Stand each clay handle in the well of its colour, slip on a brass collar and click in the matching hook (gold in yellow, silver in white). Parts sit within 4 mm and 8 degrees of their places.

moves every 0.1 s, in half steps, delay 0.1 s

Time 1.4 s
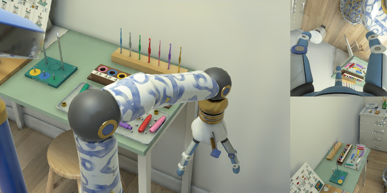C541 R537733453500600500411500546142t500418647i571541647m429541647e474649406

hold
R500500500500516500500t500506500i495497500m505497500
R500500500500544500500t500512500i490494500m510494500
R500500500500560500500t500511500i490494500m510494500
R500500500500562500500t500509499i491495499m509495499
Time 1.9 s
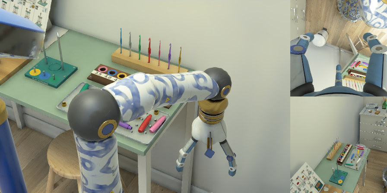C541 R537733453500600500428500569126t500429647i562535647m438535647e474649406

R500500500500564500500t500506500i491495500m509495500
R500500500500564500500t500505500i490495500m510495500
R500498500500546500500t500506500i490494500m510494500
R500498500500520500500t500507500i490494500m510494500
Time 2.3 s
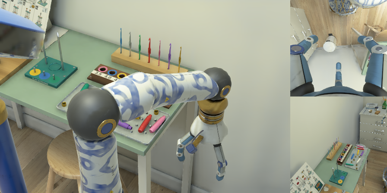C541 R537733453500600500464500593104t500436647i550529647m449529647e474649407

R500500500t500508500i490494500m510494500
Rt500508500i490494500m510494500
Rt500508500i490494500m510494500
Rt500508500i490494500m510494500
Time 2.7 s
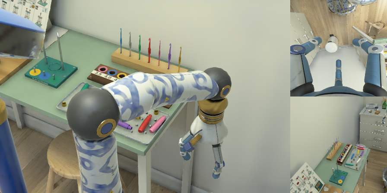C541 R537733453500600500466500594079t500446647i539522647m461522647e474649407

R500492500t500509500i489494500m511494500e500492500
R500478500t500510500i489494500m511494500e500478500
R500462500t500512500i489494500m511494500e500464500
R500452500t500512500i490494500m510494500e498458500
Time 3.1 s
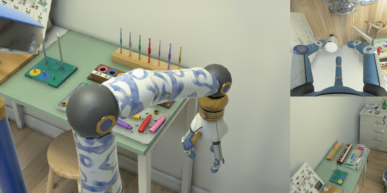C541 R537728453500600500466500594052t500458647i526515647m474515647e474645407

R500448500t500512500i495497500m505497500e498458500
R500452500t500513500i496498500m504498500e500460500
R500460500t500504500i498498499m502498499e502460500
R500464500t500506498i490494496m510494496e502460502
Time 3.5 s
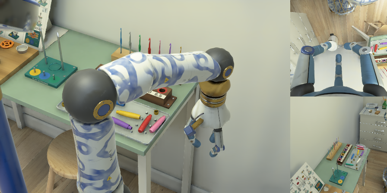C541 R537717453500600500466500594033t500472647i520512647m480512647e474635406

R500470500t500502500i499500500m501500500e502460502
Rt500503499i498499499m502499499e502472502
Rt500509497i492495496m508495496
Rt500502500i503502501m497502501
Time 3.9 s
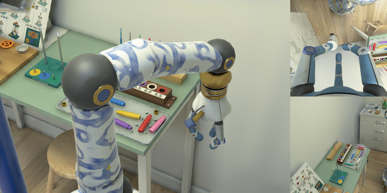C541 R537714453500600500465500594023t500477645i515509645m485509645e474629407

Rt500503499i497498499m503498499
Rt500497502i507504503m493504503
hold
B503504500
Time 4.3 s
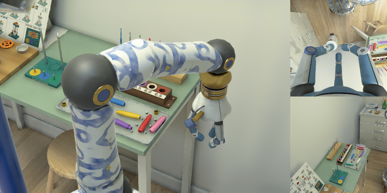C541 R537714453500600500465500594026t500477646i517510646m483510646e474630407

B508512500
B514522500
B521531500
B526538500
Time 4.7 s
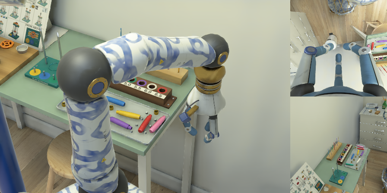C541 R532714462500600500465500594029t500477646i519511647m481511647e469630416

B530544500
B532548500
B534552500
B536554500
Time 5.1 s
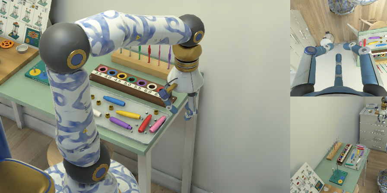C541 R520714484500600500465500594029t500477646i519511647m481511647e457630438

B537554500
B535552500
B532549500
B529543500
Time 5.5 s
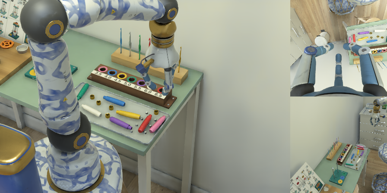C541 R506714510500600500465500594029t500477646i519511647m481511647e443630463

B525537500
B520530500
B514521501
B508512501
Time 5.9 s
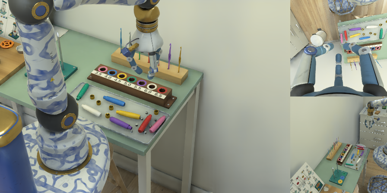C541 R498714524500600499465501594029t500477646i519511647m481511647e436630478

hold
hold
hold
hold
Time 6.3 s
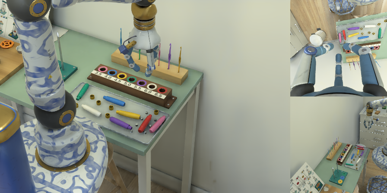C541 R498714525500600500465500594029t500477646i519511647m481511647e435630479

hold
hold
R483520519500506500500
R465542539500514500500
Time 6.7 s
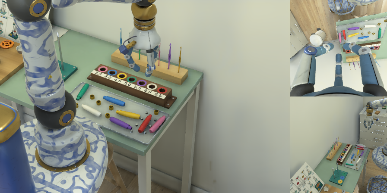C541 R497715526500600500467500594029t500477646i519511647m481511647e435630479

R451558551500518500500
R446566558500520500500
R442570562502522500500
R442570564502522500500
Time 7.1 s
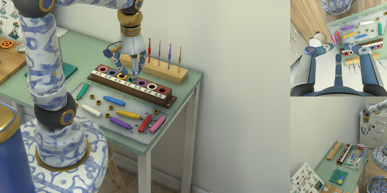C541 R485730539500600499482501598029t500477646i519511647m480511647e439629484

R442570562502522502500
R442570562502522502500
R442568564502522500500
R440570564502522500500
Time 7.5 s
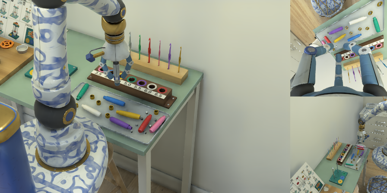C541 R472745552500600499499501600029t500477646i519511647m480511647e446631496

R442570562502522502500
R442570562502522502500
R442570564502522500500
R442570564502522500500
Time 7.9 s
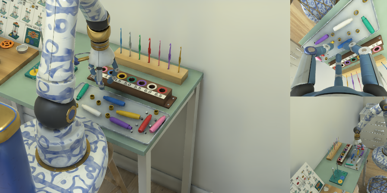C541 R459761566500600499516501599029t500477646i519511647m480511647e451637514

R442570564502522500500
R444568562504520500500
R452560553504518500500
R461546541502514500500
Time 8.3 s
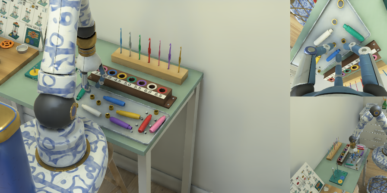C541 R447776579500600499531500595029t500477646i519511647m480511647e448647533

R479526523502508500500
hold
hold
hold
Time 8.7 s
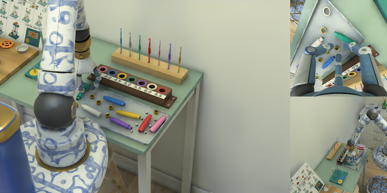C541 R444779582500600500534500594029t500477646i519511647m480511647e446649536

R500500502
hold
R486504496
R460510491
R454522491
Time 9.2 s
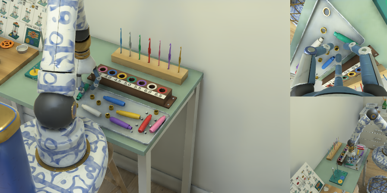C541 R442780581500600500534500594029t500477646i519511647m480511647e443649537

R474534495
R494530498
R500514500500500502500
hold
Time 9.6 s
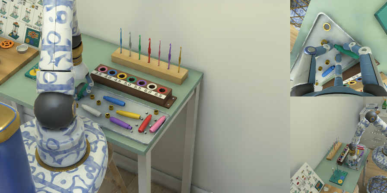C541 R437786580500600500534500594029t500477646i519511647m480511647e441653540

hold
hold
Ri496498500m504498500
hold
hold
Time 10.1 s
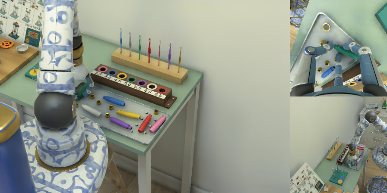C541 R437786580500600500534500594027t500477646i518510647m482510647e442653540

Ri496498500m504498500
Ri496498500m504498500
hold
Ri496497500m504497500
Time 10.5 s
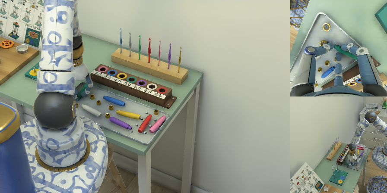C541 R437786580500600500534500594021t500477646i514508647m486508647e442653540

Ri495497499m505497499
hold
Ri494497498m506497498
hold
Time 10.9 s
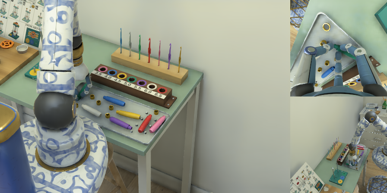C541 R437786580500600500534500594018t500477646i512506647m488506647e442652540

hold
R498496500i494499498m506499498
R498494500500504500500
R498496502500516500500i494500498
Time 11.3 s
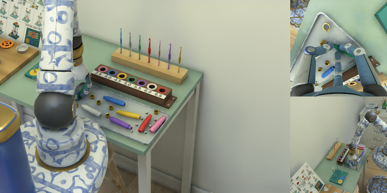C541 R436785580500600500534500594017t500477646i512505647m488505648e441652540

R498500502500530500500
R500500500500538500500
R500500500500538500500
R500500500500536500500
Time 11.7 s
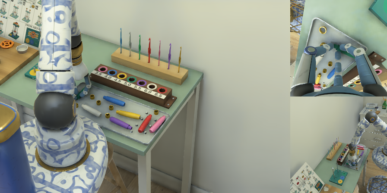C541 R436785581500600500555500583017t500477646i512505648m488505648e439652540

R498500502500534500500
R500500500500522500500
hold
R500500500
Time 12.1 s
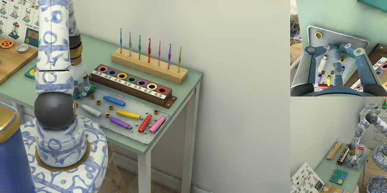C541 R436785581500600500571500571017t500477646i512505648m488505648e437652540

hold
Rt500499500i504502500m496502500
hold
hold
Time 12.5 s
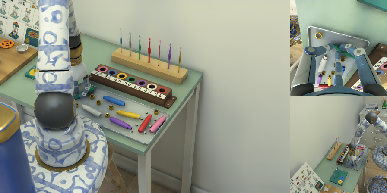C541 R436785581500600500571500571020t500476646i514506647m486506647e437652540

Ri503503499m497503499
Ri503503499m497503499
Rm497503499
Ri504503500m496503500
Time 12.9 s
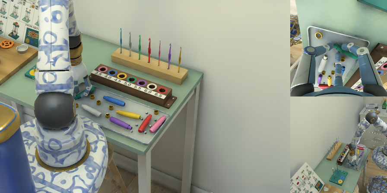C541 R436785581500600500571500571026t500476646i517509646m483509646e437652540

Ri504503500m496503500
hold
hold
hold
hold
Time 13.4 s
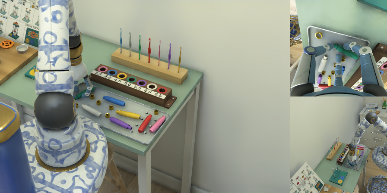C541 R436785581500600500571500571032t500476646i521512647m479512646e437652540

R498512498500502500500
R496524496
R498518496500502500500
R500506498
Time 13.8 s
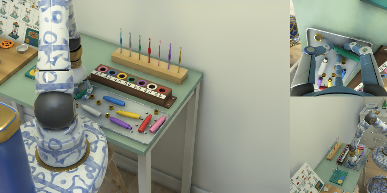C541 R435788580500600500572500570032t500476646i521512646m479512646e437654542

hold
Rt500499501
R500502500t500498501
R500498500
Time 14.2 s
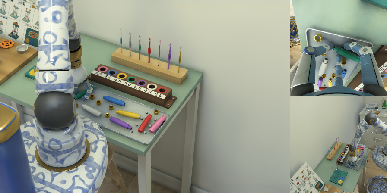C541 R435788580500600500572500570032t500476646i521512646m479512646e437654542

R500494500t500497501
hold
Rt500501500
hold
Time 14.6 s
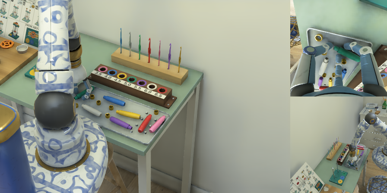C541 R435788580500600500572500570033t500475647i521512646m479512646e437654542

hold
Rt500497499i498499500m502499500
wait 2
Rt500499500i498499500m502499500
hold
Ri498499500m502499500
Ri498499500m502499500
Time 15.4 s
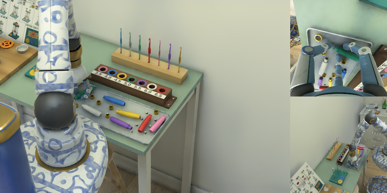C541 R435788580500600500572500570030t500472646i518510646m482510646e437654542

hold
Ri498499500m502499500
Ri498499500m502499500
Rm502499500
Ri498499500m502499500
Rm502499500
R500504500m502499500
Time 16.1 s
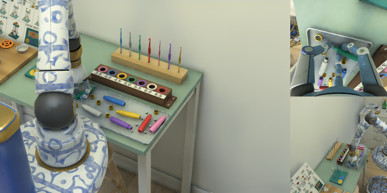C541 R435788580500600500572500570027t500472646i516509647m484509647e437654542

R500510500i498499500
Rm503500500
R500500498m501501500
R502482500
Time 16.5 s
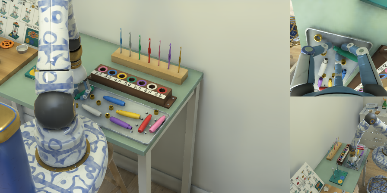C541 R435788580500600500572500570026t500472646i516508647m485508647e436654542

R508460506m501500500
R519434517
R529416529
R535408531
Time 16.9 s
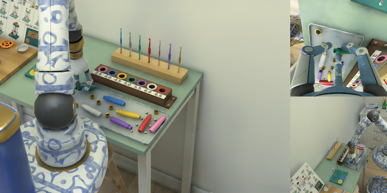C541 R439775584500600500572500570026t500472646i515508647m484509647e439647535

R543412527
R567438522
R593468519
R607490521
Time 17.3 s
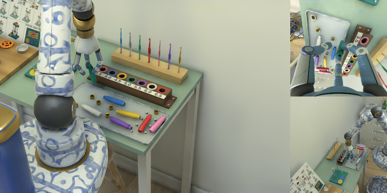C541 R453761589499600500572500570026t500472646i515508647m484509647e445644529

R611498521
R607500519
R601500517
R578502514
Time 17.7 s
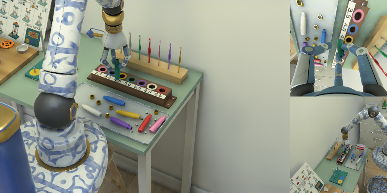C541 R477761594499600500572501570026t500472646i515508647m484509647e455649533

R552500508
R526498503
R508500500
hold
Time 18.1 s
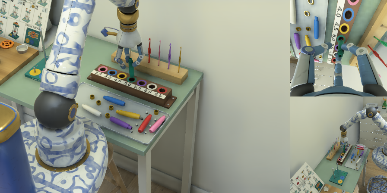C541 R484761595499600500572501570026t500472646i515508647m484509647e459651535

hold
R500502502
R500504504
R500510506
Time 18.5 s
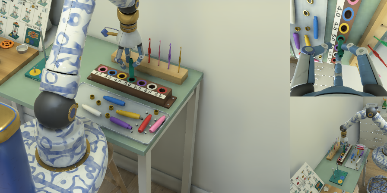C541 R485761595500600500572500570026t500472646i515508647m484509647e459651535

R500514504
R500510502
hold
hold
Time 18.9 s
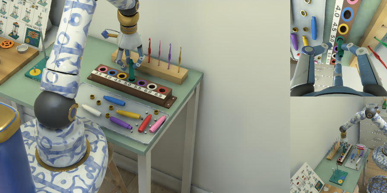C541 R485763596500600500572500570026t500472646i515508647m484509647e459652536

R500508498
R500516498
R500526500
R500532502
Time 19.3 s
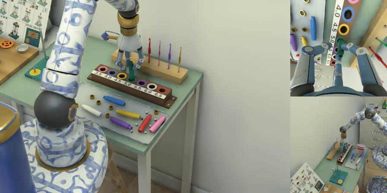C541 R485767596500600500572500570026t500472646i515508647m484509647e460654538

R500530502
R500524502
R500512500
hold
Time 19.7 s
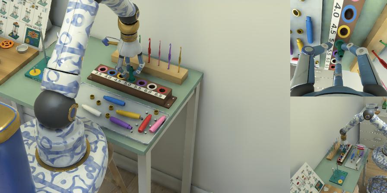C541 R485772596500600500572500570026t500472646i515508647m484509647e461656540

R500500500
R500500500
hold
Ri499500500m501500500
R500496500t500499500i501500500m499500500
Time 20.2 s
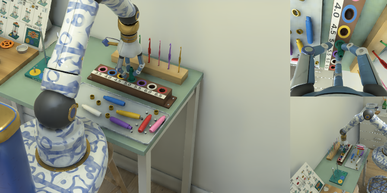C541 R485772596500600500572500570026t500472646i515508647m484509647e461656540

R500482500t500501500
R500466500t500502500
R500460500t500503500i501501500m499501500
R500464500t500504500i505504499m496503499
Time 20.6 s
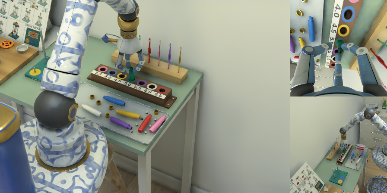C541 R485766596500600500572500570026t500473646i516508647m483509647e460654537

R500480500
R500492500i503502499
Rt500501500i501501500m499501500
hold
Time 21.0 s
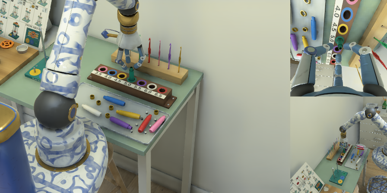C541 R485763596500600500572500570030t500476646i520511646m480511647e459652536

R500500498500502500500
R492500488500516500500
R481500479500530500500
R477504475500536500500
R477510475500536500500
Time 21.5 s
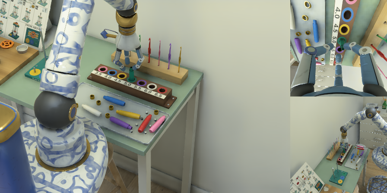C541 R482764593500600500582500558030t500477646i520512646m480511647e456650535

R477516475500536500500
R477516477500536500500
R477516477498538500500
R479516475498538500500
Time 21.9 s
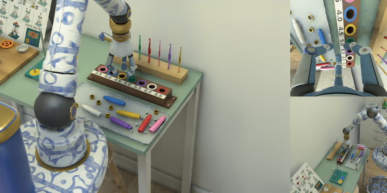C541 R477767588500600500595500533030t500477646i520512646m480511647e452649534

R477516475500536500500
R479516475500536500500
R477518475500536500500
R477518475500536500500
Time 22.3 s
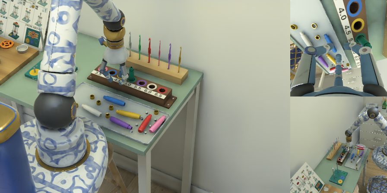C541 R472771582500600500600500504030t500477646i520512646m480511647e448647534

R477516475500536500500
R477516475500536500500
R477516475500536500500
R479518475500538500500
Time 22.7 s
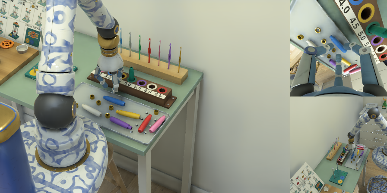C541 R467775576500600500597500476030t500477646i520512646m480511647e444647533

R479518477500536500500
R481514479498532500500
R488508486498520500500
hold
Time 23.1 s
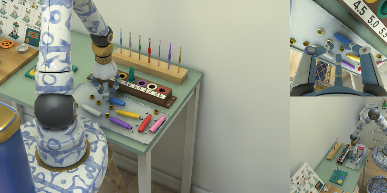C541 R463778571500600500588500452030t500477646i520512646m480511647e441647534

R500500498
hold
R500502504
R501516528
R503530548
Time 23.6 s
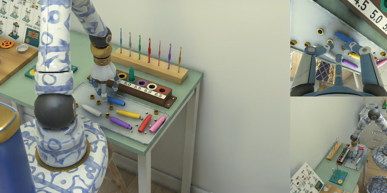C541 R462779572500600499587500451030t500477646i520512646m480511647e441649536

R503540538502500500500
R500540514
R500524502
R500508500
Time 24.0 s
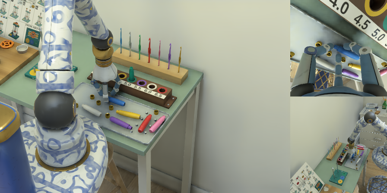C541 R463787579500600500587500451030t500477646i520512646m480511647e442655543

R500500500
hold
Rt500496500i498499500m502499500
hold
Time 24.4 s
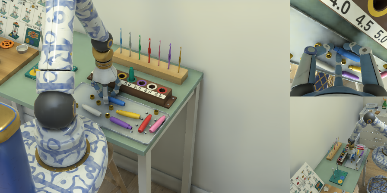C541 R463788579500600500587500451030t500476646i520512646m480511647e442655543

Rt500496500
Ri498499500m502499500
hold
Ri498499500m502499500
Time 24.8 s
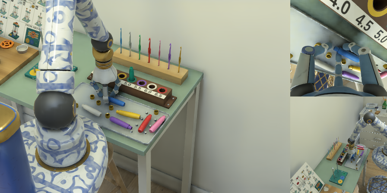C541 R463788579500600500587500451030t500472646i518510646m482510647e442655543

Ri498499500m502499500
Rm502499500
Ri498499500m502499500
Rm502499500
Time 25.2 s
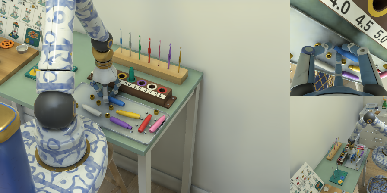C541 R463788579500600500587500451027t500472646i516509647m484509647e442655543

Ri498499500
Rm502499500
Ri498499500
hold
R500506500m502500500
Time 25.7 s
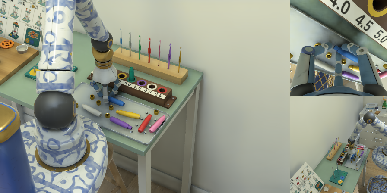C541 R463788579500600500587500451026t500472646i516509647m484508647e442655543

R500510500
hold
R500502500m501500500
R502486500
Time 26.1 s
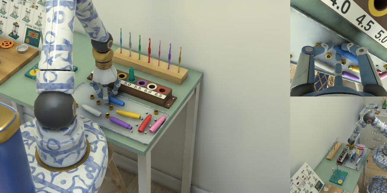C541 R463788579500600500587500451026t500472646i516508647m485508647e443655543

R508466496
R518440489
R530422483
R535416479
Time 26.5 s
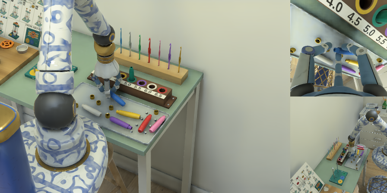C541 R467776577500600501587500451026t500472646i516508647m484508647e442648535

R536418485
R515434524
R492454566m501500500
R481476591
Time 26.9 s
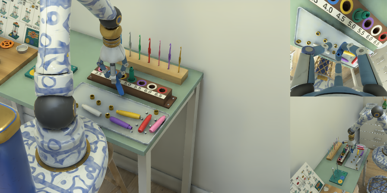C541 R470761582500600501587500451026t500472646i516508647m484508648e441644529

R479494599
R481502597
R483502591
R484500570
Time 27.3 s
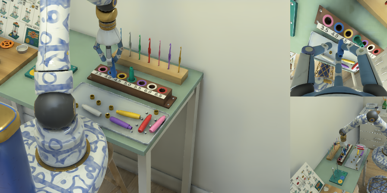C541 R466761603500600499587500451026t500472646i515508647m484509648e439653541

R489500548
R495500524
hold
hold
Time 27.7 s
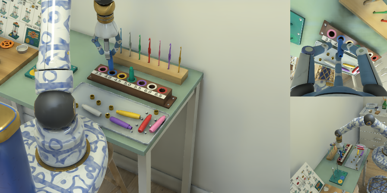C541 R464761609500600500587500451026t500472646i515508647m484509648e438657545

hold
R498502500
R498506502
R496510504
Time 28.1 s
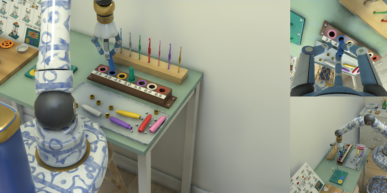C541 R464761609500600500587500451026t500472646i515508647m484509648e438657545

R496512502
R498508500
hold
hold
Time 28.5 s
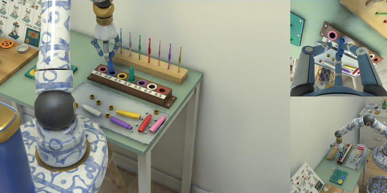C541 R463763610500600500587500451026t500472646i515508647m484509648e438658546

R500500500
hold
hold
R502500498
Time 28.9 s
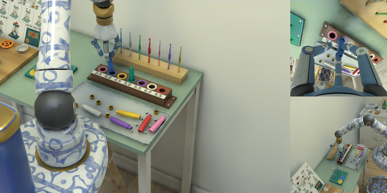C541 R463763610500600500587500451026t500472646i515508647m484509648e438658546

R504500496
R506500496
R506502498
R504508500
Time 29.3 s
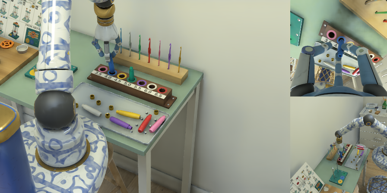C541 R464763609500600500587500451026t500472646i515508647m484509648e439658545

R502518500
R504528500
R508532498
R506530498
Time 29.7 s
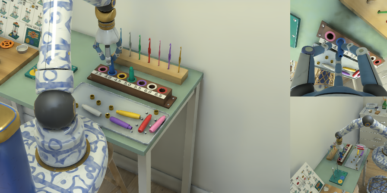C541 R465769609500600500587500451026t500472646i515508647m484509648e440660548

R502524500
R500512500
hold
hold
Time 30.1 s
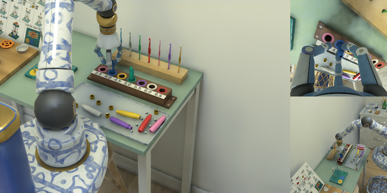C541 R466772609500600500587500451026t500472646i515508647m484508648e440662549

Ri499500500m501500500
R500498500i499500500m500499500
R500484500t500499500i501501500m499501500
R500466500t500501500
R500460500t500502500
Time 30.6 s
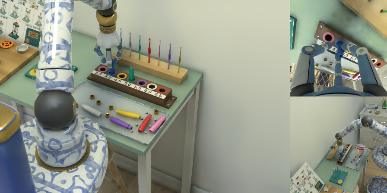C541 R466769609500600500587500451027t500472646i516509647m483509648e440660547

R500464500t500503500i503501500m498501500
R502478500t500504500i504503499m495503499
Rm496502499
Rm498502499
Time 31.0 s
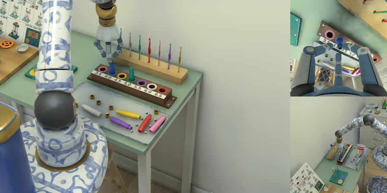C541 R466764609500600500587500451030t500476646i519511646m480511647e439658546

R500500500i501501500
hold
hold
hold
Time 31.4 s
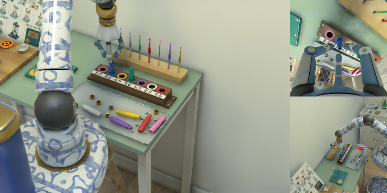C541 R466764609500600500587500451030t500477646i520512646m480512647e439658546

R493488478500502500500
R489480454500504500500
R482496430500506500500
R478520417498508500500
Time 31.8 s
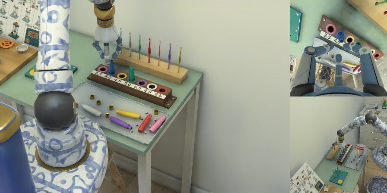C541 R463762600500600501586500449030t500477646i520512646m480512647e438651539

R473532411498508500500
R467534409498508500500
R459534411498508502500
R454534417500508502500
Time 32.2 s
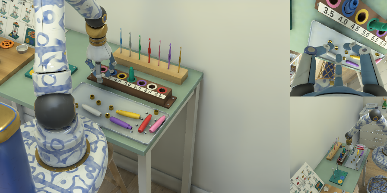C541 R456770580500600500583500444030t500477646i520512646m480512647e435645532

R448534421500508500500
R444534426498508500500
R452530437498508500500
R465520453
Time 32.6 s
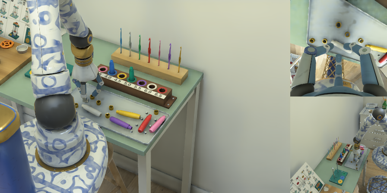C541 R445777564500600500579500439030t500477646i520512646m480512647e431643528

R479510473
hold
R500500500498502500500
hold
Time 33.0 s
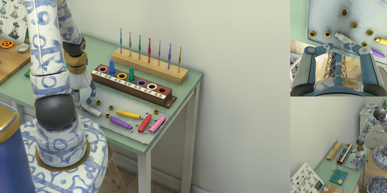C541 R442778560500600500578500438030t500477646i520512646m480512647e430643527

hold
R507512526
R511524546502498502500
R509534534
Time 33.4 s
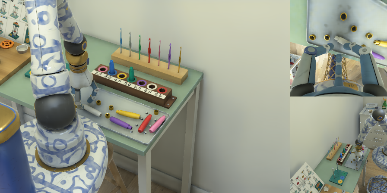C541 R443781565500600500578500438030t500477646i520512646m480512647e431646532

R504534512
R500522500
hold
hold
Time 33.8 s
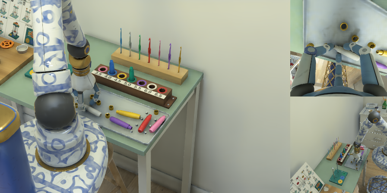C541 R444786567499600500579501438030t500477646i520512646m480512647e432649536

R500498500
Ri497498501m504498501
hold
Ri497498501
Ri496498500m504497500
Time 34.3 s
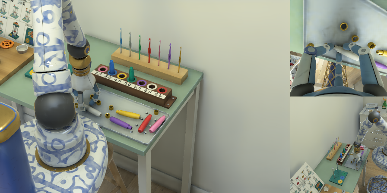C541 R444786567499600500579501438027t500477646i518510647m483510648e432649536

Ri496498500m505497499
Ri495497499m505497499
Ri495497499m505497499
Ri495497499m505497499
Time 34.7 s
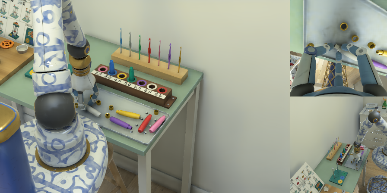C541 R444786567499600500579501438020t500477646i514508647m487507647e432649536

Ri495497499m506497498
Ri494498498m506497497
Rm506498498
Ri494499498
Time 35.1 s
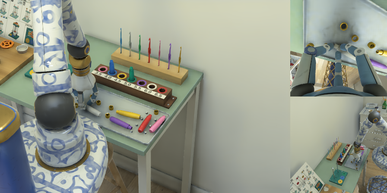C541 R444786567499600500579501438017t500477646i513506647m488505647e432649536

hold
hold
R500498502
R498496504
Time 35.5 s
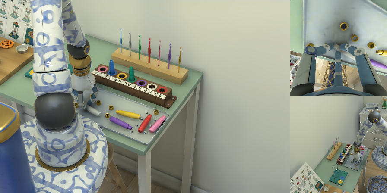C541 R444786567499600500579501438017t500477646i512506648m488505648e432649536

R496496512
R493498520
R493500520
R492500516
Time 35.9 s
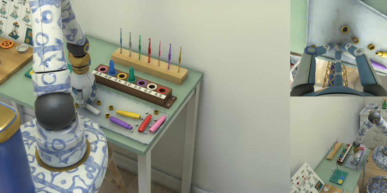C541 R443785570499600500579501438017t500477646i512506648m488505648e430650537

R496500510
hold
R500500500
hold
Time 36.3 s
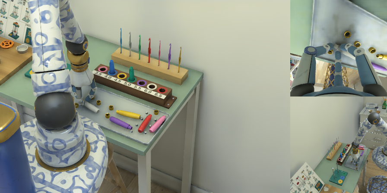C541 R442785572499600500579501438017t500477646i512506648m488505648e430650537

Rt500499500i504502500m496502500
hold
hold
Ri503502499m497503499
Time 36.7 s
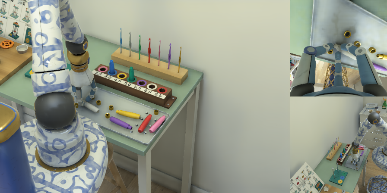C541 R442785572499600500579501438022t500476646i515507648m485507648e430650537

Ri503503499m497503499
hold
Ri504503500m496503500
Ri504503500m496503500
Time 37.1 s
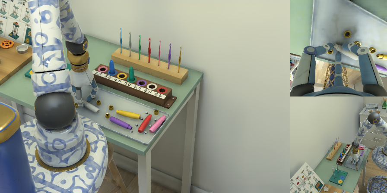C541 R442785572499600500579501438027t500476646i518510647m482510647e430650537

hold
hold
Rm499501500
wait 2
R498508504500504500500
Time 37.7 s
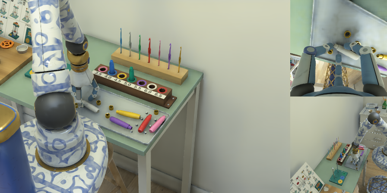C541 R442785572499600500579501438033t500476646i522512647m479512647e430650537

R498516506500506500500
R498512506
hold
hold
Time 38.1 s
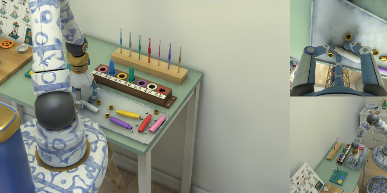C541 R441788573499600500577501436033t500476646i522512647m479512647e430652540

Rt500496500i498499500m502499500
hold
hold
Ri498499500m502499500
hold
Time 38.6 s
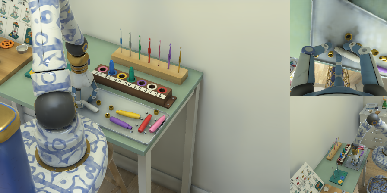C541 R441788573499600500577501436032t500472646i519511647m481511647e430652539

Ri498499500m502499500
Ri498499500m502499500
hold
Ri498499500m502499500
Ri498499500m502499500
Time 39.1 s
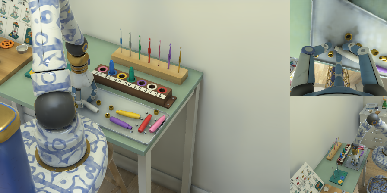C541 R441788573499600500577501436029t500472646i517510647m483510647e430652539

hold
Ri498499500m502499500
hold
R500504500i498499500m502499500
R500510500i498499500
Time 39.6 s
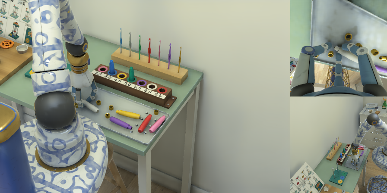C541 R441788573499600500577501436027t500472646i516509647m484509647e430652540

R500506500
R500500500i499500500
R502486498
R506466494e503478474
R516442486e507462454
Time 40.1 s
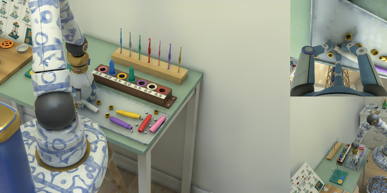C541 R442786573499600500577501436026t500472646i516508647m484508647e430650537

R525424479e508452438
R531416475e510450430
R537420475e512456430
R552434495e519474453
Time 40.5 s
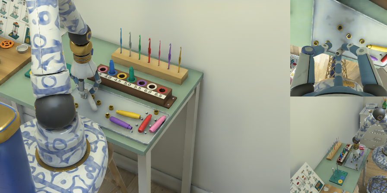C541 R448770568499600501577501436026t500472646i516508647m484508647e433639522

R569450518
R583472534
R591492537
R595500539
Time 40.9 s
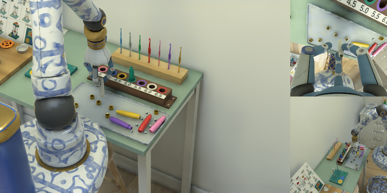C541 R463761572499600500577501436026t500472646i516508647m485508647e439640524

R597500539500500498500
R595500537
R593500537
R589500535
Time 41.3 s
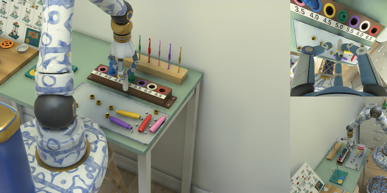C541 R485761581499600500577501436026t500472646i516508647m485508647e448647533

R583500534
R565500526
R543500517
R520500507
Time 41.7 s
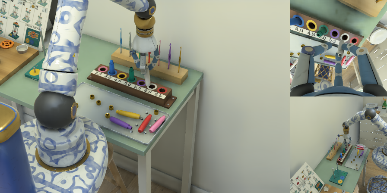C541 R501761588499600500577501436026t500472646i516508647m485508647e456654539

hold
hold
hold
R500508502
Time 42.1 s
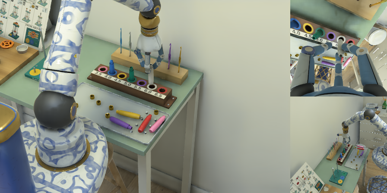C541 R502761588500600500577501436026t500472646i516508647m485508647e456654539

R500516502
R500512502
hold
hold
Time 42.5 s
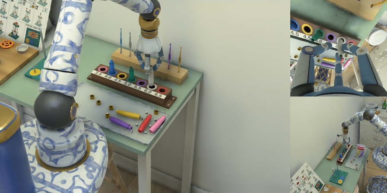C541 R502763589500600500577500436026t500472646i516508647m485508647e456655540

R502500498
hold
R502498498
R502500496
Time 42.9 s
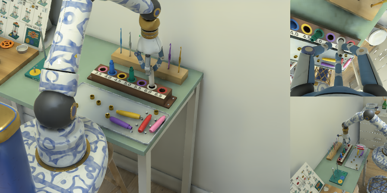C541 R503763588500600500577501436026t500472646i516508647m485508647e456655540

R502508496
R502518498
R502528498
R504534496
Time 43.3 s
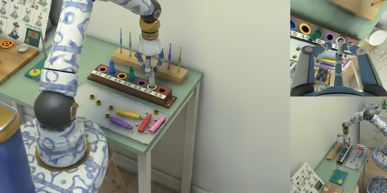C541 R503766588500600500577500436026t500472646i516508647m485508647e457656541

R504530496
R500524498
hold
R500502500
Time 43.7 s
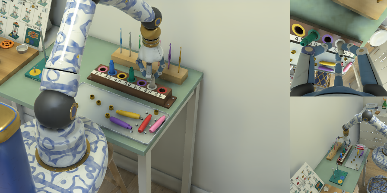C541 R503772587500600500577500436026t500472646i516508647m485508647e459659543

hold
hold
hold
R500496500i499500500m501500500
R500478500i501500500m499500500
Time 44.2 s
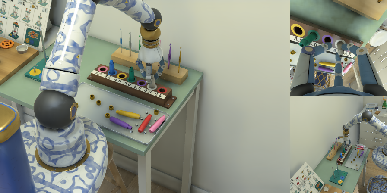C541 R504772587500600500577500436026t500472646i516508647m484508647e459658543

R500456500t500501500
R500446500t500502500
R500450500t500503500i501501500m499501500
R500472498t500504500i504503500m495503500
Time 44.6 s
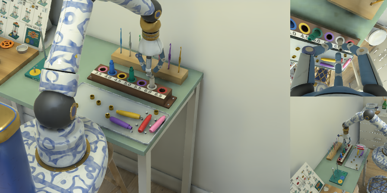C541 R503762587500600501577501436026t500474646i517509647m484508647e456654539

R500492500m496503499
hold
R500500500
hold
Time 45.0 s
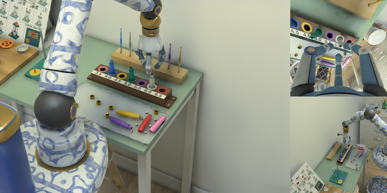C541 R503761587500600500577500436030t500476646i520511647m480511646e456653539

hold
R485502478500494500500
R469508455500488500500
R454520439500484500500
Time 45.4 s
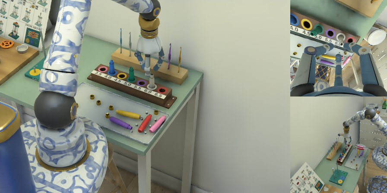C541 R500761582500600500580500439030t500477646i520511647m480511646e455650536

R446534432498482500500
R444540426498480500500
R444540424500480500500
R444542424500480500500
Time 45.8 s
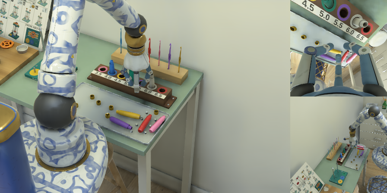C541 R488770566500600501588500452030t500477646i520511647m480511646e452645529

R446540428498482500500
R454534437498484500500
R465526451498486500500
R481514473
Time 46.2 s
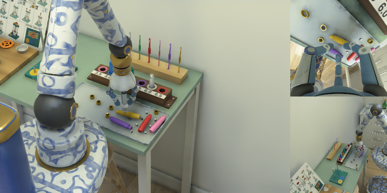C541 R478778552501600500593499464030t500477646i520511647m480511646e452643526

R494504492
hold
hold
R495516528500500502500
R491534550
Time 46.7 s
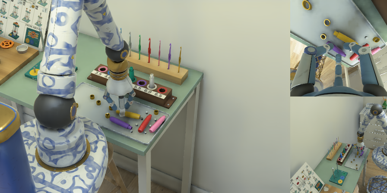C541 R477779552500600500593500464030t500477646i520511647m480511646e452644528

R493542540
R496540514
R500524502502500500500
R500508500
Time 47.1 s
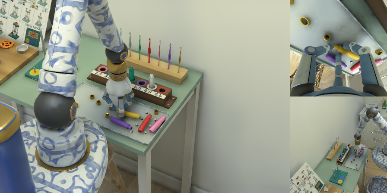C541 R476787559500600499593500464030t500477646i520511647m480511646e455650535

hold
hold
Ri496498501m504498501
hold
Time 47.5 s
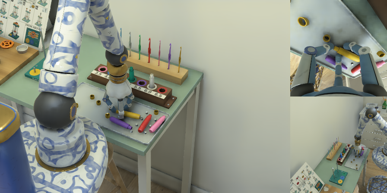C541 R476788559500600500593500464030t500477646i520511647m480511646e455650535

hold
Ri495497499m504498500
Ri494497499m504498500
Ri494497498m505498499
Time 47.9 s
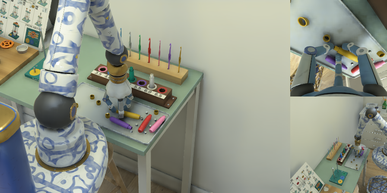C541 R476788559500600500593500464024t500476646i516509648m484509647e455650535

Ri494497498m505498499
Ri493498498m505498499
Rm505499499
hold
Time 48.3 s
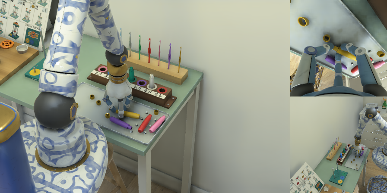C541 R476788559500600500593500464021t500476646i514506648m484508648e455650535

Rm506499499
hold
hold
R502498500
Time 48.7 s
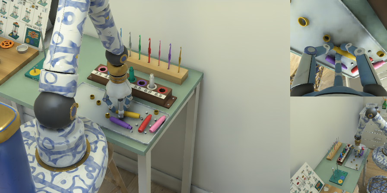C541 R476788559500600500593500464021t500476646i514506648m484508649e455650535

R504494502500498500500
R504496502500488500500
R504500500500478500500
R504500500500474500500
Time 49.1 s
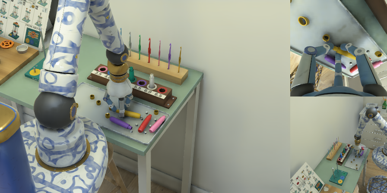C541 R476787559500600500595500470021t500476646i514506648m484508649e456650535

R504500500500476500500
R502500500500484500500
hold
hold
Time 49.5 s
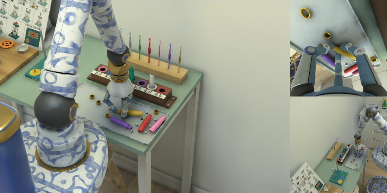C541 R477787559500600500599500485021t500476646i514506648m484508649e457650534

Rt500499500i504502499m496503500
Ri504502500m496502500
hold
Ri504503500m497502500
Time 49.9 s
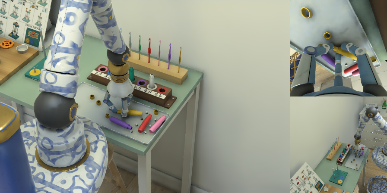C541 R477787559500600500599500484026t500476646i516508647m481510649e457650534

Rm498502499
Ri503503499m497503499
Ri503503499
Rm499501499
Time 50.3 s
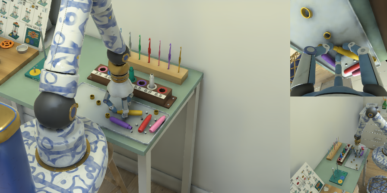C541 R477787559500600500599500484031t500476646i520511647m479512648e457650534

hold
hold
Rm501500499
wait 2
R498502500500492500500
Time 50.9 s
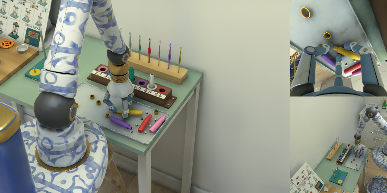C541 R477787559500600500599500484033t500476646i521512646m479512647e457650534

R496502500500486500500
R498502500
hold
hold
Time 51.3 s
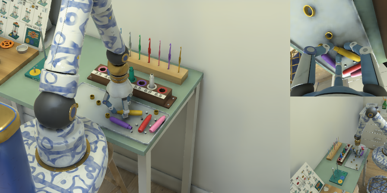C541 R476788559500600500600500491033t500476646i521512646m479512647e457650534

hold
Rt500496500i498499500m502499500
hold
R500500500500498500500
Ri498499500m502499500
hold
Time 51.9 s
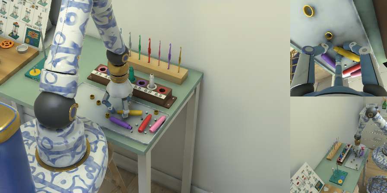C541 R476788559500600500600500491033t500472646i520511646m481511647e457650534

Ri498499500m502499500
Ri498499500m502499500
hold
Ri498499500m502499500
Ri498499500m502499500
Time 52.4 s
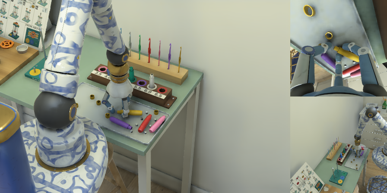C541 R476788559500600500600500491029t500472646i517510646m483510647e457650534

Rm502499500
Ri498499500m502499500
hold
R500504500m502499500
R500508500i498499500
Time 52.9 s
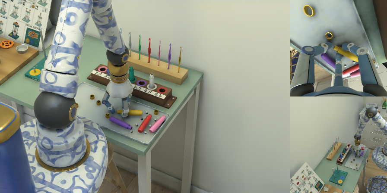C541 R476788559500600500600500491027t500472646i516509647m485509647e457650535

Rm502499500
R500500500m501500500
R502486500
R508466498i498500500m501500500
R520442497
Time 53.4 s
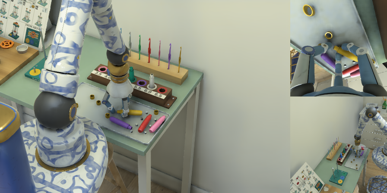C541 R477786559500600500600500491026t500472646i516508647m485508647e456648532

R532426497500498500500
R540418497500496500500
R542418501500494500500
R519434529498494500500
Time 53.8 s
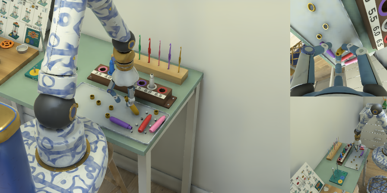C541 R484769558500600500600500494026t500472646i516509648m484509648e453640521

R490454564498494500500
R474474587500494500500
R471492595500494500500
R471500597500494500500
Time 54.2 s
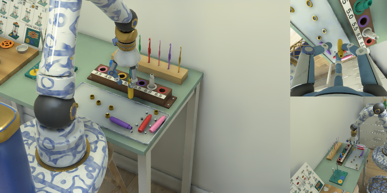C541 R482761573500600500600500498026t500472646i516509648m484509648e450642526

R471502597502494500500
R473500593502494500500
R474500587502494500500
R480500567502494500500
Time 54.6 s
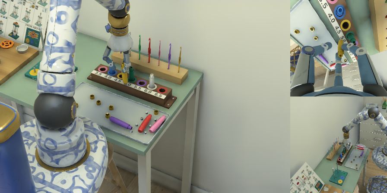C541 R476761594500600499600500503026t500472646i516509648m484509648e448650537

R487500544
R495500522
hold
R500498500
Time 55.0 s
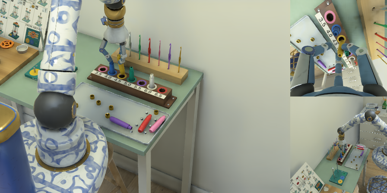C541 R473761602500600500600500505026t500472646i516509648m484509648e448653540

hold
hold
hold
R500508500
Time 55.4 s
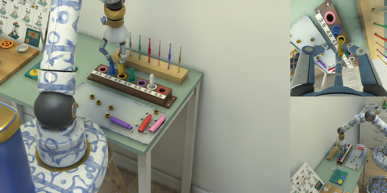C541 R473761602500600500600500505026t500472646i516509648m484509648e448653540

R500516502
R500512502
hold
hold
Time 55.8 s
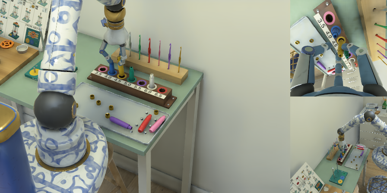C541 R473763603500600500600500505026t500472646i516509648m484509648e448654541

hold
R502508500
R504518500
R506528502
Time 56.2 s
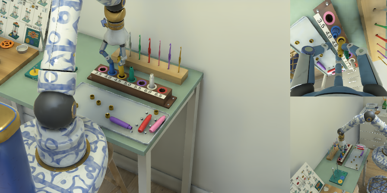C541 R474764603500600500600500505026t500472646i516509648m484509648e448655542

R508534502
R506530500
R502524500
hold
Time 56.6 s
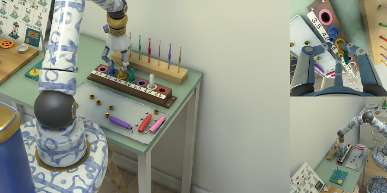C541 R475771603500600500600500505026t500472646i516509648m484509648e450658545

R500504500
R500500498
hold
hold
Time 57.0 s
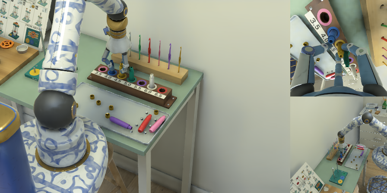C541 R475772603500600500600500505026t500472646i516509648m484509648e450658545

Ri499500500m501500500
R500496500i501500500m499500500
R500482500i501501500m499501500
R500468500t500501500
R500460500t500502500i501501500m499501500
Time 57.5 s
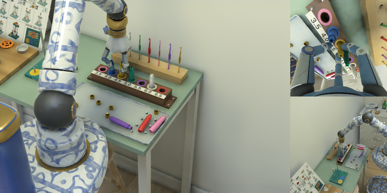C541 R475770603500600500600500505028t500472646i516509648m484509648e449657544

R500462500t500503500i505503499m495503499
R500478500t500504500i504502499m496503499
Rm497502499
Rt500502500
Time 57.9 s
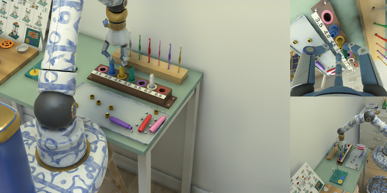C541 R475763603500600500600500505031t500475646i520511647m480511647e449654541

hold
R500498496500498500500
R503488478500488500500
R509482454500478500500
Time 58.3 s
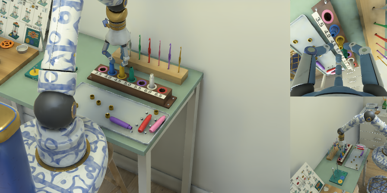C541 R475762601500600500600500509031t500477646i520511647m480512647e449653540

R512498430500470500500
R516520414498466500500
R517530409498464500500
R515532408500462500500
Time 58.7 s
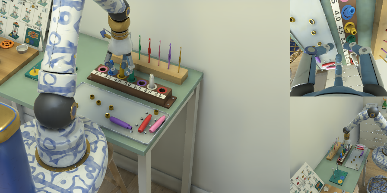C541 R478765583500600500594500533031t500477646i520511647m480512647e452646531

R515532408500464500500
R515534408498464500500
R515534408498464500500
R515532410498464500500
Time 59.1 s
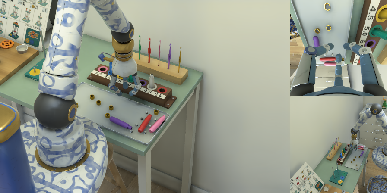C541 R482773563500600500581500558031t500477646i520511647m480512647e458643524

R516530416498466500500
R512526428498466500500
R507516458500450500500
R504504486500430500500
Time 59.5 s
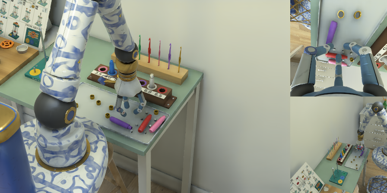C541 R484778548500600500559500581031t500477646i520511647m480512647e464642519

R500500500498412500500
R500500502500400498500
R500500500500394500500
R500498500500396500500
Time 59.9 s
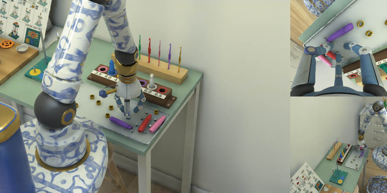C541 R484779548500600500489500599031t500477646i520511647m480512647e469643516

R500498502500396500500
R500500500500398500500
R500500500500416500500
R500500500500442500500
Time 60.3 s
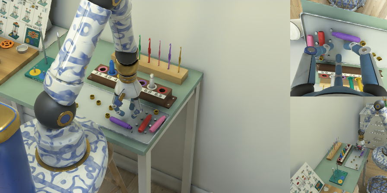C541 R484778548500600500424500565031t500477646i520511647m480512647e474643512

R500500500500470500500
hold
hold
R497510472
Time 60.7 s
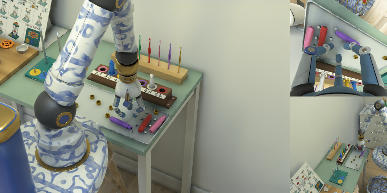C541 R484778548500600500416500555031t500477646i520511647m480512647e475644511

R494520446
R495530460
R498536484
R500524498
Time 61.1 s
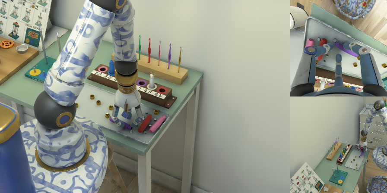C541 R484785540500600500416500555031t500477646i520511647m480512647e476646514

R500508498
hold
hold
Ri496498501m504498501
hold
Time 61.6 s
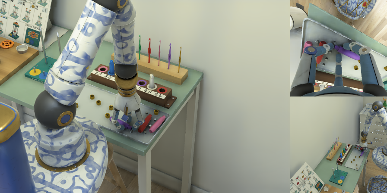C541 R484786540500600500416500555031t500477646i520511647m480512647e477646515

hold
Ri496498500m504498500
Ri495497499m504497499
Ri495497499m505497499
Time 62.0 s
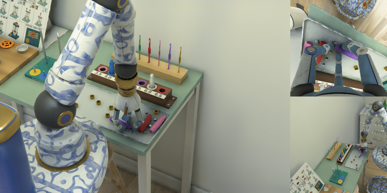C541 R484786540500600500416500555024t500477646i516509648m484509648e477646515

Ri495497499m505497499
Ri495497499m505497499
Ri494497498m505497499
Ri493498497m506498498
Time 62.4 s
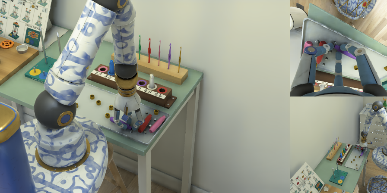C541 R484786540500600500416500555018t500477646i512506647m488506647e477646515

Ri493498498m507498498
hold
hold
R500498502
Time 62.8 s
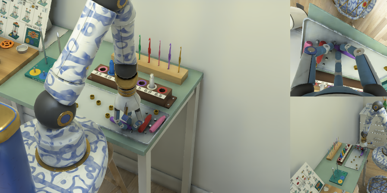C541 R483786540500600500416500555017t500477646i512506648m488506648e477646515

R498496504500498500500
R492496506500488500500
R488498508500476500500
R486500510500472500500
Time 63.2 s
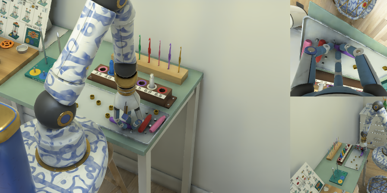C541 R482785541500600500413500549017t500477646i512505648m488505648e476646515

R488502510500476500500
R492500506500486500500
hold
hold
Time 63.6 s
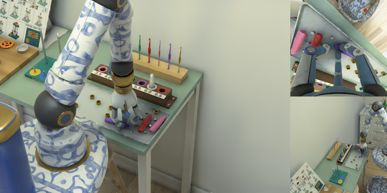C541 R480785542500600500407500536017t500477646i512505648m488505648e476646516

hold
Rt500499500i504502500m496502500
hold
hold
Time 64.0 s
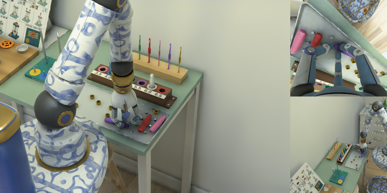C541 R480785542500600500407500536020t500476646i513506648m486506648e476646516

Ri503502499m497502499
Ri503503499m497503499
hold
Ri503503499m497503499
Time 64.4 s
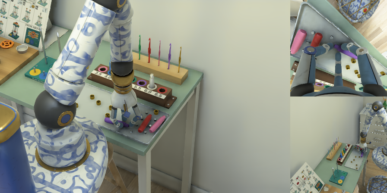C541 R480785542500600500407500536026t500476646i517509647m483509647e476646516

Ri504503500m496503500
Ri504503500
hold
hold
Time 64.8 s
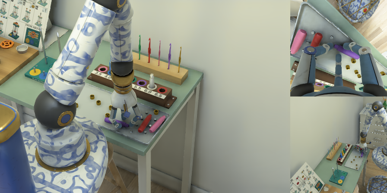C541 R480785542500600500407500536032t500476646i521512647m479512647e476646516

hold
R502508500500498500500
R504516500500496500500
R504512500500496500500
hold
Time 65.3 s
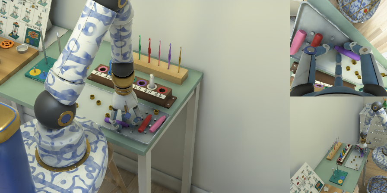C541 R481788542500600500406500535032t500476646i521512647m479512647e477648518

hold
hold
Rt500496500i498499500m502499500
hold
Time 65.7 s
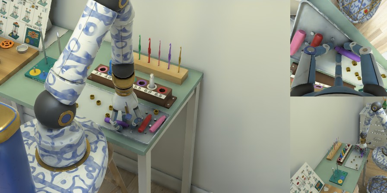C541 R481788542500600500406500534033t500475646i521512647m479512647e477648518

hold
Ri498499500m502499500
Rm502499500
Ri498499500
Ri498499500m502499500
Rm502499500
Ri498499500m502499500
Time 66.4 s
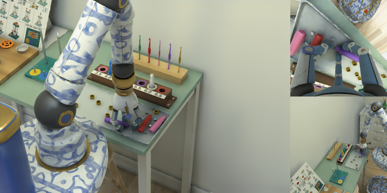C541 R481788542500600500406500534028t500472646i517510647m484509647e477648518

Ri498499500m502499500
Rm502499500
Ri498499500m502499500
Rm502499500
R500504500i498499500m502499500
R500510500
Ri498500500m503500500
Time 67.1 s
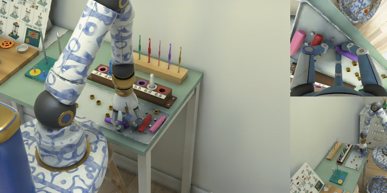C541 R481788542500600500406500534026t500472646i516508647m485508647e477648518

R500500500i499500500m501501500
R496482500
R490460502m501500500
R476436509500496500500
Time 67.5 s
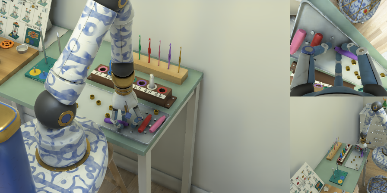C541 R480784543500600500406500534026t500472646i516508647m485508647e475645514

R462418517500490500500
R463408519500486500500
R475412525500484502500
R507438552500482502500
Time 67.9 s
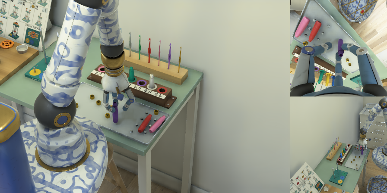C541 R473765546501600500403501525026t500472646i516508647m485508648e464636501

R538466581500480502500
R555488594500480502500
R557498594500482500500
R557500596500482500500
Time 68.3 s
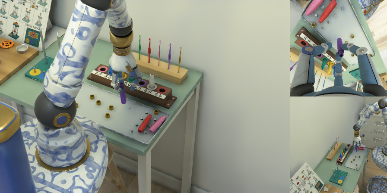C541 R483761566500600499401500511026t500472646i516508647m485508648e474642508

R557500596502482500500
R555502592502484498500
R551502587502484498500
R540500571502486498500
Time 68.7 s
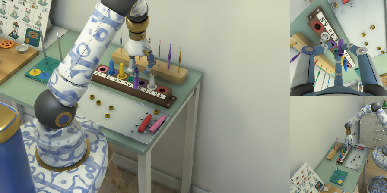C541 R495761586499600499400499498026t500472646i516508647m485508648e484654519

R529500547502490498500
R515500524
hold
hold
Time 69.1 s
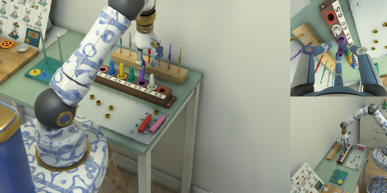C541 R499761593500600500400500493026t500472646i516508647m485508648e487658523

hold
hold
R498502498
R496506498
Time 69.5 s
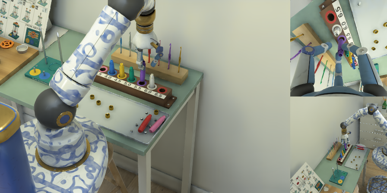C541 R498761593500600500400500493026t500472646i516508647m485508648e486658523

R498510498
hold
hold
hold
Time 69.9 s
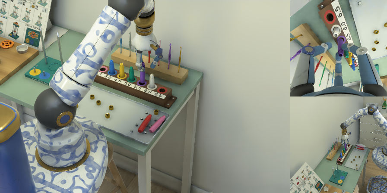C541 R498762592500600500400500493026t500472646i516508647m485508648e487658523

R498500500
R496500500
R496500498
R498502498
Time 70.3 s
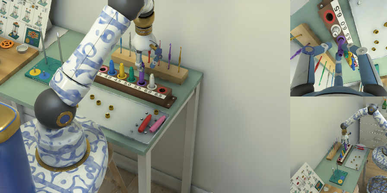C541 R498763592500600500400500493026t500472646i516508647m485508648e486658523

R498508500
R498518500
R498528498
R498532498
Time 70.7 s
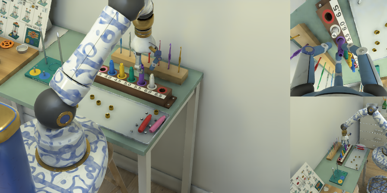C541 R497767592500600500400500493026t500472646i516508647m485508648e487660525

R498530500
R498524500
R498514498
hold
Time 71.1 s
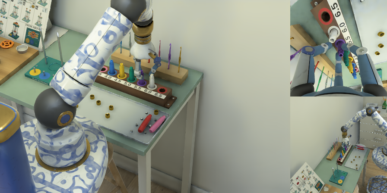C541 R497772592500600500400500493026t500472646i516508647m485508648e488662526

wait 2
Rm501500500
R500496500i499500500m500499500
R500482500t500499500i501501500m499501500
R500466500t500501500
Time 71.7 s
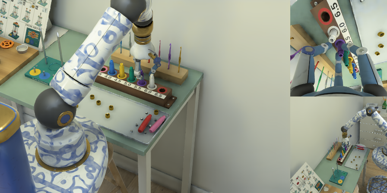C541 R497770592500600500400500493027t500472646i516509647m484508648e488661526

R500460500t500502500m500501500
R502464500t500504500i502501500m498501500
R500480500t500504500i504503499m495503499
R500494500t500503500
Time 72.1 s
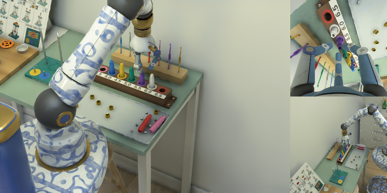C541 R497763592500600500400500493027t500475646i518510647m483510648e486658524

Ri502502500m497502499
hold
hold
Rt500499500i501500500m499501500
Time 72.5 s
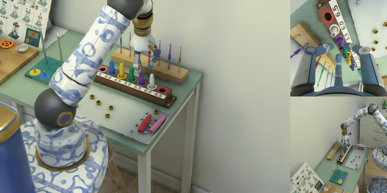C541 R497763592500600500400500493031t500476646i520512647m480511647e486658524

Rt500489504i510505503m490506503
Rt500473505i527516505m473516505
Rt500454503i541524502m459524502
R500498500t500456498i541524497m460524497
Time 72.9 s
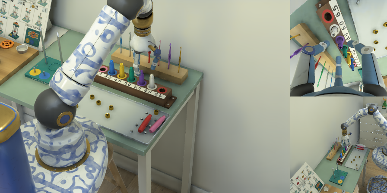C541 R497763592500600500400500493085t500450652i544525652m456525652e486658524

Rt500471495i527516494m473516494
Rt500484495m487507496
hold
hold
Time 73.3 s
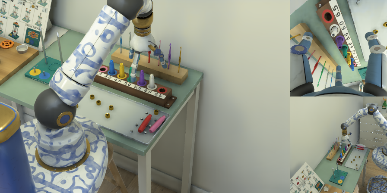C541 R497763592500600500400500493142t500418647i570541647m430541647e486658524

Rt500499500i501500500
Rt500501500
hold
hold
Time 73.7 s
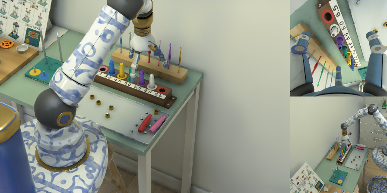C541 R497763592500600500400500493142t500418647i571541647m429541647e486658524

hold
hold
hold
hold
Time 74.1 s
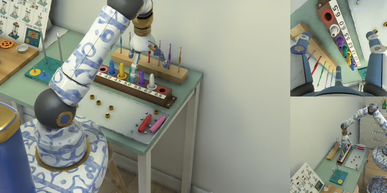C541 R497763592500600500400500493142t500418646i571541647m429541647e486658524

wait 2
Rt500504500i496498500m503498500
Rt500510500i492495500m508496500
Rt500512500i490494500m510495500
Rt500510500i491495500m509495500
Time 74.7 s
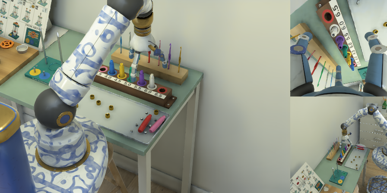C541 R497763592500600500400500493134t500425647i565537647m435538647e486658524

Rt500507500i491495500m509495500
Rt500505500i491495500m509495500
Rt500505500i491495500m509495500
Rt500506500i491495500m509495500
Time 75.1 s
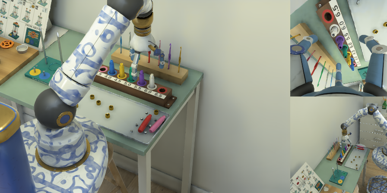C541 R497763592500600500400500493110t500435647i554531647m446531647e486658524

Rt500507500i490495500m509495500
Rt500508500i490494500m509494500
Rt500508500i490494499m509494499
Rt500508500i490494494m510494495
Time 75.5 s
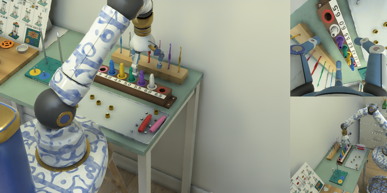C541 R497763592500600500400500493087t500444647i543525647m457525647e486658524

Rt500508500i490494490m510494491
Rt500508499i489494487m511494487
Rt500510495i490494491m510494490
Rt500512490i497498495m504498494
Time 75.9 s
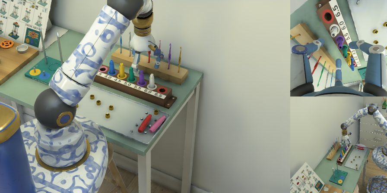C541 R497763592500600500400500493059t500454646i529517635m470517636e486658524

Rt500512488i497498498m503498498
Rt500512491i498499500m502499500
Rt500508499i494497498m506497498
Rt500494505i499500500m501500500
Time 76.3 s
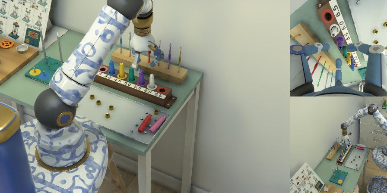C541 R497763592500600500400500493042t500470634i525514633m475514633e486658524

Rt500496502
Rt500501496i502501501m499501501
hold
Rt500505496
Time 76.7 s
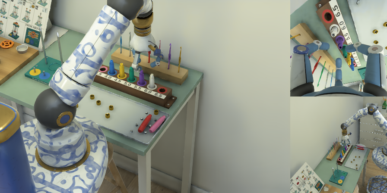C541 R497763592500600500400500493042t500468635i524514632m476514633e486658524

Rt500505497i491494495m509494495
Rt500502500i501500500m500499500
R500502492500502500500i502501501m498501501
R495510472500510500500t500499501
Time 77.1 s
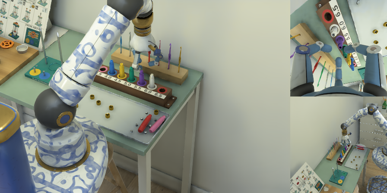C541 R497763592500600500400500493034t500473632i521512631m479512631e486658523

R491516448500520500500
R488522430500528500500
R488526420500532502500
R490526418500532502500
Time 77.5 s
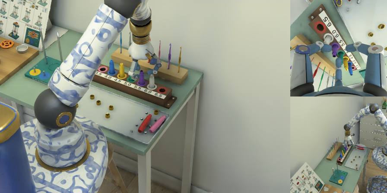C541 R495767580501600500401501510040t500472633i524514633m476514633e483652517

R498526418500532500500
R504526418500532500500
R510528418498534500500
R516528418498534502500
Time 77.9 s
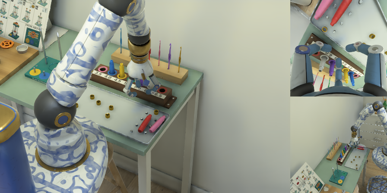C541 R495773561500600501406500535040t500472633i524514633m476514633e481647511

R520524421500530502500
R518522427500528500500
R514520444498532500500
R509510472498552500500
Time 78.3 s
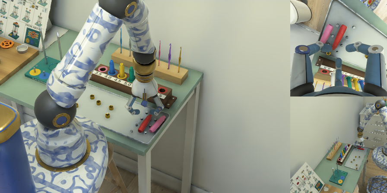C541 R499779544500600501417499556040t500472633i524514633m476514633e482646506

R504502492498574500500
R500500500498592500500
R500500502500600500500
R500498500500604500500
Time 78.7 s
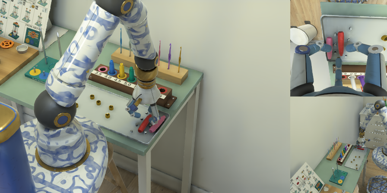C541 R499780542500600500464500593040t500472633i524514633m476514633e478645511

R500498498500606500500
R500500500500606500500
R500500502500606500500
R500500500500606500500
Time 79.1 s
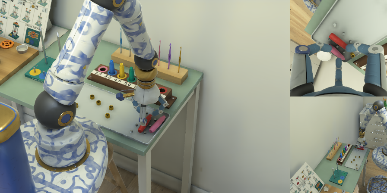C541 R499780542500600500544500590040t500472633i524514633m476514633e473645516

R500500500500606500500
R500500500500604500500
R500498500500604500500
R500498500500606500500e482502517
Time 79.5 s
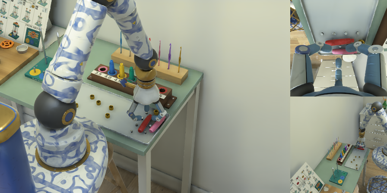C541 R499780542500600500596500529040t500472633i524514633m476514633e468645521

R500500500500598500500
R500500498500578500500
R500500500500552500500
R500500500500526500500
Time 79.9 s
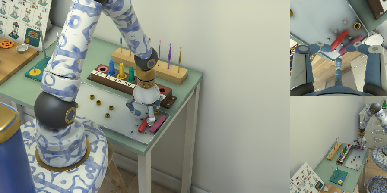C541 R499780542500600500593500464040t500472633i524514633m476514633e466646524

hold
hold
R500524502
R500546504
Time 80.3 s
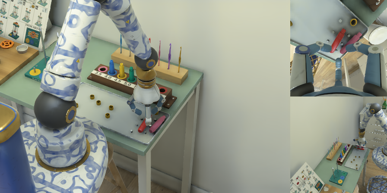C541 R499780542500600500590500457040t500472633i524514633m476514633e467647525

R500546504
R500534502
R500518500
hold
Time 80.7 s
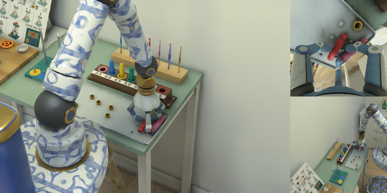C541 R499789543500600499590500457040t500472633i524514633m476514633e472652529

hold
hold
Rt500506500i495498500m505497500
hold
Ri495497500
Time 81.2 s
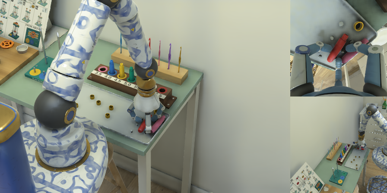C541 R499790543500600500590500457035t500475633i522513633m478513633e472652529

Rt500503500i496497500m505497500
Rt500502500i496497500m505497500
Rt500502500i496497500m505497500
Rt500503500i495497500m505497500
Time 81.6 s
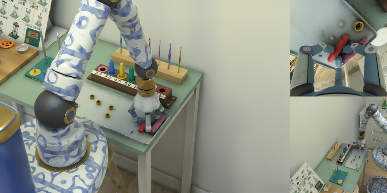C541 R499790543500600500590500457024t500479633i517510633m483510633e472652529

Rt500500499i499499499m501499499
Rt500502498i497498497m503497497
Rt500505496i495497495m505495494
R500494500500498500500i495497496m506495495
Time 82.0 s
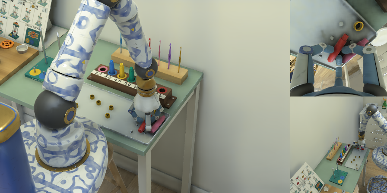C541 R499790543500600500590500457021t500479633i515509632m485509633e472652529

R498484502500496500500t500506497i497497499m505495497
R494480506500488500500i500497500m503495498
R486484512500474500500i501497501
R483490519500466500500m501495498
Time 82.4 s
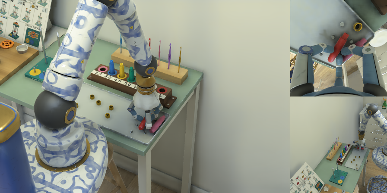C541 R498786544500600500593500464018t500479633i512509631m487509632e469650528

R483492521500464500500
R483496521500464500500
R481498519500464500500
R481498519500464502500
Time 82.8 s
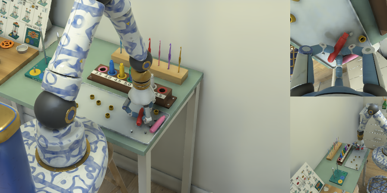C541 R494785548500600500600500491018t500479633i512509631m487509632e467649528

R481500519500464502500t500507496i501496500m501494498
R481500521500464500500
R481500521500466500500
R481502521500464500500t500506496i501496499
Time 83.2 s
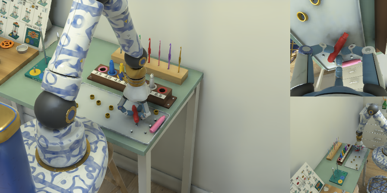C541 R490785553500600500598500519018t500479633i513508632m487509632e466649529

R483504519500464500500m501493498
R483504519500466500500t500507496
R483506519502464500500
R486514514502470500500t500508495i501496499
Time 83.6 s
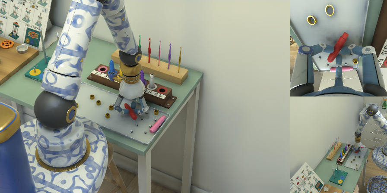C541 R486786557500600500589500545019t500478633i513508632m487509632e465650530

R492520508500480500500
R496518504500490502500
Ri501495499
R500502498500500500500m501493497
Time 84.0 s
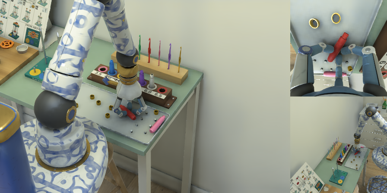C541 R484790559500600500582500557019t500478633i513508631m487509632e467652532

hold
hold
Rt500504498i500498500m501496499
Rt500501500i499500500m500500501
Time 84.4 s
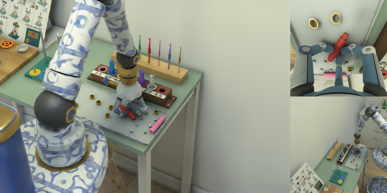C541 R484790559500600500582500557019t500478633i513508631m487509632e467652532

Rt500499500i501501500m499501500
Rt500498500i502501500m498501500
Rt500497500i503501500m497501500
Rt500496500i503501500m497501500
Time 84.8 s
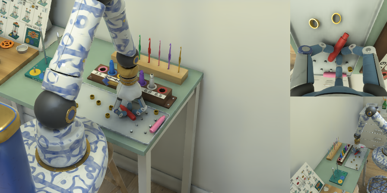C541 R484790559500600500582500557021t500477633i514509631m486510632e467652533

Rt500495500i507504501m492504500
Rt500498500i507503501m493503500
hold
Rm497501500
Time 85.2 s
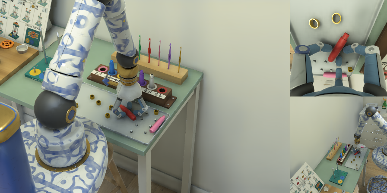C541 R484790559500600500582500557034t500473633i520512632m479513632e467652533

Ri501501500
hold
R500490500t500501499
R500476500
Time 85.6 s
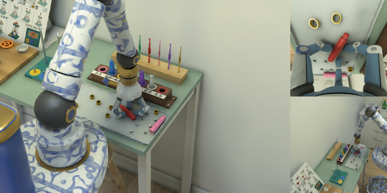C541 R484789559500600500582500557036t500473633i522513632m478513632e466652532

R500466500t500501500
R500464500
R500472500
R500488500
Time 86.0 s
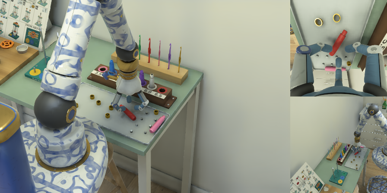C541 R484782558500600500582500557035t500474633i522513632m478513632e463647528

hold
hold
Rt500498502i502501502m498501502
Rt500486510i513507510m488507510
Rt500468515i530517516m470517516
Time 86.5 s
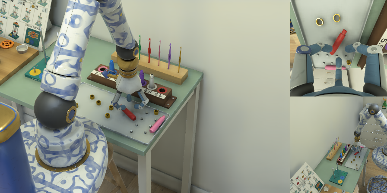C541 R484782559500600500582500557038t500473634i523514634m476514634e463647528

Rt500457512i540523512m460523512
Rt500463504i535520504m465520504
Rt500475498i522513498m478512498
Rt500487498i510506498
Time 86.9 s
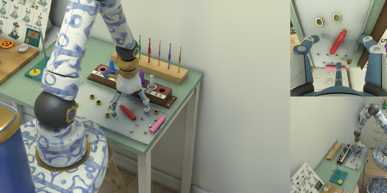C541 R484782559500600500582500557132t500427649i565537648m435538648e463647528

Rm496502499
Rt500497500
hold
hold
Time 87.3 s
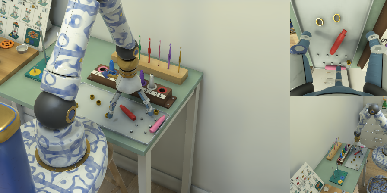C541 R484782559500600500582500557142t500418647i571541646m429541647e463647528

R492496500500514500500t500507500i495497500m505497500
R484494500500528500500t500513500i490494500m510494500
R482494501500532500500i490494500m510494500
R482494501500534500500t500509500i491494500m509495500
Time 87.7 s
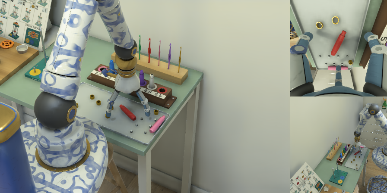C541 R482781559500600500589500545130t500427647i563537647m436537647e460646528

R482492501500534500500t500506500i490494500m510495500
R482492501500532500500t500505500i490494500m510495500
R482494501500532500500t500505500i490495500m509495500
R482494501498532500500t500506500i490495500m509494500
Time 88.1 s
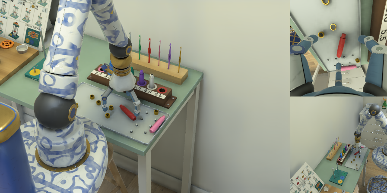C541 R478780559500600500598500521107t500435647i552530647m448530647e455645528

R482494501498532500500t500507500i490494500m510494500
R484494500500536500500t500508500i490494500m510494500
R490496500500552500500t500509500i490494500m510494500
R496498500500572500500t500509500i490494500m510494500
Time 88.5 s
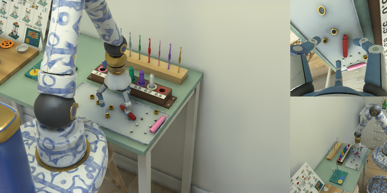C541 R475778559500600500600500492084t500444647i540523647m459524647e450644529

R500500500500588500500t500508500i489494500m511494500
R500500500500596500500t500509500i489494500m511494500
R500500500502582500500t500512500i489494500m511494500
R500500500500558500500t500512500i490494500m511494500
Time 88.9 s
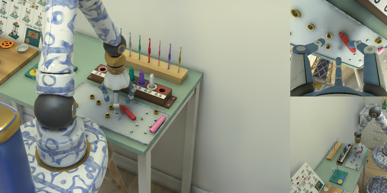C541 R474778559499600500573500432057t500455647i528516647m471517647e445645531

R502500500500530500500t500513499i495497499m505497499
Rt500514499i496498499m504497499
R500498498t500504499i496497498m505497498
Rt500510496i484490493m517490493
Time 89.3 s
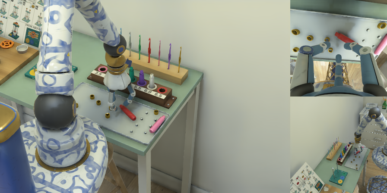C541 R474779559499600500558500419035t500472646i521512646m479512646e444646532

Rt500503500i500500501m501500500
hold
R504504508t500500502
R515518530t500499501m496503502
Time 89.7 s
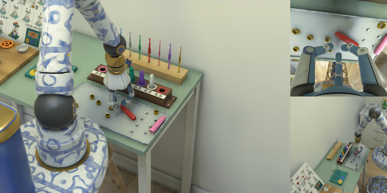C541 R474778559500600500559500419027t500475646i518510646m483510645e444646532

R521534543500502500500t500502500m498501501
R515542530
R504538508
R500520498
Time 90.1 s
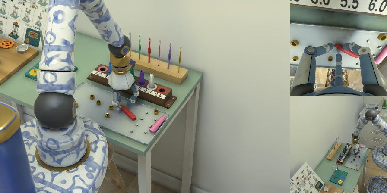C541 R478786566499600500558500419029t500477646i520511647m480511647e448653540

R500504500
R500500500
hold
Rt500496500i498499500m502499500
hold
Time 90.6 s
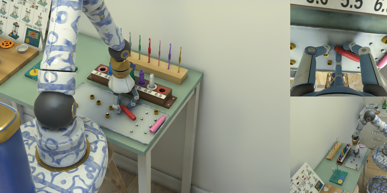C541 R478788566500600500558500419029t500477646i520511647m480511647e448654541

Rt500496500
Rt500497500i498499500m502499500
Rm502499500
Ri498499500
Ri498499500m502499500
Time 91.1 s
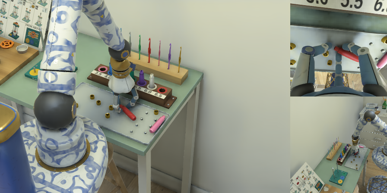C541 R478788565500600500558500419029t500472646i517510647m483510647e448654541

Rm502499500
Ri498499500
Rm502499500
Ri498499500
Rm502499500
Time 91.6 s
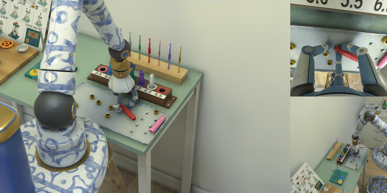C541 R478788565500600500558500419027t500472646i516509647m484509647e448654541

Ri498499500
R500502500
R500506500
R500508500
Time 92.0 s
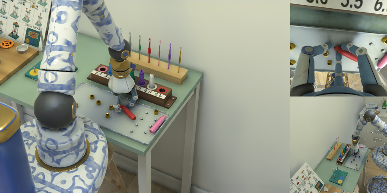C541 R478788565500600500558500419026t500472646i515508648m485508647e449654541

hold
R500498500i499500500
R502482496
R506458490
R515432480500502500500
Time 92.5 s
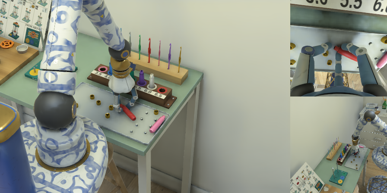C541 R478785565500600500558500419026t500472646i516508648m484508647e447651538

R523416469500504498500
R525410467498506500500
R531416481498506500500
R551440519498508500500
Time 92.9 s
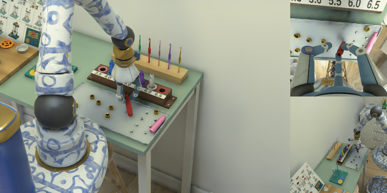C541 R483767559500600500555500417026t500472646i516508648m484508647e444641524

R570466552498508500500
R578486568498508500500
R580496570500506500500
R576500568502506498500
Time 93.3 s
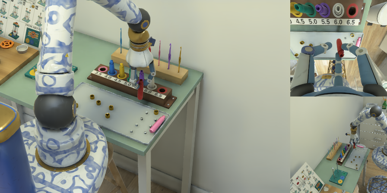C541 R498760570499600499550500414026t500472646i516508648m484508647e450648534

R570502564502506498500
R551502549502506500500
R533500531
R516500514
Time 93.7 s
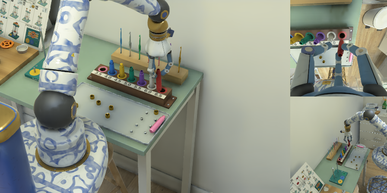C541 R511761582499600499546500411026t500472646i516508648m485508647e456656542

hold
hold
R500500502
R500504504
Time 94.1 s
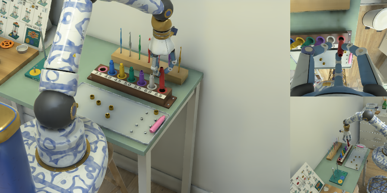C541 R513761583500600500546500411026t500472646i516508648m485508647e457657542

R500510504
R502512504
hold
R500502500
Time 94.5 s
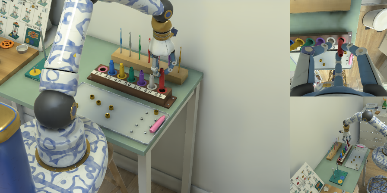C541 R513763584500600500546500411026t500472646i516508648m485508647e457658543

hold
hold
hold
hold
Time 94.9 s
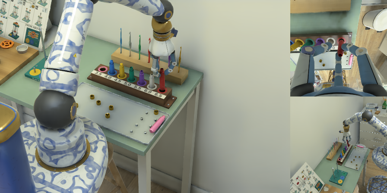C541 R513763584500600500546500411026t500472646i516508648m485508647e457658543

hold
hold
R502500496
hold
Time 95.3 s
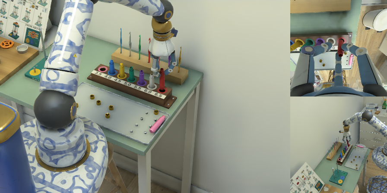C541 R513763584500600500546500411026t500472646i516508648m485508647e458658543

R502500496
R502508498
R502518498
R500528496
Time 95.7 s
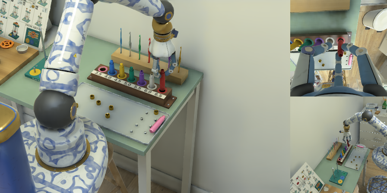C541 R513764583500600500546500411026t500472646i516508648m485508647e458659543

R500532492
R502530494
R502524496
R500514498
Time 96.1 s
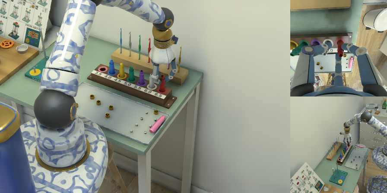C541 R514771582500600500547500411026t500472646i516508648m485508647e460661545

hold
hold
hold
Ri499500500m501500500
R500496500i499500500m501500500
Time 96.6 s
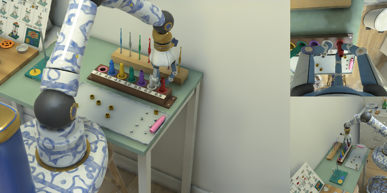C541 R514772582500600500546500411026t500472646i516508648m484508647e460662545

R500482500t500499500i501501500m499501500
R500466500t500501500
R500460500t500502500
R500464500t500503500i501501500m499501500
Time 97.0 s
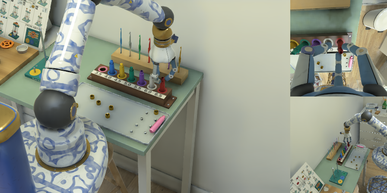C541 R513766582500600500546500411027t500472646i516509648m484509647e458659543

R500480500t500504500i505503499m495503499
R500492500t500504500i504503499m496503499
Ri503502499
R500500500m499501500
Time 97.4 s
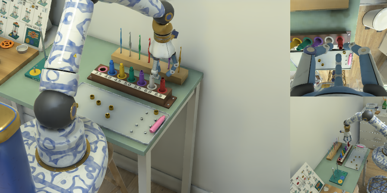C541 R514763582500600500546500411030t500477646i520512647m480512647e458657542

hold
Rt500499501m499500501
Rt500488504i510506503m490506503
Rt500472505i527516505m473516505
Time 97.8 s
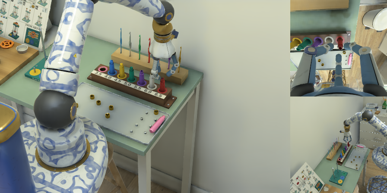C541 R514763582500600500546500411035t500474648i522513647m478513648e458658542

Rt500454502i541524502m458524501
Rt500456498i541523497m459523497
Rt500471496
Rt500484496i513508496
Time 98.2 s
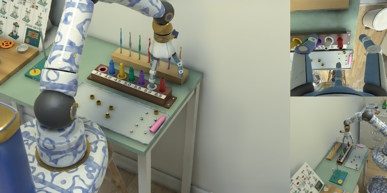C541 R514763582500600500546500411137t500424649i566538649m433538649e458658542

Rt500492497m496503498
Rt500496498
Rt500500499
R500502494500498500500t500506500i497498499m503498499
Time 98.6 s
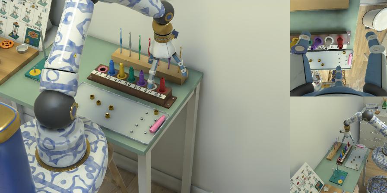C541 R514763582500600500546500411142t500417646i570541647m429541647e458658542

R497510472500490500500t500511500i492495499m508495499
R497520448500482500500t500513500i491494499m510494500
R496528428500476500500t500510500i491494500m510494500
R494532416498472500500t500507500i490494500m510494500
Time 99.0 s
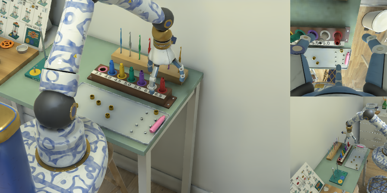C541 R513768572500600500557500418123t500431647i560535647m440535647e459654538

R491534412498470498500t500502500i489494500m510494500
R494534414500470500500t500492500i490494500m510494500
R494536414500470500500i490494500m510494500
R494534418500470500500i490494500m510494500
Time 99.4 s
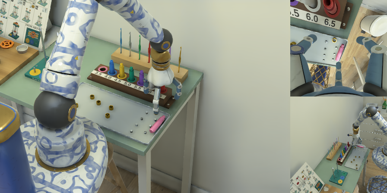C541 R511776553500600500575500433107t500426647i548528647m452528647e465650531

R494526432498476500500i490494500m510494500
R495518450498484500500i490494496m510494496
R497508476500492500500i489494491m510494491
R500502494i489494488m511494488
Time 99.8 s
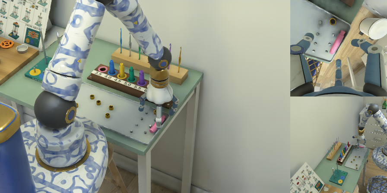C541 R510780542501600500583500444088t500424647i535520643m465520643e469649526

Rt500506501i495497496m506497496
Rt500524501i492495499m509495499
Rt500513500i498499496m502499496
Rt500512499
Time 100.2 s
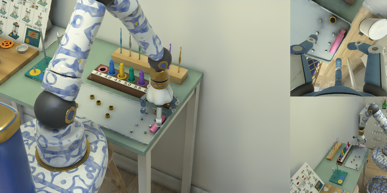C541 R510780542501600500583500444063t500441648i526515637m474515637e469649526

Rt500509499m499501496
Rt500514500i500500499m500500499
Rt500511500
Rt500505500
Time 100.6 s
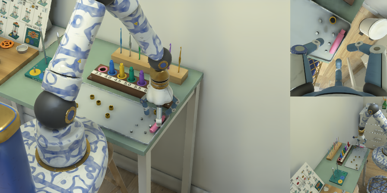C541 R510780542501600500583500444056t500454647i527515633m474515633e469649526

Rt500498500
Rt500495500
Rt500493500
Rt500493500
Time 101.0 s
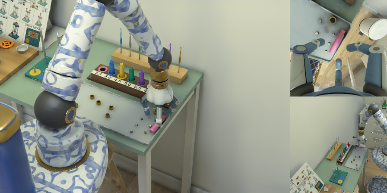C541 R510780542501600500583500444057t500450647i526515633m474515633e469649526

Rt500493501i492495496m508495496
R500508500500498500500t500509500i482490490m517490490
R500532502498494500500t500488499i501501500m499501500
R502546502498494502500t500493499
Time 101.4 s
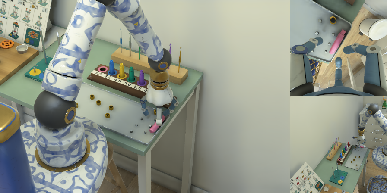C541 R510783542501600500584499446042t500449648i515509627m484509627e471651528

R502544500t500494499
R500530500t500502499i505503502
R498514500t500501500m498501501
R500510500500500498500t500500501
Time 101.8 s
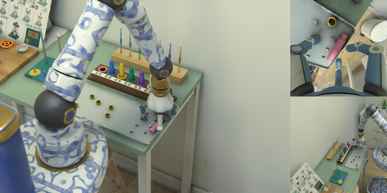C541 R510789542498600500585501447063t500441646i526515632m475515632e476655529

Rt500499501
Rt500501500
Rt500502500
Rt500503501
R500498500t500504501
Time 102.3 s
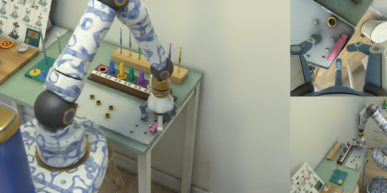C541 R510789542498600501585502447063t500441645i526515632m474515632e476655529

R500478500t500504501
R500462498
R498454498
R500464500
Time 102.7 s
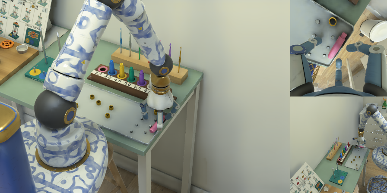C541 R510783542500600500585500447060t500445646i526515632m474515632e471650527

R500482500
R500496500
Rt500497501i493496497m507496497
Rt500511500i484490490m517490490
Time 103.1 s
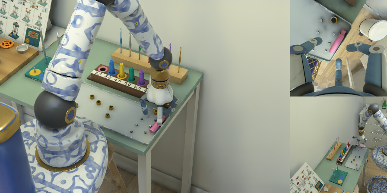C541 R510780542500600500585500447060t500445646i526515632m474515632e469649526

Rt500493500i501501501m499500501
Rt500497499
Rt500495499m490506505
R500508500t500500499
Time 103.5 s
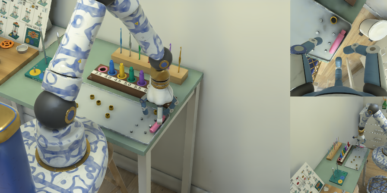C541 R510780542500600500585500447057t500443647i523514632m477513632e469649526

R502530500t500499500
R502546500t500497501i501500500
R500544500t500498502i491495495m509495495
R498530500t500513501i482489488m518489488
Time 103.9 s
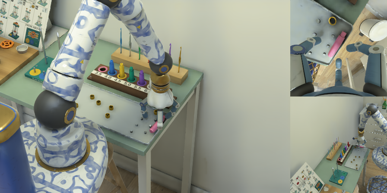C541 R511787542500600499585500447062t500441647i525515633m475515632e474654529

R500514500t500527498i476486482m524486482
Rt500528497i484490489m516490489
Rt500527496i494496498m506496498
Rt500515497i497500502m503500503
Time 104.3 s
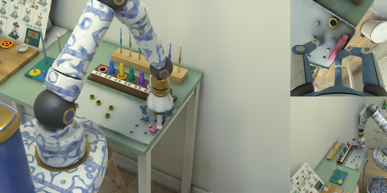C541 R510789542498600501585502447020t500461645i508502621m493502620e476655529

R502500498t500491498i518513511m482513511
R500478498t500501486m481513511
R500460498m483511508
R498454498t500506492
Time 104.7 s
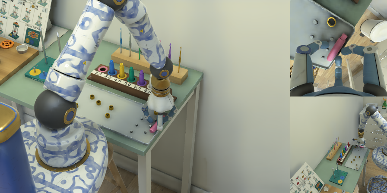C541 R511786542499600500585501447038t500467636i521512631m479512631e473652528

R500462500i503502501
Rt500500502
R500496502
hold
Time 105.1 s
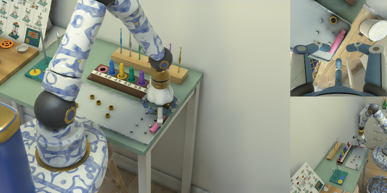C541 R510780542500600500585500447043t500470632i526515632m474515632e470649526

hold
R500522498
R500546498500498500500
R502548500
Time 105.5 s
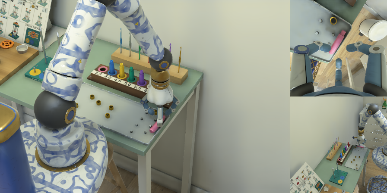C541 R510783542500600500585500447043t500470633i526515633m474515632e473652528

R500536500
R498518498
hold
R500500500
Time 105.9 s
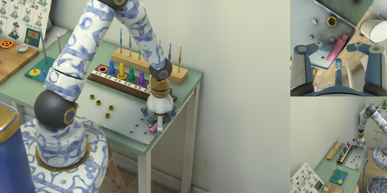C541 R510790542500600500585500448043t500470633i526515633m474515632e476655530

hold
Rt500504500i498499500m502499500
Rt500506500i496498500m504497500
hold
Rt500504500i496498500m504497500
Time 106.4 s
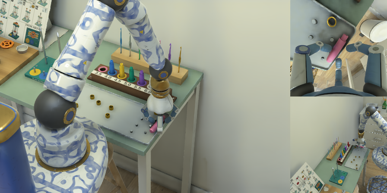C541 R511790542500600500585500448037t500474633i524514633m477513633e476655530

Rt500503500i496497500m504498500
Ri496497500m504498500
Rt500503500i496497500m504498500
Rt500503500i496498500m504498500
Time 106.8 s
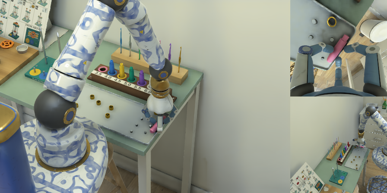C541 R511790542500600500585500448028t500478633i519511633m481511633e476655530

Rt500503500i496498500m504498500
Rt500499500i499500500m501500500
Rt500501498i498498498m502498498
Rt500503497i496497496m504496496
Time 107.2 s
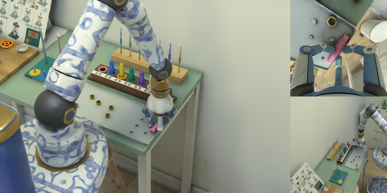C541 R511790542500600500585500448023t500479633i516510633m484510633e476655530

R500498500t500505497i494496496m506495496
R498488502500496500500
R496478504500490500500i497497499m504496497
R488480510500480500500t500505498i500498500m502496498
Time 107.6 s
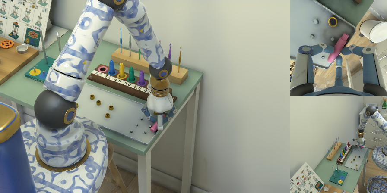C541 R510787542500600500587500451019t500479632i512509630m486510632e474653529

R482488517500468500500i501498501
R481492519500462500500
R481496519500462500500t500505497i501497500m502495498
R481498519500462500500
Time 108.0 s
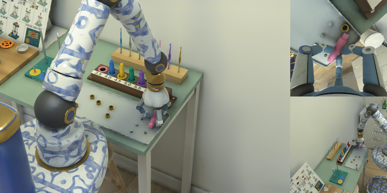C541 R506786546500600500597500475019t500479633i513509631m486510632e472652528

R479498521500462500500t500506497
R479498521500462500500
R479498519500462500500t500506496i500496499m502494497
R481500519500462500500
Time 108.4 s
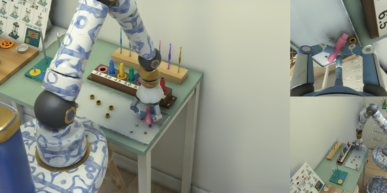C541 R501785550500600500600500505019t500479633i513509631m486509632e470651529

R479500519500462502500
R479500519500462502500
R481500519502462500500m502493497
R481500519502462500500t500507496
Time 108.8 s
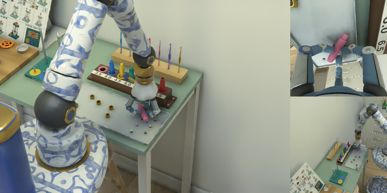C541 R497785555500600500594500534019t500479633i513508631m486509632e469651529

R479500519500462500500
R479500521500462500500
R479500521500464500500
R479502519500462500500
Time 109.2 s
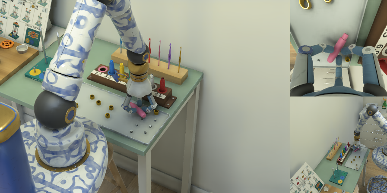C541 R492785559500600500580500560019t500478633i513508631m486509632e468651530

R479504519500462500500
R481506519500462500500i501496499
R483508519500464500500
R488516512500472500500
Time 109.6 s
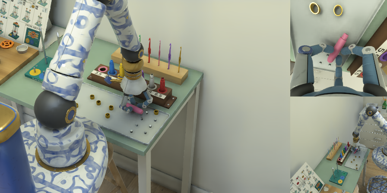C541 R488787563500600500559500581019t500478633i513508631m486509632e468652532

R492522506500484500500
R498514502500492500500
hold
R500500498
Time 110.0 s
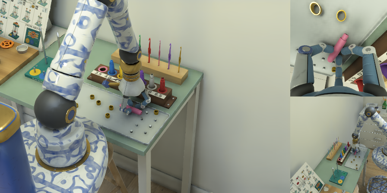C541 R487790564500600500552500585019t500478633i513508631m486509632e469654534

hold
Rt500506496i501497500m502496498
Rt500502499i500499500m500498499
Rt500499500i501500500m499500500
Rt500498500i501501500m499501500
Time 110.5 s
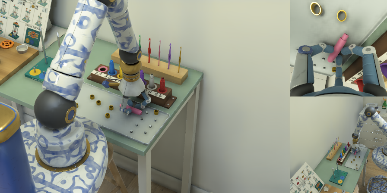C541 R487790564500600500552500585020t500478633i513509631m486509632e469654533

Rt500497500i502501500m498501500
Rt500497500i503502500m497502500
Rt500495500i507504500m493503500
R500500500t500498500i507503501m494503501
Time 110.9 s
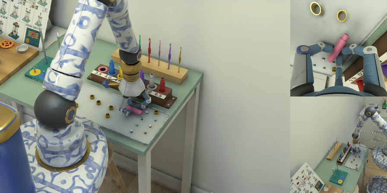C541 R487790564500600500552500585027t500474633i516511631m483511632e469654534

Rm495502501
Ri503501501
R500496500i502501501
R500480500
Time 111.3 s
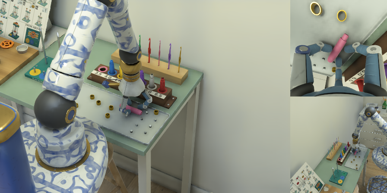C541 R487790564500600500552500585035t500473633i521513632m478513632e469654533

R500464500
R500458500
R500462500
R500476500
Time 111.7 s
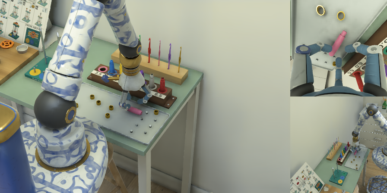C541 R487782564500600500552499585036t500474633i522513633m478513632e466649529

hold
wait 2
Rt500498502i502501502m498501502
Rt500487510i512507510m487507510
Rt500471515i530517516m470517516
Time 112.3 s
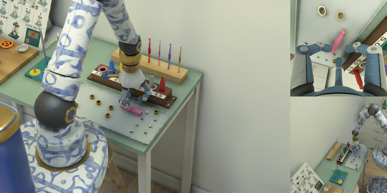C541 R487781564500600500552500585038t500472634i523514634m477514634e465648528

Rt500453511i540523512m460523512
Ri536520504m465520504
Rt500475499i522513498m478513498
Rt500489498
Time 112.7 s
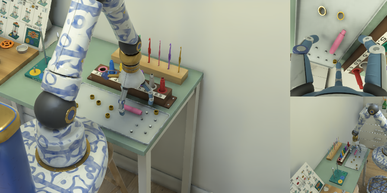C541 R487781564500600500552500585133t500426648i565538648m435537648e465648528

hold
Rt500497499
Rt500499500
hold
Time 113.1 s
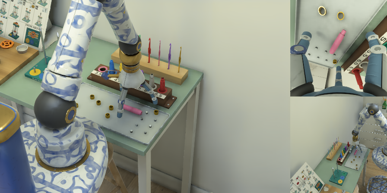C541 R487781564500600500552500585142t500418647i570541647m429541647e465648528

R496498498500508500500t500509500i496497500m505497500
R490496494500522500500t500512500i491494500m510494500
R486496492500530500500t500511500i490494500m510494500
R484496494500532500500t500508500i491495500m509494500
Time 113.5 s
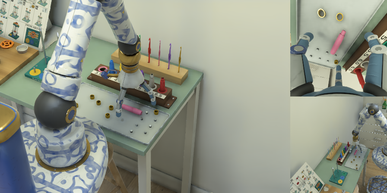C541 R485780563500600500562500579130t500428647i564537647m437537647e463647528

R484496492500534500500t500506500i491495500m509494500
R484496492500534502500t500505500i491495500m510494500
R486496492500532502500t500505500i491495500m510495500
R486496492500532500500t500506500i491495500m510495500
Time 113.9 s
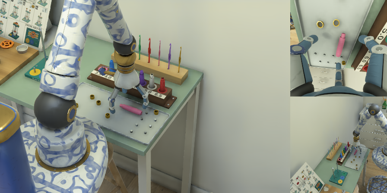C541 R482779561500600500580500560107t500435647i553531647m448530647e459646528

R484496492500532500500t500507500i491495500m510495500
R484496492500532500500t500508500i490494500m510494500
R488498494500544500500t500508500i490494500m510494500
R494498498500562500500t500509500i490494500m510494500
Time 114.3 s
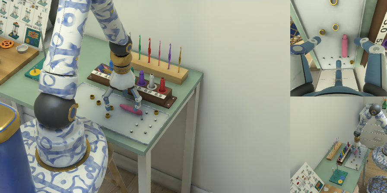C541 R478779560500600500593500538085t500444647i542524647m460524647e455645528

R500498500500580500500t500508500i490494500m511494500
R500500500500594500500t500509500i489494500m511494500
R500500500500590500500t500511500i489494500m511494500
R500500500500570500500t500512500i489493500m510494500
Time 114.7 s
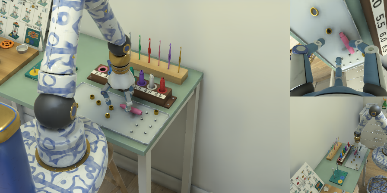C541 R478778560500600500597500475059t500455647i530517647m472517647e450645530

R500500500500544500500t500513499i495497499m505497499
R500500500500518500500t500513499i495497499m504498499
Rt500507499i498499499
Rt500506498i488493496m511493496
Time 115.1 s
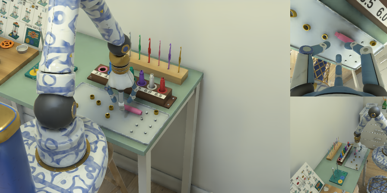C541 R478779560500600500586500449036t500471646i522513646m479512646e448646531

Rt500501500i499499500m501499500
Rt500503501i500500501
Rm495503502
Rt500502500i500501500m499501500
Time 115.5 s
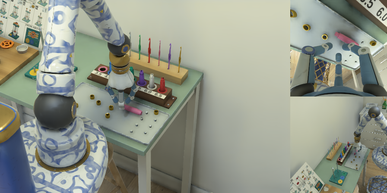C541 R478779560500600500586500449029t500474646i519511646m482510646e448646531

Rt500510496i487493494m512493494
Rt500502500i501501500m499500500
hold
Ri507504503m493504503
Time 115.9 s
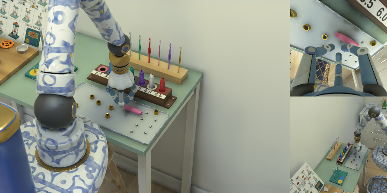C541 R478779560500600500586500449020t500480645i514509644m485508644e448646531

hold
R500508516
R503524544
R503538544
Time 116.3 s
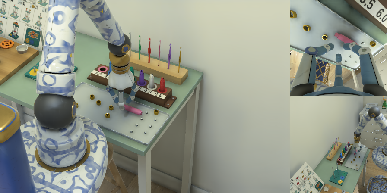C541 R478780562500600500586500449029t500478647i519511646m480511646e448649535

R501544522
R500532504
hold
hold
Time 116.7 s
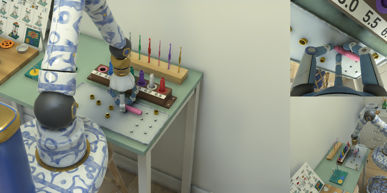C541 R478788567500600500586500449029t500478647i519511647m480511646e451654540

hold
hold
R500500500t500497500i498499501m502499501
hold
Rt500496500
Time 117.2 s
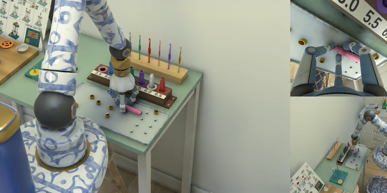C541 R478788567500600500586500449029t500476647i519511647m481511647e451654540

Rt500496500i498499500m502499500
Ri498499500m502499500
Ri498499500
Ri498499500m502499500
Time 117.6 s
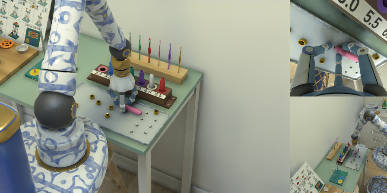C541 R478788567500600500586500449029t500472647i517510647m483510647e451654540

Ri498499500m502499500
Ri498498500
Rm502499500
hold
Ri497499500
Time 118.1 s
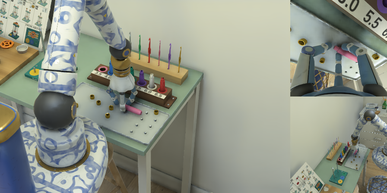C541 R478788567500600500586500449027t500471647i515508648m484509648e451654540

hold
R500506500
R500510500m502500500
Rm503500500
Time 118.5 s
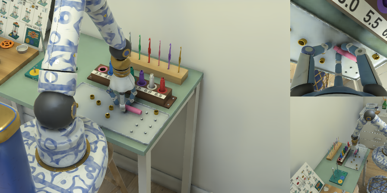C541 R479788567500600500586500449026t500471647i514508648m484508648e451654540

R500502500i500501500m502500500
R502486498
R506464496
R520438487i498500500
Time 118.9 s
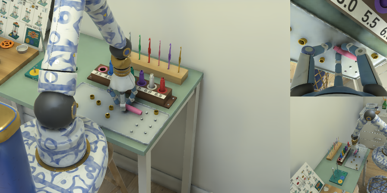C541 R479784567500600500586500449027t500471647i516508648m484508648e450651538

R531420481
R535412479
R528412487
R491436522
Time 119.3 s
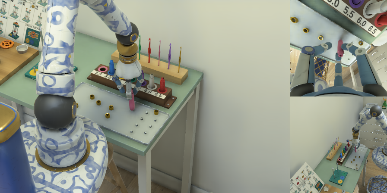C541 R486766563500600501586501449026t500471647i515508649m484508648e447642526

R454460557
R434482578
R430496582
R434500584
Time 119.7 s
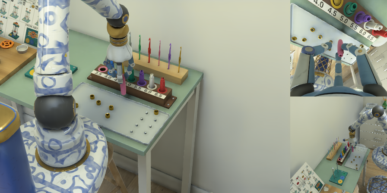C541 R473760578500600500586500449026t500471647i515508649m484508648e440643529

R439500590
R447500594
R453500595
R459502595
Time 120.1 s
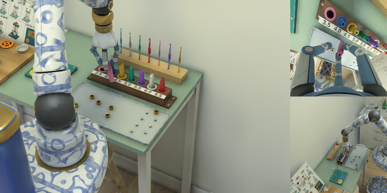C541 R461760598500600499586499449026t500471647i515508649m484508648e433651539

R465502589
R474500571
R483500548
R491500524
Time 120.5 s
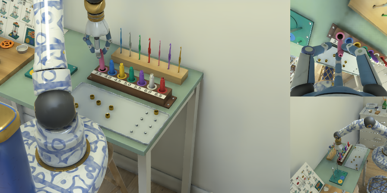C541 R455761614500600499586499449026t500471647i515508649m484508648e431660547

hold
hold
hold
R502498500
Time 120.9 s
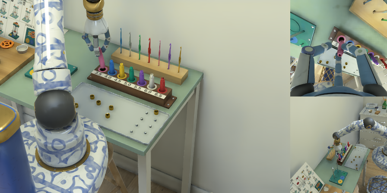C541 R454761615500600500586500449026t500471647i515508649m484508648e431660547

hold
R502498500
R502498500
hold
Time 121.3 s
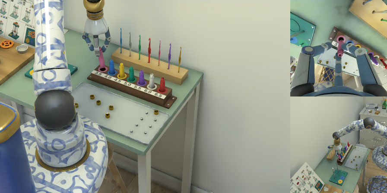C541 R455760615500600500586500449026t500471647i515508649m484508648e431660547

hold
R500500500
R502504502
R502510504
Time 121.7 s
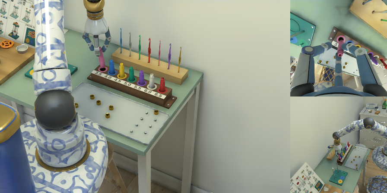C541 R455761615500600500586500449026t500471647i515508649m484508648e432660547

R500512504
R500508502
hold
hold
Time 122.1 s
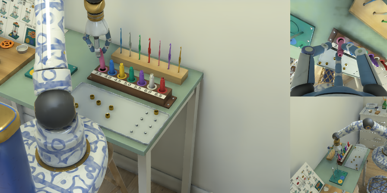C541 R455763616500600500586500449026t500471647i515508649m484508648e432662548

hold
hold
hold
R498500498
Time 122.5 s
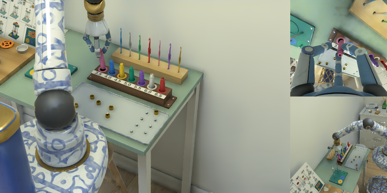C541 R455763616500600500586500449026t500471647i515508649m484508648e432661548

hold
hold
hold
R500510500
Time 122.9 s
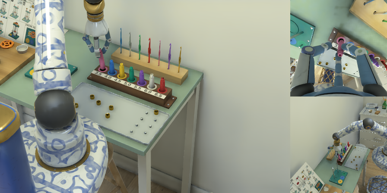C541 R455763616500600500586500449026t500471647i515508649m484508648e432661548

R502520500
R506528496
R510532494
R508530494
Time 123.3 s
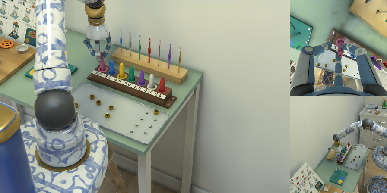C541 R456769615500600500586500449026t500471647i515508649m484508648e432664550

R502524496
R500512498
hold
hold
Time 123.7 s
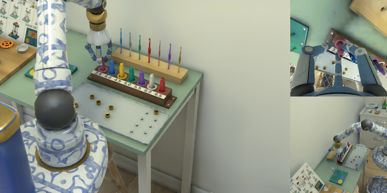C541 R456772615500600500586500449026t500471647i515508649m484508648e433665551

R500500500
Ri499500500m501500500
R500496500i501500500m499500500
R500470500
R498446494500498500500t500502500
R485456470500486500500t500503500i501501500m499501500
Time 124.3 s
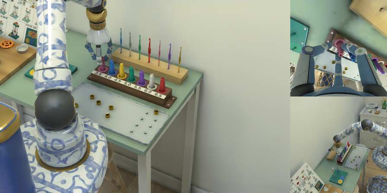C541 R456767615500600500586500449027t500471647i516508649m483508648e432662548

R472482445500474500500t500504500i503503499m497503499
R468508433498468500500t500505500i504503498
R466524429498464500500t500504500i503502498m498502499
R466532429498464500500i501501499m500500499
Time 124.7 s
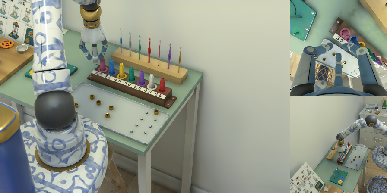C541 R450765602500600500595500468028t500477647i518510647m481511647e430653540

R466532429498464500500
R466532429500464500500
R466532427500464500500
R466532429498464500500
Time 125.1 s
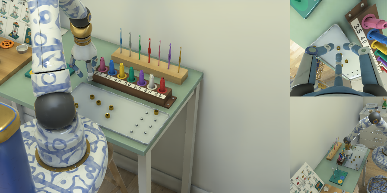C541 R443773587500600501600500495027t500478647i519511647m481511646e430648534

R466532431498466500500
R470528437498468502500
R476524447498474502500
R485514470500486500500
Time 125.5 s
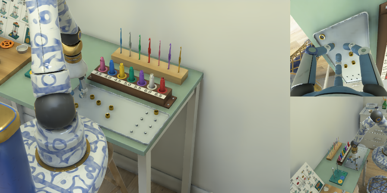C541 R436779572500600500598500521027t500478647i519511647m481511646e430646532

hold
hold
hold
hold
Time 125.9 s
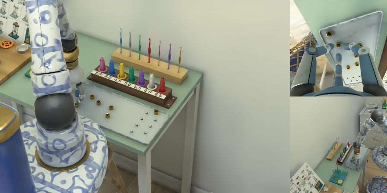C541 R435781569500600500597500525027t500478647i519511647m481511646e429646532

R502504500500486500500
R502510500500470500500
R502512500500466500500
R502512500500468500500
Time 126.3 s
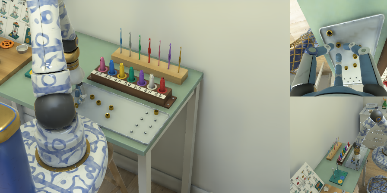C541 R435782569500600500592500538027t500478647i519511647m481511646e431647534

R500512500498472500500
R500514500500476500500
R500520500500486500500
R502524500500496500500
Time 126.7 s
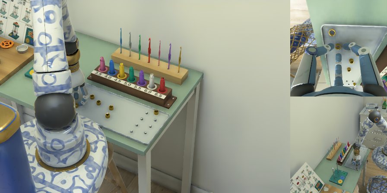C541 R435785569500600500583500556027t500478647i519511647m481511646e433649537

R500516500
hold
hold
hold
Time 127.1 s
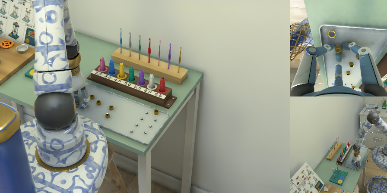C541 R435788569500600500583500556027t500478647i519511647m481511646e433651538

Rt500503500i497498500m502499500
Rt500505500i495497500m504498500
Rt500505500m504498500
Rt500505500i495497500m504498500
Rt500505500i495497500m504498500
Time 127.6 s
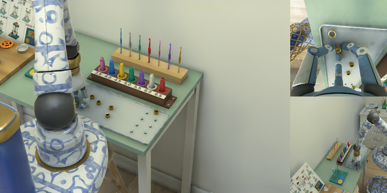C541 R435788570500600500583500556018t500483647i515509647m485509647e433651538

Rt500505500i495497500m504498500
Rt500501500i499499500m501500500
Rt500503498i495497497m505497497
Rt500507496i490494494m509494495
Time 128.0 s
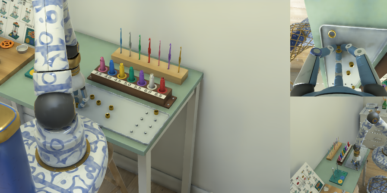C541 R435788570500600500583500556014t500486647i513507648m486508647e433651538

Rt500509495i488493492m511493493
R500496500i489493493m511494494
R502472502500496500500
R506446508500492500500i490494494
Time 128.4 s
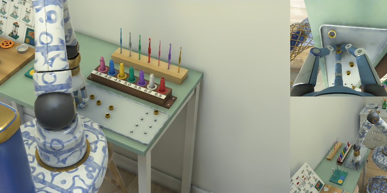C541 R435787570500600500582500557011t500486646i511507646m487507646e433649536

R521432529500484500500
R540432557500478500500
R552446577498476500500
R558462584500474500500
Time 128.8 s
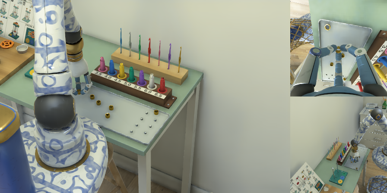C541 R441773579500600500574500567011t500486646i511507646m487507646e438645531

R561470588500474500500
R563472588500474500500
R561472588502474500500
R553472587502476498500
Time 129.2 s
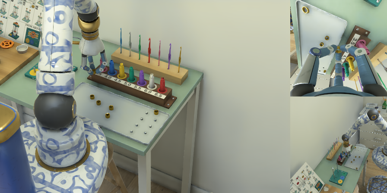C541 R455766598500600499559501581011t500486646i511507646m487507646e446651539

R526478575500480498500
R500486562502484500500
R493492534502490500500
R496496510
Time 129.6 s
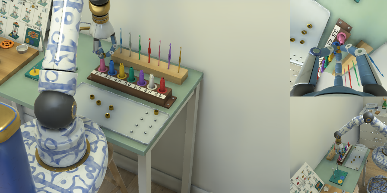C541 R459762614500600499547501588011t500486646i511507646m487507646e448658545

hold
hold
R496510498
R492518498
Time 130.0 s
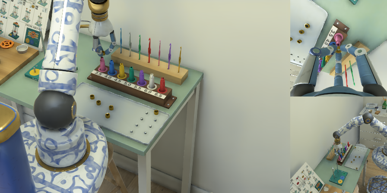C541 R458762614500600500546500589011t500486646i511507646m487507646e448658545

R492516498
R496512500
R500512500
R500514500
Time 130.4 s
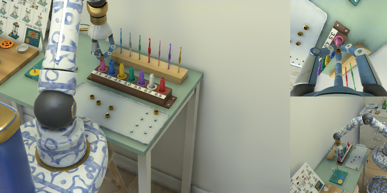C541 R457766614500600500546500589011t500486646i511507646m487507646e447659546

R500514500
R500512500
hold
hold
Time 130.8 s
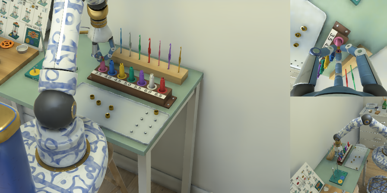C541 R457768614500600500546500589011t500487646i511507646m487507646e448660547

R500502500t500506497i492496496m508495496
Rt500502499i497498499m503498499
Rt500499500i501500500m499500500
Rt500499500i501501500m499501500
Rt500498500i502501500m498501500
Rt500498500m498501500
Rt500495500i505503500m496503500
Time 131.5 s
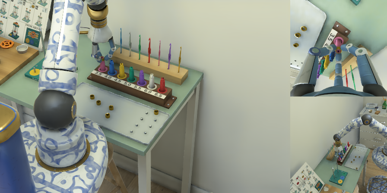C541 R457768614500600500546500589016t500484646i513508647m485508646e448661547

Rm497502500
Rt500496500
Ri502501500m499501500
R500496498
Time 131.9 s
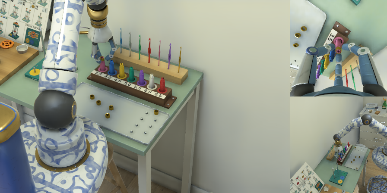C541 R457768614500600500546500589025t500479646i518510647m482510646e448661547

R496482492
R489472480m499500500
R479492455
R470522433
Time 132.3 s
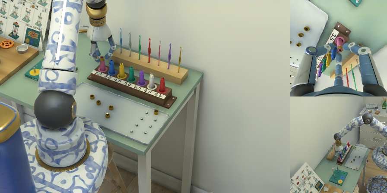C541 R456765610500600500546500589026t500479646i518511646m482511646e446656543

R466540427500500500500
R468544427
R476544425
R486544422
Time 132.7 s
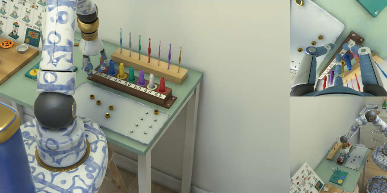C541 R449774594500600500546500589026t500479646i518511646m481511646e443651539

R500534436
R511524452
R509514474
hold
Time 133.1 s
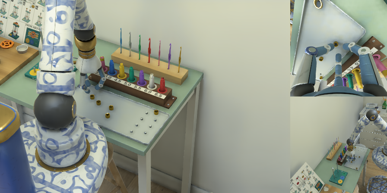C541 R449781581500600500546500589026t500479646i518511646m481511646e444650537

hold
hold
R500518500
R500534500
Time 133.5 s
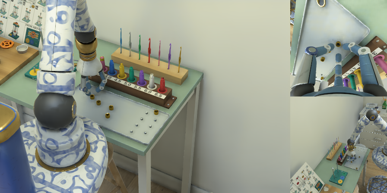C541 R449781581500600500546500589026t500479646i518511646m481511646e444651538

R500534500
R500526498
R500514500
hold
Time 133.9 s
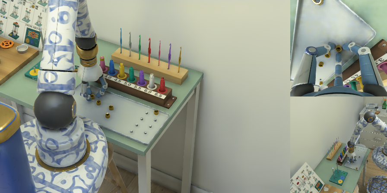C541 R449788581500600500546500589026t500479646i518511646m481511646e445655542

hold
Rt500502500i498499500m502499500
Rt500504500i496498500m504498500
Rt500504500
Rt500504500i496498500m504498500
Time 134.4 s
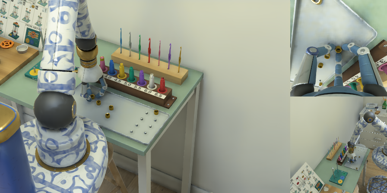C541 R449788581500600500546500589020t500482646i515509646m484509646e445655542

Rt500504500i496498500m504498500
Rt500504500i496498500m504498500
Rt500504500i496497500m504498500
Rt500501500i498499499m502499499
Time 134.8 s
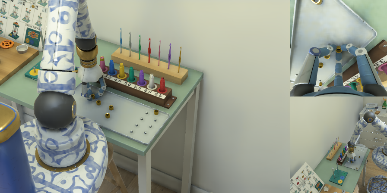C541 R449788581500600500546500589013t500485647i513507647m487507647e445654542

Rt500504497i494496496m506496496
Rt500507496i490494494m510494494
R500496500t500508496i489494494m511494494
R500478500
R500456500
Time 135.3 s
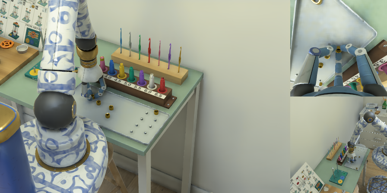C541 R449787581500600500546500589011t500486646i512507646m488507646e445653541

R502432504500502500500
R506414510500504500500
R515412520500504500500
R525420535498504500500
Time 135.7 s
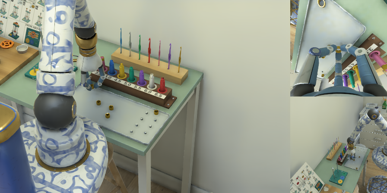C541 R450771583500600501548499588011t500486646i512507646m488507646e444645531

R540448555498504500500
R552476571500504500500
R556494576500504500500
R554500574500504500500
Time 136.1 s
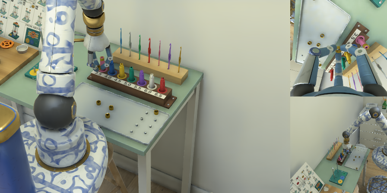C541 R459761596500600500551500586011t500486646i512507646m488507646e448649536

R544502563
R533500545502502500500
R517500524
hold
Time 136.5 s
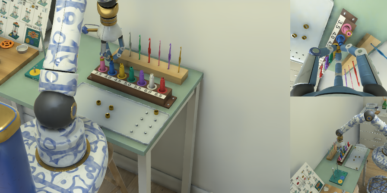C541 R468762608500600499552501585011t500486646i512507646m488507646e452656542

R500500500
hold
R500500500
R496508502
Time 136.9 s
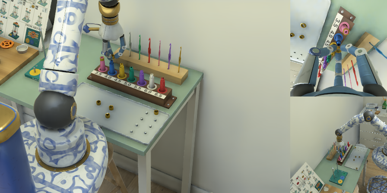C541 R468762608500600500552500585011t500486646i512507646m488507646e452656542

R490514502
R492516502
R498514500
R500512500
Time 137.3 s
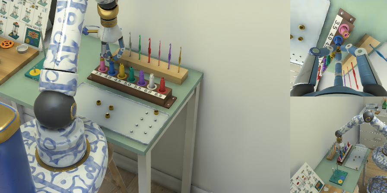C541 R467765609500600500553500585011t500486646i512507646m488507646e451657543

R500512500i491493495m510495495
R500512498
R502512498
hold
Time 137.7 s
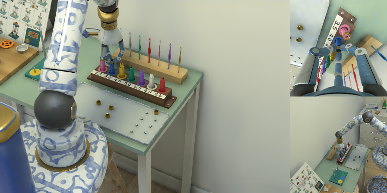C541 R467768609500600500552500585011t500486646i512506646m488507646e452658544

R500502500
Rt500508496i490495494m509494495
hold
Rt500506497i492496496m507496496
Rt500502499i498498499m503499499
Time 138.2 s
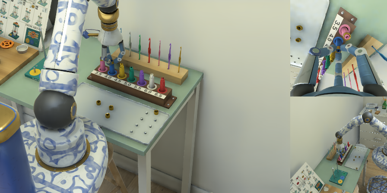C541 R467768609500600500552500585011t500486646i512507646m488507646e452658544

Rt500499500i501500500m500501500
Rt500499500i501500500m499501500
Rt500498500i502501500m498501500
Rt500497500i502501500m498501500
Rt500495500i505503500m496502500
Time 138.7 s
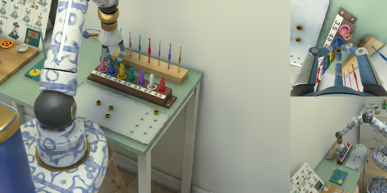C541 R467768609500600500552500585016t500484646i514508646m486508646e452658544

Rm496502500
hold
Rm498501500
R500494500
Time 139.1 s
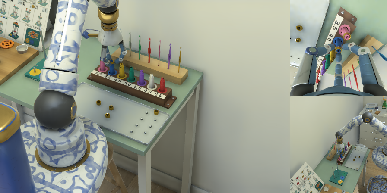C541 R467768609500600500552500585025t500479646i518510646m483510646e452658544

R498470496
R496450486
R485472454
R476510425
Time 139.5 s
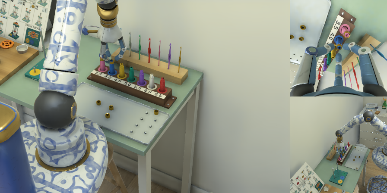C541 R466762606500600501553500585026t500479646i519510646m482510646e450652539

R472536415
R474552417
R474558417
R474556419
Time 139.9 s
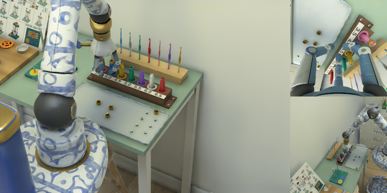C541 R460771587500600501552500585026t500479646i519510646m482510646e448648534

R476548429
R482536444
R491520470
hold
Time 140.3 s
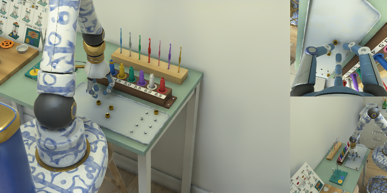C541 R456780573500600501552500585026t500479646i519510646m482510646e448647533

hold
hold
R498518498500500498500
R498536498
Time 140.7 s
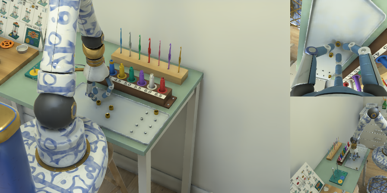C541 R456781573500600500552500585026t500479646i519510646m482510646e447648535

R500534502
R502524500
R500514498
hold
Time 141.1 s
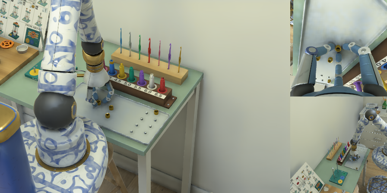C541 R456788573501600500552500585026t500479646i519510646m482510646e448652539

hold
hold
Rt500504500i496498500m504498500
hold
Rt500504500i496498500
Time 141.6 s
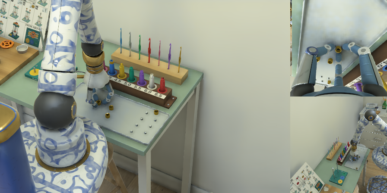C541 R455788573501600500552499585021t500482646i516509646m484509646e448652539

Rt500504500i496498500m504498500
Rt500504500i496498500m504498500
Rt500504500i496498500m504498500
Rt500499500i499500500m501499500
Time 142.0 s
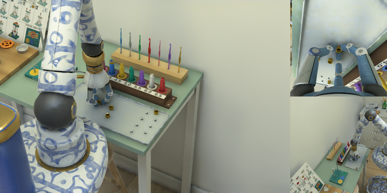C541 R455788573501600500552499585014t500485647i513507647m487508647e448652539

Rt500503498i495497497m505497497
Rt500506497i491495495m509495495
Rt500509496i489494494m511494494
R500488500
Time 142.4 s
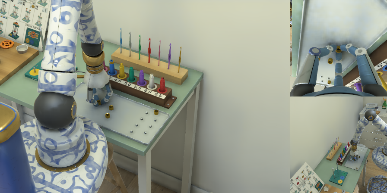C541 R455788573501600500552499585012t500486646i512507646m488507646e448652539

R500464500
R502438502
R506416508
R515406520
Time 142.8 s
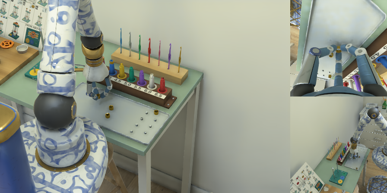C541 R456775574501600501552499585011t500486646i512507646m488507646e446645530

R525412533
R540436553
R554468570498500500500
R562492580
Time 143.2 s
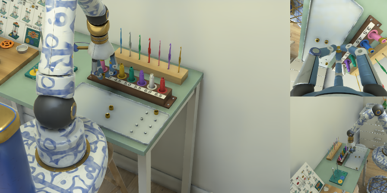C541 R464761585500600500552500585011t500486646i512507646m488507646e448643528

R562500584
R554502574
R546502559
R529500539
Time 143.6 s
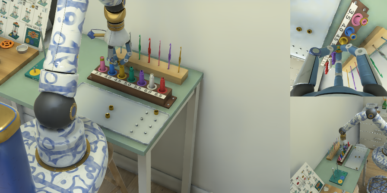C541 R476761601500600499552501585011t500486646i512507646m488507646e454653538

R512500516
R502500502
hold
hold
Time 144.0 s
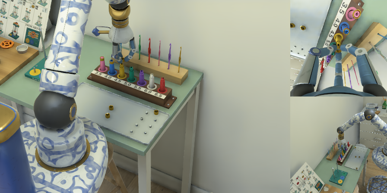C541 R477762603501600500552500585011t500486646i512507646m488507646e455654539

R496508500
R494516500
R496516500
R498512500
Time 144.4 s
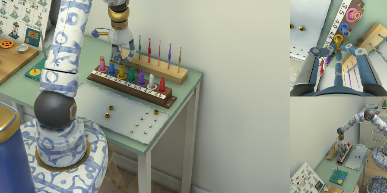C541 R477764603501600500552500585011t500486646i512507646m488507646e455655540

R500512500
R500512500
R500512500i491493494m510494494
R500512498
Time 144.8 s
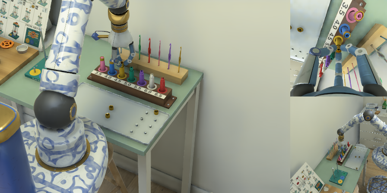C541 R477767603501600500552500585011t500486646i512507646m488507646e455656541

R500508498
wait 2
Rt500504499i495497498m505497498
Rt500500499i499500500m500499500
Rt500499500i501500500m499500500
Rt500498500i501501500m499501500
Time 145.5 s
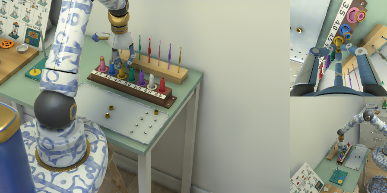C541 R477768603501600500552500585014t500484646i514507646m487507646e456656542

Rt500498500i502501500m498501500
Rt500497500i502501500m498502500
Rt500496500i504503500m496503500
Rm496502500
Rt500497500
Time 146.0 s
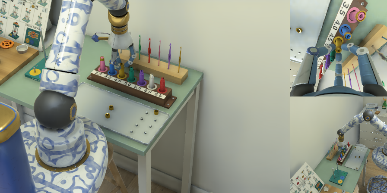C541 R477768603501600500552500585023t500480646i517509646m484510646e456656542

Rm498501500
R496490494i501501500
R492472484500502500500
R479478465
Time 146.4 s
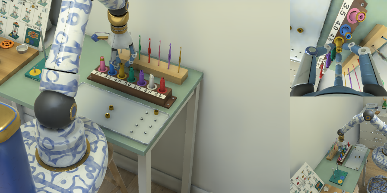C541 R476765601501600500553500585026t500478646i519510646m482511646e455654540

R466510439500504500500
R462534423500506500500
R468542417500506502500
R480542415500506502500
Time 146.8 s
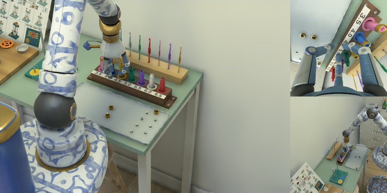C541 R468771586500600501556499583027t500478646i519511646m482511646e452648533

R491544412500506500500
R498540418498506500500
R500532434
R503520456500502500500
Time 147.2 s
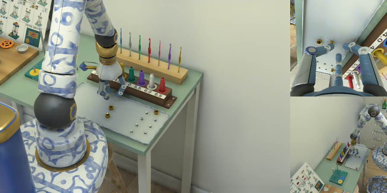C541 R467780568500600500559500581027t500478646i519511646m482511646e453646531

R501508480
hold
hold
hold
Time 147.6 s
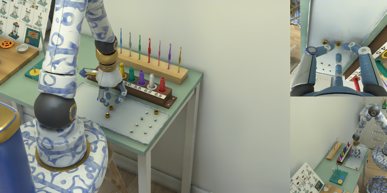C541 R467781566500600501560499580027t500478646i519511646m482511646e453646530

R500516502498510500500
R498532502498518500500
R498536502500512500500
R500528500500504500500
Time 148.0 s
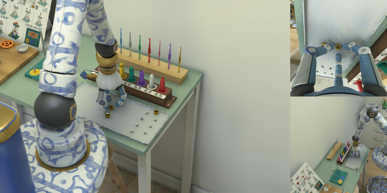C541 R467786566500600500566500575027t500478646i519511646m482511646e454650535

R500514500
R500504500
hold
hold
Rt500504500i496498500m504498500
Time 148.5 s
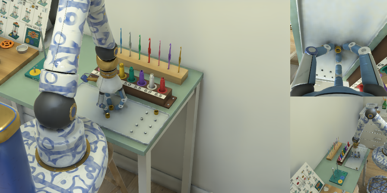C541 R467788566500600500566500575027t500478646i519511646m482511646e455651536

hold
Rt500504500i496498500m504498500
Rt500504500i496498500m504497500
Rt500504500i496498500m504497500
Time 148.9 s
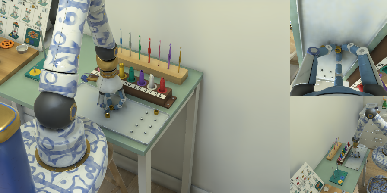C541 R467788566500600500566500575017t500483646i515508646m486509646e455651536

Rt500504500i496498500m504497500
Rt500499500i498499500m500499500
Rt500503499i496498498m504498498
Rt500506497i492495495m509495495
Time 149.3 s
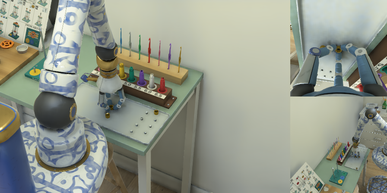C541 R467788566500600500566500575014t500484647i513507647m487507647e454651536

Rt500509495i489494493m512494493
R500486500t500508496i490494494
R500464500
R502438502500498500500
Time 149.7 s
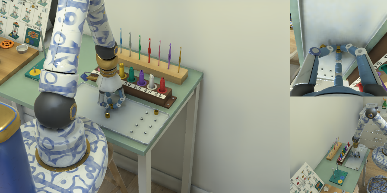C541 R467784566500600500566500575011t500486646i512507646m488507646e453649534

R506414508500494500500m510494495
R513408520500492502500
R523414535498492502500
R536436555498492500500
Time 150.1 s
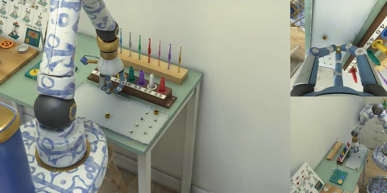C541 R470765570500600500562500578011t500486646i512507646m488506646e451641522

R546468573500492500500
R554490584500492500500
R557500586500494500500
R548502579500494498500
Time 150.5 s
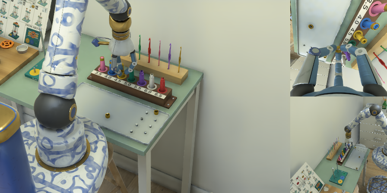C541 R481761588499600499558501581011t500486646i512507646m488506646e456647531

R540502563502494498500
R527500539
R510500516502498500500
R500500504
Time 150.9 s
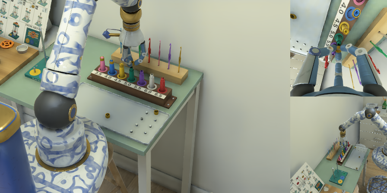C541 R487761597500600499556501583011t500486646i512507646m488506646e460653537

hold
hold
R496508500
R492516500
R494518500
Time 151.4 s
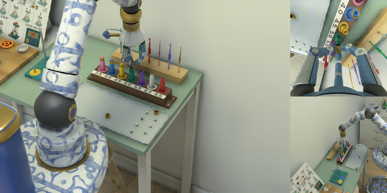C541 R486763598500600500555500583011t500486646i512507646m488506646e459654538

R498514500
R500512500
R500514500
R500514498
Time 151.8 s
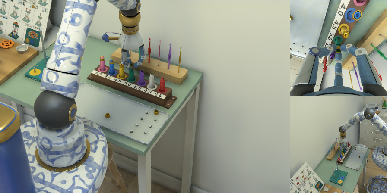C541 R486766598500600500555500583011t500486646i512507646m488506646e460655539

R500512498i491494495m510494494
hold
hold
hold
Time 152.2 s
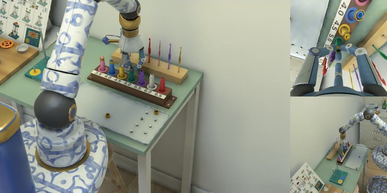C541 R486768598500600500555500583011t500485646i512506646m488506646e460655539

Rt500506497i493496496m508496496
Rt500502499i498499499m503499499
Rt500499500i501500500m499500500
Rt500499500i501500500m499500500
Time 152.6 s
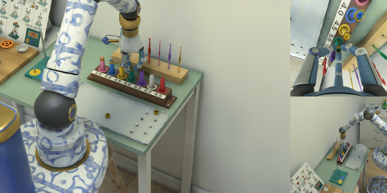C541 R486768598500600500555500583015t500484646i514507646m487507646e460655539

Rt500498500i501501500m498501500
Rt500498500i502501500m498501500
Rt500495500i504503500m495503500
Rt500496500
hold
Ri502501500
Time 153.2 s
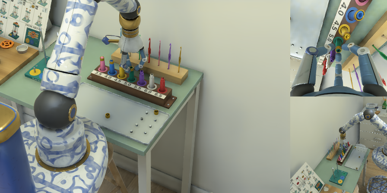C541 R486768598500600500555500583024t500479646i517510646m482510646e460655539

R500496500i501501500m499501500
R496482492500496500500
R489468480500488500500
R481482461500478500500
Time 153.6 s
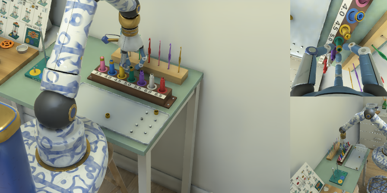C541 R485764596500600500552500586026t500479646i518510646m482511646e459653536

R472508443500470500500
R468522439500468500500
R466526437498468500500
R468528439498468500500
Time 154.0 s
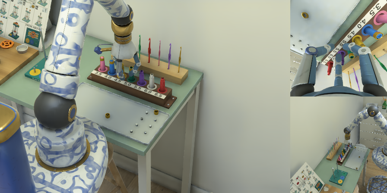C541 R478768582500600500530500595026t500479646i518511646m482511646e458647530

R468530437500466500500
R468528437500466500500
R468528437498466500500
R468528439498468500500
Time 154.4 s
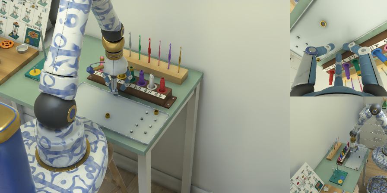C541 R471775568501600500504500600026t500479646i518511646m482511646e457644526

R468528441500468500500
R470524445500472502500
R477520455500476502500
R487510474500486500500
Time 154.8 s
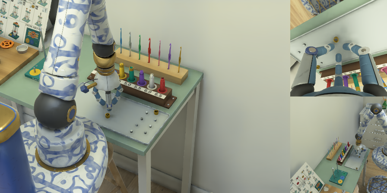C541 R465780557500600501482499598026t500479646i518511646m482511646e457643524

R496502492
R500500498498500500500
hold
R500502500
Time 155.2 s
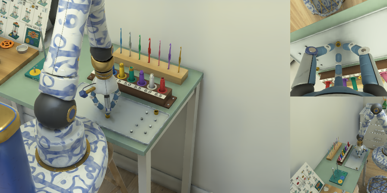C541 R464781555500600500480500598026t500479646i518511646m482511646e457643524

R500518500
R502534498
R502534498
R500526500
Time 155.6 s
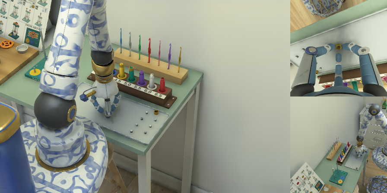C541 R465786555500600500480500598026t500479646i518511646m482511646e459647529

R500514500
hold
hold
Rt500502500i498499500m502499500
Rt500504500i496498500m504498500
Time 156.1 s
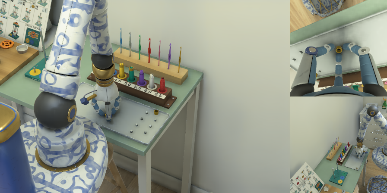C541 R465788555500600500480500598026t500479646i518510646m482511646e459648531

hold
Rt500504500i496498500m504498500
Rt500504500i496498500m504498500
Rt500504500i496498500m504498500
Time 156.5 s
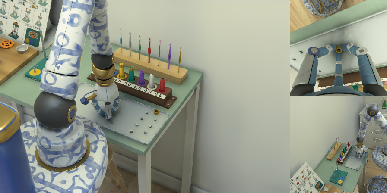C541 R465788555500600500480500598016t500484646i514508647m486508647e459648531

Rt500504500i496497500m504497500
Rt500501499i497498498m503498498
Rt500504497i493496495m507496495
Rt500508496i489493493m511494493
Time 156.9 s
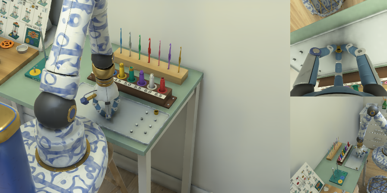C541 R465788555500600500480500598013t500485646i512507646m487507646e459648531

R500496502t500508496i490494494
R506474506500498500500i491494495m510495495
R516452512500494500500
R541446531500488500500
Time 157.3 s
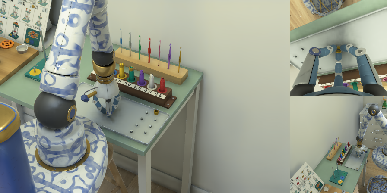C541 R466783557500600500478500598012t500486646i512507646m488507646e459645526

R566450552498484500500
R580456562498482500500
R582460564500482500500
R582458566502482500500
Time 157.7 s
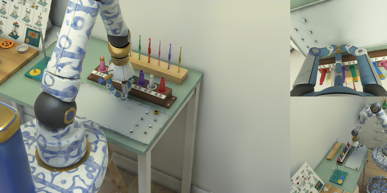C541 R483772569500600499466501594012t500486646i512507646m488507646e466645523

R578460566502482500500
R572460570500482500500
R558464574500482498500
R522474569502484498500
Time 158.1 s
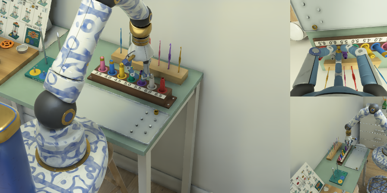C541 R498763585500600499453501588012t500486646i512507646m488507646e474651526

R488486558502488500500
R483494533
R494498510
hold
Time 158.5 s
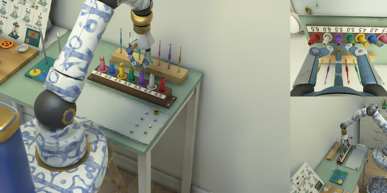C541 R496762593500600500448500586012t500486646i512507646m488507646e473654530

hold
R496510494
R494518490
R496518494
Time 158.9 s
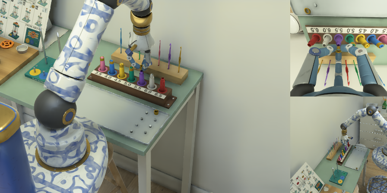C541 R495764592500600500448500586012t500486646i512507646m488507646e473654530

R498514498
R500512500
R500512500
R500512500
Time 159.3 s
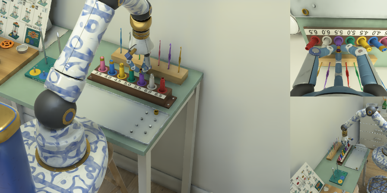C541 R495767592500600500448500586012t500486646i512507646m488507646e474655531

R500512500
hold
R498502500
hold
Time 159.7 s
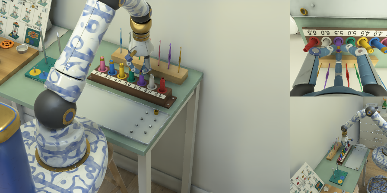C541 R495768592500600500448500586011t500486646i512507646m488507646e474656532

R500502500
Rt500505498i494495497m507497497
Rt500502499i498498499m503499499
Rt500499500i501500500m499500500
Rt500499500i501501500m499501500
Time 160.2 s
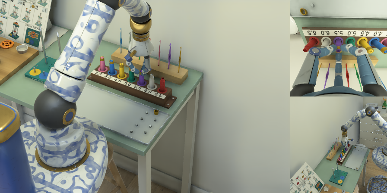C541 R495768592500600500448500586013t500485646i513507646m487507646e474656531

Rt500498500i501501500m498501500
Rt500498500i502501500m498501500
Rt500498500
Ri502501500m498501500
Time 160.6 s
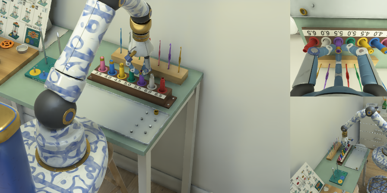C541 R495768592500600500448500586018t500483646i515508646m485508646e474656532

R500494500t500498500i502501500m498501500
R492472498500498500500
R480454495500496500500i502501500
R450468483500494500500t500499501
R419496476500490500500
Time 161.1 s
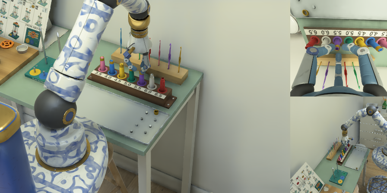C541 R492762591500600500447500584022t500481646i517510646m483509646e470651528

R405514475500490500500m500501500
R403522475500490500500
R403524473498490500500
R405524473498490500500
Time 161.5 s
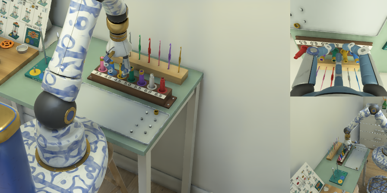C541 R471766585501600500440500580023t500480647i517510646m483510646e461646527

R405526473500490502500
R405526473500490502500
R405526473500490500500
R403526473500490500500
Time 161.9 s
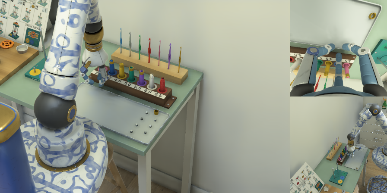C541 R450771579501600500434500575023t500480647i517510646m483510646e452645529

R403524473500488502500
R409524475500490502500
R421522476498492500500
R439516482498494500500
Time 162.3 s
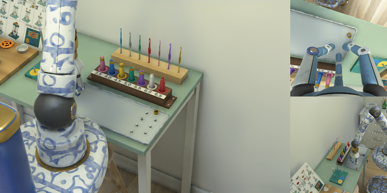C541 R430777573501600500428500570023t500480647i517510646m483510646e442646532

R466508491500496502500
R490502496
hold
hold
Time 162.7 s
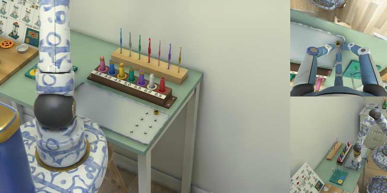C541 R423779571500600500427500568023t500480647i517510646m483510646e440646533

R504516502
R506534502
R504536502
R502526500
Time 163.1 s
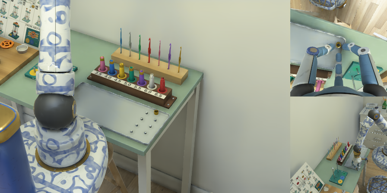C541 R424784571500600500427500568023t500480647i517510646m483510646e439650537

R510512502
R520504505
R524500507
R522498505
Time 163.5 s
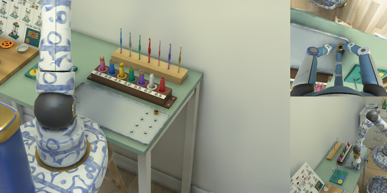C541 R427786572500600500427500568023t500480647i517510646m483510646e441651539

R512500504
R504500502
Ri500500501
hold
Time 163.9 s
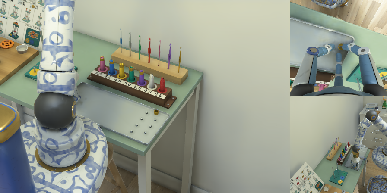C541 R429786573500600500427500568023t500480647i517510646m483510646e442651539

hold
hold
R494500498500484500500t500498500i501501500m498501501
R490502496500470500500
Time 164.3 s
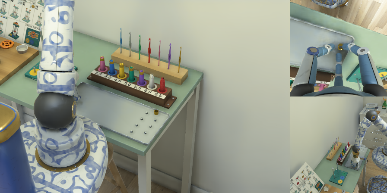C541 R428786573500600500423500564024t500480647i517510647m483510646e442651539

R492508498500476500500
R494512498500486500500m499500500
R498508500
hold
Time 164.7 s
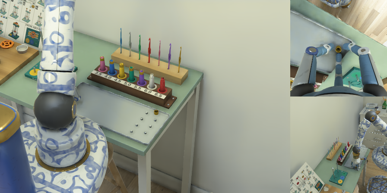C541 R427788572500600500416500554027t500478647i518511647m481511647e442652540

R500500500
hold
Rt500504500i497498500m503498500
Rt500506500i495497500m505497500
Rt500506500
Rt500506500i495497500m505497500
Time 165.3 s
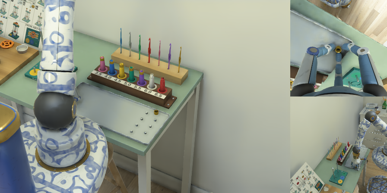C541 R427788572500600500416500554019t500483647i515509647m484509647e442652540

Rt500506500i495497500m505497500
Rt500504500i495497500m505497500
Rt500503498i495497497m505497497
Rt500506496i491495494m509495494
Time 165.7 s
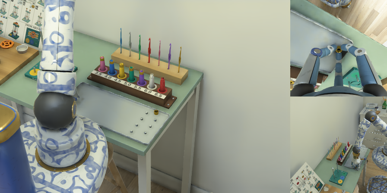C541 R427788572500600500416500554013t500486648i513508648m487508648e442652540

R500498500t500509494i488493492m512493492
R500474500m511494493
R502444500500504500500
R510416500500508500500i489494494m510494494
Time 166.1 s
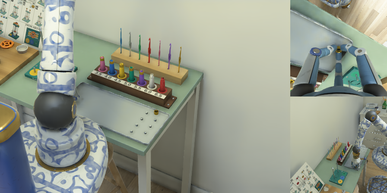C541 R427784572500600500416500555011t500487646i512507647m488507646e443649536

R520402503500510500500
R542410509500510500500
R568428512498510500500
R591458517498512500500
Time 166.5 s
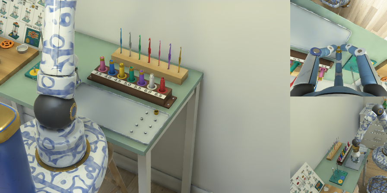C541 R434765573500600501421500561011t500487646i512507647m488507646e448640521

R605486521500512500500
R611500521500512500500
R611502519500512500500
R609500521500512500500
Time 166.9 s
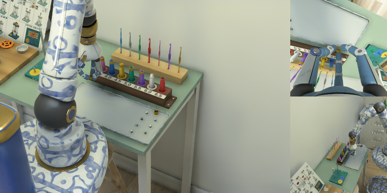C541 R457761578500600500426500568011t500487646i512507647m488507646e458641521

R611500521500512498500
R609500521500512498500
R607500519500510498500
R609500519502510498500
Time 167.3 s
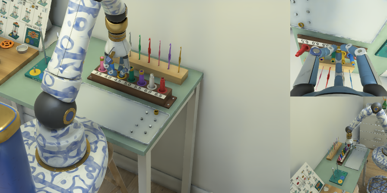C541 R481761583499600500433500574011t500487646i512507647m488507646e468647523

R607500519502512498500
R588500515500510498500
R568500512500508498500
R538500507
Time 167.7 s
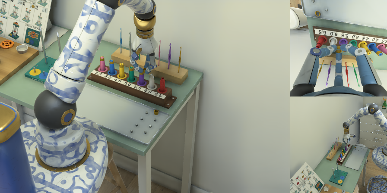C541 R502761587500600499439500579011t500487646i512507647m488507646e477653526

R510500504
Rt500508497i488495494m509493495
hold
R500500498
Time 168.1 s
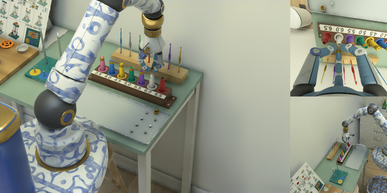C541 R505761587500600500440500580011t500486646i512507647m488507646e477653526

R496508494
R494516492
R496516496
R498514498
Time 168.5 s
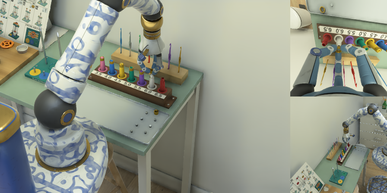C541 R505764586500600500440500580011t500487647i511507647m487506646e478654526

R500514498i489493494m511494494
R500512500
R500512500
R500512500
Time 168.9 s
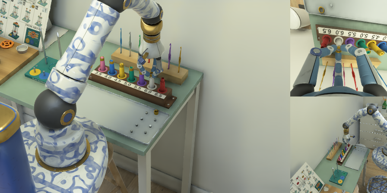C541 R505767586500600500440500580011t500486647i512507647m487507646e478655527

hold
R500502500
hold
hold
Rt500507497i492495495m508495496
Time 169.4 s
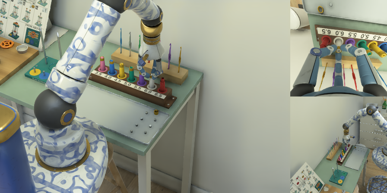C541 R505768586500600500440500580014t500485647i513507647m486507647e479655528

Rt500502499i497498499m503498499
Rt500499500i501500500m499500500
Rt500499500i501501500m499501500
Rt500498500i501501500m498501500
Rt500498500i502501500m498501500
Rt500495500i504502500m496502500
Rm497502500
hold
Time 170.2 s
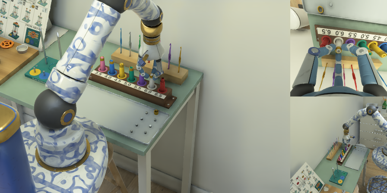C541 R505768586500600500440500580022t500481647i516509647m483509647e479655528

hold
R500494500
R500470496500506500500
R500452488500516500500
R497472464500526500500
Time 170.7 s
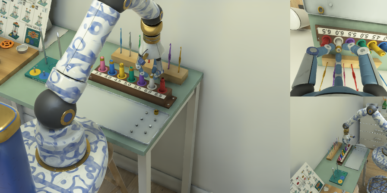C541 R505764586500600500443500582024t500480647i517510647m482510647e477652525

R494504442500534502500
R494530434500536502500
R496546432500538500500
R502552436500538500500
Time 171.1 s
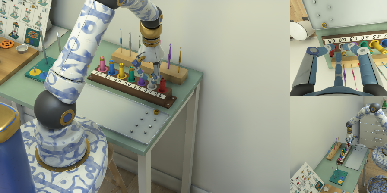C541 R504766573500600500465500594024t500480647i517510647m482510647e475648521

R510550438500536500500
R520544447500534500500
R529536459498528500500
R521520479498516500500
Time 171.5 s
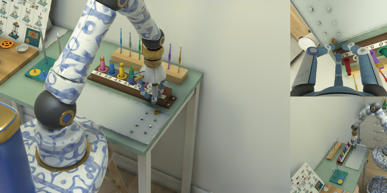C541 R507777561500600501492499600024t500480647i517510647m482510647e478650520

R506506494
hold
hold
R500518500
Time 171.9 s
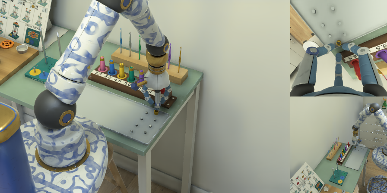C541 R508778559500600500496500600024t500480647i517510647m482510647e479651521

R498534500
R498534502
R498526500
R492514494
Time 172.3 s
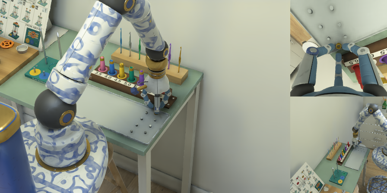C541 R508785559500600500496500600024t500480647i517510647m482510647e481655524

R484504490
R482500489
R482500489
R482498489
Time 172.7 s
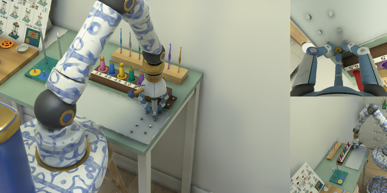C541 R505786557500600500496500600024t500480647i517510647m482510647e480653524

R482498489
R480500487
R482500489
R490500494
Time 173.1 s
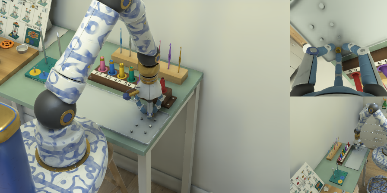C541 R501786554500600500496500600024t500480647i517510647m482510647e478652523

hold
hold
hold
R506500500500486500500t500499500i501501500m499501500
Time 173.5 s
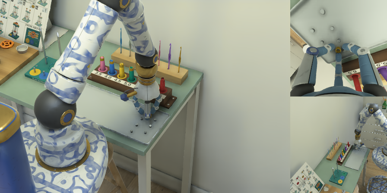C541 R500786554500600500496500600024t500480647i517510647m482510647e478652523

R512502500500472500500
R510508500500476500500
R506512502500486500500
R502508502
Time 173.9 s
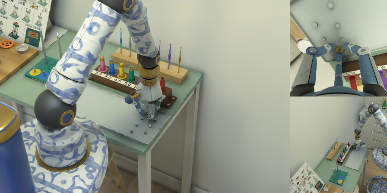C541 R502788554500600500480500598026t500479647i518511647m481511647e481653523

hold
R500500498
hold
R500500500t500504500i497498500m503498500
Rt500506500i495497500m505497500
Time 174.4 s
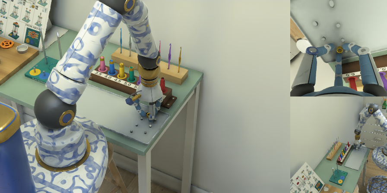C541 R502788554500600500479500598026t500479647i518511647m481511647e481653523

Rt500506500
Rt500506500i495497500m505497500
Rt500506500i495497500m505497500
Rt500506500i499499500m501500500
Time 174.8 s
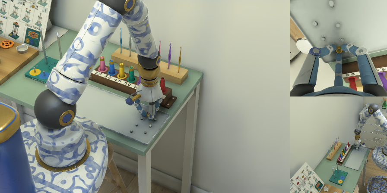C541 R502788554500600500479500598014t500486647i514508647m486508647e481653523

Rt500503498i495498497m504498497
Rt500505496i491495495m509495495
Rt500508495i487493493m513492493
hold
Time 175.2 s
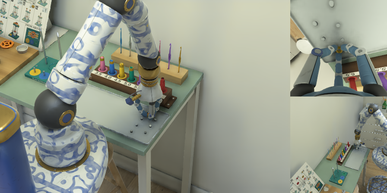C541 R502788554500600500479500598012t500488646i513507647m486508647e481653523

R500496500
R500472500500498500500
R500444502500496500500
R504418508500492500500
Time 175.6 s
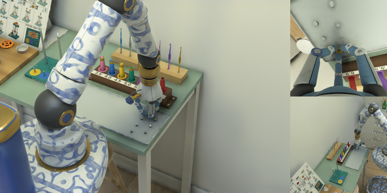C541 R502784554500600500478500598011t500488646i512507647m487507647e478650519

R509404518500488500500
R519408537500486502500
R532428559500486502500
R542460581500486500500
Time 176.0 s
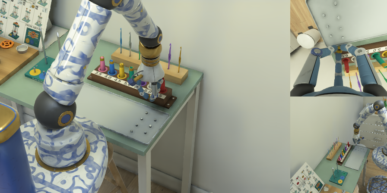C541 R505764560500600500470500595011t500488646i512507647m487507647e474644513

R545488593500486500500i487495493m513494493
R540500583500488500500
R532500563502490500500
R517500536
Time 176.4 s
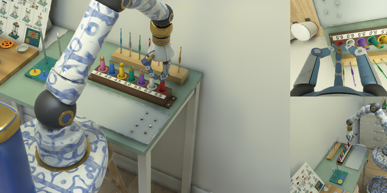C541 R514761578500600500460500592011t500488646i512507647m487507647e480653522

hold
R502500500
Ri488496494
R500502500
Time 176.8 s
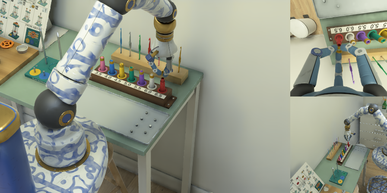C541 R515761581500600500459500591011t500488646i512507647m487507647e481653523

R498510498
R496516494
R496516496
R498514498
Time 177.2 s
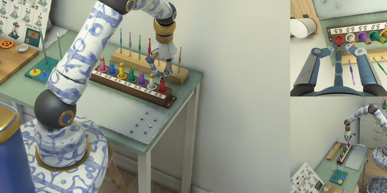C541 R515764580500600501459499591011t500488646i512507647m486507647e481654523

R500514500
R500514500
R500512500
R500510500
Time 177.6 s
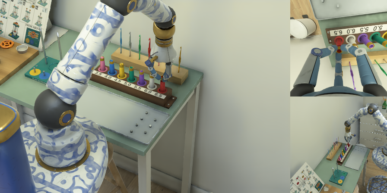C541 R515767580500600501459499591011t500488646i512507647m486507647e482655524

R500506500
hold
R500502500
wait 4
Rt500506497i488497495m512495494
Rt500503499i495498498m506498498
Rt500499500i501500500m500500501
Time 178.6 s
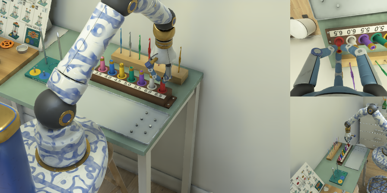C541 R515768580500600501459499591012t500488646i513507647m486508647e482656525

Ri501500500m499500500
Rt500498500i501501500m499501500
Rt500498500i501501500m498501499
Rt500497499i502502499m498501499
Rt500498500
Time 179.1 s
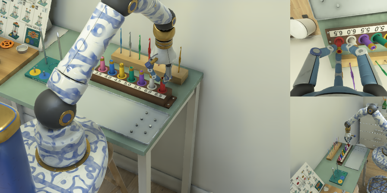C541 R515768580500600501459499591016t500486647i514508647m484509647e482656525

R500498500t500497500i501501500m500501500
R500478502m501500500
R500448506500498500500
R499434530500496500500
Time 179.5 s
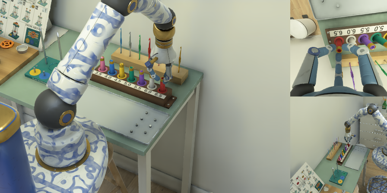C541 R515765581500600501459499591020t500483646i516509647m484509647e481654523

R496438562498494500500
R495454588498492500500
R495470600500492500500
R495478604500494500500
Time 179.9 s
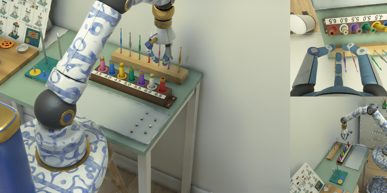C541 R514752596500600500455500589020t500482646i516509647m484509646e480659531

R495480604500494500500
R495484592502494500500
R496488576502494498500
R497492548
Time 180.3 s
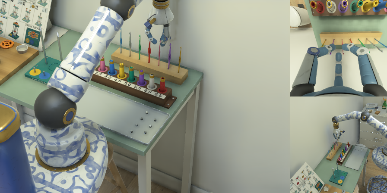C541 R513748617500600499451500587020t500482646i516509647m484509646e479676546

hold
hold
hold
R502522500
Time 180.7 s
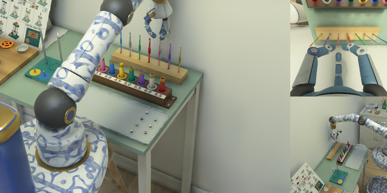C541 R512747621500600500450500586020t500482646i516509647m484509646e479678547

R504546500
R504566500
R502576500
R500568500
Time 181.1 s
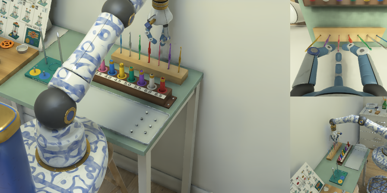C541 R513759621500600500450500586020t500482646i516509647m484509646e480682549

R500550500
R500526500
hold
hold
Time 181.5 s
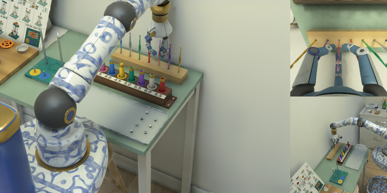C541 R513768621500600500450500586020t500482646i516509647m484509646e481685549

hold
Rt500504500i495497500m504498500
hold
Rt500504500i495497500m504498500
Rt500504500i495497500m504497500
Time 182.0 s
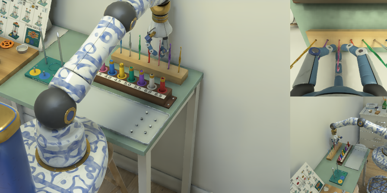C541 R513768621500600500450500586013t500486646i512507647m487507647e481685549

Rt500504500i495497500m504497500
Rt500504500i495497499m504497500
Rt500504500i495497499m505498500
Rt500505500i499499499m505498500
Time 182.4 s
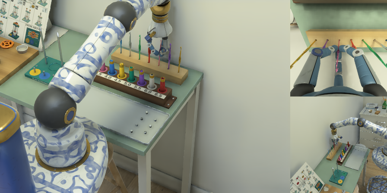C541 R513768621500600500450500586003t500490647i507505647m491505647e481685549

Rt500502499i496497498m504498498
Rt500506496i490494493m510494493
Rt500508494i487492491m512493491
Rt500508495i487493492m511493492
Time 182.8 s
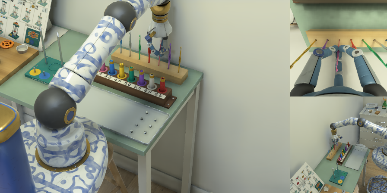C541 R513768621500600500450500586000t500491646i507503646m493504647e481685549

R502486500i488495493
R502462500
R488450484i489496494
R467452457
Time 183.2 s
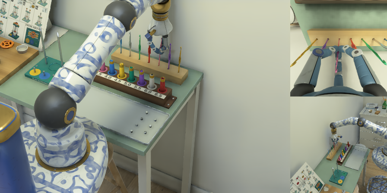C541 R513763621500600500450500586000t500492646i506503646m493504646e480680547

R443458450
R419466464t500508496i488495493m512493492
R406472487t500509495i486495492m513492491
R402472503t500510494i485494491m515491490
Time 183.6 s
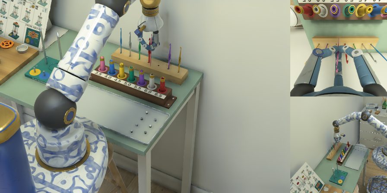C541 R499755612501600501450500586000t500492646i506503646m493504646e472662540

R402472511t500511494i484494490m516491489
R404474513t500509495i487495492m514492491
R404474513500500502500t500507497i489497494m511494493
R404472515
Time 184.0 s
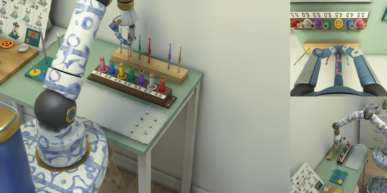C541 R477749614501600500450500586000t500492645i506503646m493504646e463656539

R412474513m511493493
R432482510
R458488505
R482494503
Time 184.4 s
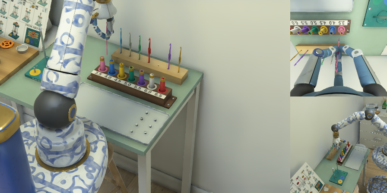C541 R460744617501600501450500586000t500492646i505503646m492504646e456654540

R496498500500500502500
hold
hold
R500502488
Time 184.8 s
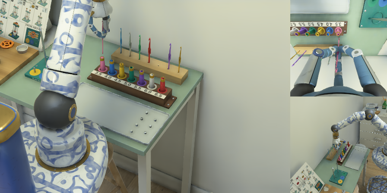C541 R459743617500600501450499586000t500492646i505503646m492504646e456654540

R497506480
R498504484
R498504492
R498506496t500507496i489498495m512493493
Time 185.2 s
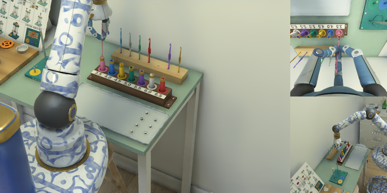C541 R458744614500600501450499586000t500492646i505503646m492504646e456653538

R500508498
R500512500
R500514500
R500508500
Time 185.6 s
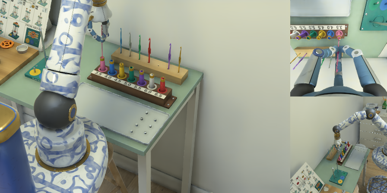C541 R458747613500600501450499586000t500492646i505504646m492504646e456653538

hold
hold
R498508500
R494520502
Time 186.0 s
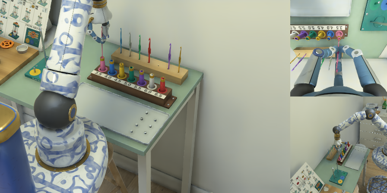C541 R458748614500600501450499586000t500492646i505504646m492504646e456653539

R494532502
R496540500
R498540500
R498536500
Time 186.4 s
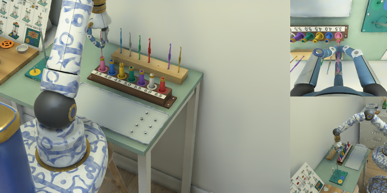C541 R457755614500600500450500586000t500492645i505504646m492504646e456656541

R498530500m513493492
R500524500
hold
Ri488496493m513492491
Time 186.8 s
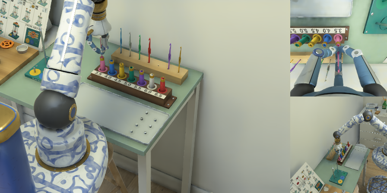C541 R457760614500600501450499586000t500493645i505504646m493504646e456658543

R500496498t500508496i486495492m515491490
R500488498t500509495i485495491m516490489
R500488500t500508496i487496493m515492491
Rt500506497i489497494m513493492
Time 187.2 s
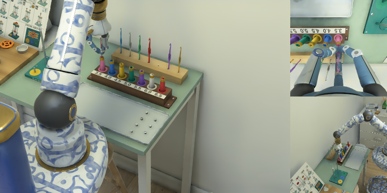C541 R457759614500600501450499586000t500493645i505504646m492504646e456657542

hold
hold
R500506500
R500514500
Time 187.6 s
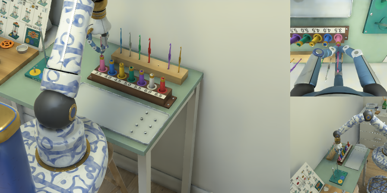C541 R457759614500600501450499586000t500492645i505504646m492504646e456657542

hold
hold
Rt500505498i491498496m511494494
Rt500502499i497499498m504498498
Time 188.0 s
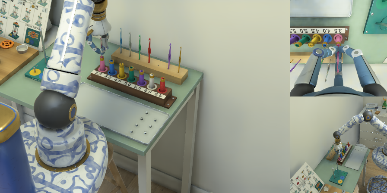C541 R457760614500600501450499586001t500492646i506504646m491505646e456658543

Rt500499500i501500500m499500500
Rt500499500i501501500m499501500
Rt500498500i501501500m499501500
Rt500497500i502502500m498501500
Rt500494500i507504500m495503500
Rt500493500i508504500m494504500
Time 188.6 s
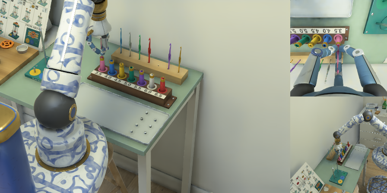C541 R457761614500600501450499586007t500488646i509506646m489506646e456658543

hold
hold
R500496500t500499501
R500474500t500499501
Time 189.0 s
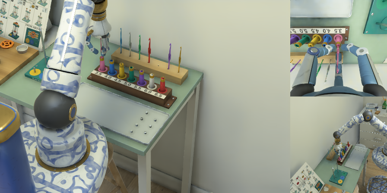C541 R457760614500600501450499586019t500483646i515509646m484509647e456658543

R500446500
R502422500
R508412504
R535432517
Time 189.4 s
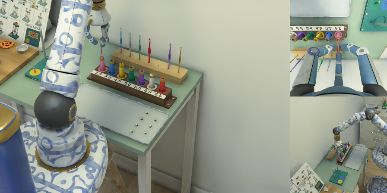C541 R458745614500600501450499586020t500482647i515509646m484509647e455653538

R563462532
R581492540
R587512540
R591520533
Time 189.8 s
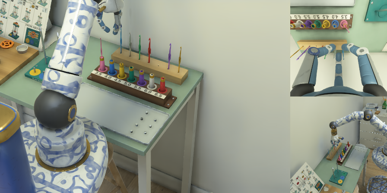C541 R474741622499600500450500586020t500482647i515509646m484509647e462661544

R593522523
R594520513500500498500
R594520507
R580516504
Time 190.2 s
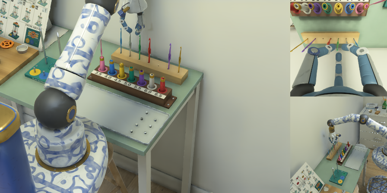C541 R495745626500600500450500586020t500482647i515509646m484509647e471674549

R560512502
R532506501
hold
hold
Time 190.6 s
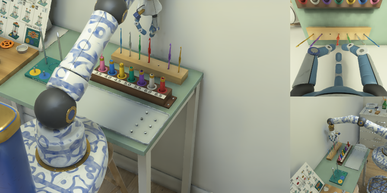C541 R503747626500600500450500586020t500482647i515509646m484509647e474680551

hold
hold
hold
R502522498
R502548496
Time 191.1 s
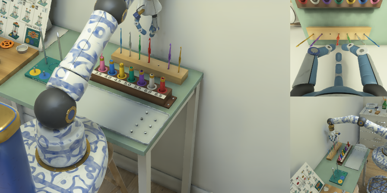C541 R503749626500600500450500586020t500482647i515509646m484509647e474680551

R502568498
R500578498
R500568498
R502550500
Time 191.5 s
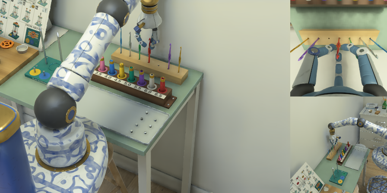C541 R503765626500600500450500586020t500482647i515509646m484509647e476684552

R500526500
R500508500
hold
hold
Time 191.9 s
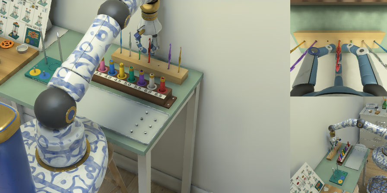C541 R503768626500600500450500586020t500482647i515509646m484509647e476685552

Rt500503500i498499500m502498500
Rt500505500i496498500m504497500
Rt500505500m504497500
Rt500505500i496498500m505498500
Rt500505500i496498500m505498500
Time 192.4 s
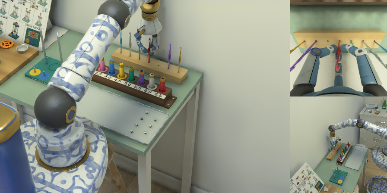C541 R503768626500600500450500586010t500488647i512507647m488507647e476685552

Rt500505500i496497500m505498500
Rt500506500i496497500m505497500
Rt500503498i496498498m504497497
Rt500507495i490495494m510493493
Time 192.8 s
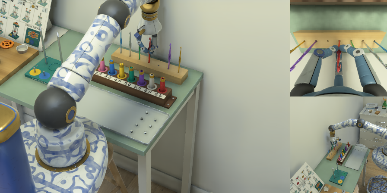C541 R503768626500600500450500586004t500491648i509505647m491506648e476685552

Rt500511492i485492489m516490488
R500496500t500512493i485492490m517490489
R500474500i485493491
R502450494i486494491m516490489
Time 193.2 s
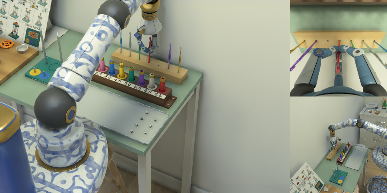C541 R503766626500600500450500586001t500492646i508503646m491505646e476684552

R519444469
R536448443
R548456427
R550462421
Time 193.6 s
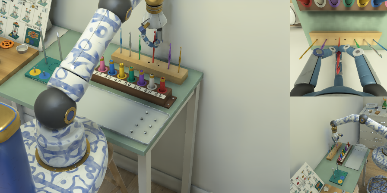C541 R510755615500600500450500586001t500492646i508503645m491505646e479671543

R550466419
R546466417i485495491
R529466411
R509468410
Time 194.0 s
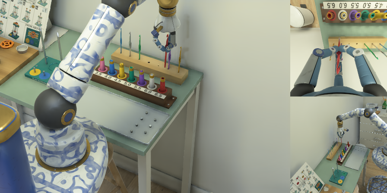C541 R520747597500600501450500586001t500492646i508504645m491505646e481659529

R488474424
R477484449
R483492474
hold
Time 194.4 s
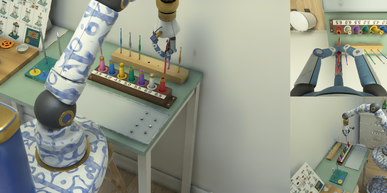C541 R516744584500600501450500586001t500492646i508504645m491505646e477649520

hold
hold
R496502488i485496491m516489489
R491504478
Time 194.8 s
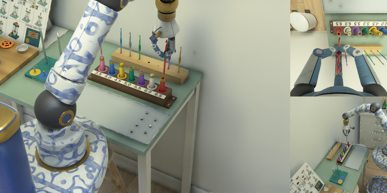C541 R516744583500600500450500586001t500492646i508504645m491505646e477649520

R493504482
R498506492
R500508498
R498508498
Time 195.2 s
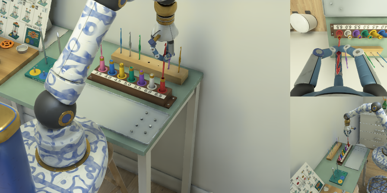C541 R515745581500600500450500586001t500492646i507504645m491505646e476648519

R498510500
R500512500
R500510500
hold
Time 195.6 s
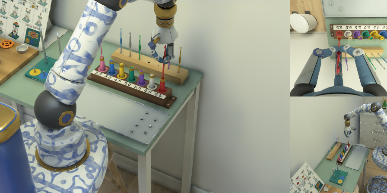C541 R515748581500600500450500586001t500492646i507504645m491505646e477649519

hold
hold
R498508498i485497492
R496520498
R496532498
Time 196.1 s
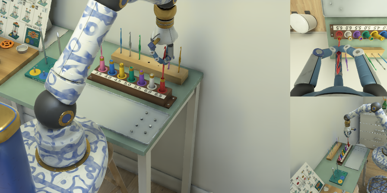C541 R515749580500600500450500586001t500492646i507504645m491505646e477649520

R496540498
R496540500
R498536500
R500530498
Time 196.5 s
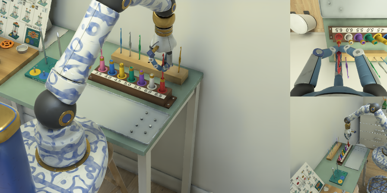C541 R514758580500600500450500586001t500492646i507505646m491505646e479652522

R500522498
R500512500
hold
R500496500t499510495m517489488
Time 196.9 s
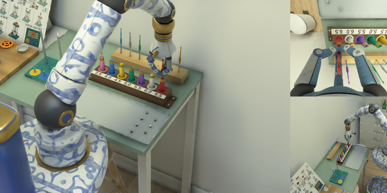C541 R514761580500600500450500586001t500493645i507505645m491505646e480653523

R500486500
R500486500
hold
hold
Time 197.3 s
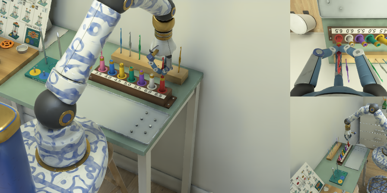C541 R514759580500600500450500586001t500492646i507505646m491505646e479652522

hold
R500506500
R500514500
hold
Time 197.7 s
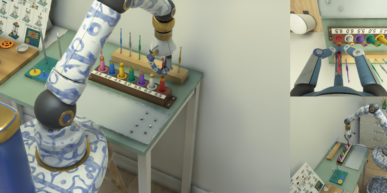C541 R514760580500600500450500586001t500492646i507505646m491505646e480652522

hold
R500502498
hold
Rt499507496i489497494m514492491
Rt500502499i496499499m505497498
Rt500499500i501500500m499500500
Rt500499500i501501500m499500500
Rt500498500i502501500m499501500
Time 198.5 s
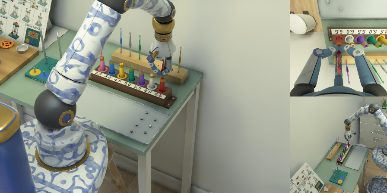C541 R514761580500600500450500586004t500491646i508505646m489506647e480652522

Rt500498500i502502500m499501500
Rt500493500i505503500m496503499
Rt500493500i506503500m495503499
Rm496502500
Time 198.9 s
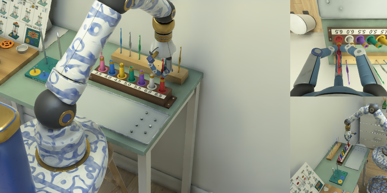C541 R514761580500600500450500586012t500487646i511507646m487508646e480653523

hold
R500494500i501501501
R500470500t500499500
R500442502
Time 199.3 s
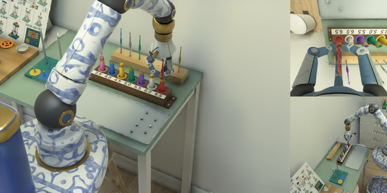C541 R514760580500600500450500586019t500483646i515509646m484509647e479651522

R498418502
R494410508
R477430537502500500500
R458464565
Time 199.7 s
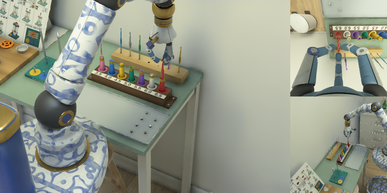C541 R513742582500600501450500586020t500482646i515509647m484509647e474647519

R448492582502500500500
R446506586
R446512586504500500500
R444514586
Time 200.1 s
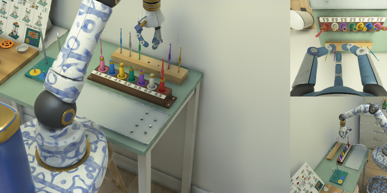C541 R502740600500600502450499587020t500482646i515509647m484509647e472652529

R444514586504500498500
R444514586506500498500
R446514586506500500500
R446514584
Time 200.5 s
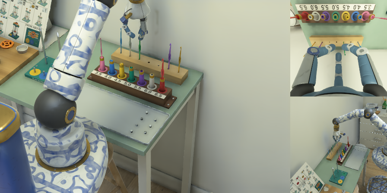C541 R489743619501600504450497586020t500482646i515509647m484509647e468662542

R446514584504500500500
R448514582506500498500
R454510569
R466508555504498500500
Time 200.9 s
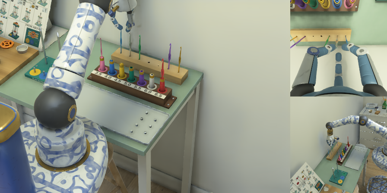C541 R478746637502600507450495586020t500482646i515509647m484509647e461677555

R481506531
R494502510
hold
hold
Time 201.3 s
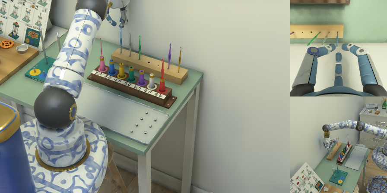C541 R474747643502600508449494586020t500482646i515509647m484509647e460682558

hold
hold
R504520500
R506546500
R504568502
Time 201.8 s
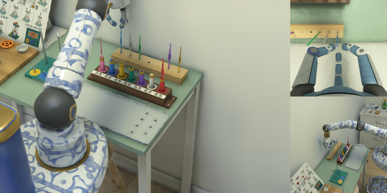C541 R474751643502600508449494586020t500482646i515509647m484509647e460683558

R502578500
R502568500
R500550500
R500526500
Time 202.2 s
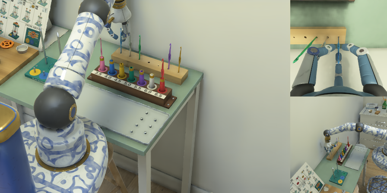C541 R475766643502600508449494586020t500482646i515509647m484509647e461688559

hold
hold
hold
Rt500502501i497498500m502499500
Rt500504501i495497500m504498500
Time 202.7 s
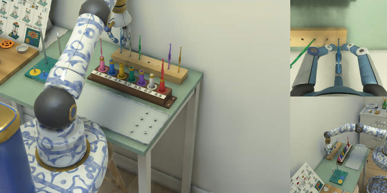C541 R475768643502600508449494586019t500482646i515509647m484509647e461688560

Rt500504500m504498500
Rt500506500i495497500m504498500
Rt500506500i495497500m504497500
Rt500505500i495497500m505497500
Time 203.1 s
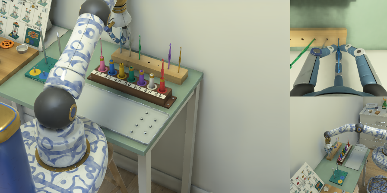C541 R475768643502600508449494586007t500489647i509506647m489506647e461688560

Rt500506500i495497500m505497500
Rt500505500m505497500
Rt500505497i493496495m506497496
Rt500509494i487492490m512493491
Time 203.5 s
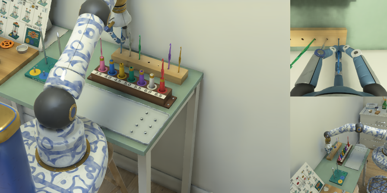C541 R475768643502600508449494586001t500492647i507504647m491505647e461688560

R500498500t500513491i482489486m517490487
R500476500t500512493i484491489
R498454494m516491489
R493442470
R488440442
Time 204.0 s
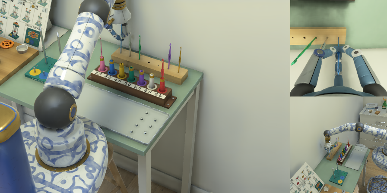C541 R474761642502600508449494586000t500493646i506503646m492504646e461680556

R484446424
R484454416500502500500
R481458412e498410428
R482458414e496424428
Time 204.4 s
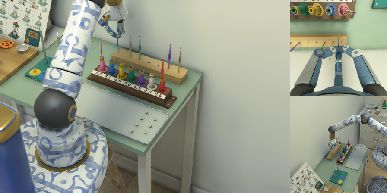C541 R471750625502600509450493586000t500493646i506503646m492504646e461657541

R486466430
R489476448
R493486472
hold
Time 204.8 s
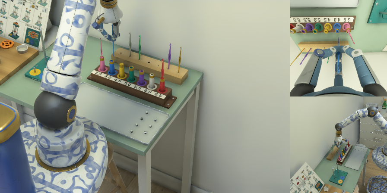C541 R468744611502600509450493586000t500493646i506503646m492504646e459648531

hold
hold
R496502490
R493504480
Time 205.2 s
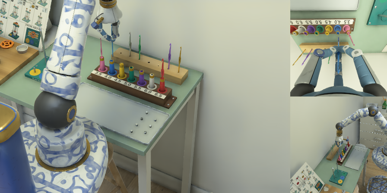C541 R468744610502600509450494586000t500493646i506503646m492504646e459648531

R493504482
R496504490
R498506498
R500508500
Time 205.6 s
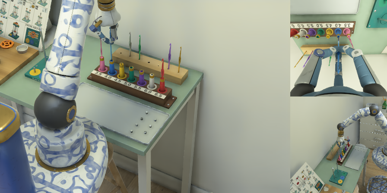C541 R467745607502600509450493586000t500493646i506503646m492504646e458647529

R502512500
R500514500
R500508500
hold
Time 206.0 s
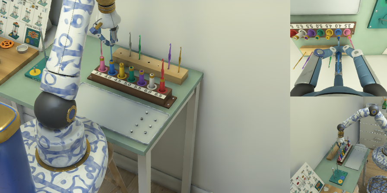C541 R467747607502600508450494586000t500493646i506503646m492504646e459648530

hold
R500510500
R498520502
R498532502
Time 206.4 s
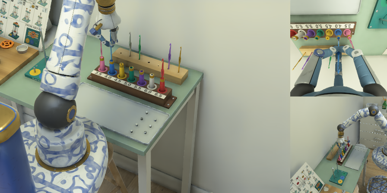C541 R467749607502600509450494586000t500493646i506503646m492504646e459648531

R498540500
R500540500
R500536500
R500530500
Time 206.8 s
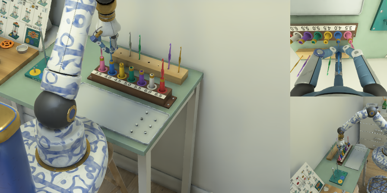C541 R467757608502600508450494586000t500493646i506503646m492504646e460651535

R500522500
R500514500
R500506498
R500496500
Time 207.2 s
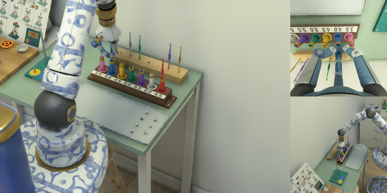C541 R467761608502600509450493586000t500493646i506503646m492504646e460652536

R500486500
R500486500
hold
hold
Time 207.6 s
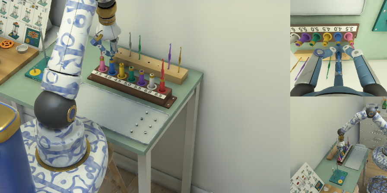C541 R467759608502600509450494586000t500493646i506503646m492504646e460651535

hold
R500508500
R500514500
R500510500i484492490m516492490
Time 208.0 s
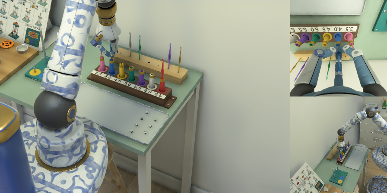C541 R467760608502600508450494586000t500493646i506503646m492504646e460652536

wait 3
Rt500506497i492496496m508496496
Rt500499500i499500500m501500500
Ri501500500m499500500
Rt500498500i501501500m499501500
Ri502501499m499501499
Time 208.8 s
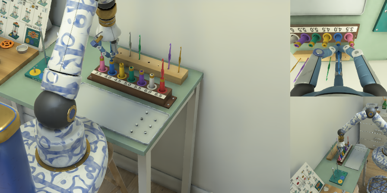C541 R467761608502600509450494586003t500491646i507504647m490506647e460652536

Rt500497499i502502499m498501499
Rt500492500i509505500m493504500
Ri508504500
Rt500494501m496502501
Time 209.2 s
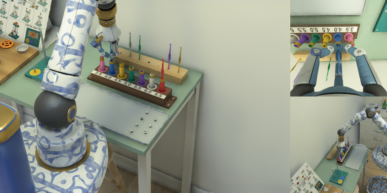C541 R467761608502600509450494586016t500485646i513508646m485509646e460652536

Ri502501500
R500486500
R500462500
R500438500
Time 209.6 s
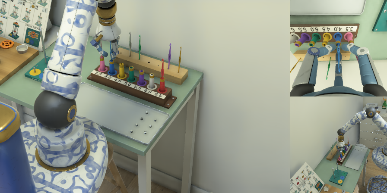C541 R467757608502600509450494586020t500482647i515509646m484509647e460651534

R502418500
R510422514
R523446541
R536476565498498500500
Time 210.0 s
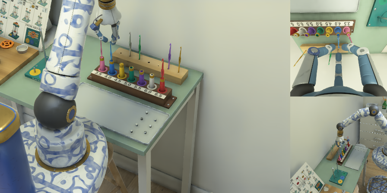C541 R469741612502600509450493586020t500482647i515509646m484509647e459649532

R544506575496500500500
R546522577496500500500
R546528579
R542526573500500500500
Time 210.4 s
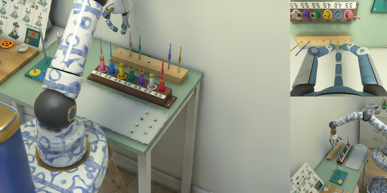C541 R479744629501600505450496586020t500482647i515509646m484509647e464666547

R534520559
R523514537500500498500
R508508516
hold
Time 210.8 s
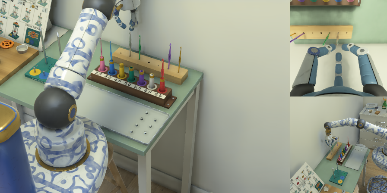C541 R484747638501600504450497586020t500482647i515509646m484509647e465681555

hold
hold
R504522496
R504546494
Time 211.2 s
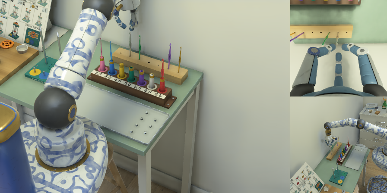C541 R484749637502600505450497586020t500482647i515509646m484509647e465680555

R504566496
R500578498
R500568500
R500550500
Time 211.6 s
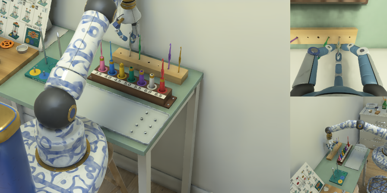C541 R484765637502600505450497586020t500482647i515509646m484509647e466684556

R500526500
hold
hold
hold
Rt500505500i496498500m505497500
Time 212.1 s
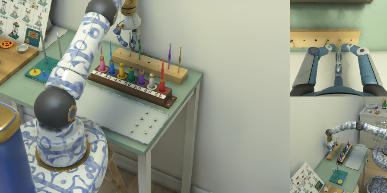C541 R484768637502600505450497586020t500482647i515509646m484509647e467685557

hold
Rt500505500i496498500m505497500
Rt500505500i496498500m505497500
Rt500505500i496498500m505497500
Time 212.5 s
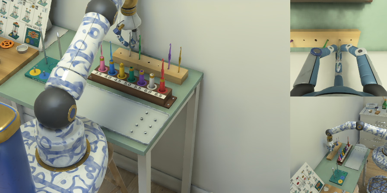C541 R484768637502600505450497586009t500488647i511507646m489506647e467685557

Rt500505500i496498500m505497500
Rt500501500i498499500m501499499
Rt500505497i494496496m508496495
Rt500510494i488493492m514492491
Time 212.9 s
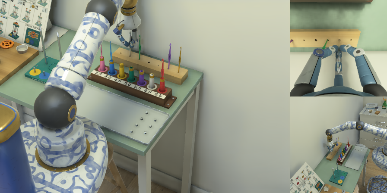C541 R484768637502600505450497586004t500490647i509506647m491505647e467685557

Rt500514492i484491489m518490488
R500484498t500512493
R500456498i486493491
R499442476
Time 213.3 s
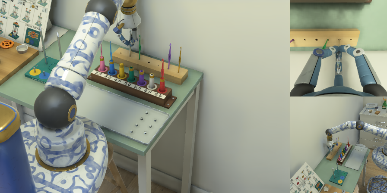C541 R484764637502600505450497586001t500492646i508504645m492505647e466683556

R502448438
R515458410
R533462401
R549466405
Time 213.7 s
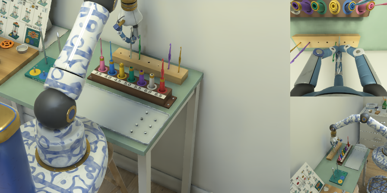C541 R488754620502600506450496586001t500492646i508504645m492505647e469663542

R557468406
R557468408i485494492m517489489
R557468408
R554472416
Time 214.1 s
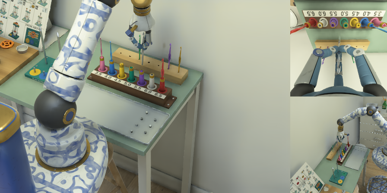C541 R500747599502600506450496586001t500492646i508504646m492505647e472651527

R544476433
R529484457
R511494482
hold
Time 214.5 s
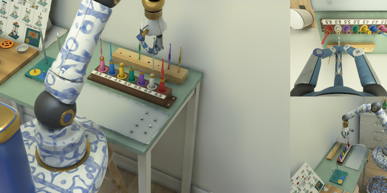C541 R507743589502600505450496586001t500492646i508504646m492505647e473647520

Ri485495491m517489488
hold
R498500494
R494504486
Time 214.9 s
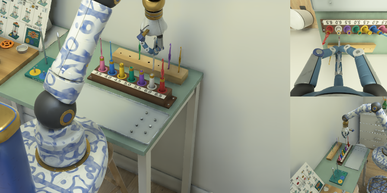C541 R507744589502600505450497586001t500492646i508504646m492505647e473647520

R492506484
R494504490
R498504494
R500506498
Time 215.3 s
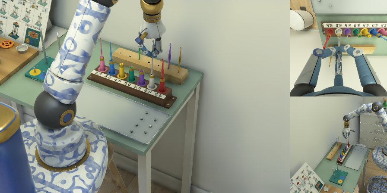C541 R505745586502600505450496586001t500492646i508504646m492505647e472645518

R500510500
R500514500
R500512500i485496491
hold
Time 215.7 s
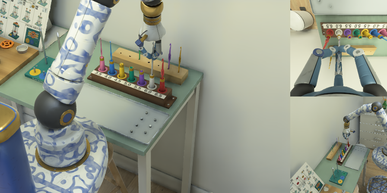C541 R505747586502600505450497586001t500492646i508504645m492505647e473646519

hold
hold
R498508498
R498520498
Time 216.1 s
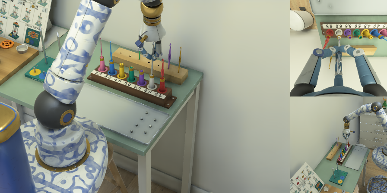C541 R505748586502600505450497586001t500492646i507505645m492505647e473646519

R498532500
R498540500
R500540500
R500536500
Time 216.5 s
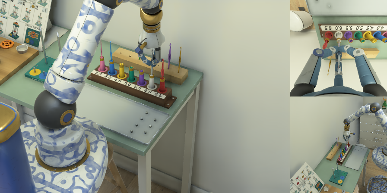C541 R505756586502600505449497586001t500492646i507505645m492505647e475649522

R500530500
R500524498
R500514498t499510494i485497492m518488487
R500506498
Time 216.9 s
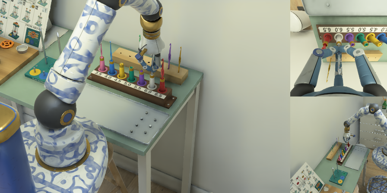C541 R505761586502600505450496586001t500493645i507505645m492505647e476650523

R500496500
R500486500
R500486500
hold
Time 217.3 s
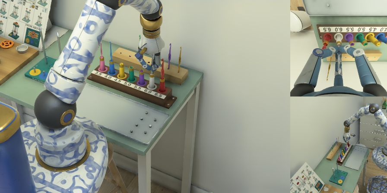C541 R505759586502600505450497586001t500492645i507505645m491504647e475650523

hold
hold
R500508500
R500514500
R500510500
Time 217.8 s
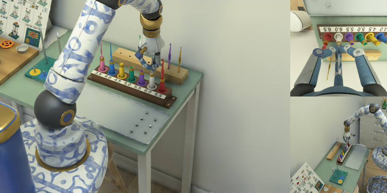C541 R505760586502600505450497586001t500492645i507505645m491504647e476650523

Rt499510495i486496492m518489487
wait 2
Rt499505498i493498497m510494495
Rt500500499i499500500m500500501
Rt500499500i501501500m499500500
Rt500499500i501501500m499501500
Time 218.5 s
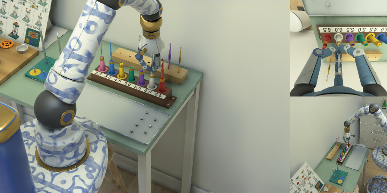C541 R505760586502600505450496586004t500491646i508505646m490505648e476650523

Rt500498500i502501500m499501499
Rt500497500i502502500m498501499
Rt500493500i506504500m494503499
Rm495503500
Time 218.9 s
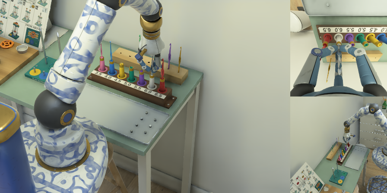C541 R505761586502600505450497586010t500487646i511507646m488507646e476650523

Rt500495501i504502501
Rm499501500
R500484500i501500501
R500458500
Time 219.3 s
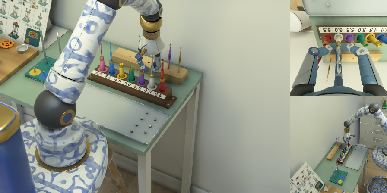C541 R505759586502600505450497586019t500483647i515509647m484509646e475650523

R502434500
R502414502
R513422518
R533450543498500502500
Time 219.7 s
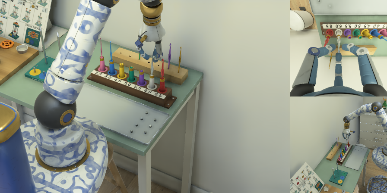C541 R506743587502600505450496586019t500482647i515509647m484509646e472646519

R550484565496500502500
R556512574496500502500
R562524572496500500500
R568528568
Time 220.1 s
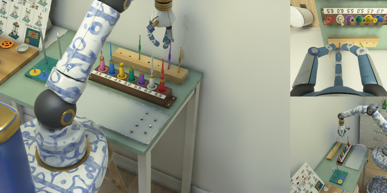C541 R518743602500600502450499586019t500482647i515509647m484509646e481660532

R568526552498500500500
R563522528498500500500
R546514513
R520506503
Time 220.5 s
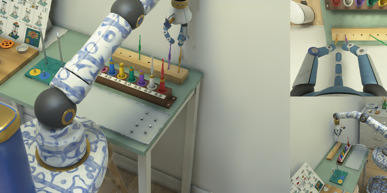C541 R531747610499600500450500586019t500482647i515509647m484509646e487679542

hold
hold
R502524500
R504548500
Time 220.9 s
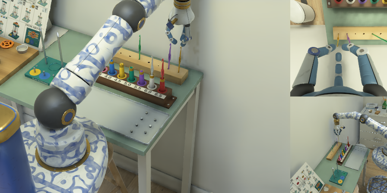C541 R532749610500600500450500586019t500482647i515509647m484509646e488680542

R504568500
R502578500
R500570500
R500550500
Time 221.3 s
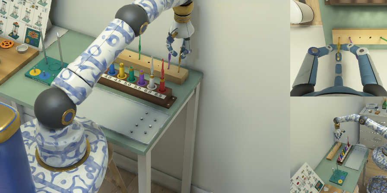C541 R532765610500600500450500586019t500482647i515509647m484509646e489685543

R498526500
hold
hold
hold
Rt500503500i497498500m502499500
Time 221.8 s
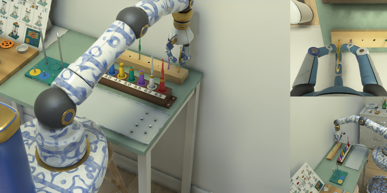C541 R532768610500600500450500586019t500483647i515509647m484509646e490686543

Rt500505500i495497500m504498500
Rt500506500
Rt500506500i495497500m504498500
Rt500505500i495497500m504498500
Rt500506500i495497500m504498500
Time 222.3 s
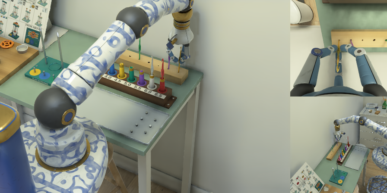C541 R532768610500600500450500586007t500490647i510506647m488507647e490686543

Rt500506500i495497500m504498500
Rt500501499i498498498m502499499
Rt500505496i492495494m508495495
Rt500510493i486492490m514492491
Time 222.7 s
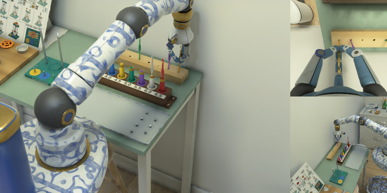C541 R532768610500600500450500586002t500492647i508505647m490506647e490686543

R500496498t500513492i483491488m516491489
R500476498t500512493i484491489
R496454496m515491490
R477450473
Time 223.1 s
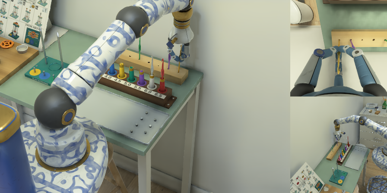C541 R532764610500600501450500586000t500494646i506504646m492505646e489683542

R457456451
R431462454
R413470474
R406474497
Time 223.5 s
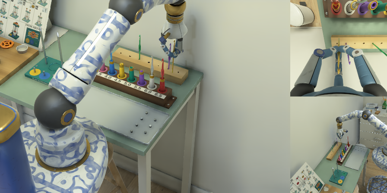C541 R520755602501600501450499586000t500494646i506504646m492505646e482663534

R404472509
R402472513e462468495
R402472515
R404472515
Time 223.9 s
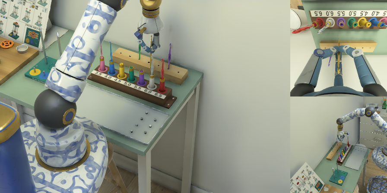C541 R499750603501600501450500586000t500494646i506504646m492505646e472655532

R406472513
R424478510
R446484508
R470492505
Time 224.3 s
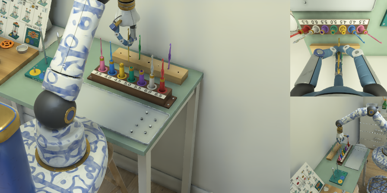C541 R481744606501600501450500586000t500494646i506504646m492505646e465651532

hold
R500500500i484492490
hold
R500500498
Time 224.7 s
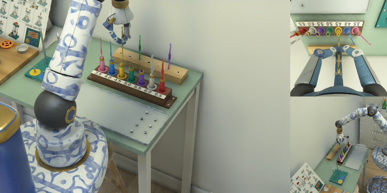C541 R478744606500600500450500586000t500494646i506504646m492505646e464650532

R496502488
R493502480
R494502484
R498504492
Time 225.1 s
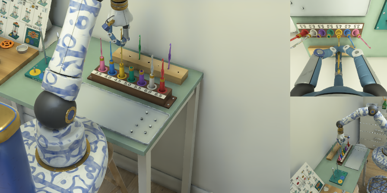C541 R477744603500600501450500586000t500494646i506504646m492505646e463649530

R500506496498500500500
R500508500
R498512500
R500512500
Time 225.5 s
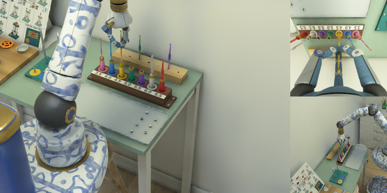C541 R477746603500600500450500586000t500494646i506504646m492505646e464649530

R500508500
hold
hold
hold
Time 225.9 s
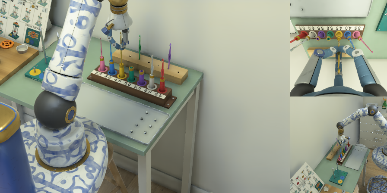C541 R477747603500600500450500586000t500494646i506504646m492505646e464650531

R500508498
R498520498
R498532498
R498540496
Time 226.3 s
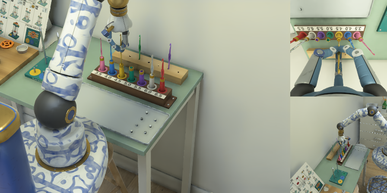C541 R476752602500600500450500586000t500494646i506504646m492505646e464651532

R498540498
R500536500
R500530498
R500522498
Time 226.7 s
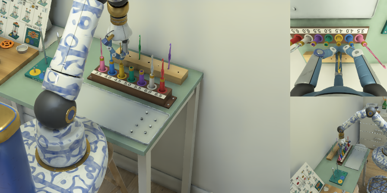C541 R476760602500600500450500586000t500494646i506504646m492505646e465653535

R500512500
R500504500
R500494500
R500486500
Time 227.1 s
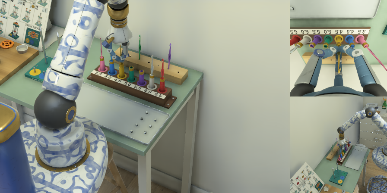C541 R476760602500600500450500586000t500494646i506504646m492505646e465653535

R500486500
hold
hold
hold
R500506500
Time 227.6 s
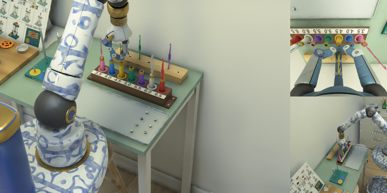C541 R476759602500600500450500586000t500494646i506504646m492505646e465653534

R500514500
hold
R500502500
hold
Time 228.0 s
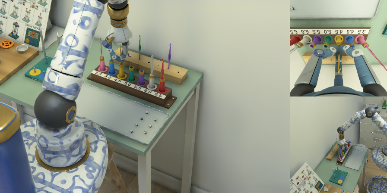C541 R476760602500600500450500586000t500494646i506504646m492505646e465654535

hold
Rt500506497i492496495m508495495
Rt500499500i499500500m501500500
Ri501500500m499500500
Rt500499500i501501500m499501500
Rt500498499i502501499m499501499
Rt500497500i502502500m498501500
Rt500491500i508505500m493504500
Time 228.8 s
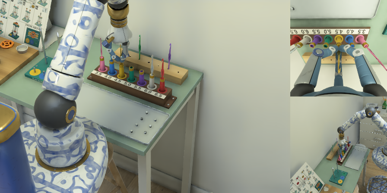C541 R476761602500600500450500586004t500491646i508505646m489506646e465654535

hold
Ri505503500m496502500
Rm500500501
R500486500t500499501
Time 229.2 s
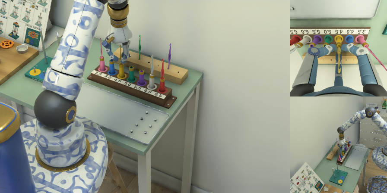C541 R476761602500600500450500586020t500483646i515509646m484509646e465654535

R500460500
R500432500
R502412500
R520420509
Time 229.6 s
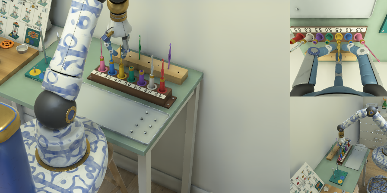C541 R476750602500600500450500586019t500482647i515509646m485509647e463649530

R549446527
R571478540
R583506542
R589518537
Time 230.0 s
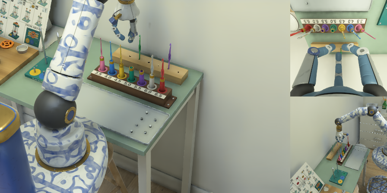C541 R488740609500600500450500586019t500482647i515509646m485509647e469655535

R593522529
R595522521
R594522513
R586520508
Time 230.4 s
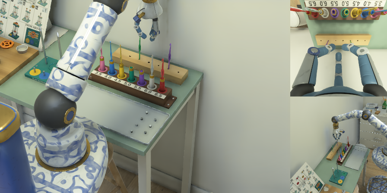C541 R508744615499600499450500586019t500482647i515509646m485509647e479670542

R572516504
R548510501
R522504499
hold
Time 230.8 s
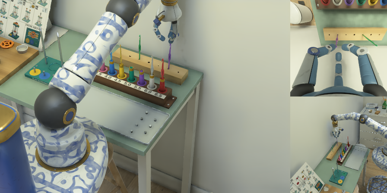C541 R522747615500600500450500586019t500482647i515509646m485509647e483678544

hold
hold
hold
R502522502
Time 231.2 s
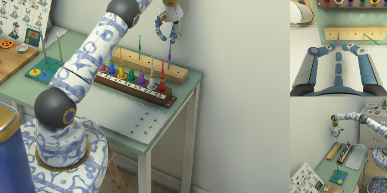C541 R522747615500600500450500586019t500482647i515509646m485509647e483678544

R504548502
R504568502
R500578500
R500568500
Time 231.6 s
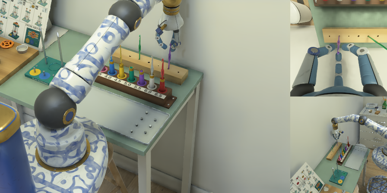C541 R522761616500600500450500586019t500482647i515509646m485509647e485683546

R500550500
R500526500
hold
hold
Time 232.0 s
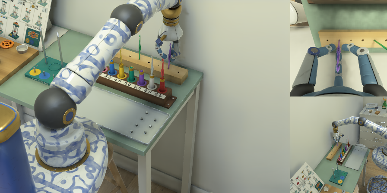C541 R522768616500600500450500586019t500482647i515509646m485509647e486686546

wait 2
Rt500504500i498499501m503498500
Rt500506500i497498501m505497500
Rt500506500i496497500
Rt500506500i495497500m505497500
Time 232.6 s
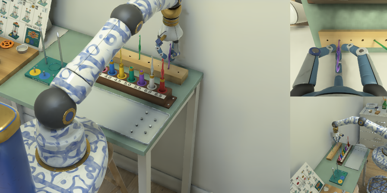C541 R522768616500600500450500586013t500486647i514508647m488507647e486685546

Rt500506500i495497500m505497500
Rt500506500i495497500m505497500
R500496500t500501499m501499499
R500476500t500505496i493496495m508496495
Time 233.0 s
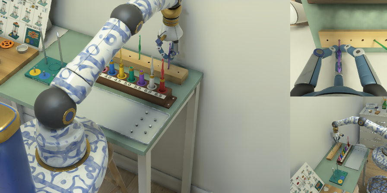C541 R522768616500600500450500586004t500491648i510505648m491505648e486685546

R496454496t500510494i487493491m514492491
R475444481t500514492i484491488m518490488
R455442465t500513493i485492490
R441446452
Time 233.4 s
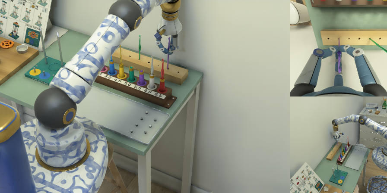C541 R519758613500600500450500587001t500493646i508504646m492504647e483673541

R434452446
R432454444
R434458446
R445466454498498502500
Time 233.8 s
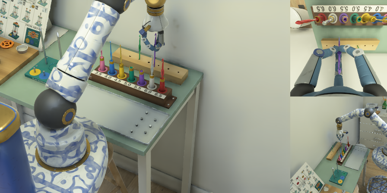C541 R505748601501600501450500586001t500493646i508504646m492504647e474654530

R461474467
R479486483
hold
hold
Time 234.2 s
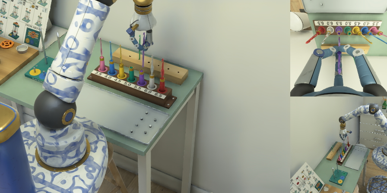C541 R497743595500600500449500586001t500493646i508504646m492504647e471649525

Rt500511494i485494491m518490488
R500500498
R496502490
R494504484
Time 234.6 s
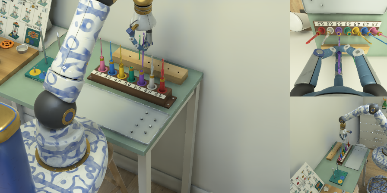C541 R497744595500600500449500586001t500493646i508504646m492504647e470648525

R494504486
R498504494
R500508498
R500510498
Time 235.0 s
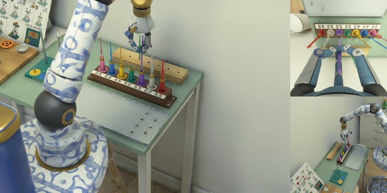C541 R496745592500600500449500586001t500493646i508504646m492504647e470648524

R500510500
R500512500
hold
hold
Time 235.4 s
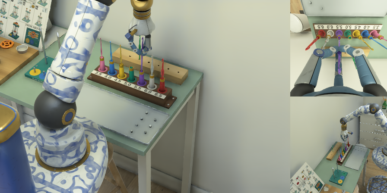C541 R496747592500600500449500586001t500493646i508504646m492504647e471648525

R498500500
hold
R500500500
hold
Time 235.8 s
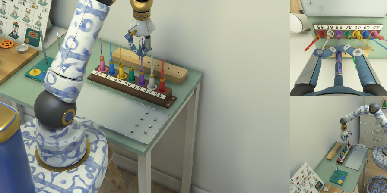C541 R496747592500600500449500586001t500493646i508504646m492504647e470648525

R500504498
R498514494
R496526494t499511494i484495491
R496536494
R498540496
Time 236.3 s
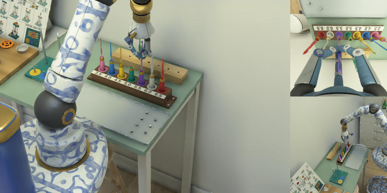C541 R496752591500600500449500586001t500493646i508505646m492504647e471649526

R498540498
R500534500
R500526500
R500518498
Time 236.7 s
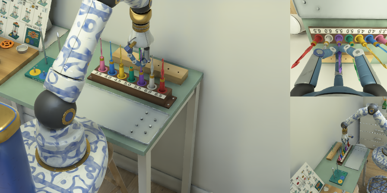C541 R495760591500600500449500586001t500493646i508505646m492504647e473652528

hold
R500500498
R500490500
R500484500
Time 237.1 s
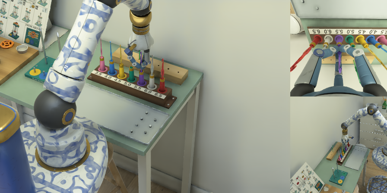C541 R495760591500600500449500586001t500493646i508505646m492504647e473652528

hold
hold
Rt499510495m518489487
hold
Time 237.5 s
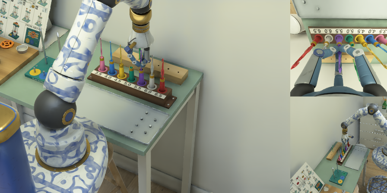C541 R495759591500600500449500586001t500493646i508505646m492504647e472651527

R500504500
R500510500
R500512500
Rt499510494i485495491m519490487
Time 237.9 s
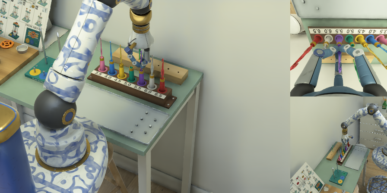C541 R495760591500600500449500586001t500493646i508505646m492504646e473652528

Rt499510494
Rt499510494
Rt499510494
Rt499505497i492497496m510495494
Rt500500501i499500500m501500500
Rt500499500i501501500m499500500
Rt500499500i501501500m499500500
Rt500498499i502501499m499501499
Rt500497499i502501499m498501499
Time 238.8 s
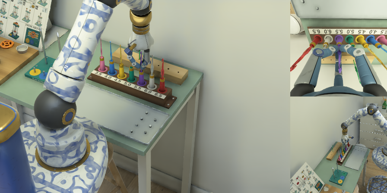C541 R495761591500600500449500586005t500491646i510506646m490505647e473652528

Rt500492500i507504500m494504499
Ri506504501
Rt500494501i504502501m496503501
hold
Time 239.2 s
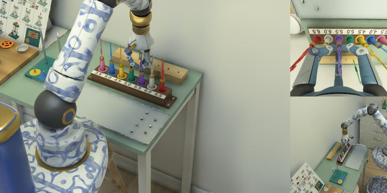C541 R495761591500600500449500586019t500483646i515509646m485509646e473652528

R500484500
R500456500
R500428500
R500408504
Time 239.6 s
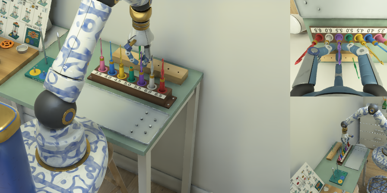C541 R495752591500600500449500586020t500482647i516509647m484509647e471649525

R499420528
R496454566
R495492592500500500500
R495514602502502500500
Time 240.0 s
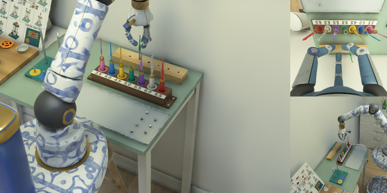C541 R495740603500600500449500586020t500482647i516509647m484509647e470652531

R495524602
R495528602
R495526592
R494522578504500498500
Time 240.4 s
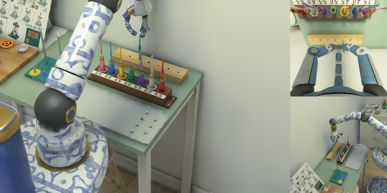C541 R493745625500600500450500586020t500482647i516509647m484509647e471672548

R496516552
R499508524
hold
hold
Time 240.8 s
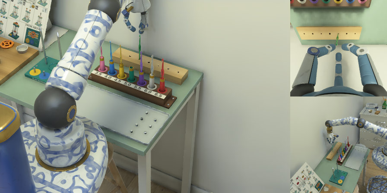C541 R493747632500600501450499586020t500482647i516509647m484509647e469680553

R504522496
R506546494
R504566496
R500578498
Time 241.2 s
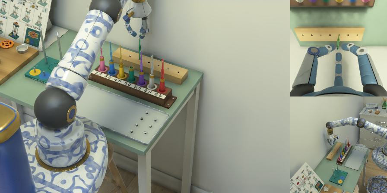C541 R494756631500600501450499586020t500482647i516509647m484509647e471681553

R500570500
R500550500
R500526500
hold
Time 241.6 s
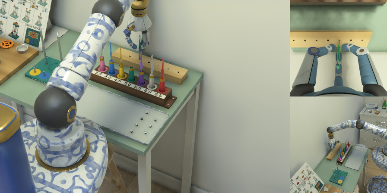C541 R494768631501600501450499586020t500482647i516509647m484509647e472685555

hold
hold
Rt500505500i495498500m505497500
hold
Rt500505500i495498500m505497500
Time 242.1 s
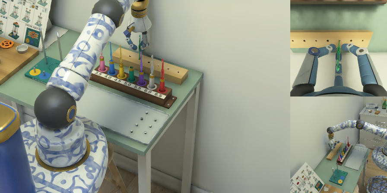C541 R494768631501600502450499586013t500485647i513508647m487508647e472685555

Rt500505500i495497500m506497500
Rt500505500i495497500m505497500
Rt500505500i495497500m506497499
Rt500502500i499499499m502499499
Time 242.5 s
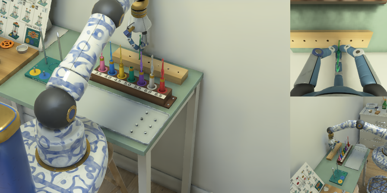C541 R494768631501600502450499586004t500490647i509505648m491505648e472685555

Rt500505497i493496495m508495495
Rt500509494i487492491m514492491
Rt500513492i483490488m518489487
R500488500t500512493i484492490m517490488
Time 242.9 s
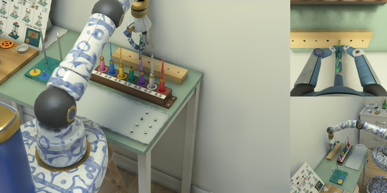C541 R494768631501600502450499586001t500492646i507503646m492504647e472685555

R500466500
R496448484
R491440458
R488442434
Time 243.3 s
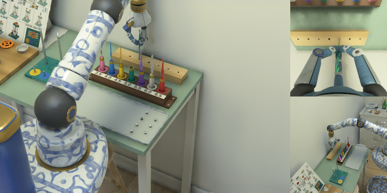C541 R493758627501600502450499586000t500492646i507503646m492504647e471675550

R486448420
R484454416e498414430
R484456414
R486462424
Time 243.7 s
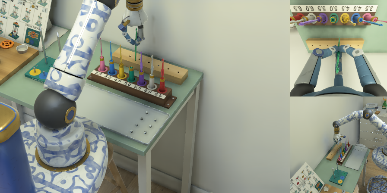C541 R490748609501600503450498586000t500492646i507503646m492504647e470655535

R486470440
R491480462i484494491
R498492484
hold
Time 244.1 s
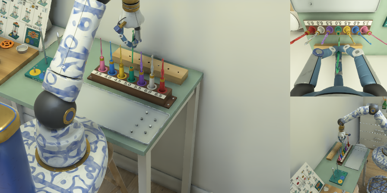C541 R488743600501600502450499586000t500492646i507504646m492504647e467648527

hold
hold
R496502488
R493504480
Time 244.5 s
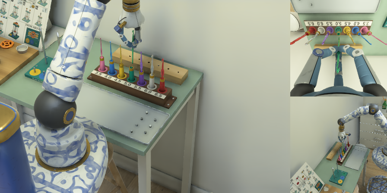C541 R487744599501600502450499586000t500492646i507504646m492504647e467648527

R494504484
R496504492
R500506496
R500508498
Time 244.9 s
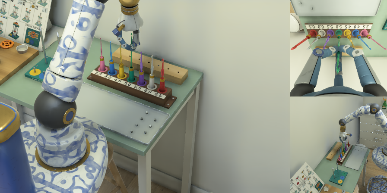C541 R486745597501600502450499586000t500492646i507504646m492504647e467647525

R500512500i484495491m517489489
R500514500
R500508500
hold
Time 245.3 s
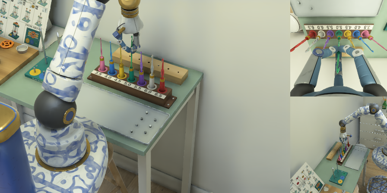C541 R486747597501600502450499586000t500492646i507504646m492504647e467648526

hold
R498508500
R496520500
R496532500
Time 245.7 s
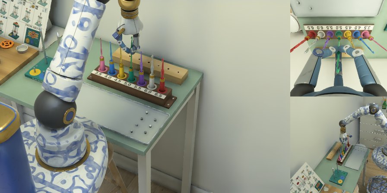C541 R486750597501600502450499586000t500492646i507504646m492504647e467648527

R498540498
R498542498
R500536500
R500530500
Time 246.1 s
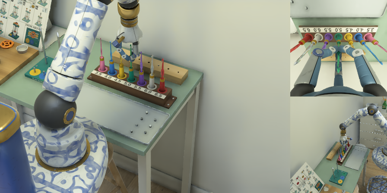C541 R486758597501600502450499586000t500492646i507504646m492504647e469651530

R500524498
hold
hold
R500496500
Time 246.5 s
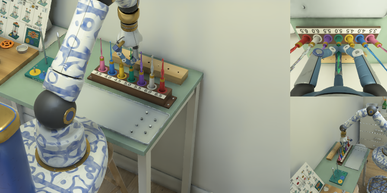C541 R486761597501600502450499586000t500492645i507504646m492504647e469652531

R500486500
R500486500i484496491m518490487
hold
hold
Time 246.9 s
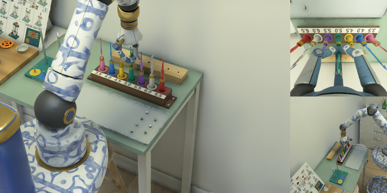C541 R486759597501600502450499586000t500492645i506504646m492504647e469651530

hold
R500506500
R500514500
R500512500
Rt499510495
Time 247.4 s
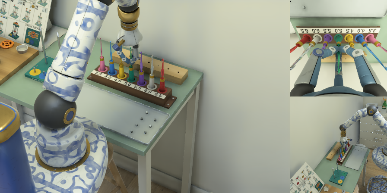C541 R486761597501600502450499586000t500492645i506504646m492504647e469652531

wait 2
Rt499508496i488496494m514492492
Rt500503499i496499498m505497498
Rt500499500i501500500m499500500
Rt500499500i501501500m499501500
Rt500498499i501501499m499501499
Rt500498500i502501500m499501500
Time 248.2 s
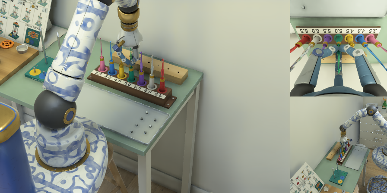C541 R486761597501600502450499586004t500491646i508505646m490506647e469652531

Rt500494500i506504500m495503499
Rt500492501i508505501m493504500
Rm494503500
Ri504502500m497502500
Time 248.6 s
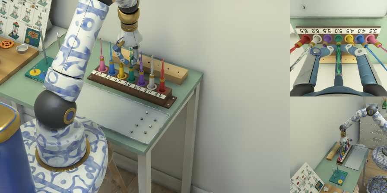C541 R486761597501600502450499586017t500484646i514509646m485509646e469652531

R500496500t500498500
R500478500
R500456500
R500434500
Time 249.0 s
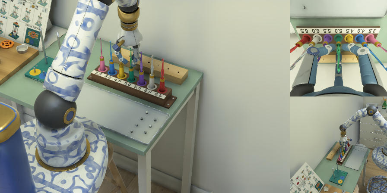C541 R485758597501600502450499586022t500481646i516510646m484510646e468650529

R502420500
R506416508
R512424516
R517444522
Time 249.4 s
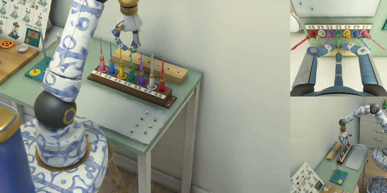C541 R486740598501600502450499586022t500481646i516510646m484510646e466646525

R519464523
R512482514
hold
R500500500
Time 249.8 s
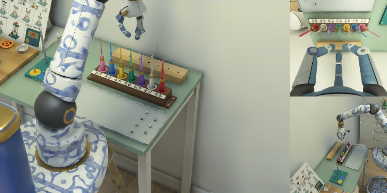C541 R490733602500600502450499586022t500481646i516510646m484510646e467648526

hold
hold
hold
hold
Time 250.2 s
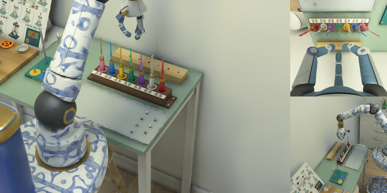C541 R489734602501600502450499586022t500481646i516510646m484510646e467648526

hold
hold
hold
hold
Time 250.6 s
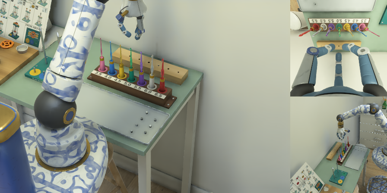C541 R489734602501600502450499586022t500481646i516510646m484510646e467648526

hold
hold
hold
hold
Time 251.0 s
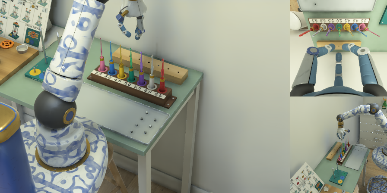C541 R489734602501600502450499586022t500481646i516510646m484510646e467648526

done
